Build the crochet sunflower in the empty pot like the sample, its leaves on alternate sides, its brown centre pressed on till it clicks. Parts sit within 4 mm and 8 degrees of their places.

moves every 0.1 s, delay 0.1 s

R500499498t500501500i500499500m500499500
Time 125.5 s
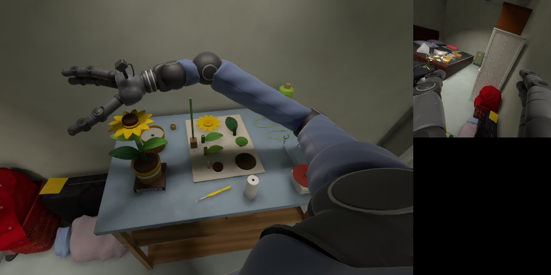C546 R415573354407507464464475590152t500408677i515590678m485590678e591617379 E468545

R500495498t500509500i500491500m500491500
R500488499t500512500i500488500m500488500
R499477499502500502500t500511499i500489499m500489499
R499467498505501505500t500508499i500490499m500490499
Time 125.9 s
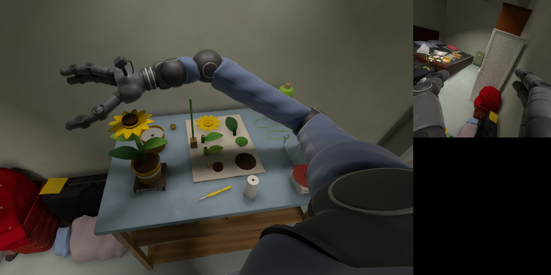C546 R415570354407507464464475590138t500419677i515579679m485579679e591616380 E468545

R499460499508501507500t500506500i500489500m500489500
R500457501511501507500t500506500i500488500m500488500
R499461505516501507500t500506500i500488500m500488500
R498468508521501506500t500507500i500488500m500488500
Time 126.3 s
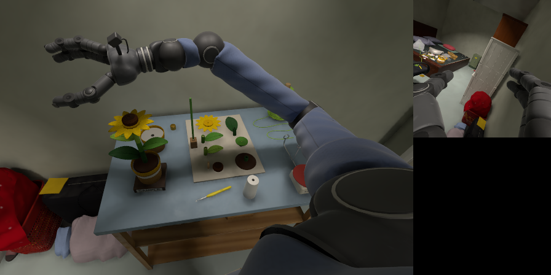C546 R415553355406503466468460586116t500427677i515566678m485566678e587611384 E468545

R497479508528501505500t500508500i500488500m500488500
R498488506537500504500t500509500i500488500m500488500e502466513
R499495503543499503500t500509500i500488500m500488500
R500496502546497503500t500509500i500488500m500488500
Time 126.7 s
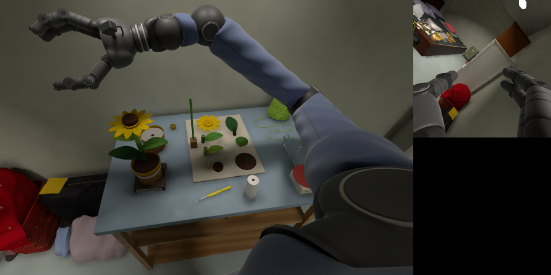C546 R414546359405511469472424559091t500437677i515551678m485551678e585600389 E468545

R499497502548496502500t500510500i500488500m500488500
R498498503548494501500t500510500i500495500m500495500
R498498503548492499500t500511500i500496500m500496500
R499498502549491499500t500512500
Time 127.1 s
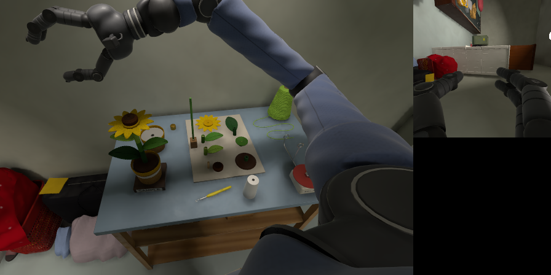C546 R414546361407527475474404494068t500449677i515540678m485540678e583585394 E468545

R499499502549489498500t500501500
R499500502548487496500t500508499i500491499m500491499e491458508
R498499502548486495500t500505500i500499500m500499500
R498500501547485495500t500510499i500494499m500494499
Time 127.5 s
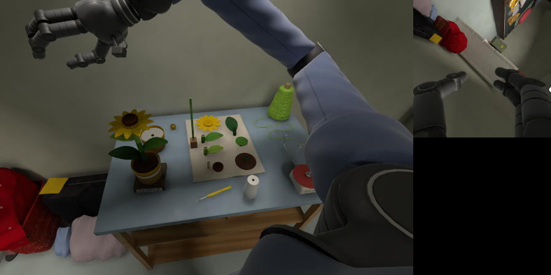C546 R413547362411544485479433429054t500458676i515535678m485535678e578568399 E468545

R499501500546483493500t500501500i500503500m500503500
R499501500546481491500
R498500500546479490500
R498501499545478488500
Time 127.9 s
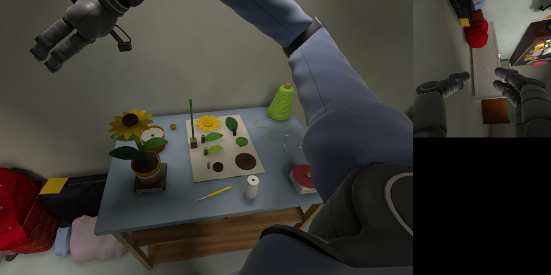C546 R413548364419558497499494400052t500461676i515536678m485536678e571552401 E468545

R499502499544477487500
R499502499544476485500
R499502499542475484500
R498502498539475483500e477458495
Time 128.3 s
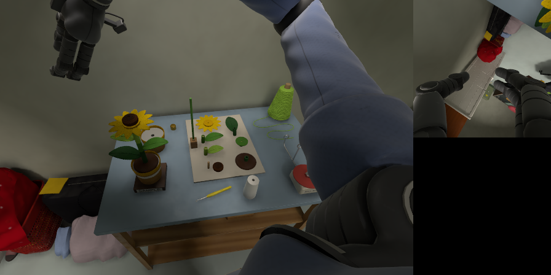C546 R413550365430570512537551422053t500461676i515537678m485537678e560535401 E468545

R498503498537475482500e483448490
R499502498536475481500e487441486
R499503498534475480500e487441483
R499511499531475478500e485446482
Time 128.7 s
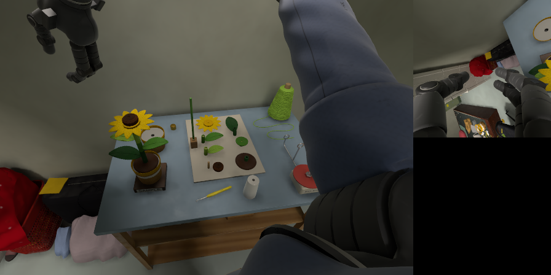C546 R413552365441576527573564476053t500461676i515537678m485537678e551514398 E468545

R500518500528475477500e482452481
R500519500523478479500e485457481
R501516499517483483500e490460480
R501511498511489488500e493471485
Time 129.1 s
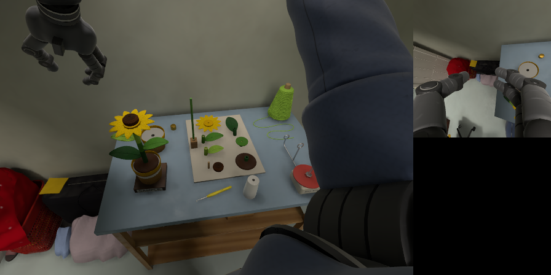C545 R414559367454580539589539524053t500461676i515537678m485537678e544492390 E468545

R501507498506493493500e496483490
R500503498502497497500
hold
hold
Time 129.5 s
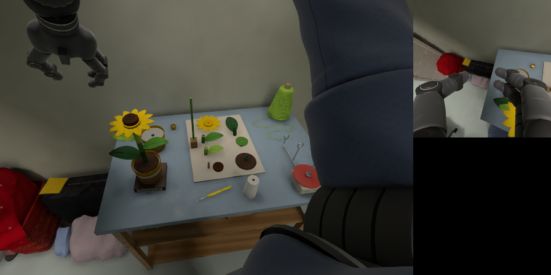C545 R414562367458581542589528535054t500461676i515537678m485537678e542482385 E468545

hold
hold
R499498497
R499498496
hold
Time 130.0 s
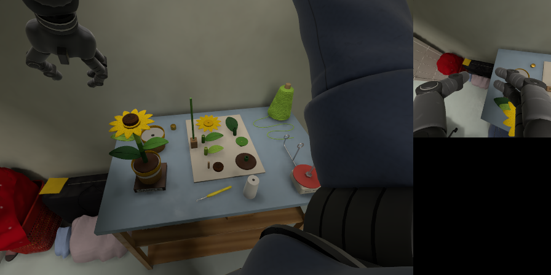C545 R414562366458581542589529535054t500461676i515537678m485537678e541482384 E468545

hold
hold
B498498500
B492492500
B484485500
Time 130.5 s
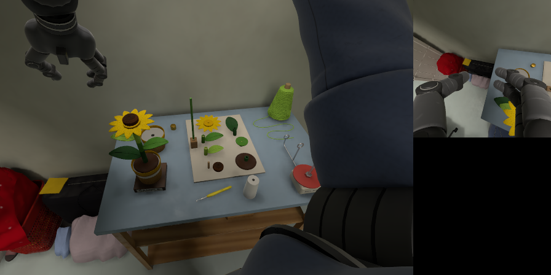C546 R414562366458581542589528535054t500461676i515537678m485537678e541482384 E468545

B477477500
B470470500
B464464500
B458459500
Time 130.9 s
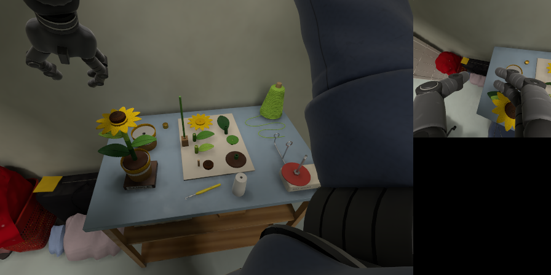C546 R415562366458581542589529535054t500461676i515537678m485537678e543482384 E468545

B454455500
B452452500
B451451500
B451451500
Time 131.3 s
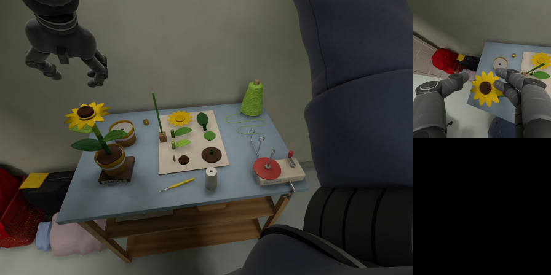C545 R415562366458581542589529535054t500461676i515537678m485537678e542482384 E468545

B452453500
B455456500
B459460499
B465465499
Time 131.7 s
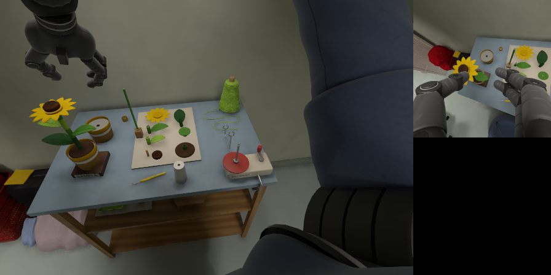C545 R414562366458581542589529535054t500461676i515537678m485537678e540482384 E468545

B471471500
B478479500
B486487500
B494494500
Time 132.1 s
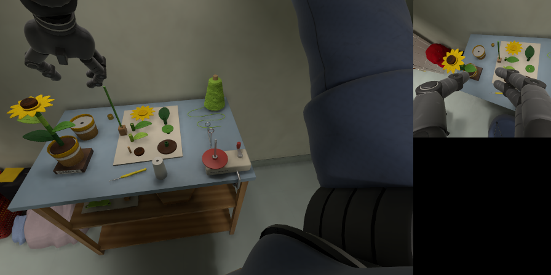C545 R413562366458581542589529535054t500461676i515537678m485537678e539482385 E468545

hold
hold
hold
hold
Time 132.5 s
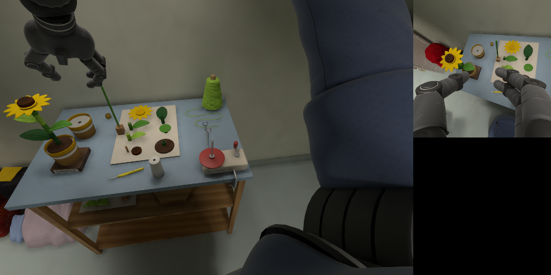C545 R414562366458581542589528535054t500461676i515537678m485537678e541482384 E468545

hold
hold
hold
E502500
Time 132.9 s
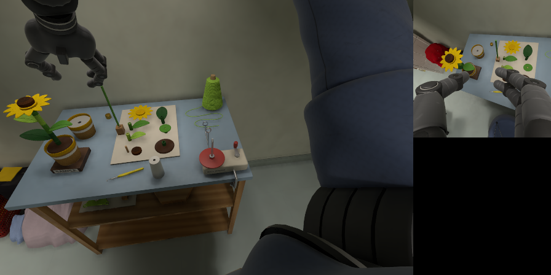C545 R414562366458581542589529535054t500461676i515537678m485537678e541482384 E468545

E519496
E548490
E580483
E599479
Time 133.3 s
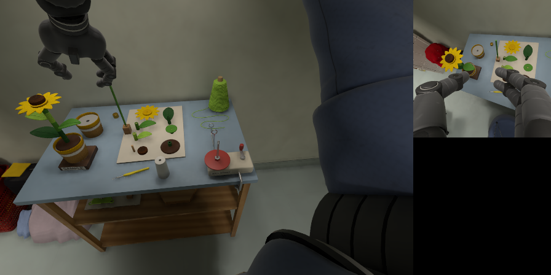C545 R423562371461581544591529529054t500461676i515537678m485537678e551482381 E472545

E598479
E575484
hold
hold
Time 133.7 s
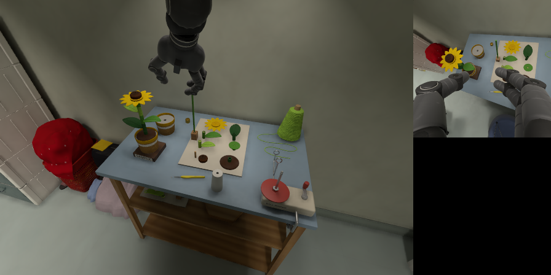C540 R483564388481581556595529492054t500461676i515537678m485537678e605484349 E494540

hold
hold
hold
hold
hold
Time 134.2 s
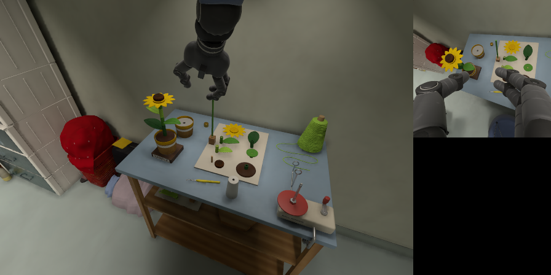C539 R494564389485581557595529485054t500461676i515537678m485537678e613484341 E498539

R499503499e503500499
R500508499e503497496
R500517499e501491493
R501527499e498485490
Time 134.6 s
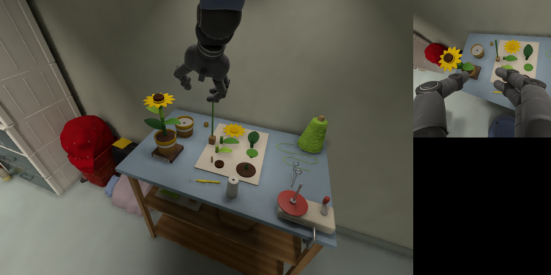C539 R494567389485581557595529485054t500461676i515537678m485537678e613483340 E498539

R502535501e495484491
R503541503e496500502
R505544508500501500500e499518513
R505543514e502528518
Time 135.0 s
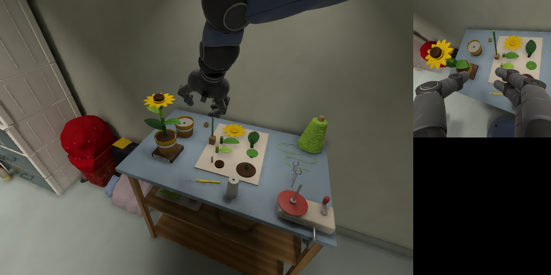C539 R496583391485581557595528485054t500461676i515537678m485537678e610478338 E498539

R504535517
R504525517
R502514513
R501506509
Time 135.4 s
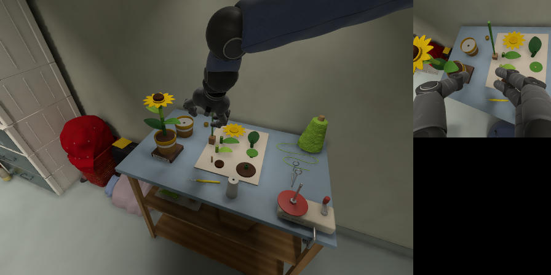C539 R498597397485581557595528484054t500461676i515537678m485537678e610488344 E498539

R500502504
hold
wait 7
R500498499
hold
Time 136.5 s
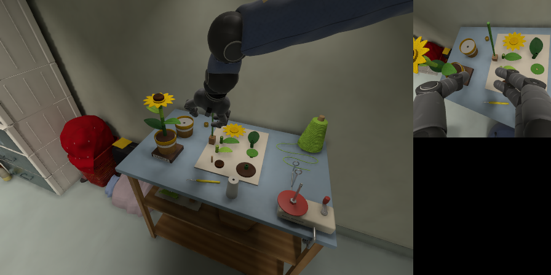C539 R498598400485581557595528484054t500461676i515537678m485537678e611490346 E498539

hold
hold
R500502503t500508500i500492500m500492500
R502505509t500512500i500489500m500489500
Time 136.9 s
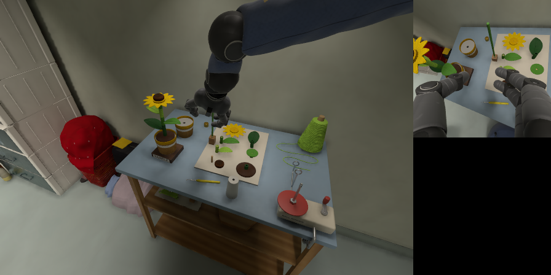C539 R498598400485580557595528485053t500461676i515537678m485537678e611490345 E498539

R505509520t500512500i500489500m500489500
R507513529t500512500i500489500m500489500
R508518535t500502500i500499500m500499500e509522507
R509519538t500512496i500491497m500491497e508522507
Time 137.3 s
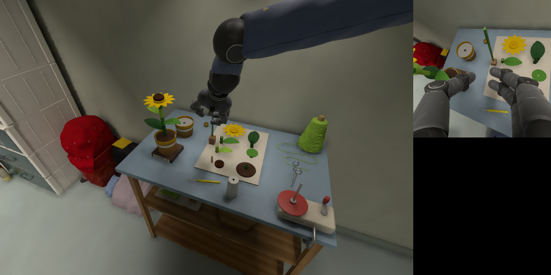C539 R501603410485581557595528484025t500476676i515523678m485523678e614496347 E498539

R508515536t500504500i500496500m500496500e507520506
R507509532i500497501m500497501
R505504529i500499502m500499502
R504501527t500508497i500494498m500494498
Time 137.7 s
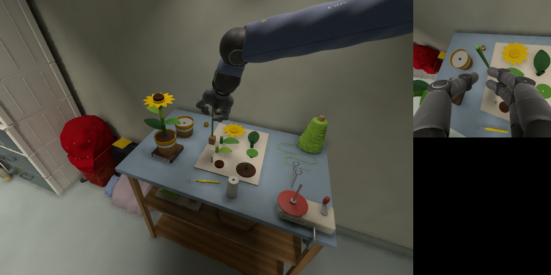C539 R504610425485581557595528484016t500481676i515520678m485520678e615503349 E498539

R502499521t500500501i500498500m500498500
R501498514t500498501
R500498506i500502501m500502501
hold
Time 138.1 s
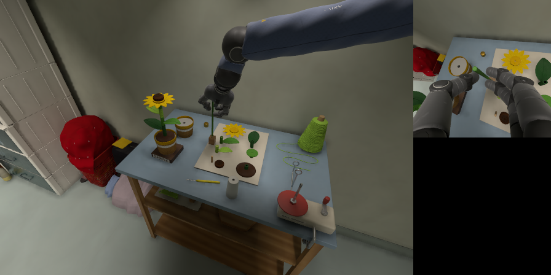C539 R506610433485581557595528484013t500482676i515517678m485517678e616506351 E498539

hold
R499498499
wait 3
R498499498t500505500i500495500m500495500
hold
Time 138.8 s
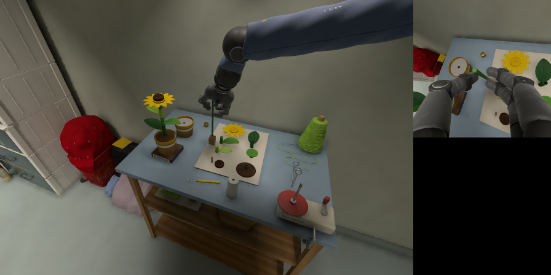C539 R506610433485581557595528484015t500481677i515518678m485518678e616506351 E498539

R498499498t500505500
Rt500505500i500495500m500495500
Rt500505500i500495500m500495500
Rt500505500i500495500m500495500
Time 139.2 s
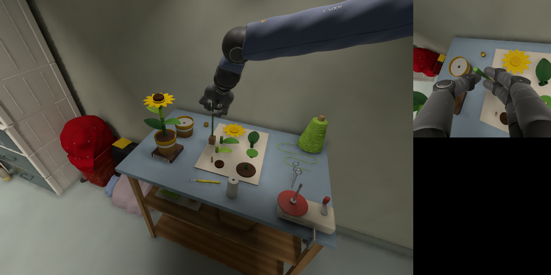C539 R505610433485581557595528484002t500487677i515512678m485512678e616506351 E498539

Rt500501500i500499500m500499500
Rt500503498i500497498m500499499
Rt500506497i500495497m500498498
hold
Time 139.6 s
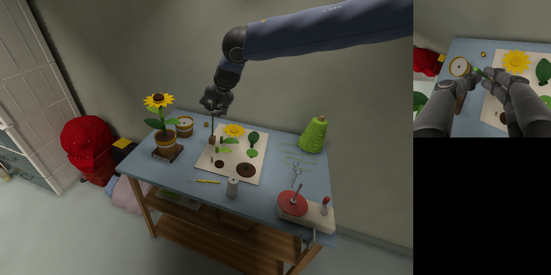C539 R505610433485581557595528484000t500489677i515511678m485509677e616506351 E498539

Ri500494498m500498499
hold
Ri500493498
hold
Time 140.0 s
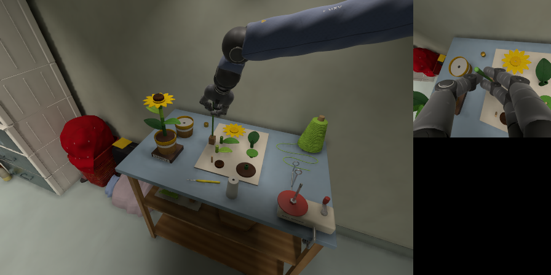C539 R505610433485581557595528484000t500490676i515512678m485507676e616506351 E498539

hold
R499493499
R499487498
R499477498e501488494
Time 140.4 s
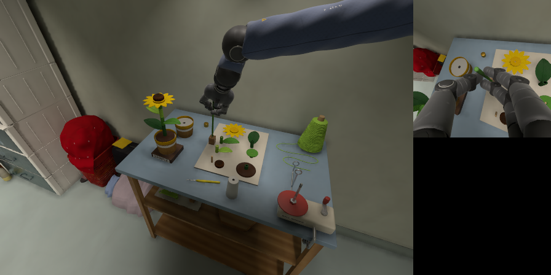C539 R505608433485580557595528484000t500490676i515511678m485506676e616505351 E498539

R498471499500499499500
R496470500499496499500
R495477500498493499500
R493483503498489499500
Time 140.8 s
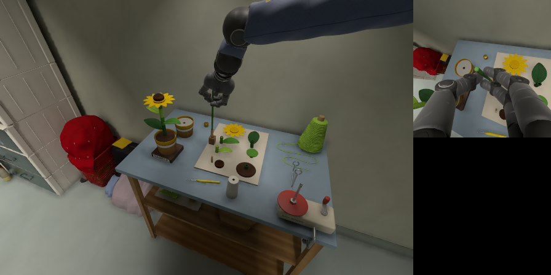C539 R505598433484581556595528488000t500490676i515511678m485506676e616499348 E498539

R490488504498485498500
R488490504497482498500
R488490503498482499500
R489489503498482500500
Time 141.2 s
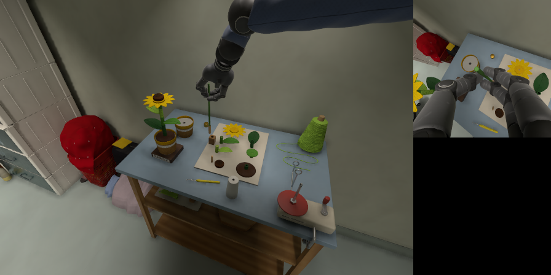C539 R500593435474584548597525508000t500490676i515511678m485506676e618499347 E498539

R489489504499482501500e506504499
R488490504500482501500
R489491503500482501500
R489491503500482502500
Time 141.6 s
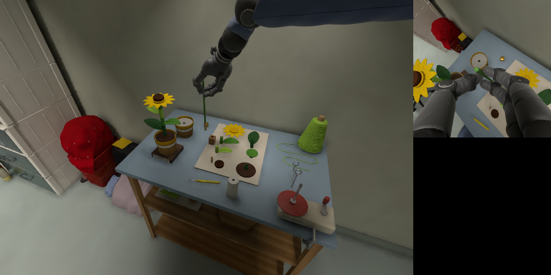C539 R496590436463584539591525533000t500490676i515511679m485506676e619500346 E498539

R488491504501482502500
R488493504502482503500
R487495504502483503500
R484498505502487503500
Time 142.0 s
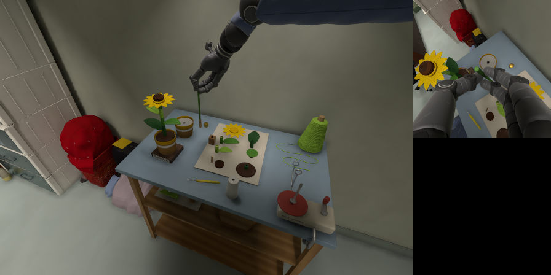C539 R491587438451582529578528556000t500490676i515511679m485506676e620502347 E498539

R481499505502491502500
R482501504501495501500
R487502503
R492502501
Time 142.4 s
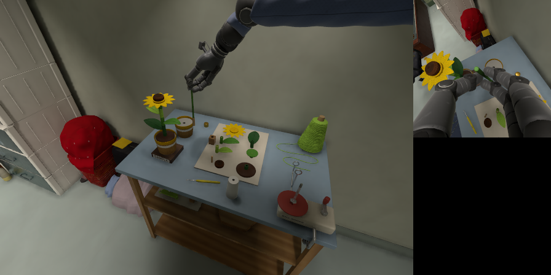C539 R484587440446581524571528565000t500490676i515511679m485506676e616504350 E498539

hold
hold
Rt500503499i500492497
hold
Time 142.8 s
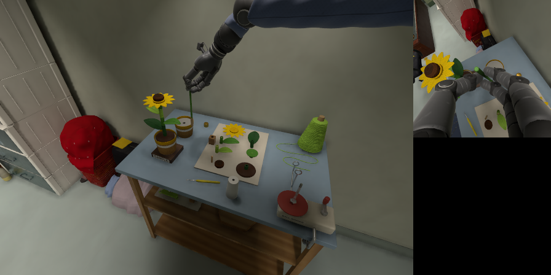C539 R483588440446581524571528565000t500490676i515511679m485506676e615505351 E498539

hold
hold
R497499502
R493499506
R487501513
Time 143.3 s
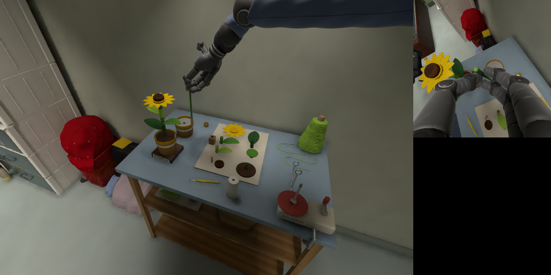C539 R483588441446581524571528565000t500490676i515511678m485506676e614505351 E498539

R482502519501500500500
R479503522
R480503521
R484504517
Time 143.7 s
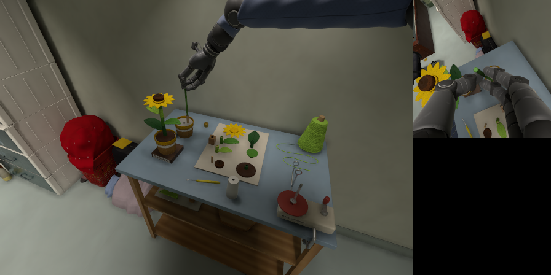C539 R476589449446581524571528565000t500490676i515511678m485506676e606506355 E498539

R489505511
R495506505
R497507501
R499507499501500500500
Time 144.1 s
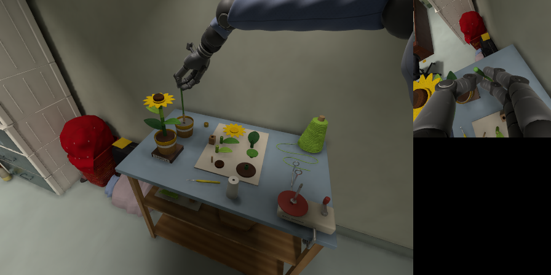C539 R472592454446581524571528565000t500490676i515511678m485506676e600508358 E498539

R499507499
R499506499
R498505499
hold
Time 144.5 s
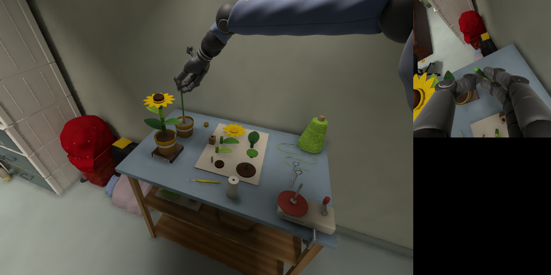C539 R472596454446580524571528565000t500490676i515511678m485506676e600510359 E498539

hold
hold
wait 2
R499500499
R499502499
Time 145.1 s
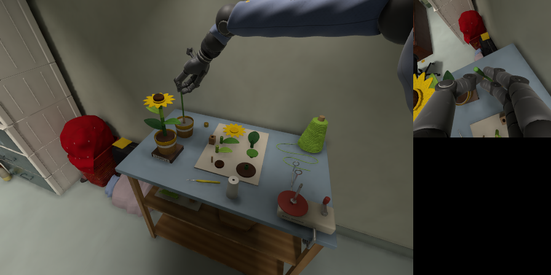C539 R471596454446580524571528565000t500490676i515511678m485506676e600511359 E498539

R500503499
R500504499
R499504499e497503502
R499504499e497503502
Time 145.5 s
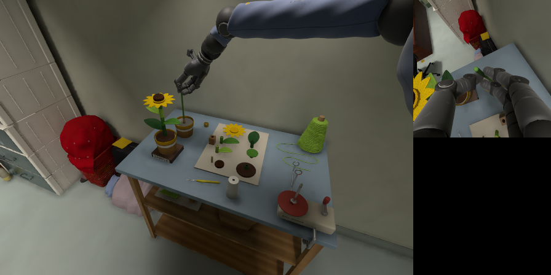C539 R472598454446580524571528565000t500490676i515511678m485506676e600512359 E498539

R499504499e498505502
R499505499e499506502
R499505499
R499504499
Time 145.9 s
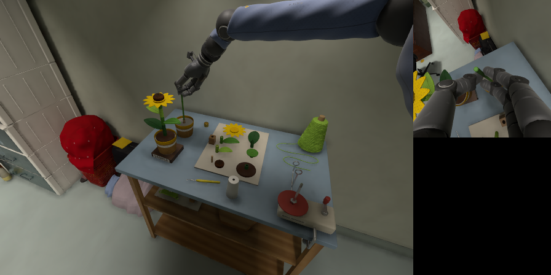C539 R472600454446580524571528565000t500490676i515511678m485506676e600512360 E498539

R499504498
R499504498
R499504499
R499505499499500500500
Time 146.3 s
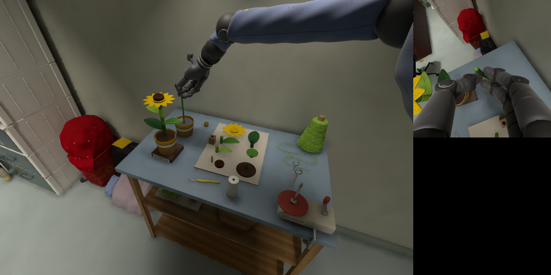C539 R472602454446580525571528565000t500490676i515511678m485506676e600513360 E498539

R499505499
R499504499500500500500
R499502499
hold
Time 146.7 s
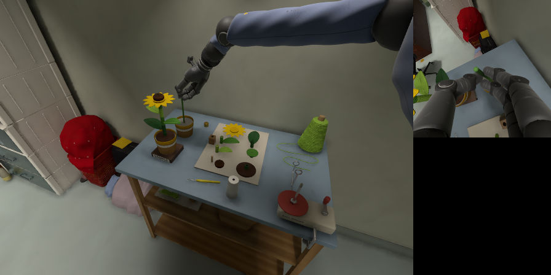C539 R471605454446581524571528565000t500490676i515511678m485506676e600514361 E498539

hold
Rt500502499i500496498
R500498498t500500499i500499500
R503498495t500498500i500502500m500502500
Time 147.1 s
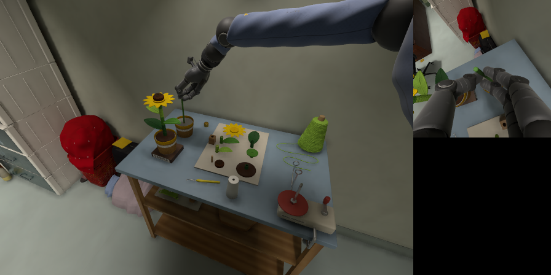C539 R472605454446580524571528565000t500489676i515511678m485506676e600515361 E498539

R508498490t500497500i500503500m500503500
R515497481t500496500i500504500m500505500
R524497473t500492500i500507500m500509501
R531502466502501497500t500485500i500514499m500518501
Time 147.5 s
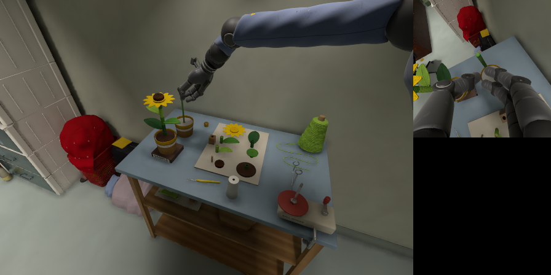C539 R477605449446580524571528565005t500485676i515515679m485510676e605514358 E498539

R534509463503502494500t500486500i500513499m500516501
R534514463504503492500i500509500m500511501
R534519464505504491500m500505501
R535521464505505490500e520492486
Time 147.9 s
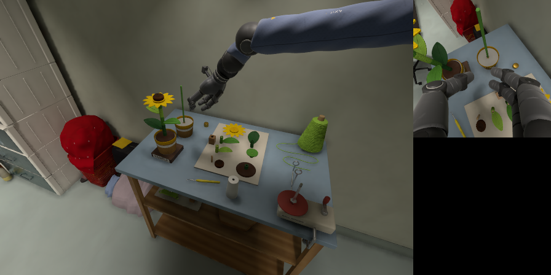C539 R491609434454583531575518564034t500471676i515528678m485527677e619511351 E498539

R534521465505505489500
R534521465506505489500m500501500
R535521464506505490500
R536521464506505490500
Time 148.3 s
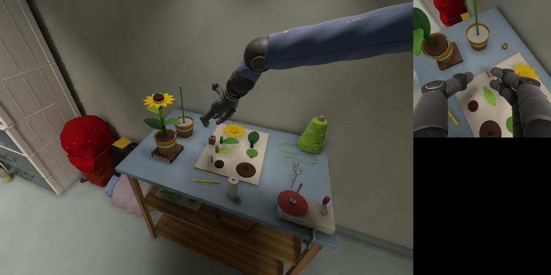C539 R507619420468585541581502559036t500470676i515528678m485528678e627508345 E498539

R535522464506505489500e508496493
R534522465506505489500e505495495
R534521465506505490500e502498497
R534522465506505490500e501501500
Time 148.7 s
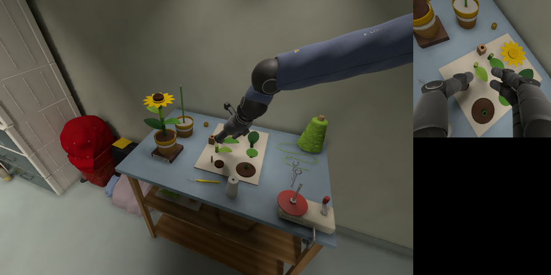C539 R522628406483584551584485552036t500470676i515528678m485528678e632507341 E498539

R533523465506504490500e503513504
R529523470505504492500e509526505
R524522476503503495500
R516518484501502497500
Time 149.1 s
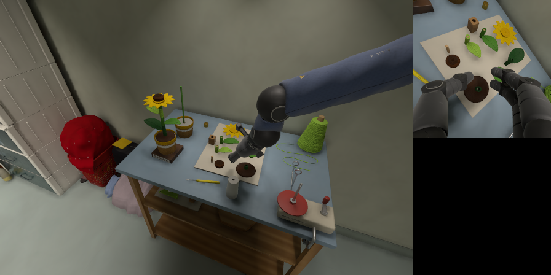C539 R536638393495581559584472546036t500470676i515528678m485528678e634511342 E498539

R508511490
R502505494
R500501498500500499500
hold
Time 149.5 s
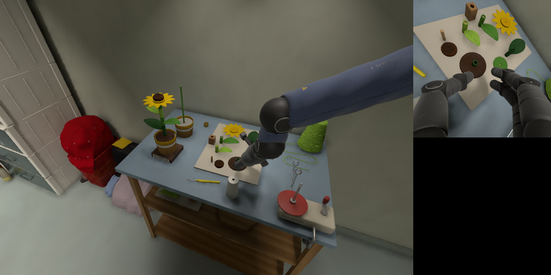C539 R540642389497581559584470545036t500470676i515528678m485528678e636516342 E498539

hold
hold
R496500503t500505500i500495500m500496500
R492502507
R486505514i500495500m500496500
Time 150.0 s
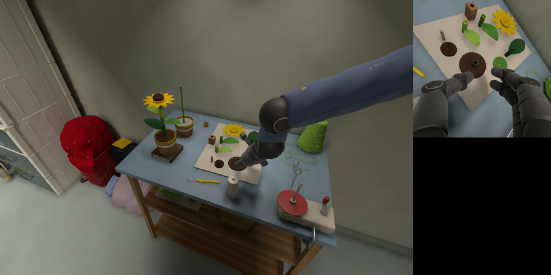C539 R540643390497581559584470545034t500471676i515527678m485528678e635516343 E498539

R482508519t500504500i500495500m500496500
R483511518t500504500m500496500
R488513512t500503499i500498499m500498499
R493511506t500510497i500492498m500492498
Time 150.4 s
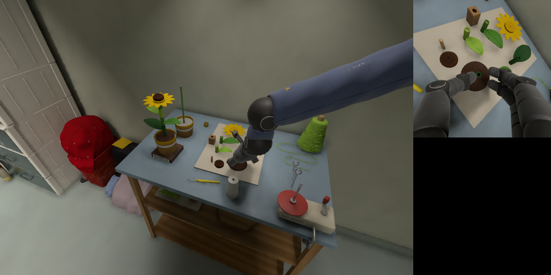C539 R534647397498581559584470545022t500477676i515521678m485522678e629519348 E498539

R497508502t500502500i500498500m500499500
R498504500t500506498i500495498m500496499
Rt500496502i500503501m500502501
hold
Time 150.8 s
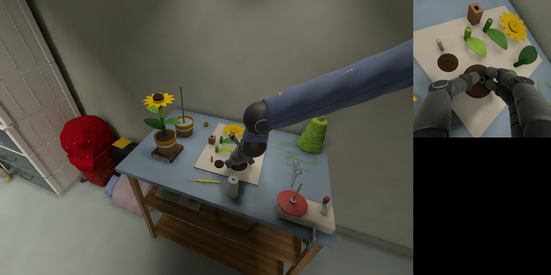C539 R532651399498581559584470545013t500483675i515517677m485519677e627522350 E498539

hold
Rt500504501i500496501m500497501
hold
Rt500505500i500495500m500496500
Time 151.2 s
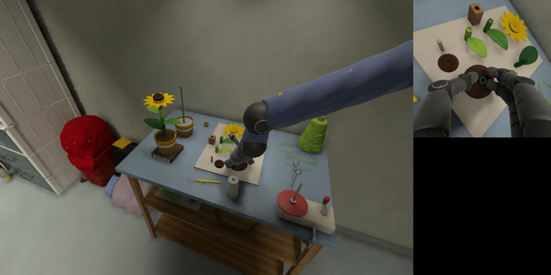C539 R532651399498581559584470545016t500481677i515519678m485519678e627522350 E498539

Rt500506500i500494500m500495500
Rt500501500i500494500m500499500
Ri500494500
Rt500504498i500498499m500496499
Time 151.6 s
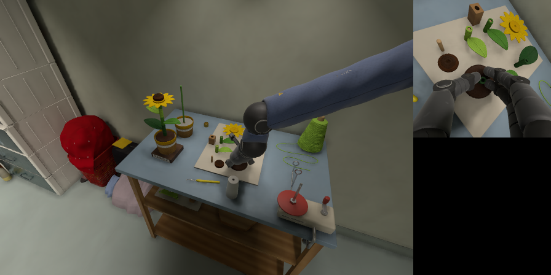C539 R532651399498581559584470545006t500485677i515511679m485517679e627522350 E498539

Rt500510496i500496497m500493497
Rt500514494i500494496m500489496
Rt500513495i500494497m500488496
Rm500487495
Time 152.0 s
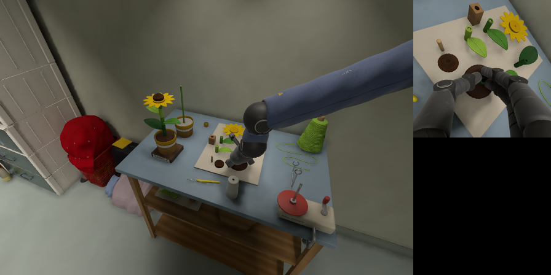C539 R532651399498581559584470545001t500488676i515506676m485517678e627522350 E498539

hold
hold
R499493499e504497497
R499487499500501501500e504491495
R498480501500504503500
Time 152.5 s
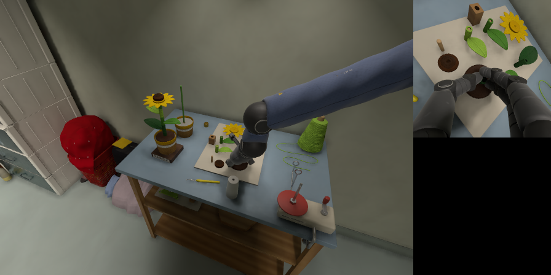C539 R532650399498581559584470545000t500489676i515503675m485517679e627522350 E498539

R497478502499508507500
R494479506497516514500
R491481510495524522500
R487479513493532528500e514504492
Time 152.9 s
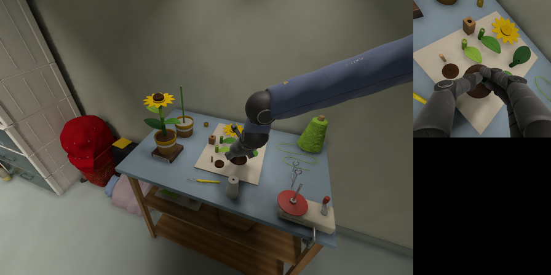C539 R531642400496581558592480534000t500489676i515503675m485517679e629517347 E498539

R486477515491538531500e513505493
R484474515490541533500e512505493
R485475515489541533500e512507493
R485474516488542532500
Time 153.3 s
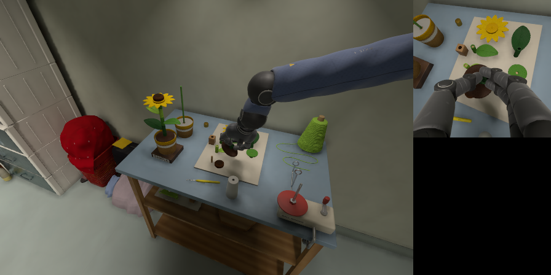C539 R525634406489585552596524482000t500489676i515503675m485517679e634518345 E498539

R485475516486542530500
R485476516485542530500
R485476516485542529500e505509499
R485476515484543528500e501507501
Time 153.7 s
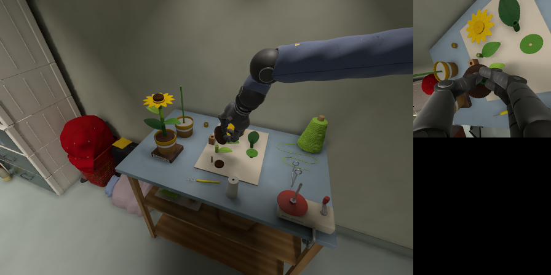C539 R519624413480587545549548427000t500489676i515503675m485517679e636521344 E498539

R484475515482543527500e501509502
R484475516481543526500e501511503
R485475516480543525500e499511504
R485475516479543524500t500509496m500485494e498511505
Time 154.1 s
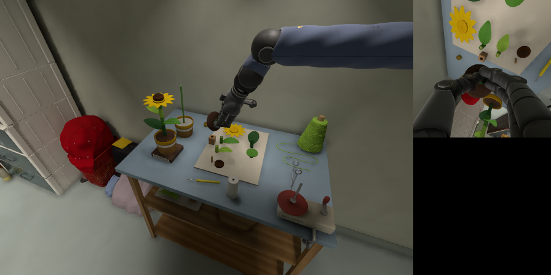C539 R513614420471588538478532408000t500489676i515503675m485517679e636523345 E498539

R485476515478543524500e496512506
R484476516477543523500e493513508
R485475516475543522500e491513509
R485476515474543520500e491513509
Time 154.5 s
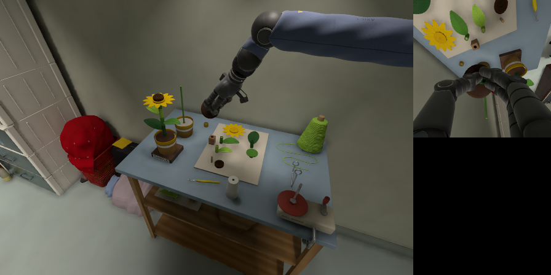C539 R506604427462587530422488438000t500489676i515503675m485517679e633527348 E498539

R485475516474543519500e489513510
R484476515473542518500e488512510
R485475516472542518500e487511510
R485476516470542517500e485512511
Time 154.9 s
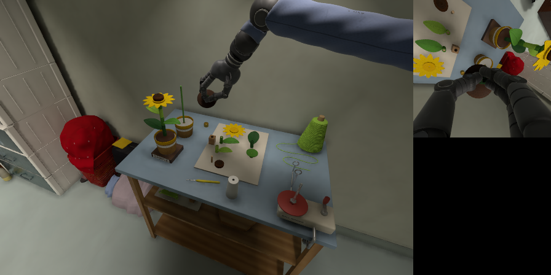C539 R500594434454586523413452505000t500489676i515503675m485517679e628531352 E498539

R484477516470541516500e483513512
R484480515470539514500e480513513
R483483516472535513500e479513513
R482488518479525509500e476508513
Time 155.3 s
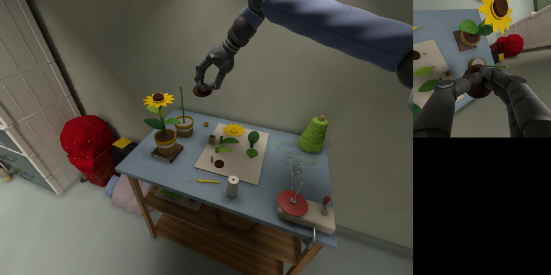C539 R494585441446583516449453572000t500489676i515503675m485517679e620535357 E498539

R481491518488515505500
R484496514
R488498510499502500500
R494499505
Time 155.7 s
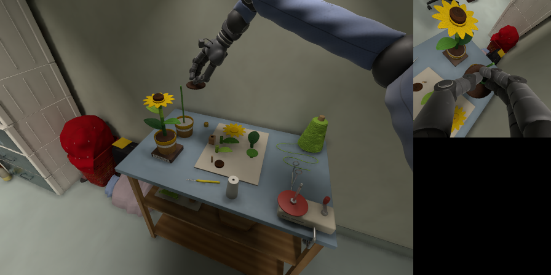C539 R487582448442581512473467591000t500489676i515503675m485517679e611537361 E498539

hold
hold
R498498498501500500500
hold
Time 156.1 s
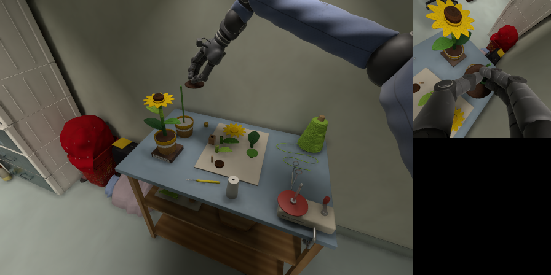C539 R486582450442581512474467591000t500489676i515503675m485517679e609536362 E498539

hold
hold
hold
R496499500
R490498502501500500500
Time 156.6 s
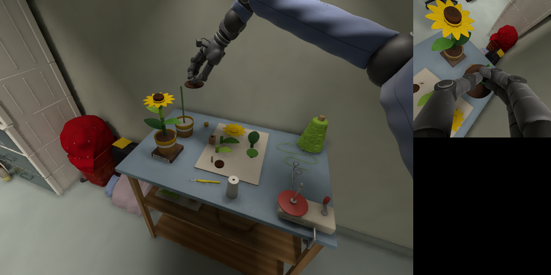C539 R485582450442581513474467591000t500489676i515503675m485517679e609536362 E498539

R480498504
R473498506502500499500
R471498508503500499500
R473498507
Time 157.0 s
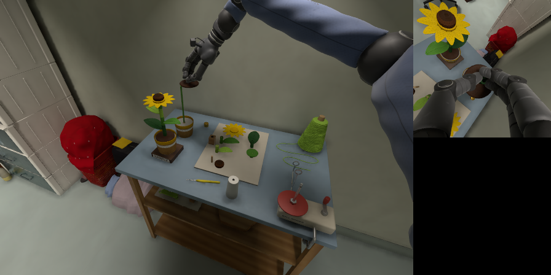C539 R478582452443581514473466590000t500489676i515503675m485517679e603536364 E498539

R481502504502500500500
R489505502e494502502
R496507500
R498506499
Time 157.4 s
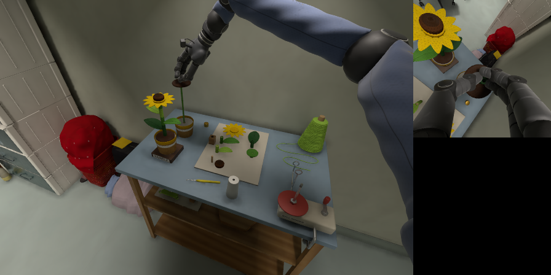C539 R471583454443581516473464589000t500489676i515503675m485517679e597536366 E498539

R498505499
R498504499
R499502498
hold
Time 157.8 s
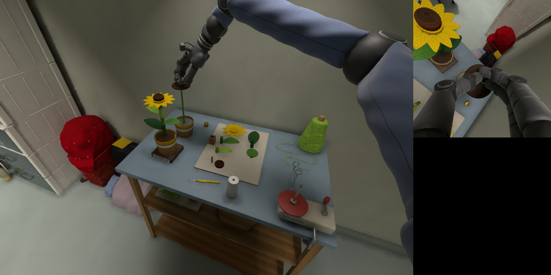C539 R470586455443581516473463589000t500489676i515503675m485517679e596537367 E498539

hold
Rt500508497m500484494
hold
hold
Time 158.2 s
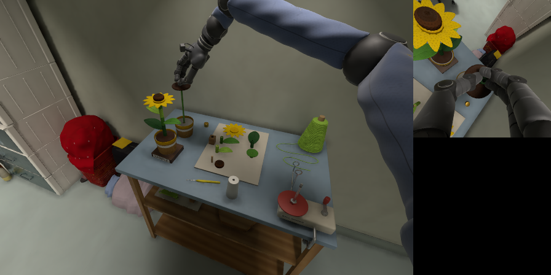C539 R470586454443580516473463589000t500489676i515503675m485517679e597537367 E498539

R499503499
R499510499
R499520499
R499528499
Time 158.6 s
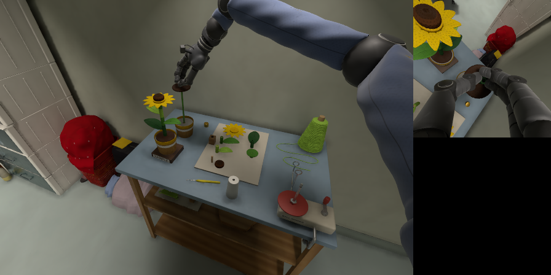C539 R470588455443581516473463589000t500488677i515503675m485516678e597539367 E498539

R499535499
R499539499
R499541499e504524501
R499541499e503524501
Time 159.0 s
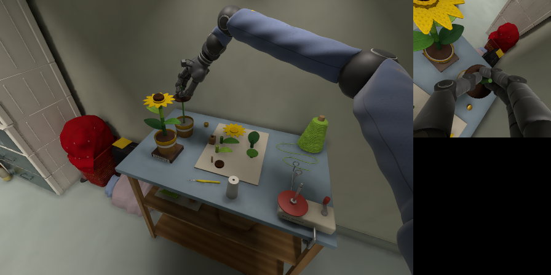C539 R470603455443581516473463589000t500488677i515503675m485516678e598548367 E498539

R499542498e502524501
R499542498
R499536499
R499535499
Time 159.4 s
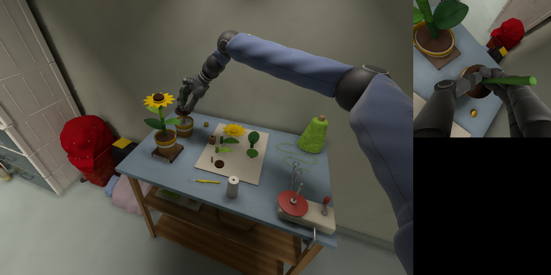C539 R470621454443581516473464589000t500488677i515503675m485516678e599557367 E498539

R499526499
R500518498
R500511498
R500507498
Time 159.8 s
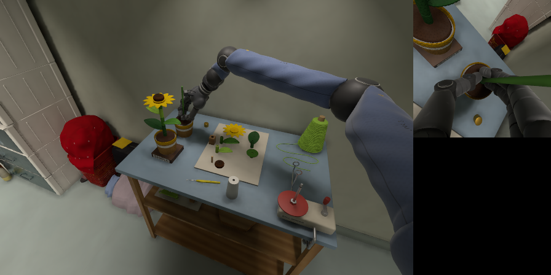C539 R470633455443580516473463589000t500488677i515504675m485516678e599564367 E498539

hold
R500501498
hold
hold
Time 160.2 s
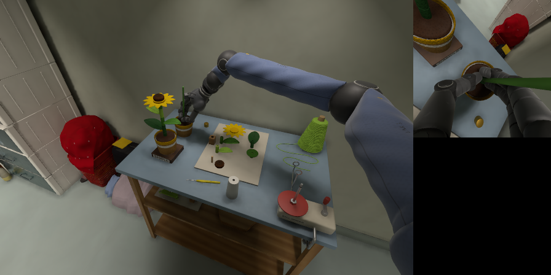C539 R470635455443580516473463589000t500489677i515503675m485517679e600566367 E498539

hold
R499498498t500504498i500499500m500492497
R499497498t500501500i500499500m500499500
R500493498t500498500i500502500m500501500
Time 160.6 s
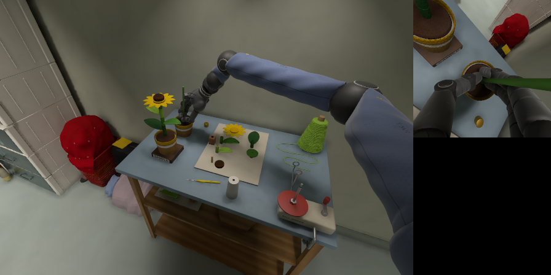C539 R470635455443580516473463589000t500488677i515503675m485517679e599566367 E498539

R501488499t500497500i500503500m500502500e500491500
R504485500t500496500i500504500m500503500e502490499
R509485502t500491500i500511501m500506499
R520490507t500485500i500522501m500513499
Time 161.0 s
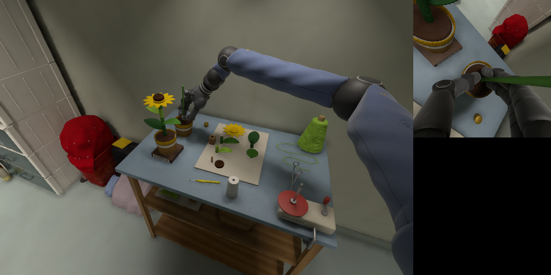C539 R471631455443580516473463589008t500485677i515509676m485521679e600563366 E498539

R530495511501500499500t500487500i500524501m500509499
R534497509505495498500i500520501m500503500
R531498503510488496500i500510501m500499500
R527499495518478492500i500498501
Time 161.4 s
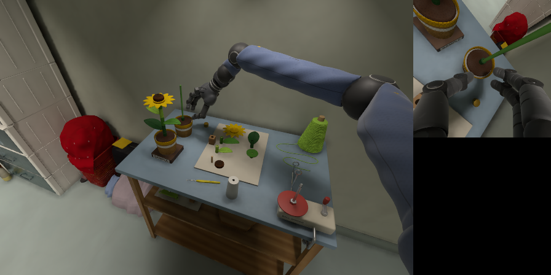C539 R483630459444581517468460586039t500471677i515534678m485530678e606561365 E498539

R524500489525469488500i500494501e523479492
R524500485529463485500i500494500e524476490
R524500483529461484500e522476489
R525502482529459483500e522476488
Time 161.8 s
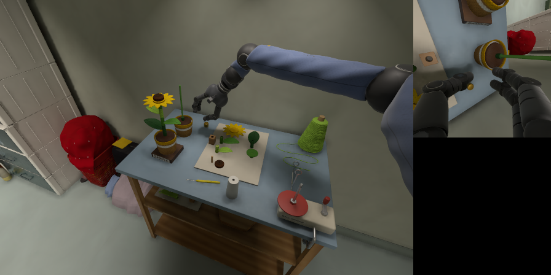C539 R494630455449583522429445543037t500470677i515530678m485529678e616553361 E498539

R526503483528459483500i500499500e522476487
R526501483527458482500
R525501483526459481500
R524502483525459480500
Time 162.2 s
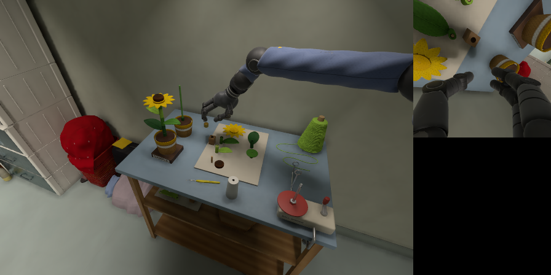C539 R506632448455585528412463472036t500470677i515529678m485529678e626542355 E498539

R525502483524459479500e513476488
R525501483523458478500e513475487
R525501483523458478500e513479487
R525502482522458477500e514480486
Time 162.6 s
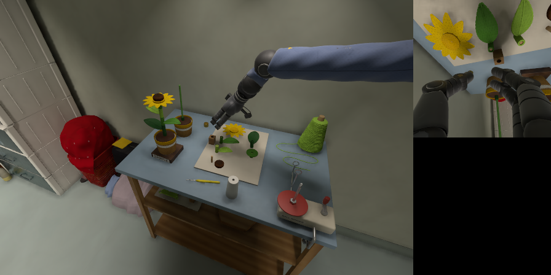C539 R517633441463587534442506419036t500470677i515529678m485529678e632532349 E498539

R525502483521458477500e513480486
R524501483520458476500e510480487
R525502483519458475500e509480487
R526502483518458474500e509481487
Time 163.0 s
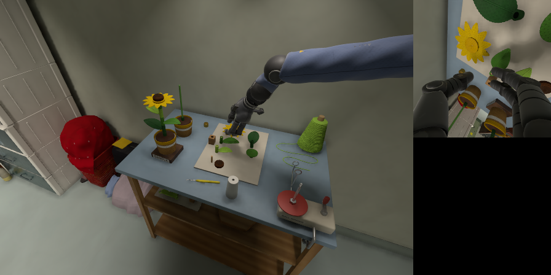C539 R528634435470587540506543410036t500470677i515529678m485529678e638522343 E498539

R525502483517458474500e509483487
R525502483516458473500e508483487
R526503483516458472500e508484487
R524503486514461473500
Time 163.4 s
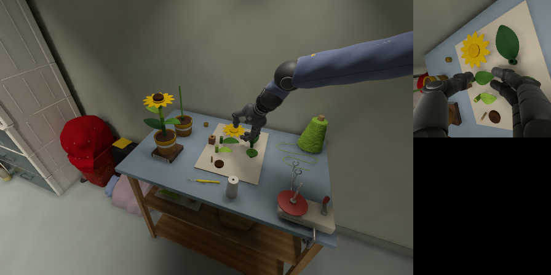C539 R539635428477586545571547447036t500470677i515529678m485529678e641514337 E498539

R522505489512465475500
R520509493509473480500e509505494
R519511496506482487500e516519493
R515510500503491493500e516523495
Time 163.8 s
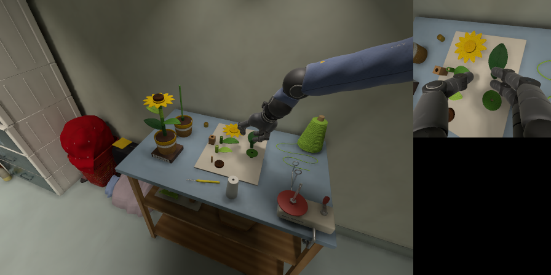C539 R549639424483585549597524492036t500470677i515529678m485529678e645510333 E498539

R511508502e514521496
R504504501e507513499
hold
hold
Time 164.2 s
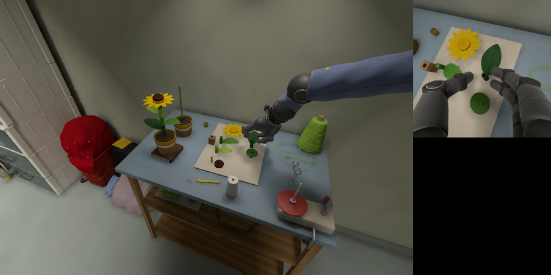C539 R553642425483585550598521497036t500470677i515529678m485529678e649518331 E498539

hold
hold
R499503499499500500500t500505500i500495500m500495500e503510501
R499508498t500506500m500494500e504517502
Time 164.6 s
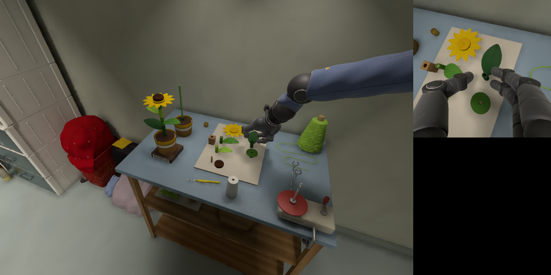C539 R553642425484585550598521497036t500470677i515529678m485529678e650518331 E498539

R499513498t500506500i500495500m500494500e508525501
R499515499t500506500i500495500m500494500e509530501
R499513500t500506500i500495500m500494500e507527501
R500509500t500506500i500495500m500494500e506522500
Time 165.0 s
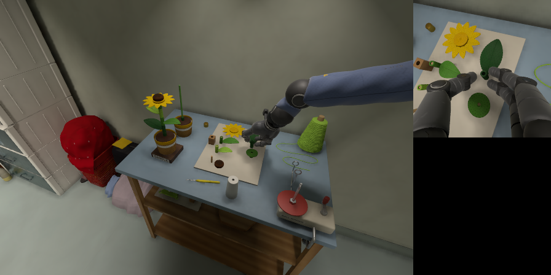C539 R553649425483586549598521497021t500478677i515522678m485521678e652526332 E498539

R499503500t500506500i500494500m500494500
R499500500t500506500i500494500m500494500
Rt500506500i500494500m500494500
Rt500500499i500499500m500494500
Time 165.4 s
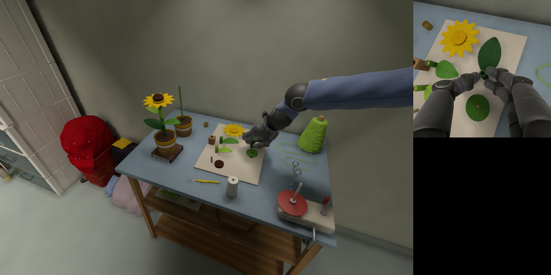C539 R553651425483586549598521497008t500485677i515517679m485514678e653531332 E498539

Rt500503499i500496499m500497499
Rt500508496i500493497m500495497
Rt500513494i500489495m500493496
Rt500513494i500488495m500492496
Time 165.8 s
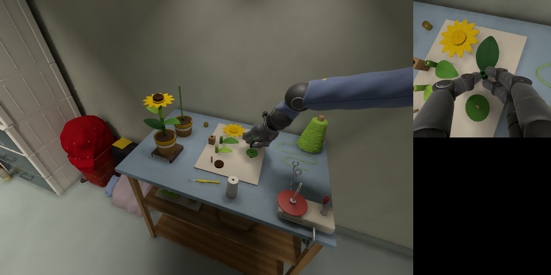C539 R553651425483586549598521497004t500487676i515516679m485510677e653531332 E498539

Rt500511496i500487495
Rt500507498i500488496m500499500
Rt500503499i500490496m500503501
Rt500501500i500491497m500504502
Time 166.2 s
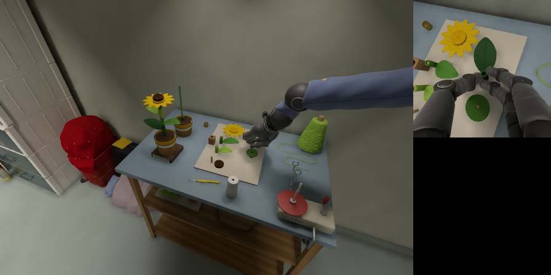C539 R553651425483585549598521497000t500489676i515517679m485505675e653531332 E498539

hold
R499497499t500503499
R499493499i500492497m500501500
R499487499
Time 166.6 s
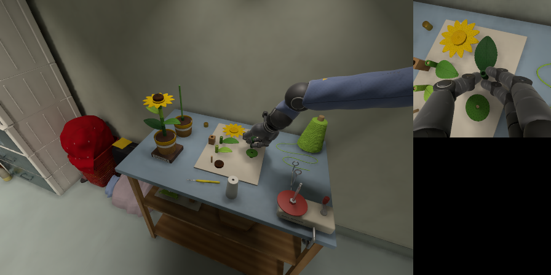C539 R553650425483586549598521497003t500487676i515517679m485508676e653531332 E498539

R498478499
R496472500
R488470503500498500500
R478471507501496500500e490486506
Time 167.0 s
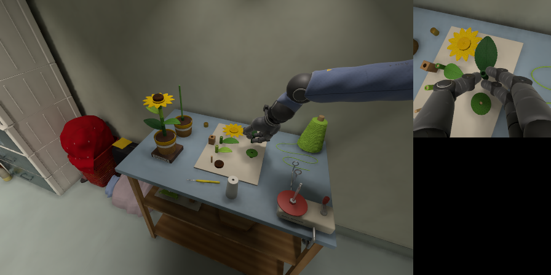C539 R552641425483585549598521497003t500487676i515517679m485508676e653528331 E498539

R470469511502494500500e484484510
R464465514502492500500e483484511
R462462514502492500500e481485512
R462461514503492501500e481485511
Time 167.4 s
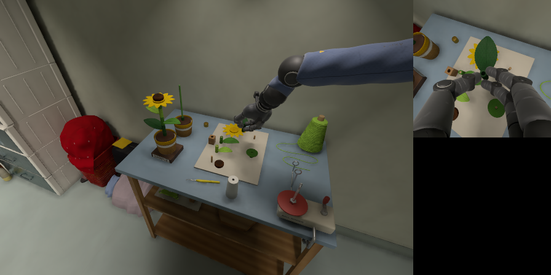C539 R539628431478584549597521507003t500487676i515517679m485508676e647521334 E498539

R462462513503492501500
R462462514503492501500
R462463514503492500500
R462462514504492500500
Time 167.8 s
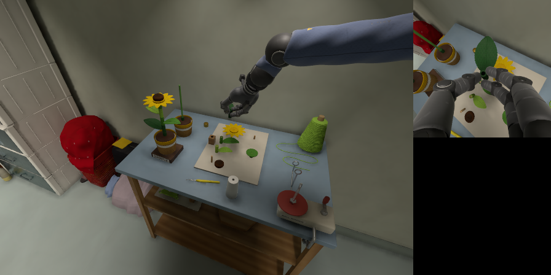C539 R523613437472582550596521519003t500487676i515517679m485508676e638513339 E498539

R463462513504493501500e479485509
R462462514504493501500
R462462513504492501500
R462462514504492500500
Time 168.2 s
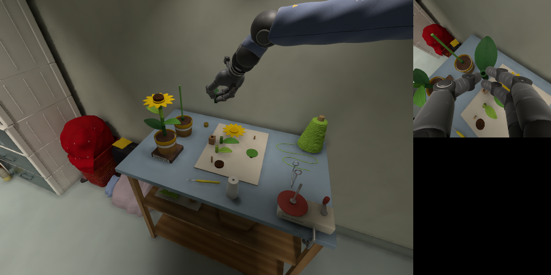C539 R508597443466579550593521530003t500487676i515517679m485508676e628506343 E498539

R461463514504493500500
R460467514504493501500
R462477514503495501500
R466486512502497500500t500504498e472496512
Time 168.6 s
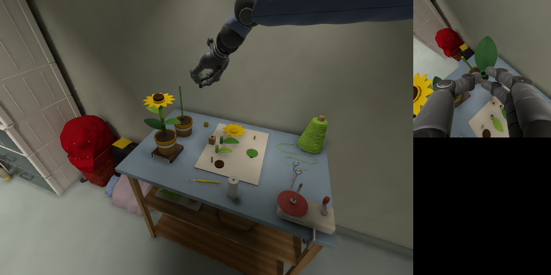C539 R491583450460577550589519541003t500487676i515517679m485508676e618501347 E498539

R473494509502499500500e477498510
R483498505
R492499501
Rt500503499
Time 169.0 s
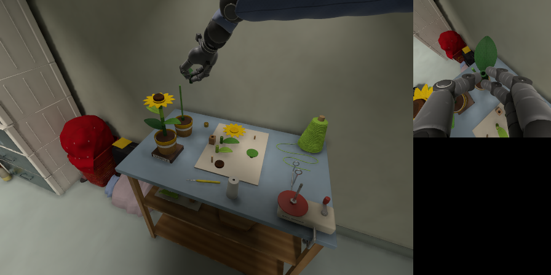C539 R482581453460576551588518543003t500487676i515516679m485508676e608499351 E498539

hold
R499499499
hold
hold
hold
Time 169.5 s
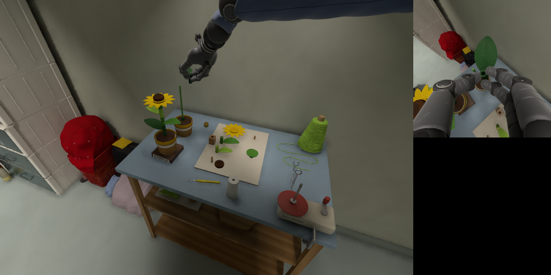C539 R482581454459576551588519543003t500487676i515516679m485508676e608499351 E498539

R495498500500501500500
R490498501499502500500
R481499502498503501500
R474499504497504501500
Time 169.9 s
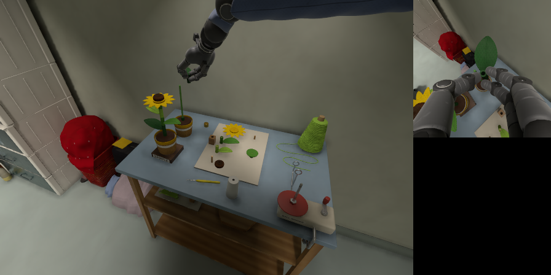C539 R479581454460576551589519541003t500487676i515516679m485508676e605499352 E498539

R474500504498505501500
R479500503498505501500
R488503501
R494506500
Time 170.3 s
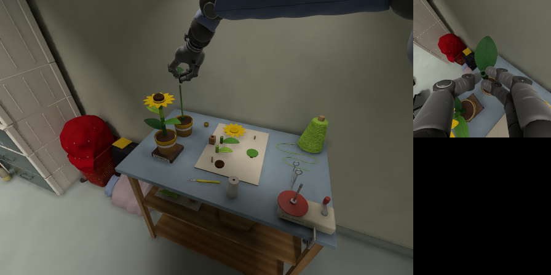C539 R470582456462577551591522534003t500487676i515516679m485508676e596499356 E498539

R498508499
R498508499
R498506498
R498505498
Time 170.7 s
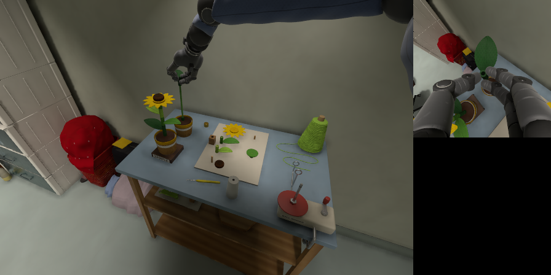C539 R469586456462577551591522534003t500487676i515516679m485508676e594501357 E498539

hold
R500500499
hold
hold
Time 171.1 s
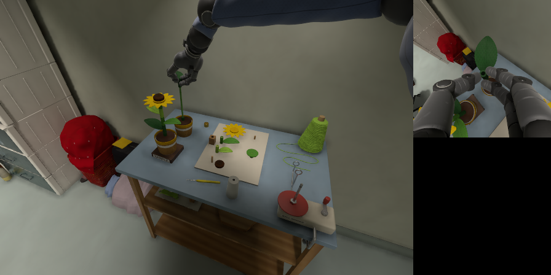C539 R469587456462577551591522534003t500487676i515516679m485508676e595502358 E498539

hold
R498503499
R498509499
R499520499
R500529498e500516506
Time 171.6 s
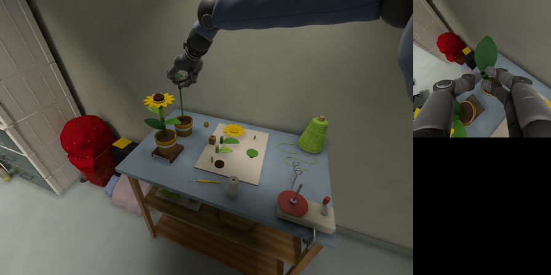C539 R469590456462577551591522534003t500487676i515516679m485508676e595503358 E498539

R500538498
R499541498
R499542498
R500542498
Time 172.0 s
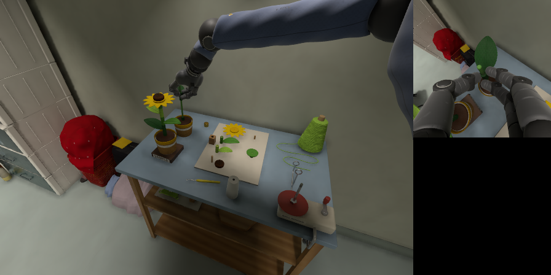C539 R469606456462578550591522534003t500487676i515516679m485508676e595510361 E498539

R500539498
R499535498
R499527498
R499519498e497511504
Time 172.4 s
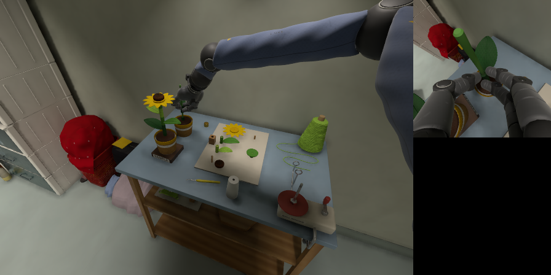C539 R469622456462577551591522534003t500487676i515516679m485508676e595520364 E498539

R499511498e497507503
R499507498
R500503499
hold
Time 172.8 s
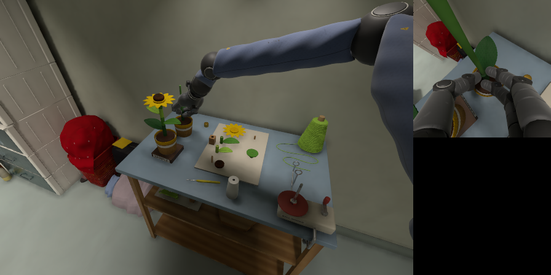C539 R469628455462577551591522534003t500487676i515516679m485508676e594523365 E498539

Rt500504498i500491496
Rt500505498m500499500
hold
Rt500506498i500491496m500499500
Rt500505499i500493498
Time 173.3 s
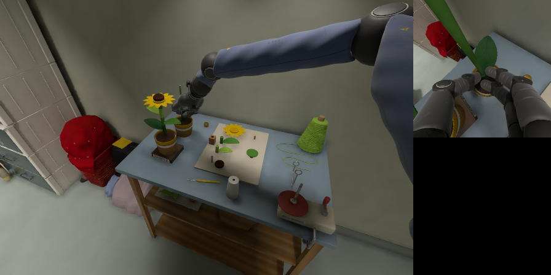C539 R469628455462577551591523534002t500487676i515516678m485507676e594524365 E498539

R499498499t500502499i500498499
R499497499t500499500i500501500m500501500
R499493499t500497500i500502500m500503500
R499487499t500496500i500502500m500505500
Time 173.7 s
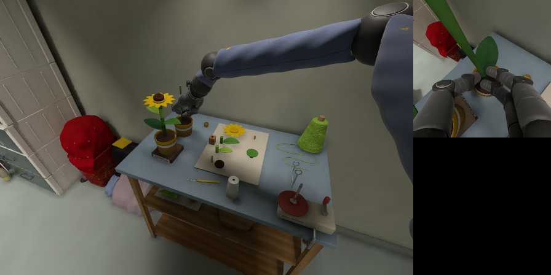C539 R469628455462577551591522534004t500486677i515518679m485507676e594524365 E498539

R500481498t500496500i500503500m500506501
R502478497t500488500i500511500m500515502
R510484492t500488500m500516502
R519492486i500507499m500513501
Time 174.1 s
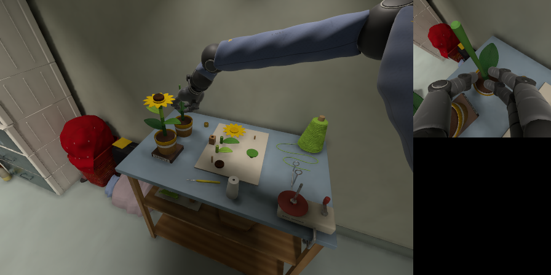C539 R470620455462577551591523534022t500477677i515524679m485518677e595520364 E498539

R528497481500500499500t500496500
R532499480500499498500m500503500
R530503483499494493500t500499500
R523507488497490488500
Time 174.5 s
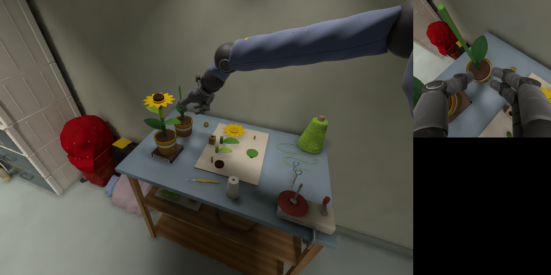C539 R483620447463578550591520536035t500471677i515529678m485528678e606518359 E498539

R518509492496488485500e488483499
R518510493496488484500
R520509493496487485500
R521510493495487486500
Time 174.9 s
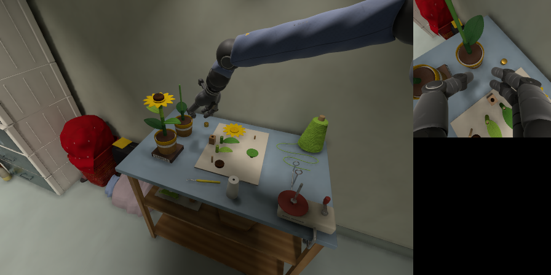C539 R492624444472587541586504551036t500470677i515529678m485528678e605511357 E498539

R521511493495487486500
R519510493495487486500
R520511493494486486500
R520511493494486487500
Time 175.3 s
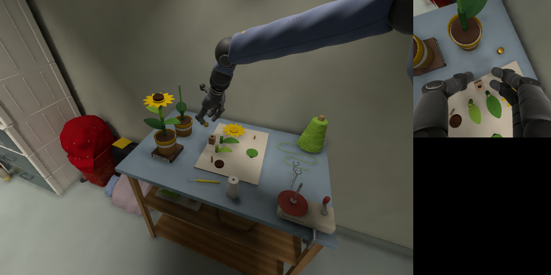C539 R501629441483594530574493567036t500470677i515529678m485528678e600506358 E498539

R521512493493486488500
R520513492493486489500
R520515492494489491500
R520516492496492493500
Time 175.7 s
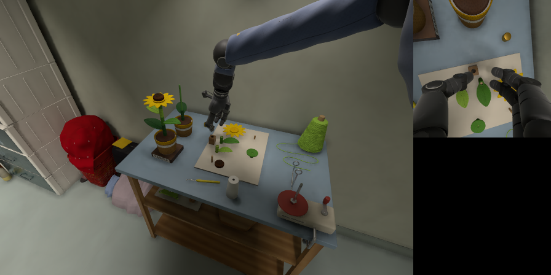C539 R511635438493598518557489581036t500470677i515529678m485528678e594503358 E498539

R516514493498496496500
R510510494
R505504496
hold
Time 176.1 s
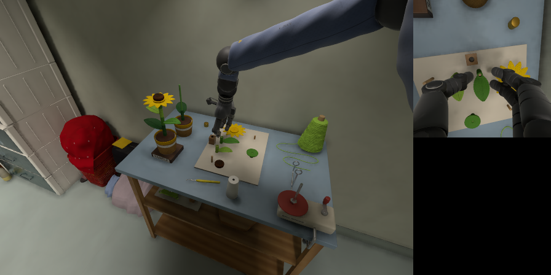C539 R517641435497599515552489584036t500470677i515529678m485528678e594504359 E498539

hold
hold
R499499499
hold
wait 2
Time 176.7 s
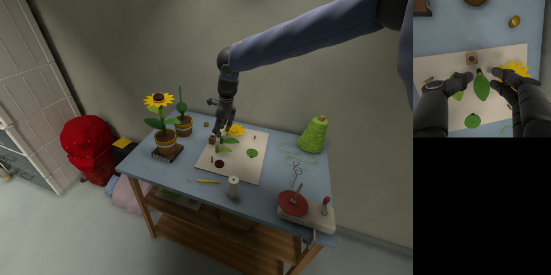C539 R517641435497599515553489584036t500470677i515529678m485528678e594505359 E498539

R499503499499499500500t500505500i500496500m500495500
R498508498
R497513498t500505500i500496500m500495500
R497515499t500505500i500496500m500495500
R497513500500499500500t500505500i500496500m500495500
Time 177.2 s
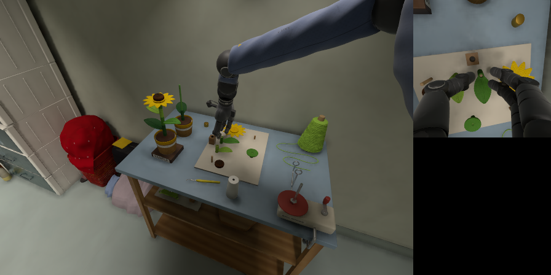C539 R517645435497599514552490585027t500475677i515525678m485524678e593507360 E498539

R497509500t500505500i500496500m500495500
R497503500500500500500t500505500i500496500m500495500
Rt500505500i500496500m500495500
Rt500505500i500496500m500495500
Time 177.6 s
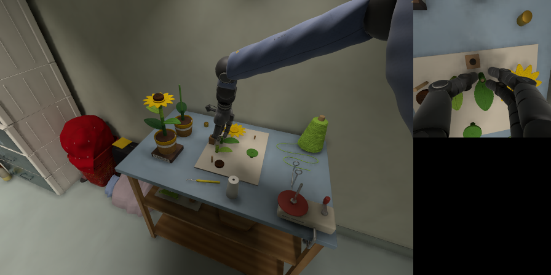C539 R516649435497599514551490585016t500481677i515521678m485518678e592510361 E498539

Rt500505500i500496500m500499500
Rt500499500i500496501m500501500
Rt500499500i500496501
Ri500495500
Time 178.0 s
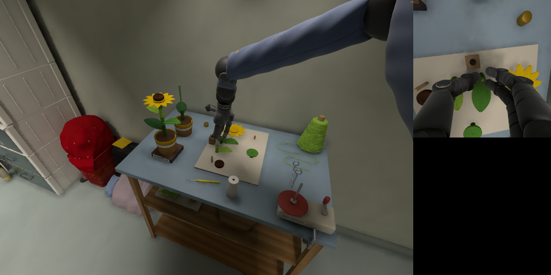C539 R516649435496599514551490585009t500485677i515516678m485517679e592510361 E498539

Ri500494500
Ri500494500
Rt500502499i500499499m500498499
Rt500507498i500497498m500494498
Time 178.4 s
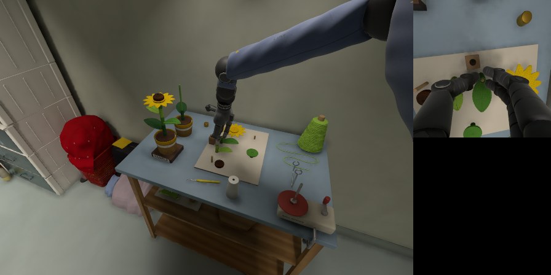C539 R516649435496599514551490585007t500484677i515510679m485517678e592510361 E498539

Rt500511496i500494497m500491497
Rt500513495i500492497m500489496
R500497499
R500493500m500488496
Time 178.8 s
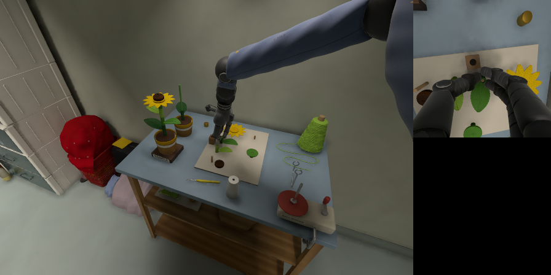C539 R516649435496599514551490585000t500487676i515504676m485516678e592510361 E498539

R499487500
R499477499
R498469499i500498499e498483494
R495466500500503500500
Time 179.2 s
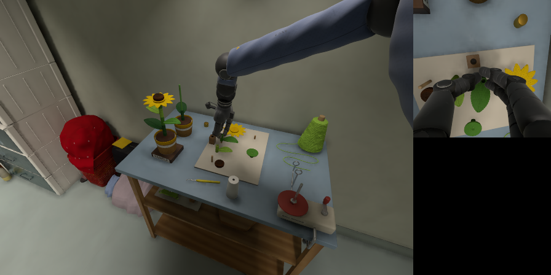C539 R516645435496599514551490585000t500488676i515502675m485516678e593507360 E498539

R490467502499508500500
R485466506499513500500
R481464509499516500500
R479463509499517500500
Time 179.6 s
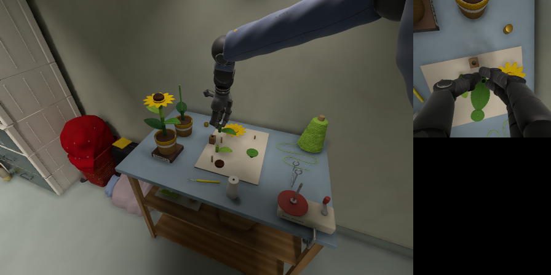C539 R512631437497599514560491579000t500488676i515502675m485516678e590500358 E498539

R479464509499518500500
R479464509499518500500m500486495
R479464509499518499500
R479463509500518499500
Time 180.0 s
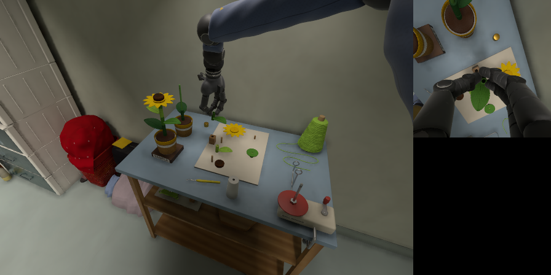C539 R504616441500599512579492561000t500488676i515502675m485516678e580495358 E498539

R478463509500518500500
R479463509500518500500
R480464509500518499500
R479463509500518499500
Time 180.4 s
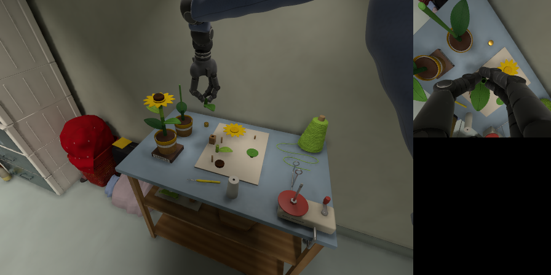C539 R496601446504599511592492539000t500488676i515502675m485516678e568491358 E498539

R478464509501518499500e456489495
R477466510501518499500e451487492
R476469510501517499500e446490491
R473478511501512500500e446498494
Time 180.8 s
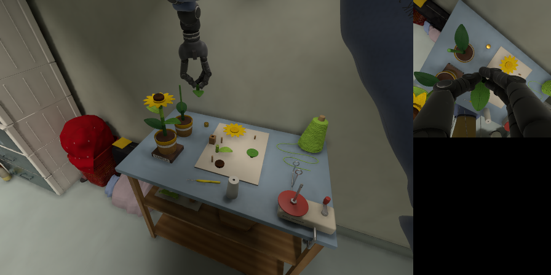C539 R487586450507599510599492513000t500488676i515502675m485516678e551486356 E498539

R473486512501507500500e449507497
R478494510
R486498506
R494499502
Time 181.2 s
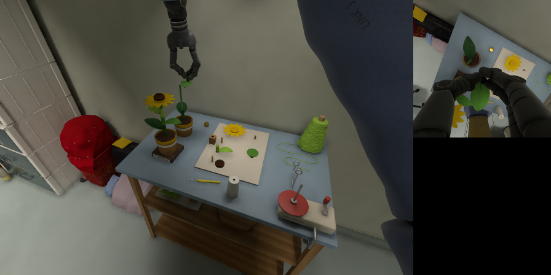C539 R477580455508599510600491500000t500488676i515502675m485516678e533486353 E498539

R498499499
hold
hold
hold
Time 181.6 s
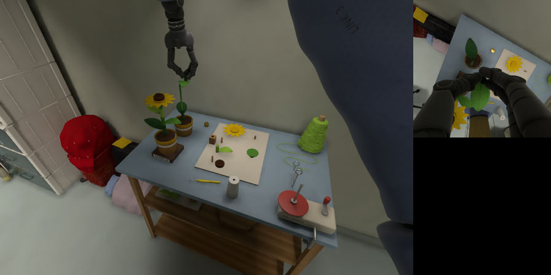C539 R476580456508599510600491500000t500488676i515502675m485516678e530487353 E498539

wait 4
R500499499t500509496m500485494
hold
R500499498
R500499498
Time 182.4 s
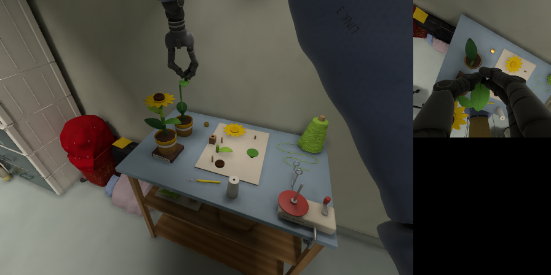C539 R476580456508599510600491500000t500488676i515502675m485516678e530487353 E498539

hold
R499499499
R496499500500499499500
R493499502499498498500
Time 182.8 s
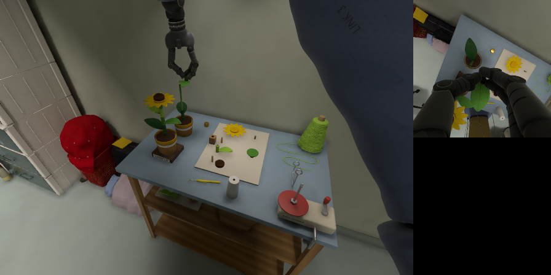C539 R476580456508599510600492500000t500488676i515502675m485516678e531487353 E498539

R488500505498496497500
R484500508498494496500
R484500507498493496500e449525496
R488500506498494497500e453534499
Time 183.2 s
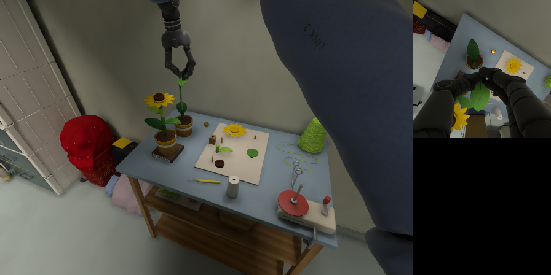C539 R472580459511599508599488506000t500488676i515502675m485516678e517492353 E498539

R492500504499496498500e458546504
R494505501500498499500e471542506
R497508499e485524504
R501507497e496509502
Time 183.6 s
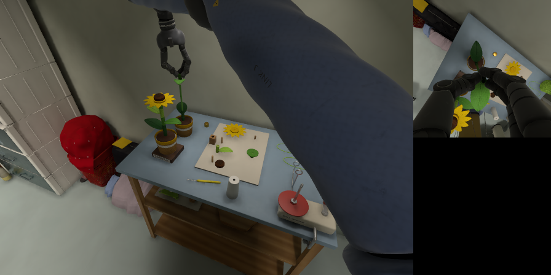C539 R468581461513599507598486513000t500488676i515502675m485516678e503505353 E498539

R502506496e500503502
R501505496e502502502
R501505497e501501502
hold
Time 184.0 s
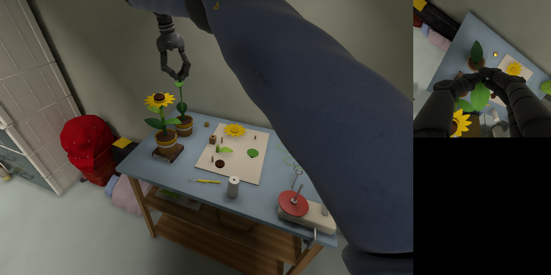C539 R468584461514599507598485513000t500488676i515502675m485516678e504505353 E498539

hold
hold
hold
hold
hold
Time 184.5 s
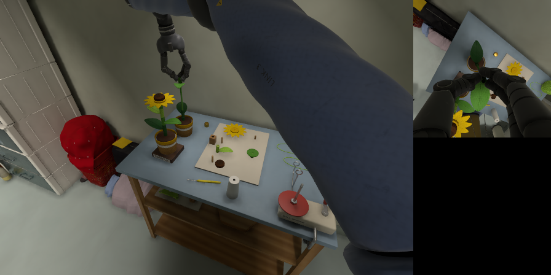C539 R468585461514599507598485513000t500488676i515502675m485516678e505504353 E498539

hold
hold
R501500496
Rt500508497
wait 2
R500504497
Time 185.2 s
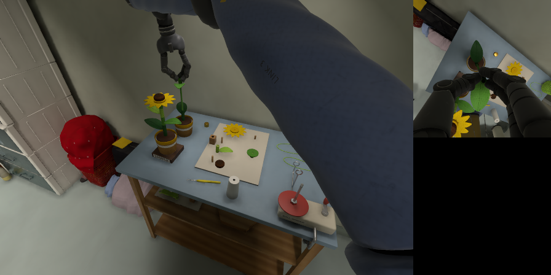C539 R468585461514599507598485513000t500488676i515502675m485516678e506503354 E498539

R500510497e501506503
R501520497e506506505
R502528497e510511509
R501536496
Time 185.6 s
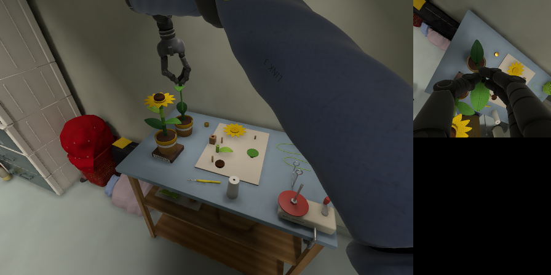C539 R468590461514599507598485513000t500488676i515502675m485516678e509503355 E498539

R501540497
R501539497
R500534497
R500525497
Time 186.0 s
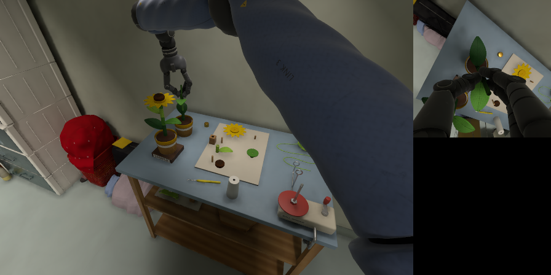C539 R468606460514599507598485513000t500488676i515502675m485516678e515508359 E498539

R500517497
R500511498
R500508498
hold
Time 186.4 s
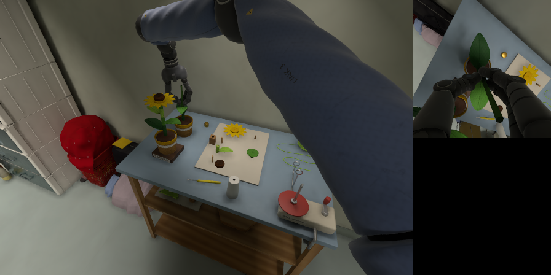C539 R469615460514599507598485513000t500488676i515502675m485516678e518511361 E498539

R500500499
hold
hold
hold
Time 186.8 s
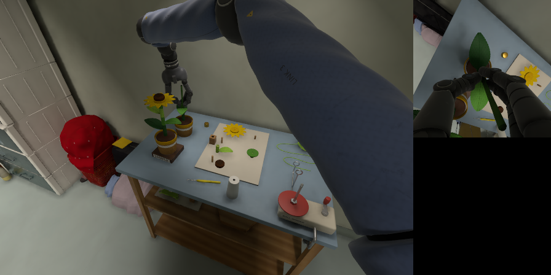C539 R469616460514599507598485513000t500488676i515502675m485516678e518512361 E498539

R500499498t500504498m500492497
R500497498t500499500i500499500m500499500
R500493498t500499500i500502500m500501500
R500488498t500498500i500504500m500503500
R500483497t500497499i500505500m500504499
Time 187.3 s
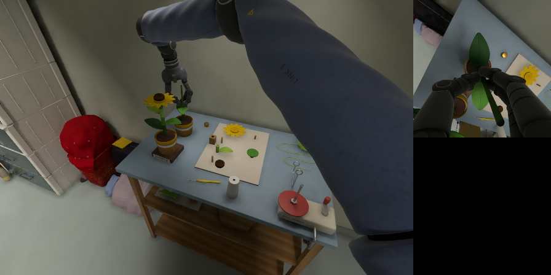C539 R469615460514599507598485513002t500486676i515503675m485517679e518511361 E498539

R502481494500502500500t500492500i500513502m500507500
R508486486500505500500t500486500i500521502m500513499
R514492477500509500500i500519502m500509500
R520495469500512500500i500513501m500504500
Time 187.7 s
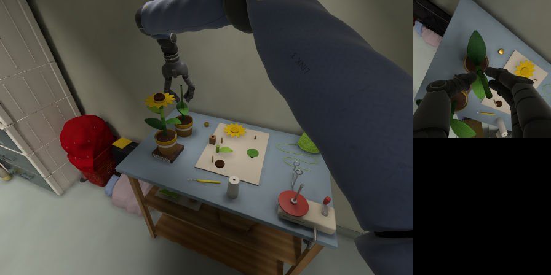C539 R471609456514599507599485508026t500475676i515519677m485527678e521506360 E498539

R523493465501514500500t500497500i500506501e541479500
R524492470503516500500i500503501e536477496
R521492477505517500500
R520495481506518500500
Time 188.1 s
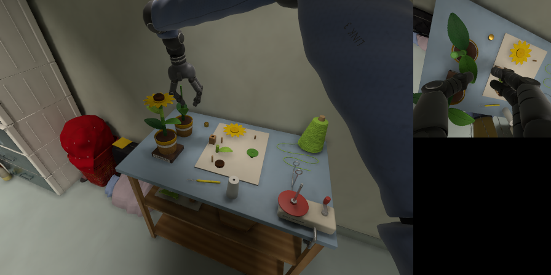C539 R480606444516598508598485486036t500470676i515528678m485529678e539495359 E498539

R520498483506518500500
R520504483507518500500
R520508483507518500500
R519512483507518500500e521501501
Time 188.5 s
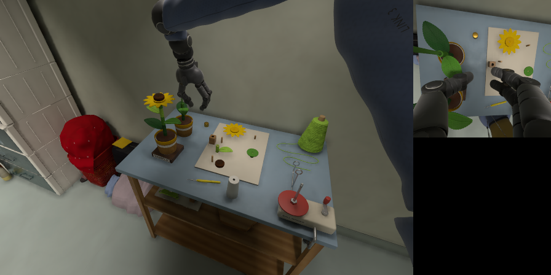C539 R489607437518597514591489460036t500470676i515528678m485529678e554491359 E498539

R519515483507517500500e515494497
R518520483508517501500e515498499
R519524483508517502500e520508503
R520530483508517502500
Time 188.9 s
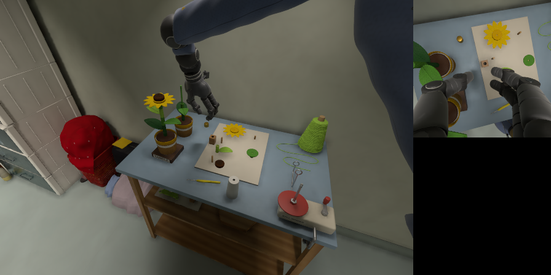C539 R498615431521596520577496437036t500470676i515528678m485529678e563490358 E498539

R519533484508517502500
R517536484508517502500
R515536484508517502500
R511534482507514502500
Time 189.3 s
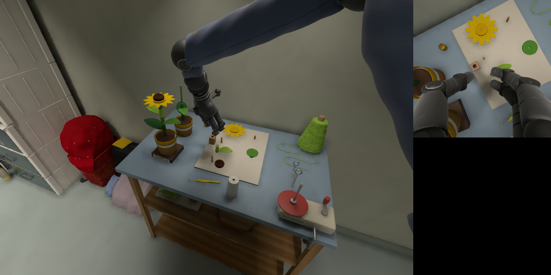C539 R506630424524594526559507420036t500470676i515528678m485529678e571496360 E498539

R506529482505509502500e504517507
R502522484502505501500
R500513489
R499505493
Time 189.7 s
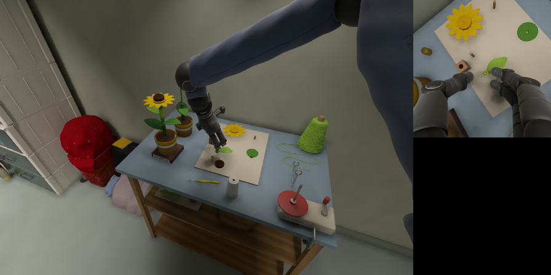C539 R508641418525593528549513414036t500470676i515528678m485529678e573503363 E498539

hold
hold
hold
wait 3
R498498501
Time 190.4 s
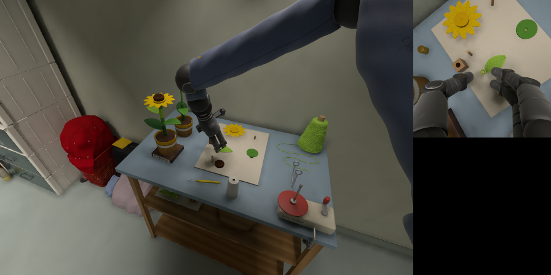C539 R509642417525593528549513414036t500470676i515528678m485529678e574504363 E498539

R497498501
hold
hold
hold
R500503499501498500500t500504500i500495500m500495500
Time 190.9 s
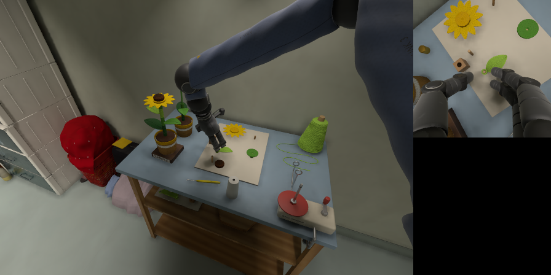C539 R508642417525593528549513414036t500470676i515528678m485529678e573504363 E498539

R500507499500497500500
R500512499t500504500i500495500m500495500
R501514501500499500500t500504500i500495500m500495500
R502513501t500504500i500495500m500495500
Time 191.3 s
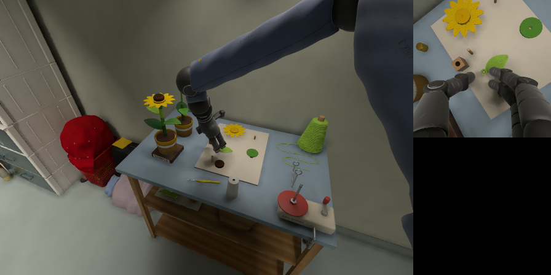C539 R508645417524593528551513415028t500474676i515524678m485524678e574506364 E498539

R502509500t500504500i500495500m500495500
Rt500504500i500495500m500495500
Rt500504500i500495500m500495500
Rt500504500i500495500m500495500
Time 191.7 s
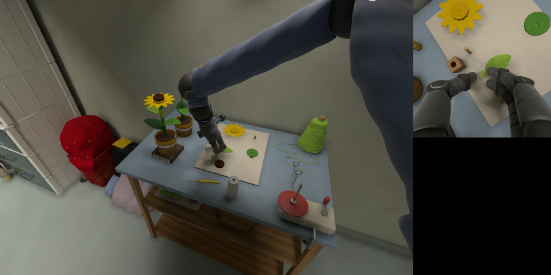C539 R509650418524593529552513415017t500479676i515518678m485518678e574509365 E498539

Rt500504500i500494500m500495500
R499499500t500504501i500500499m500495500
Rt500504500i500500499m500495500
Rt500499500m500494500
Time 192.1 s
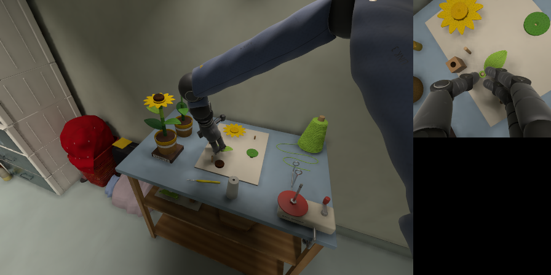C539 R509650418524593529552513415008t500483677i515515679m485512678e574509365 E498539

Rt500502499i500495499m500498499
Rt500507497i500491497m500496497
Rt500509496i500491497m500496497
Rt500505498i500494498m500500499
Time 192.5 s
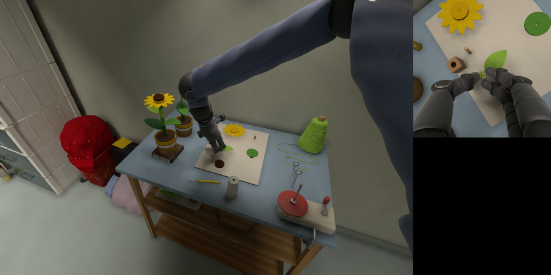C539 R509650418524593529552513415004t500485676i515515678m485507677e574510365 E498539

Ri500493498m500501501
Rm500501501
R499498499
R499493498t500505498
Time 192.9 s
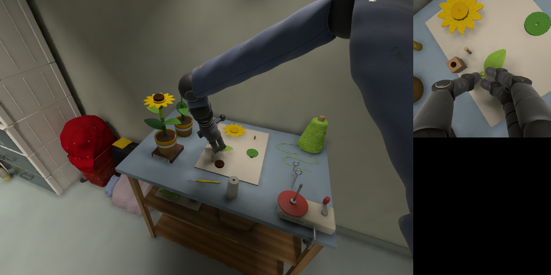C539 R509650418524593529552513415003t500486676i515515679m485507677e574510365 E498539

R500486498i500492497m500499499
R500476498
R500468498500499500500t500506498e504481492
R497467501498494499500t500507498i500491497m500498500
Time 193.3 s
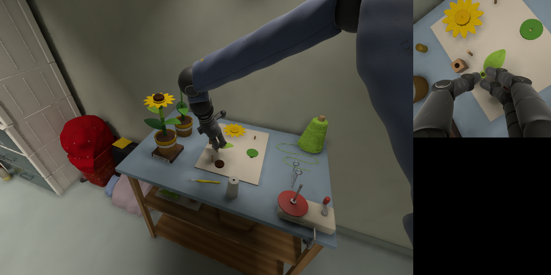C539 R509643417524593529552513415002t500486676i515515679m485506676e575506364 E498539

R494470505496488499500t500508497i500490496m500498499
R490471511494480500500i500489496m500498499
R487469516493472500500t500508497i500488496m500498499
R484464520493466501500t500509496e510483490
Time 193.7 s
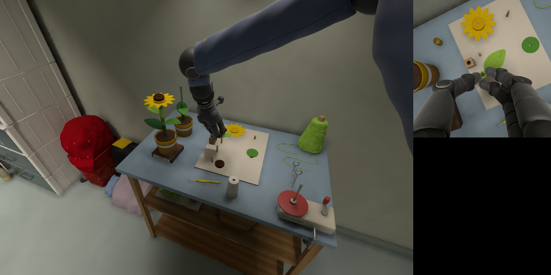C539 R506631421518594527570508429000t500487676i515515679m485504675e578498360 E498539

R483463520493464501500t500510496i500487495m500497499e509482489
R483462520495463501500i500486495
R483462520496463502500
R483462521498462502500i500486494
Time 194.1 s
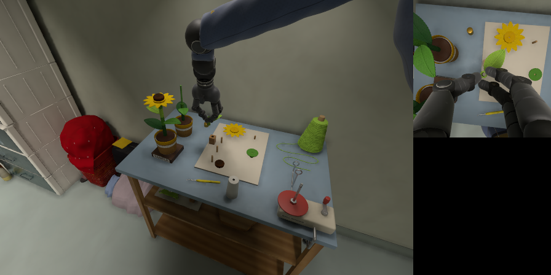C539 R499615430503597524596504473000t500488676i515516679m485502674e581489355 E498539

R483462521499462503500
R482462521500462503500e500488493
R482462520502462503500e497488493
R482462520504462504500e497490494
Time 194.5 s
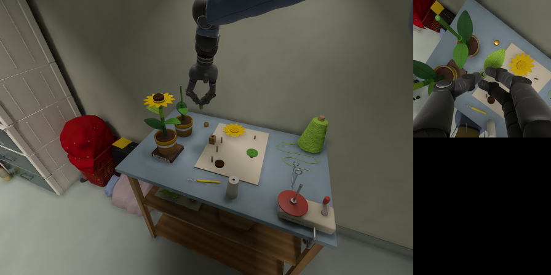C539 R491600439487597519596507527000t500487676i515515679m485502674e582483351 E498539

R483463520505462504500
R482465522507463505500
R481470522507466505500
R481479523506475504500
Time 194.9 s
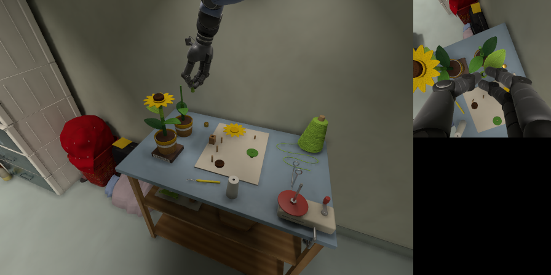C539 R484585448472595515567508574000t500487676i515515679m485502674e579478349 E498539

R480486522504486502500
R482494517502494501500
R488498511
R494499504
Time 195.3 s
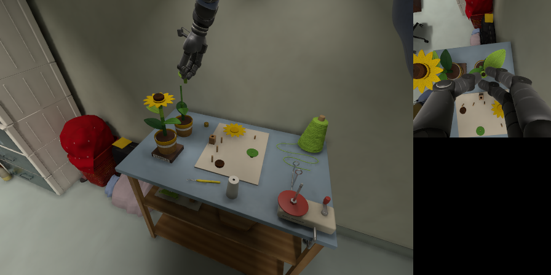C539 R477581457467593513552507585000t500487676i515515679m485502674e571479351 E498539

hold
hold
R499499499501500500500
hold
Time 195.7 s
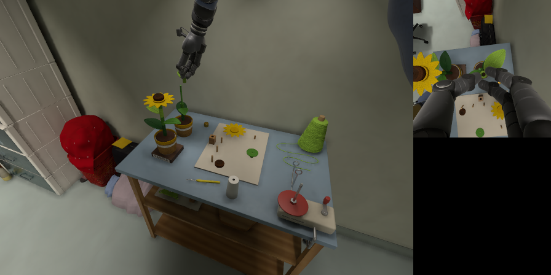C539 R476581458466593514552506585000t500487676i515515679m485502674e570480351 E498539

hold
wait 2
R497498498500500501500
R494499497499500502500
R491501497499501502500
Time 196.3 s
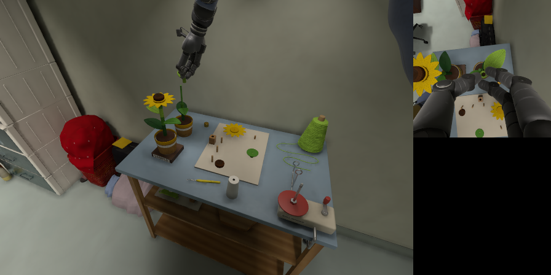C539 R475581458466593514552506585000t500487676i515515679m485502674e570480351 E498539

R489502497499501502500
R491504497
R495506497t500509497i500485494
R498506498
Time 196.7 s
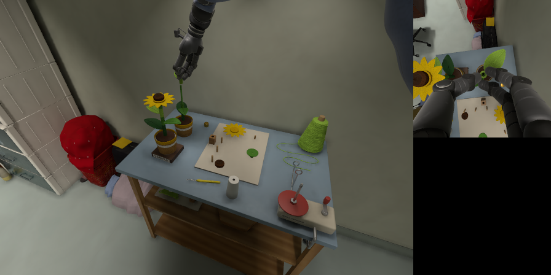C539 R472582457464592513552509585000t500487676i515515679m485502674e570482353 E498539

R499505499
R499504499
R499503499
R499501498
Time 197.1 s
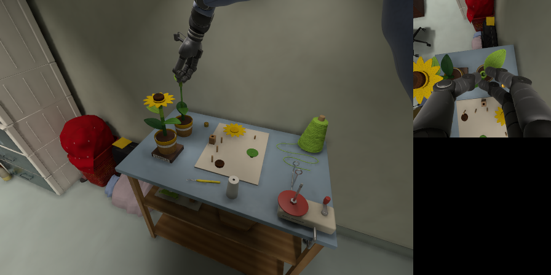C539 R472585457464592513552509585000t500487676i515515679m485502674e570484353 E498539

hold
hold
hold
hold
R499503499
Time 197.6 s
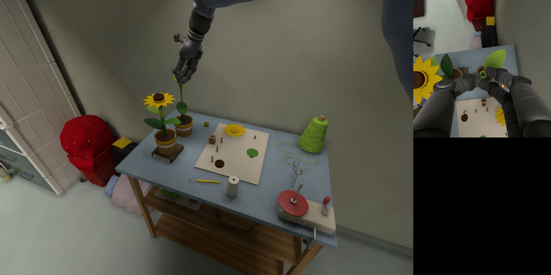C539 R472586457464592513552509585000t500487676i515515679m485502674e570484354 E498539

R498509499
R498519500
R498528500
R498532500
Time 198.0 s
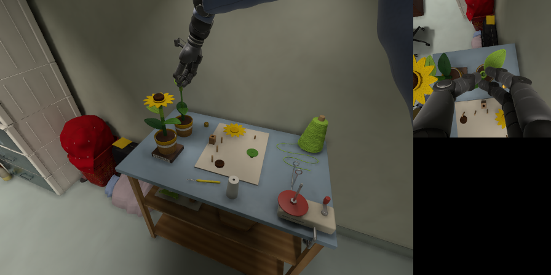C539 R471592457464592513552509585000t500487676i515515679m485502674e570486355 E498539

R497531499500499500500
R498525498
R498516499
R499510499
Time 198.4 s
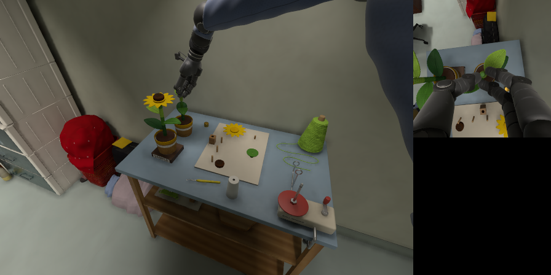C539 R471604457464592512552509585000t500487676i515515679m485502674e570493358 E498539

R499507499
R500503499
hold
R499500499
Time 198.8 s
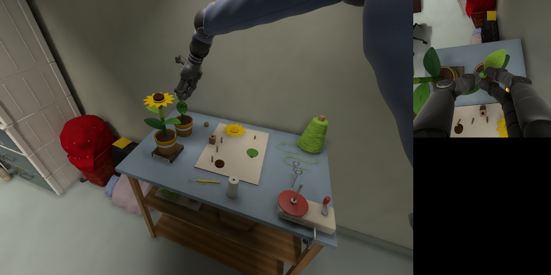C539 R471606457463592512552509585000t500487676i515515679m485502674e570495359 E498539

hold
hold
hold
R499498499t500504498i500492497m500499500
R499497499t500499500i500499500m500499500
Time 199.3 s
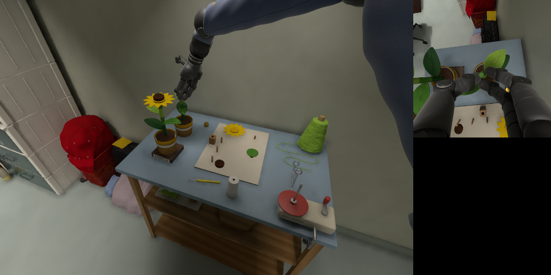C539 R471607457463592512552509585000t500487676i515515679m485502674e570495359 E498539

R499494499t500499500i500501500m500502500
R499489499t500498500i500503500m500504500
R500483498t500497499i500504499m500505500
R503481497t500492499i500507499m500512501
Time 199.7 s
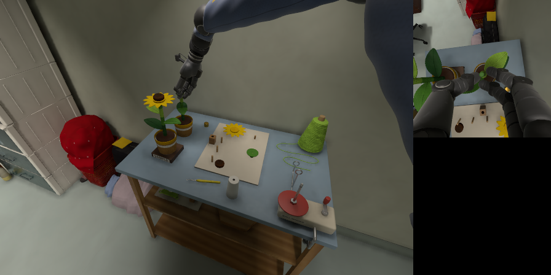C539 R471604457463592512552509585004t500485677i515518679m485504675e570493359 E498539

R511486496t500492500m500515502
R521492494i500503500m500513503
R533497490500501500500m500509502
R541501485500502500500i500499500
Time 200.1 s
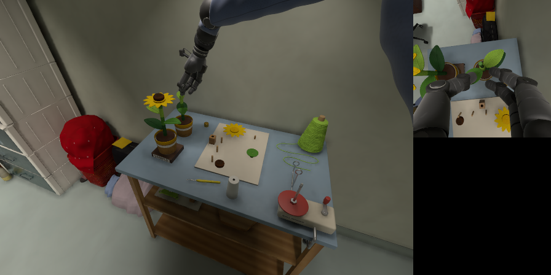C539 R477599455464592513552509585022t500477676i515524678m485519677e575490356 E498539

R543510479502507498500
R539517475503512496500m500501501
R536522472504514496500
R535523472505514496500
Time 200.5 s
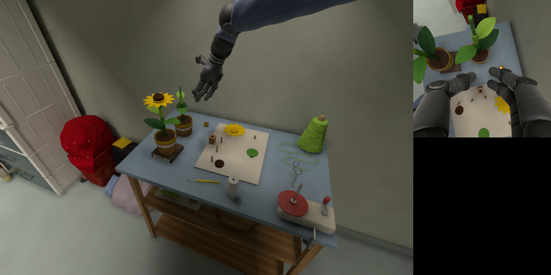C539 R495605447468593520562504578024t500476676i515523678m485522678e591487351 E498539

R536524472505514497500e541515493
R537524471505515497500e542519494
R538525471505515498500e542524494
R536524472506514498500e541527494
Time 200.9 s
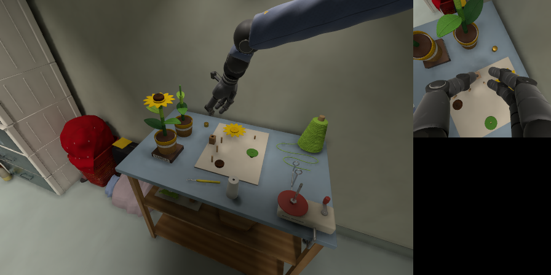C539 R511615436477591534577496563024t500476676i515523678m485522678e608491347 E498539

R537525471506514498500e544538495
R536524472507514499500e538533494
R537525472507514499500e531523492
R536524472507514499500e527519491
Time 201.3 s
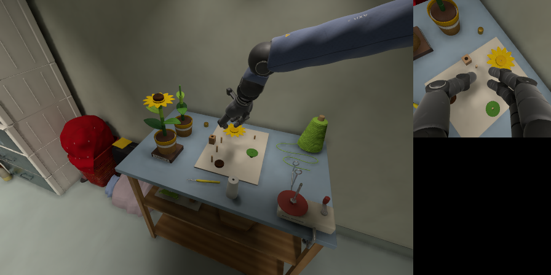C539 R527626424487588546589490545024t500476676i515523678m485522678e626503343 E498539

R536524472507513500500e532533491
R535526473507512500500e533537491
R531525478506509500500e525528492
R524522482504506500500
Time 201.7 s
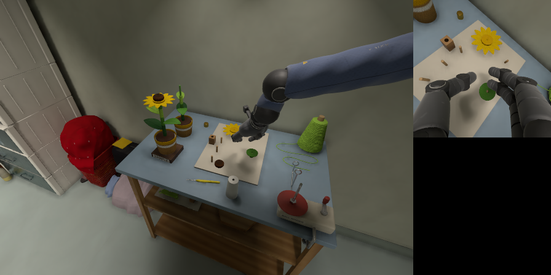C539 R542637414495582556595486528024t500476676i515523678m485522678e638514339 E498539

R515515488502503500500e516519493
R509510492e514519494
Re508513497
hold
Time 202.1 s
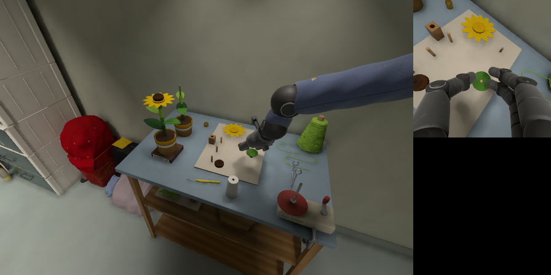C539 R549643410497581559596486523024t500476676i515523678m485522678e645521337 E498539

hold
R499499499
hold
hold
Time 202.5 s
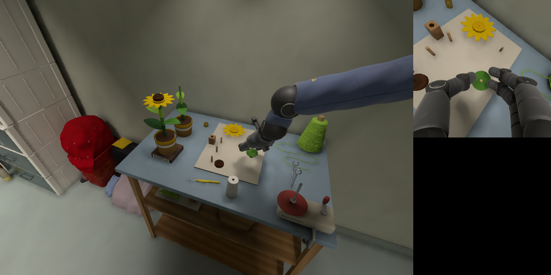C539 R549643410498581559596486523024t500476676i515523678m485522678e645522337 E498539

hold
Rt500491500i500508500m500509500
R499500499t500483500i500517500m500517500
R499503499t500484500i500516500m500517500
R499507499t500490500
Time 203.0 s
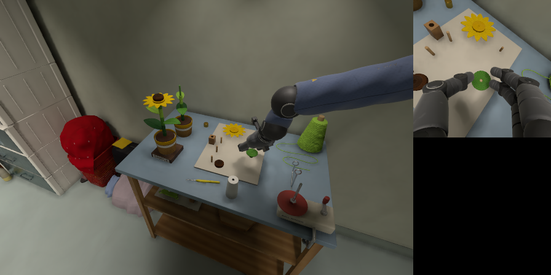C539 R549643410498581559596486523039t500468676i515530678m485530678e645522337 E498539

R499512500
R499515501
R499514502i500501500
R499509502
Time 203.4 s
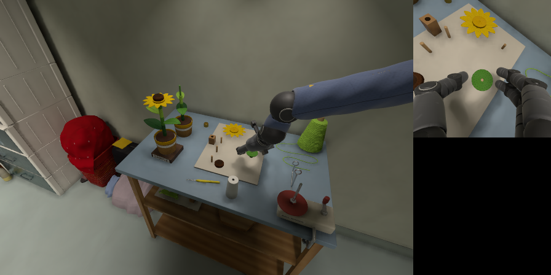C539 R549649410498581559596486523059t500458676i515540678m485541678e645526338 E498539

R499504500
hold
hold
hold
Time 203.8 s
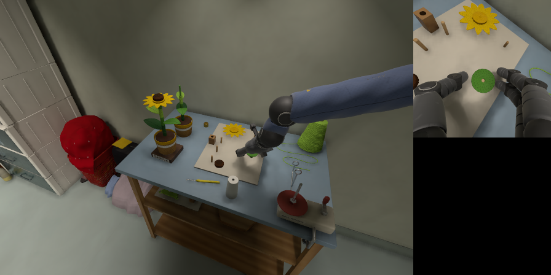C539 R549652411498581559596486523060t500458676i515540678m485541678e645528339 E498539

Rt500508500i500495500m500494500
Rt500510500
Rt500505500i500495500
Rt500504500i500495500m500500499
Rt500499500i500495500
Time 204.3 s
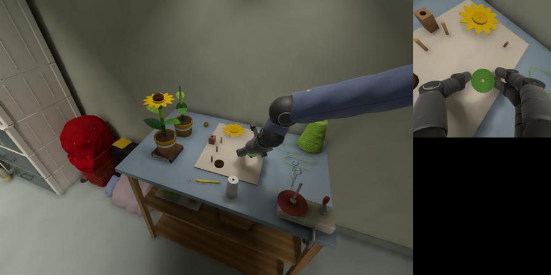C539 R549652411498581559596486523049t500466677i515536678m485538679e645528339 E498539

Rt500506499i500496499m500494499
Rt500517495i500489497m500484497
Rt500528490i500482494m500476494
Ri500484495m500475494
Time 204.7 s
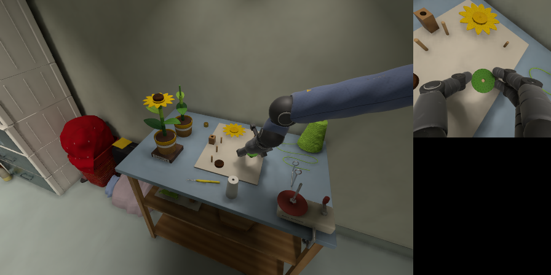C539 R549652411497581559596486523043t500468676i515529677m485538678e645528339 E498539

Rt500522492m500475494
Rt500515496i500500501m500477495
Rt500510498i500506503m500480496
Rt500506499i500509503m500483497
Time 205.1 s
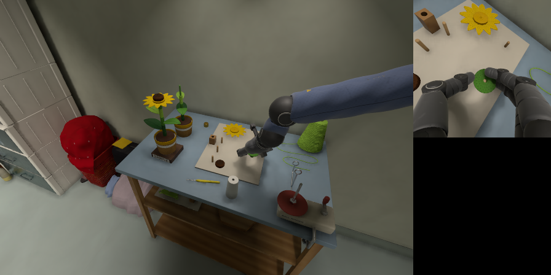C539 R549652411498581559596486523032t500473675i515515673m485540679e645528339 E498539

R499496499t500501500i500511503m500488498
R499491499t500499500i500510502m500490498
R498483499
R498474499t500503499i500502501m500489498e502485494
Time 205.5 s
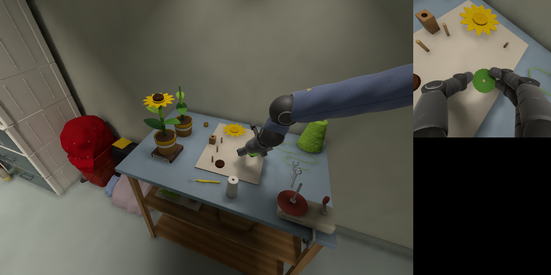C539 R549650411497581559596486523041t500469676i515526677m485539679e645527338 E498539

R494471501t500508498i500498500m500487498
R488473505t500514496i500493498m500484496
R479475510t500516496i500492498m500483497
R470471515t500514496i500495498m500484496
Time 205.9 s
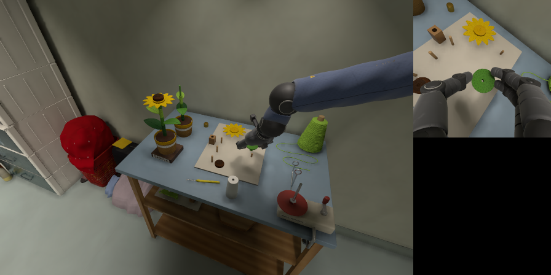C539 R547640412497581559596486524041t500469676i515526677m485537678e644520338 E498539

R465468518499501500500t500511497i500499500m500485497e467478517
R463465519t500507498i500503501m500487497
R463464519t500505499i500505502m500488498
R464466518t500504499i500505501m500489498
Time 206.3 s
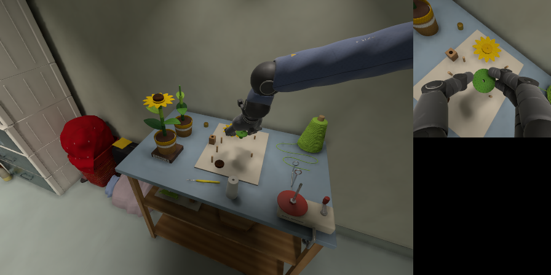C539 R533628419498581558596487523038t500470676i515522676m485539679e631511344 E498539

R463465519t500504499
R463466519500500499500t500504499m500490498e464481511
R463465519t500506498m500488497e464481510
R462464519t500508498i500498500m500486497e465483509
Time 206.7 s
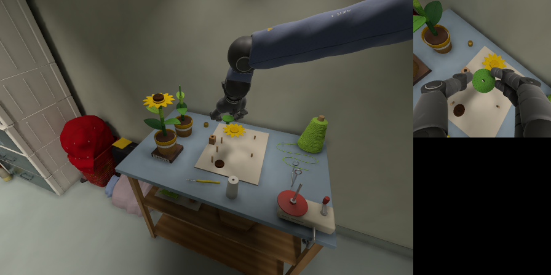C539 R519614427498582558596486523041t500469677i515527677m485538679e616503349 E498539

R463466518500501500500t500509497m500486497e467486508
R463466519t500511497i500497499m500485497e466487507
R463465519t500510497e466488506
R463465519t500509498i500499500m500486498e466489506
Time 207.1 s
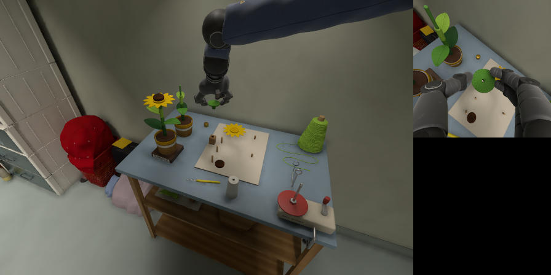C539 R503600436499582557597486522040t500469676i515525676m485538678e601495352 E498539

R462466519m500487498e464490506
R462468520e462490505
R463475519t500507498i500501500m500487497
R465483518500500500500t500506498i500502500m500488497
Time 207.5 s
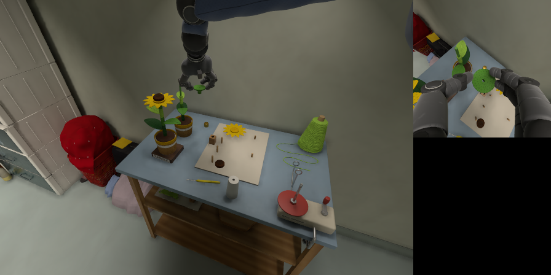C539 R488586445499582557597486522039t500470676i515524676m485538679e585489354 E498539

R472492514t500505499m500489498
R481498509
R489499504t500508498i500499500m500487497
Rt500509498m500486497
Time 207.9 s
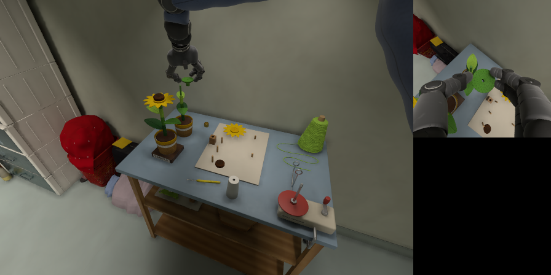C539 R477582451499582557597486522041t500469677i515526676m485538679e573489356 E498539

R498498499
hold
Rt500508498m500488498
hold
Rt500507498i500501500m500489498
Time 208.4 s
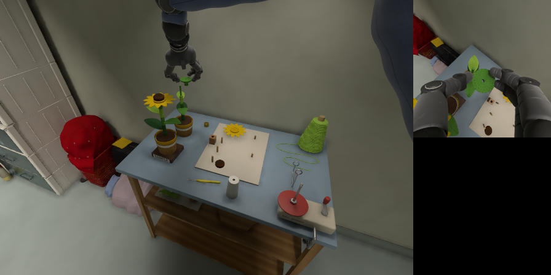C539 R475582452499582557597486522040t500469677i515525676m485538679e572489357 E498539

hold
Rt500506499i500502501
Rm500488498
Rt500507498i500501500
R498499500m500489498
R495498502t500507498m500490498
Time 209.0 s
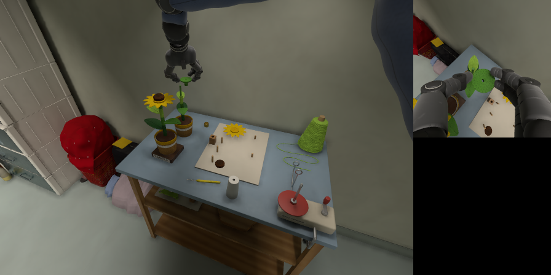C539 R475582452499582557597486522041t500469677i515527677m485537679e572489357 E498539

R491498506
R486499511t500507498i500499500m500488497
R484500513t500508498m500487497
R485501512
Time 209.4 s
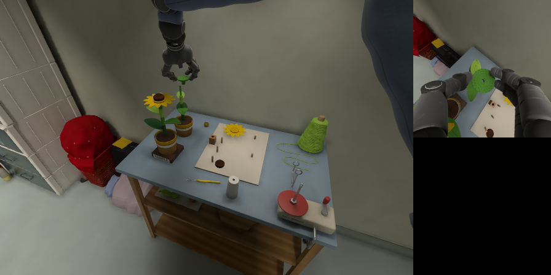C539 R471582456499582557597486522041t500469677i515526677m485538679e568490358 E498539

R489503508501500501500
R494505503m500488498
R498505500
R499505499
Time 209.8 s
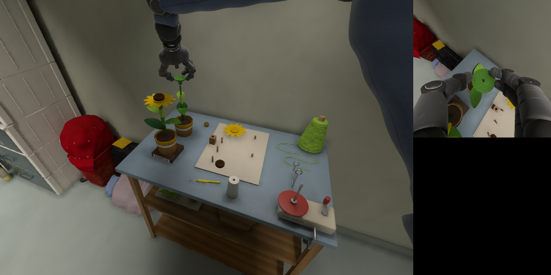C539 R468584459498582557597487522040t500469677i515526677m485538679e563492359 E498539

R499505499
R498505499
R499503499t500507498i500501500m500489498
R499501499
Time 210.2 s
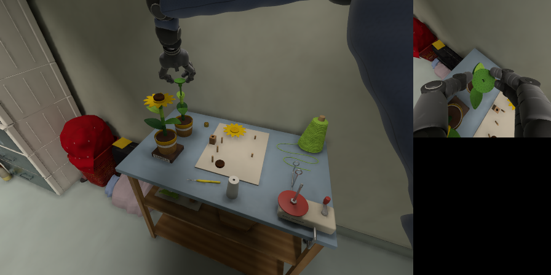C539 R468587459498582557597487522041t500469677i515526677m485538679e563494360 E498539

hold
Rm500488497
Rt500508498i500499500m500487497
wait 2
R499502499i500499500
R499507498m500488498
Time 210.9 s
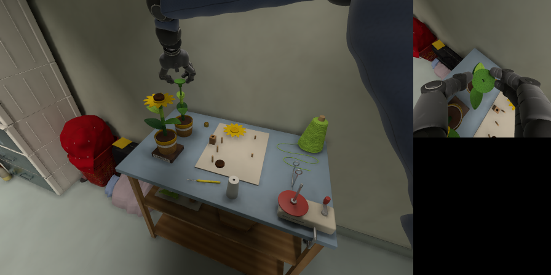C539 R468587459498582558597487522040t500469676i515526677m485538679e563494360 E498539

R499514498
R500519498t500507498i500501500m500489498
R500518498
R499513498
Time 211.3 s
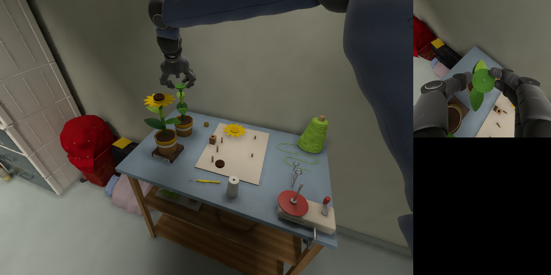C539 R468594459498582557597487522040t500469676i515526677m485538679e563497361 E498539

R499509498m500488497
R499506498
hold
Rt500508498i500499500m500487498
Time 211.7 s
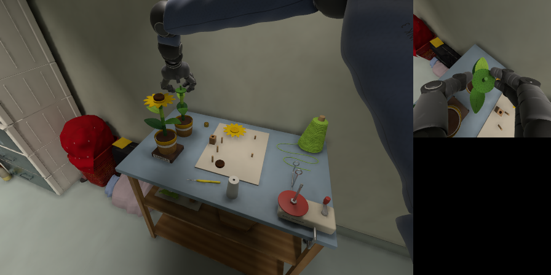C539 R468598458498582558597487522041t500469676i515526677m485538678e564500362 E498539

Rt500509498i500498500
R499499499
Ri500499500m500486497
Rt500507498i500501500m500488497
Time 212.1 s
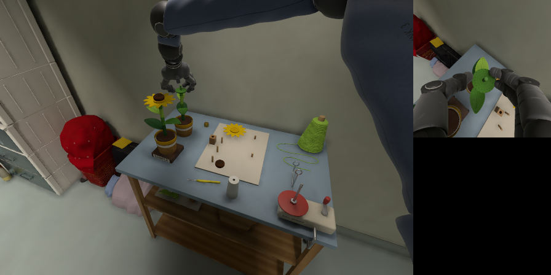C539 R468598458498582558597487522040t500469676i515525677m485538679e564500362 E498539

Rt500506499m500489498
Rt500504499m500492498
R499498499t500502500m500497500
R499496499t500499500m500501500
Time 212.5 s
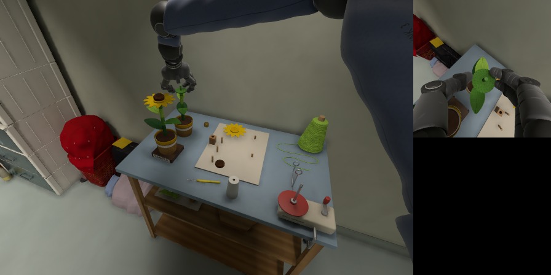C539 R468598458498582558597487522041t500469677i515526677m485538679e564500362 E498539

R499493499t500498500i500501500m500502500
R499489498t500497500i500503500m500503500
R500485497t500496500i500505500m500504500
R504484495t500488500i500516501m500510500
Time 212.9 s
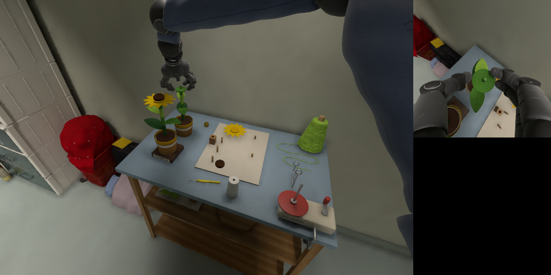C539 R468595458498582558597487522046t500466677i515527677m485541679e564499362 E498539

R514488491t500481499i500524501m500517499
R523494486t500475500i500529501m500523499e523493495
R531496481t500479500i500523500m500518499
R536498477500501500500i500514500m500509500
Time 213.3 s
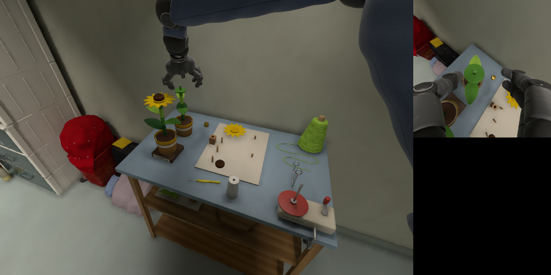C539 R475591454498582558597487522092t500443677i515554678m485561679e570495360 E498539

R537505475500503500500m500501500
R537513478501504501500m500498500
R536523485501505501500
R538530493501505501500
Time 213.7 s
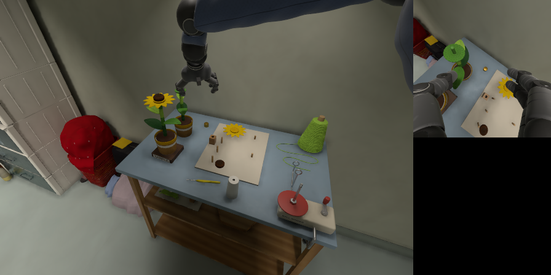C539 R491595445499581559598488517107t500435677i515564678m485565678e586494357 E498539

R537535499501504500500
R536538503501503500500e526523502
R534538507501503501500e524524502
R533538509501503501500
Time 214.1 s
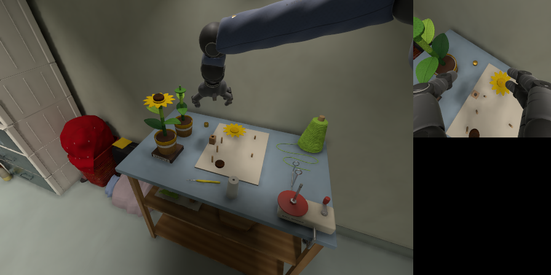C539 R507611445502580560599489512107t500435677i515564678m485564678e598502356 E498539

R532539510501503501500
R532540512501503501500
R530539512501503501500
R530539510502503501500
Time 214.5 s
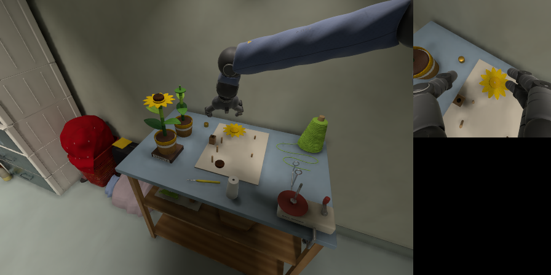C539 R521628451503579561599490507107t500435677i515564678m485564678e607513357 E498539

R528534507502502500500e516524500
R524527504501502500500e513518499
R517519501
R510511499
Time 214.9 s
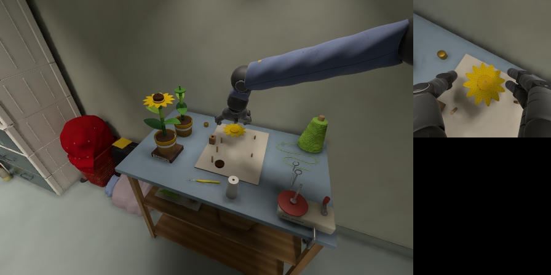C539 R532642454505579562599491504107t500435677i515564678m485564678e614522357 E498539

R504504499
R501500499
hold
hold
hold
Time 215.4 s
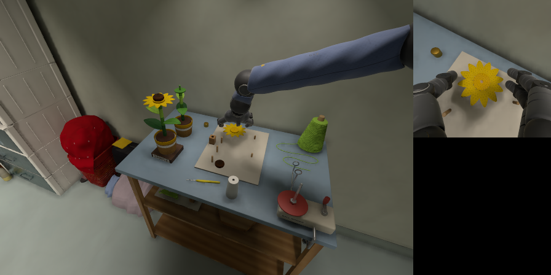C539 R534644454505578562599491504107t500435677i515564678m485564678e616524357 E498539

R499503499
R499508498
R499514499
R499515501500499500500
R498513502
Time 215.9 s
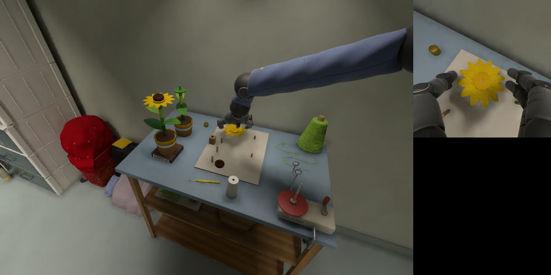C539 R534648454505578562599491504107t500435677i515564678m485564678e615526357 E498539

R499508501
R499503500
hold
hold
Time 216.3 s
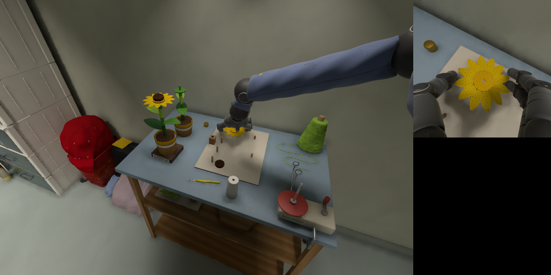C539 R534652454505579562599491505107t500435677i515564678m485564678e615529358 E498539

Rt500505500i500496500m500496500
Rt500511500i500489500m500489500
Rt500508500i500495500m500495500
Rt500499500
Rt500498500i500498500m500497500
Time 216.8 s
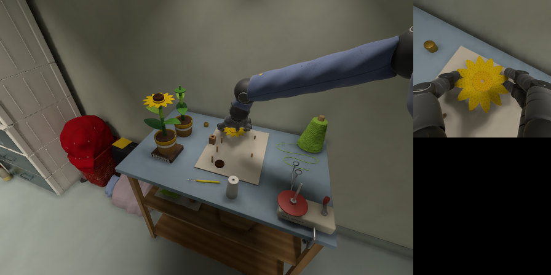C539 R534652454504578562599491505094t500441677i515556678m485559678e615529358 E498539

Rt500512500i500487500m500487500
R499499499t500526498i500478498m500478499
Rt500531496i500477497m500474498
Rt500525497i500487498m500475498
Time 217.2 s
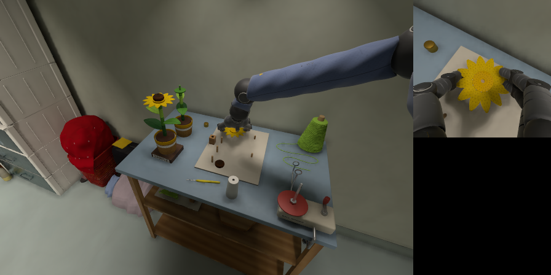C539 R534652455504578562599491505082t500445677i515541677m485558678e615529358 E498539

Rt500524496i500491498m500471497
Rt500516498i500500501m500475498
Rt500509499i500506501m500480499
Rt500505500i500510502m500482500
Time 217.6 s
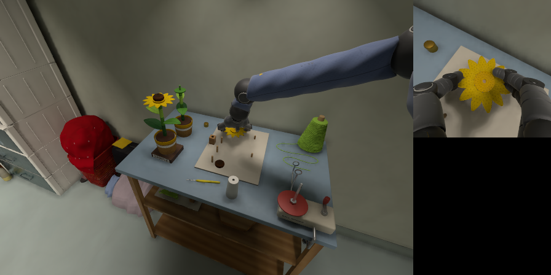C539 R534652455504579562599491505076t500448677i515532676m485560678e615529358 E498539

R499498499t500503500i500510501m500485500
R499493499t500502500i500508501m500487500
R499487499m500488500
R497478499t500503500i500504501
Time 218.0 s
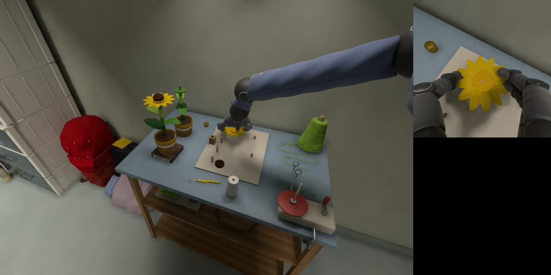C539 R534651454504578562599491505085t500444677i515543678m485558678e615529358 E498539

R493471498i500503500m500490500
R485465498m500491500e492481499
R477460498t500506500i500499500m500490500e485478501
R472457498500499500500t500508500i500497500m500487500e483477501
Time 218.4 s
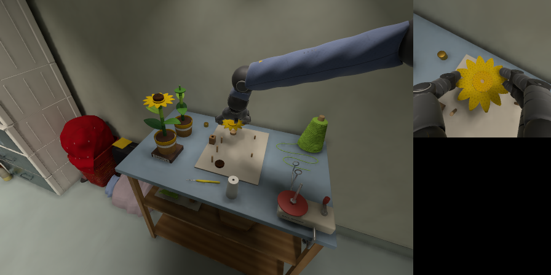C539 R530639454504578562599491505087t500443677i515546678m485557678e614522357 E498539

R470454497t500510500i500496500
R472453498499499499500t500509500
R471454498499499499500t500508500i500499500m500488500
R471455498t500506500i500502500m500489500
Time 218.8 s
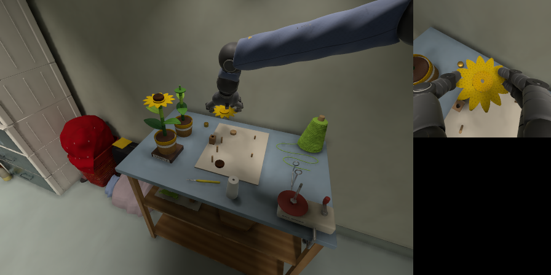C539 R518620454503579562599491506084t500443677i515543678m485557678e607511357 E498539

R470454497500499500500t500505500m500490500
R471454498t500504500i500503500m500491500e479477498
R471454498499499500500e477476497
R469455497t500506500i500501500m500490500
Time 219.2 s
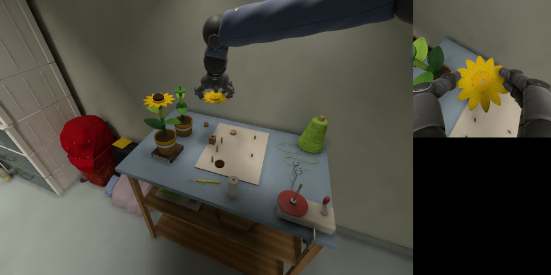C539 R506602453502579561599491508086t500442677i515545678m485557678e598501356 E498539

R468458497t500508500i500499500m500489500
R466469497500499499500t500509500i500497500m500488500
R466482497
R474493498
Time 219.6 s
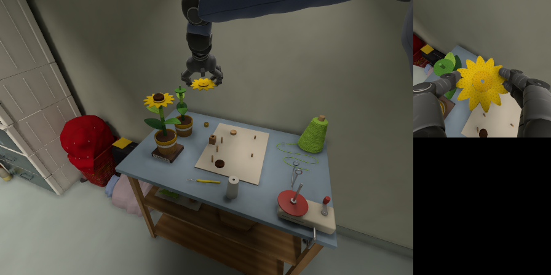C539 R493587452502580561599490509085t500443677i515544678m485557678e587492355 E498539

R483498499t500507500i500501500m500489500
Rt500506500m500490500
R498499498t500505500i500502500
Rt500504500i500502500m500491500
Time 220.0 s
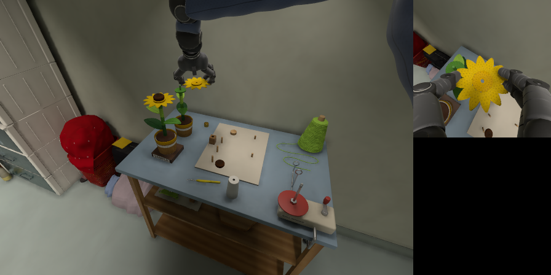C539 R487586452503579561599490509085t500443677i515544678m485557678e581491356 E498539

hold
Rt500506500m500490500
Rt500508500i500499500m500489500
Rt500509500i500498500m500488499
hold
Rt500508500
Rt500507500m500489500
R498499499t500505500i500502500m500490500
R495499500m500491500
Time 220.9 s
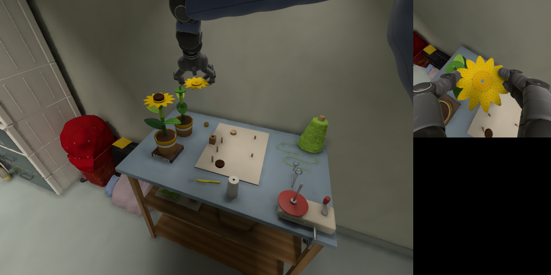C539 R487586452502579561599490509085t500443677i515544678m485557678e581491356 E498539

R490498502t500504500
R483498505499500500500t500505500
R476499507t500507500i500499500m500490500
R471499509499500501500t500508500m500489500
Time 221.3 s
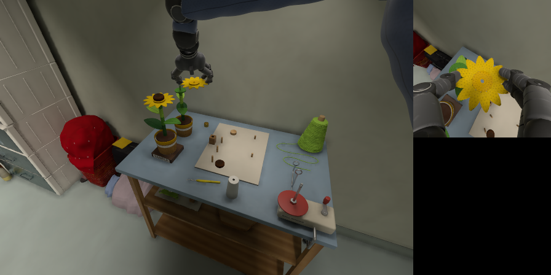C539 R484586454502580560599490509086t500442677i515545678m485557678e577492357 E498539

R469498510499500501500
R473498509499500500500
R478500506499500500500t500507500
R486503503
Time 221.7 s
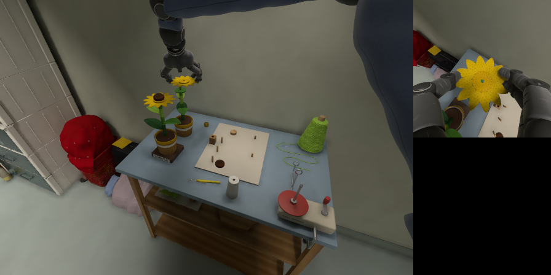C539 R472586458502581558599491509085t500443677i515544678m485557678e565494360 E498539

R494505501t500506500m500490500
R498506500
R498506499i500501500
R498506498
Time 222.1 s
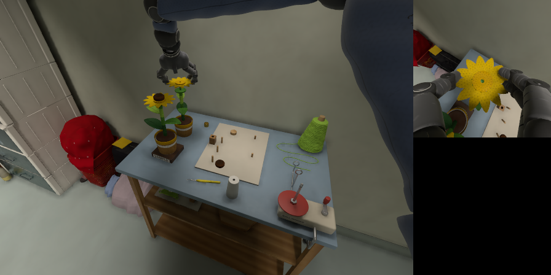C539 R469589459502582558599491509086t500443677i515544678m485557678e562496361 E498539

R498504498e497503502
R499502499
hold
Rt500507500i500499500m500489500
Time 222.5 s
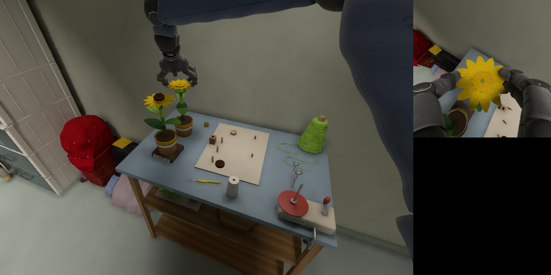C539 R468591459502581558599491509086t500443677i515545678m485557678e561497361 E498539

hold
hold
R499502499
R499506499
R499508499
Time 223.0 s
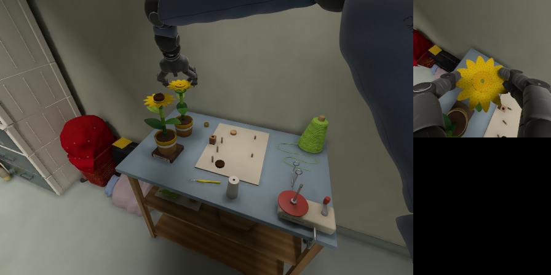C539 R468592459502581558599492509086t500443677i515544678m485557678e561497361 E498539

R499507499t500506500i500501500m500490500
R499504498
hold
hold
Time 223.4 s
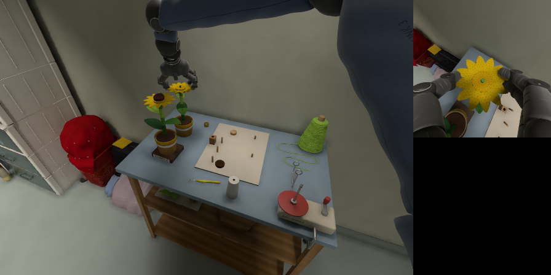C539 R468595459502581558599491509086t500443677i515545678m485557678e561499362 E498539

hold
Rt500507500i500499500
Rt500505501i500502501m500492501
R499499499t500495503i500511503m500502503
Rt500480503i500529503m500512503
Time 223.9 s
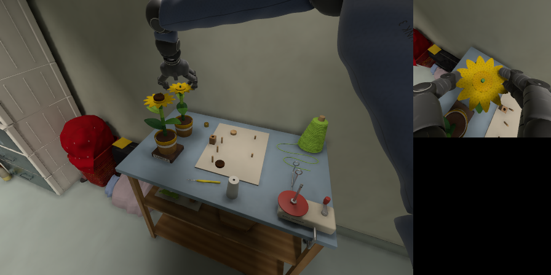C539 R468595459502581558599491509087t500442677i515546679m485558679e561499362 E498539

Rt500470500i500534501m500528500
Rt500472497i500532497m500529497
Rt500486497
Rt500495498i500509497m500508498
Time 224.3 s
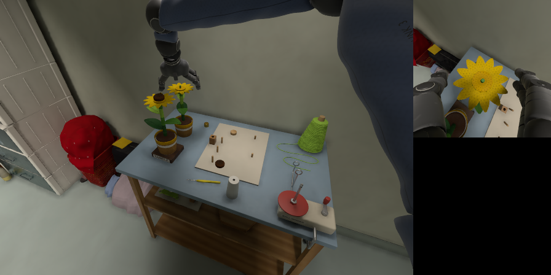C539 R468595459502581558599491509152t500411678i515585680m485586679e561499362 E498539

Rt500498499
hold
R500496499t500508500i500492500m500491500
R501491498t500513500i500487500m500488500
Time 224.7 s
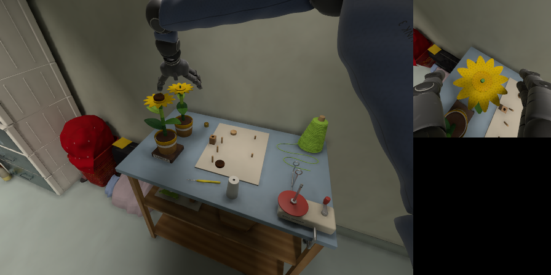C539 R468595459502581558599491509152t500408676i515589678m485590678e561499362 E498539

R504483496t500512500i500488500m500489500
R508474493t500509500i500489500m500489500
R516472488498500500500t500506500i500488500m500489500
R524478481495500500500t500506500i500488500m500489500
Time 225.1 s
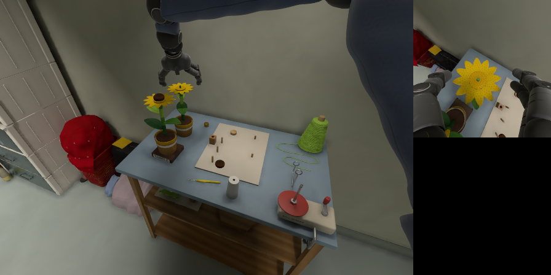C539 R471587457502581558599491509127t500424677i515573678m485574678e564495360 E498539

R532487473492500500500t500506500i500489500m500489500
R537494468490499499500t500507500i500488500m500489500e533484487
R537502465489499499500t500508500i500488500m500489500e531481484
R534509462489499499500t500508500i500488500m500489500e531490488
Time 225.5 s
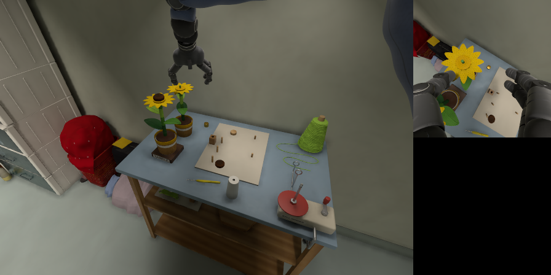C539 R485583446501587549599492511105t500432677i515558678m485560678e577489355 E498539

R531518462488499500500t500509499i500488496m500488500e532503494
R528525464488499500500t500509500i500488491m500488495
R523533465488499499500t500509500m500488490
R517537467489499499500t500509500i500495493m500494493
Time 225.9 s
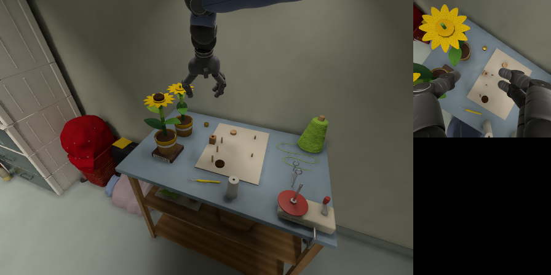C539 R498592431501594535599494513078t500443677i515542672m485544675e590487352 E498539

R512541469490499500500t500509498i500496493m500496493
R510543471491499500500t500511491i500497494m500497493
R508545473491499500500t500512486m500497494
R506546474491500500500t500509495i500498499m500499500e505525510
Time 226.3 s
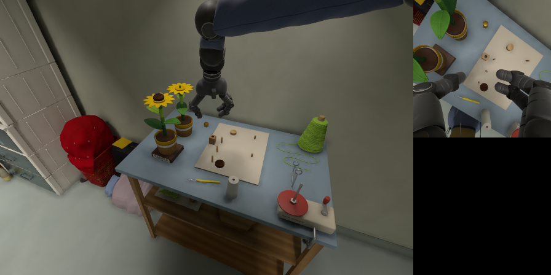C539 R504610418500597522599496516058t500456671i515536664m485537665e598495354 E498539

R505545475491500500500t500509500i500493498m500493498
R505545474491499500500t500499501i500501500m500500499
R506545475491499500500t500500495i500501500m500501500
R506545476492499500500t500503496i500498499m500498499
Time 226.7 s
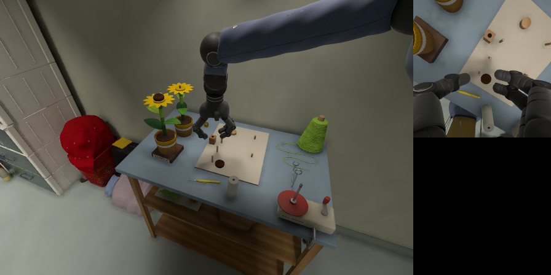C539 R506630407500600510599498517048t500463667i515534663m485534663e600506358 E498539

R508543478493499500500t500498498i500502500m500502499
R512536484495499500500t500498498m500502499
R513527490497500500500
R510516494e508511500
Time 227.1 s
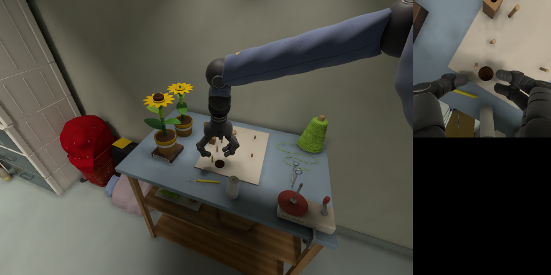C539 R511647399500600501598500518051t500463663i515536663m485536663e603518360 E498539

R506508497e504506500
Re502502500
hold
hold
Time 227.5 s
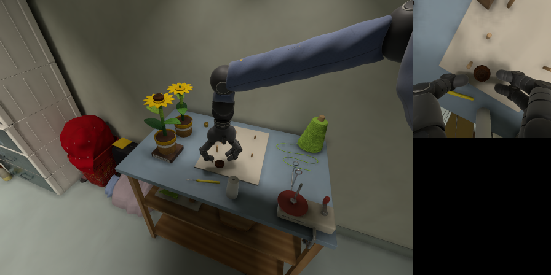C539 R513651398500600500598500518052t500462662i515536663m485537663e605520361 E498539

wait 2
R499503499
R499508499
R499513499
R499515499
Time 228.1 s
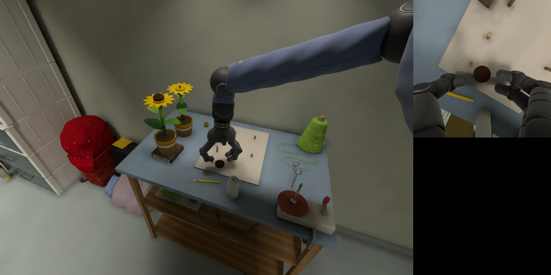C539 R513652398500600500598500518052t500462662i515536663m485537663e605521361 E498539

R499513499
R499509499
hold
hold
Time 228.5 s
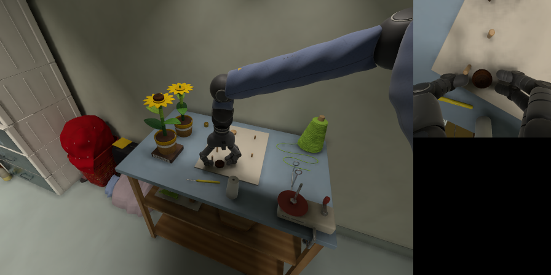C539 R513658398500600500598500518052t500462662i515536663m485537663e604525362 E498539

hold
Rt500505497i500495497m500495497
hold
Rm500495498
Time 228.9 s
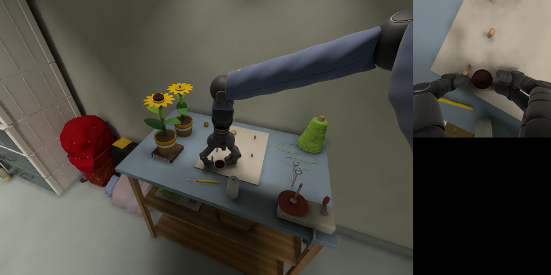C539 R513658398500600500598500518047t500465660i515534661m485534661e604525362 E498539

Ri500495500m500495500
Ri500495500m500495500
Rt500502500i500495500m500495500
Rt500506500i500495500m500495500
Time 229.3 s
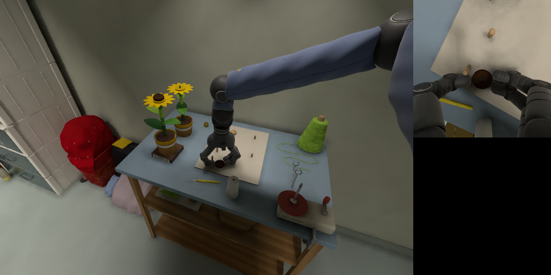C539 R513658398500600500598500518039t500467659i515528660m485528660e604525362 E498539

Ri500495500m500495500
Rt500504500i500495500m500495500
Rt500500499i500499499m500498499
Rt500503498i500497498m500496498
R499500499t500507497i500495497m500494497
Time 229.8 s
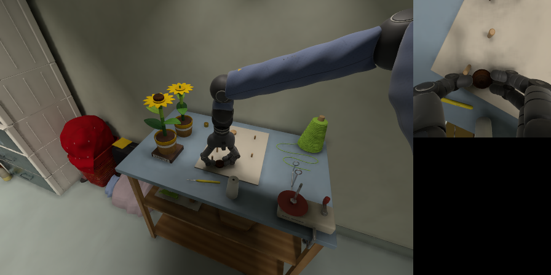C539 R513658398500600500598500518033t500470659i515525660m485525661e604525362 E498539

Rt500508497i500494498
Rt500509497i500493498m500492497
hold
Ri500493497
Rt500509496
R499497499
R499492499
R499482500
R498471501
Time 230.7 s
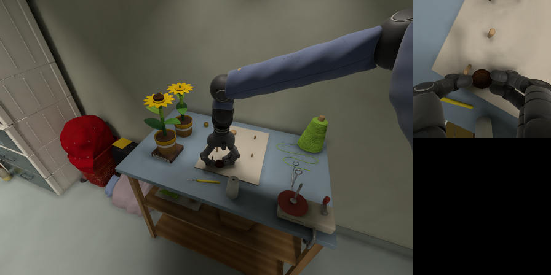C539 R513657398500600500598500518032t500470659i515525660m485526661e604525362 E498539

R496461504e500477494
R494454508
R492449512500501500500
R492449512
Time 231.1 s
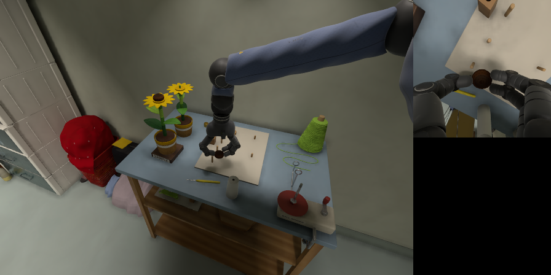C539 R512643400500600500598500518032t500470659i515525660m485526661e604515359 E498539

R490449514499501500500
R489450516e483471495
R486451520500501499500e474460492
R485454522500502499500e469463493
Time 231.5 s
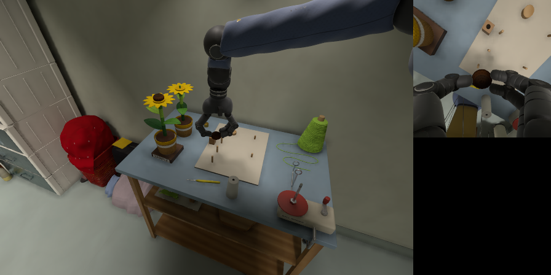C539 R508622407499600500599501516032t500470659i515525660m485526661e600504357 E498539

R483456526e470474496
R482460530500501500500e469484500
R480466533e460481500
R477469536501501500500e452479499
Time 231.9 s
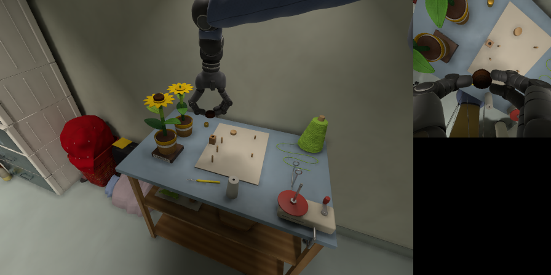C539 R502603418500600499599500514032t500470659i515525660m485526661e588491355 E498539

R475472539e448487502
R475477540501501500500e448499506
R475483541501501500500
R474486543501501499500
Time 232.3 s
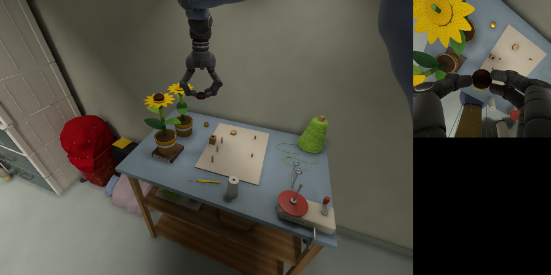C539 R492592434500600499599500513032t500470659i515525660m485526661e567485355 E498539

R475492540501501499500
R477496536
R483500527
R489500517
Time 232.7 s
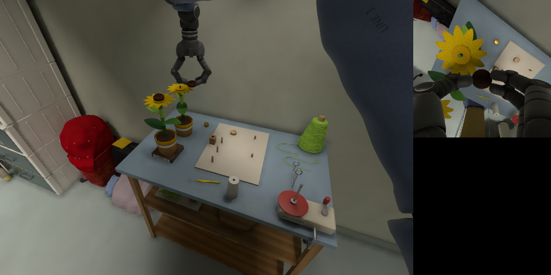C539 R482589452500600499599500512032t500470659i515525660m485526661e542490357 E498539

R494500508
hold
hold
hold
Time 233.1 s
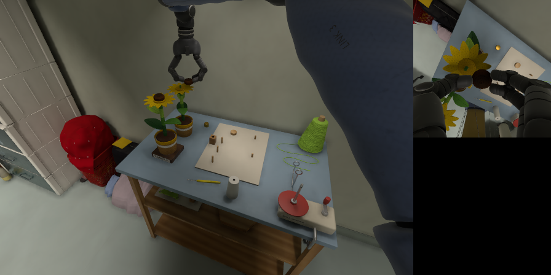C539 R479589457500600499599500511032t500470659i515525660m485526661e534494358 E498539

hold
hold
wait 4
R500499498
hold
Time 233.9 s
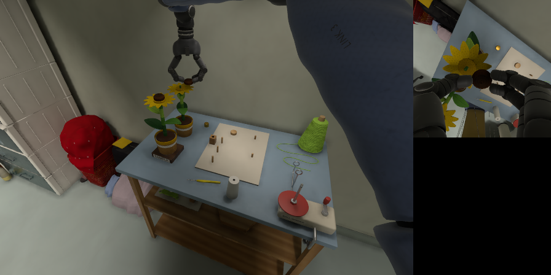C539 R479589457500600500599500512032t500470659i515525660m485526661e534494358 E498539

hold
hold
R496499499
R492499499
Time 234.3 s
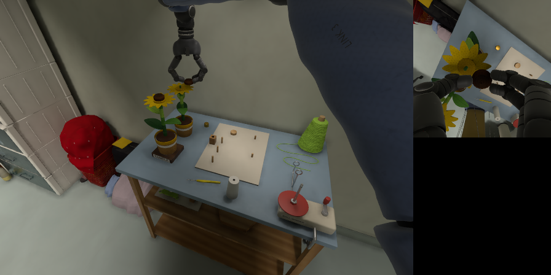C539 R479589457500600500599500512032t500470659i515525660m485526661e534494358 E498539

R486499500501500500500
R481499501
R480500502
R483501501501500500500
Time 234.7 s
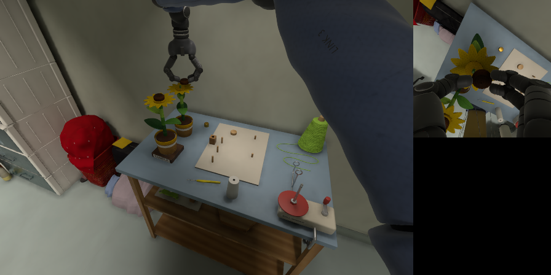C539 R473589458500600500599500511032t500470659i515525660m485526661e529496358 E498539

R489503500
R495506499
R498507499
R500506499
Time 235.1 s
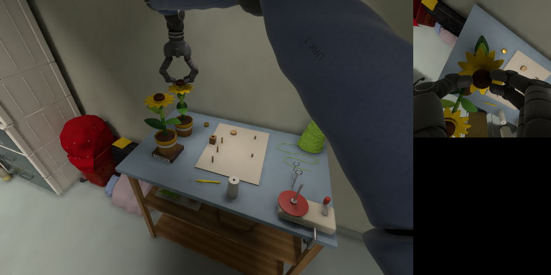C539 R470591459500600501599500512032t500470659i515525660m485526661e524498358 E498539

R500504498
R499504498
hold
hold
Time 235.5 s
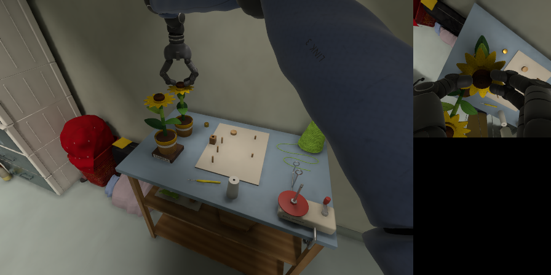C539 R469594459500600501599500512032t500470659i515525660m485526661e525499358 E498539

hold
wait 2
R500500498t500514494i500489495m500488494
R500501499t500519491i500484493m500483492
R500502499t500520490i500483492
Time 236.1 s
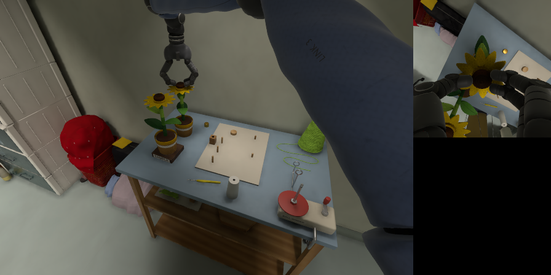C539 R470594459500600501599500511032t500471659i515525660m485526661e525499358 E498539

R499502499t500521489m500482491
R499502498i500483492
R499503498
R500504499
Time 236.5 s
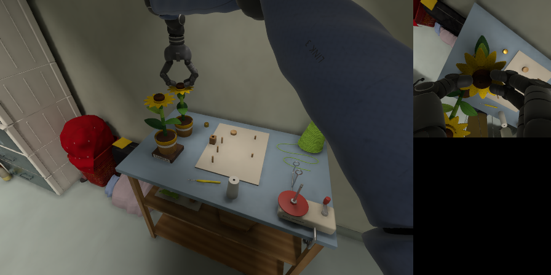C539 R470595459500600501599500511032t500471659i515524660m485525661e525500359 E498539

R500505499
hold
R499506498
R499507498
R499507498
R499508499
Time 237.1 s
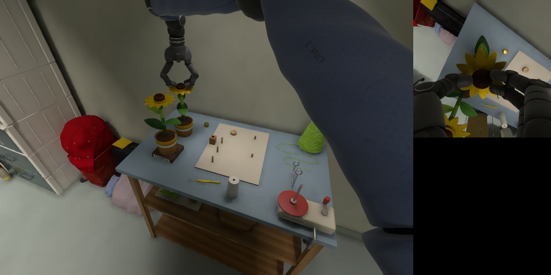C539 R470595459500600501599500511032t500470659i515524660m485525660e526501359 E498539

R499509499
R499510498
R499499499
hold
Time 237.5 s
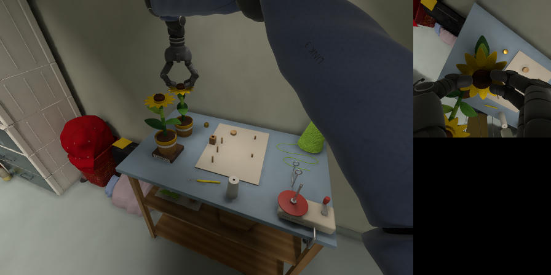C539 R470595460500600501599500511032t500470659i515524660m485526660e526501360 E498539

R499500499
hold
hold
hold
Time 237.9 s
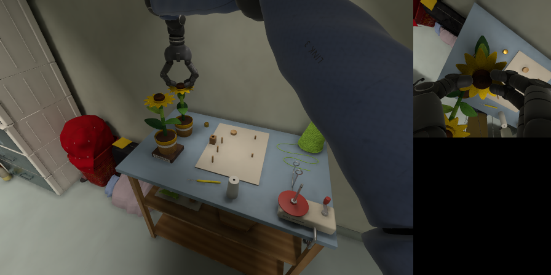C539 R470595459500600501599500511032t500471659i515524660m485526661e525500359 E498539

hold
R500499497t500514493i500488495m500488495
R500498497t500503499i500497499m500497499
R500495498t500499500i500501500m500501500
R499489498t500497500i500503500m500503500
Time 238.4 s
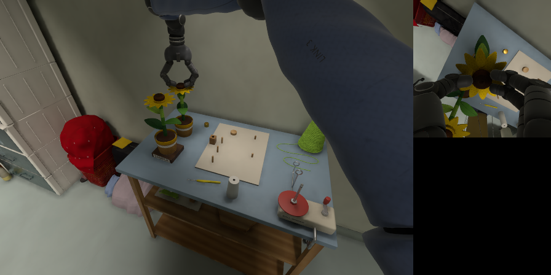C539 R470595459500600501599500511032t500470659i515524661m485526661e526500359 E498539

R500480498t500496500i500504500m500504500
R502473497t500492501i500510500m500509500
R509475493503499500500t500493503i500510503m500509503
R515480488507498502500m500507502
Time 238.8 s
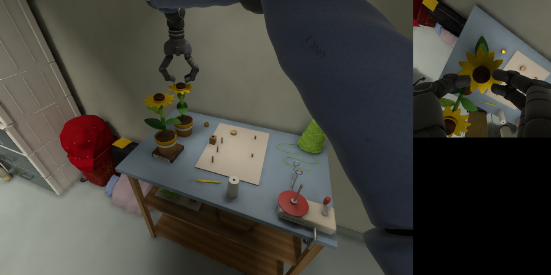C539 R470588459500600501599500511041t500466659i515529661m485530661e524496357 E498539

R523483485509497503500t500499501i500504502e567470496
R526484484510496503500i500501500m500501500
R525485483510496503500
R527485481511495504500
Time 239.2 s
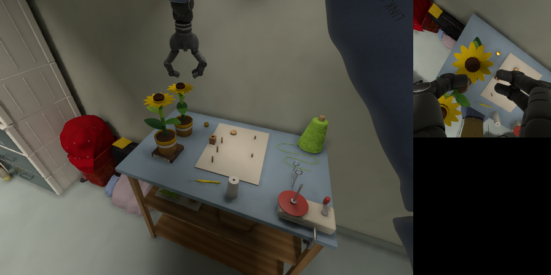C539 R478581454497599513599501516052t500462662i515536663m485537663e549483354 E498539

R530483480513495504500
R535482478514495504500
R536480476515494504500
R535481476515494503500
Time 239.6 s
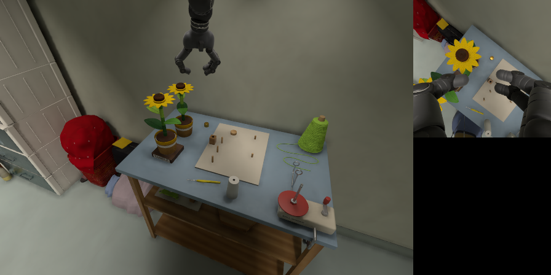C539 R491574447491595531597502523052t500462661i515536663m485537663e580475346 E498539

R530484480513495502500
R522488485509497501500
R514492490506498501500
R506495494503499501500
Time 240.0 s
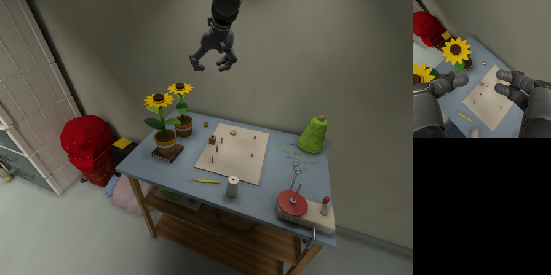C539 R504568439485586548595500530052t500462661i515536663m485537663e604472336 E498539

hold
R500498499
hold
hold
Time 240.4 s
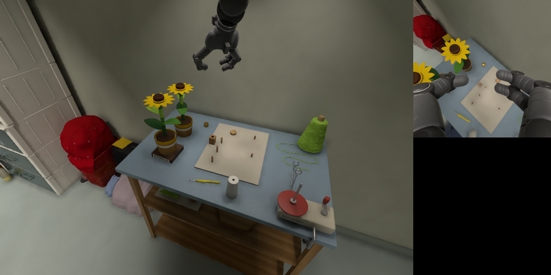C539 R506567438484585550595500531052t500462661i515536663m485537663e608472334 E498539

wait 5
R498498499
hold
R498499499
hold
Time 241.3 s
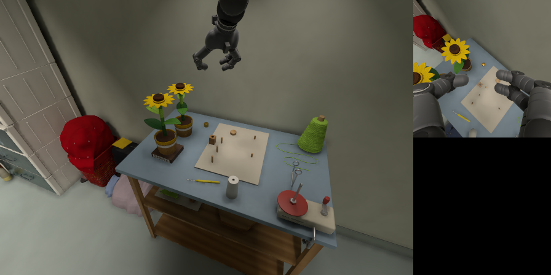C539 R506566438484585550595500531052t500462661i515536663m485537663e608472334 E498539

hold
hold
hold
hold
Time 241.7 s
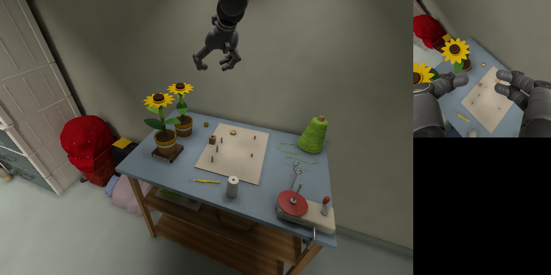C539 R506567438484585550595500531052t500462661i515536663m485537663e608472334 E498539

hold
hold
hold
hold
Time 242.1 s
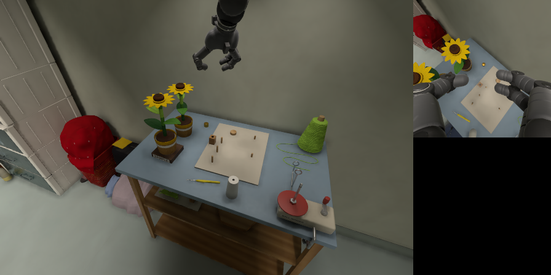C539 R506567438484585550595500531052t500462661i515536663m485537663e608472334 E498539

done
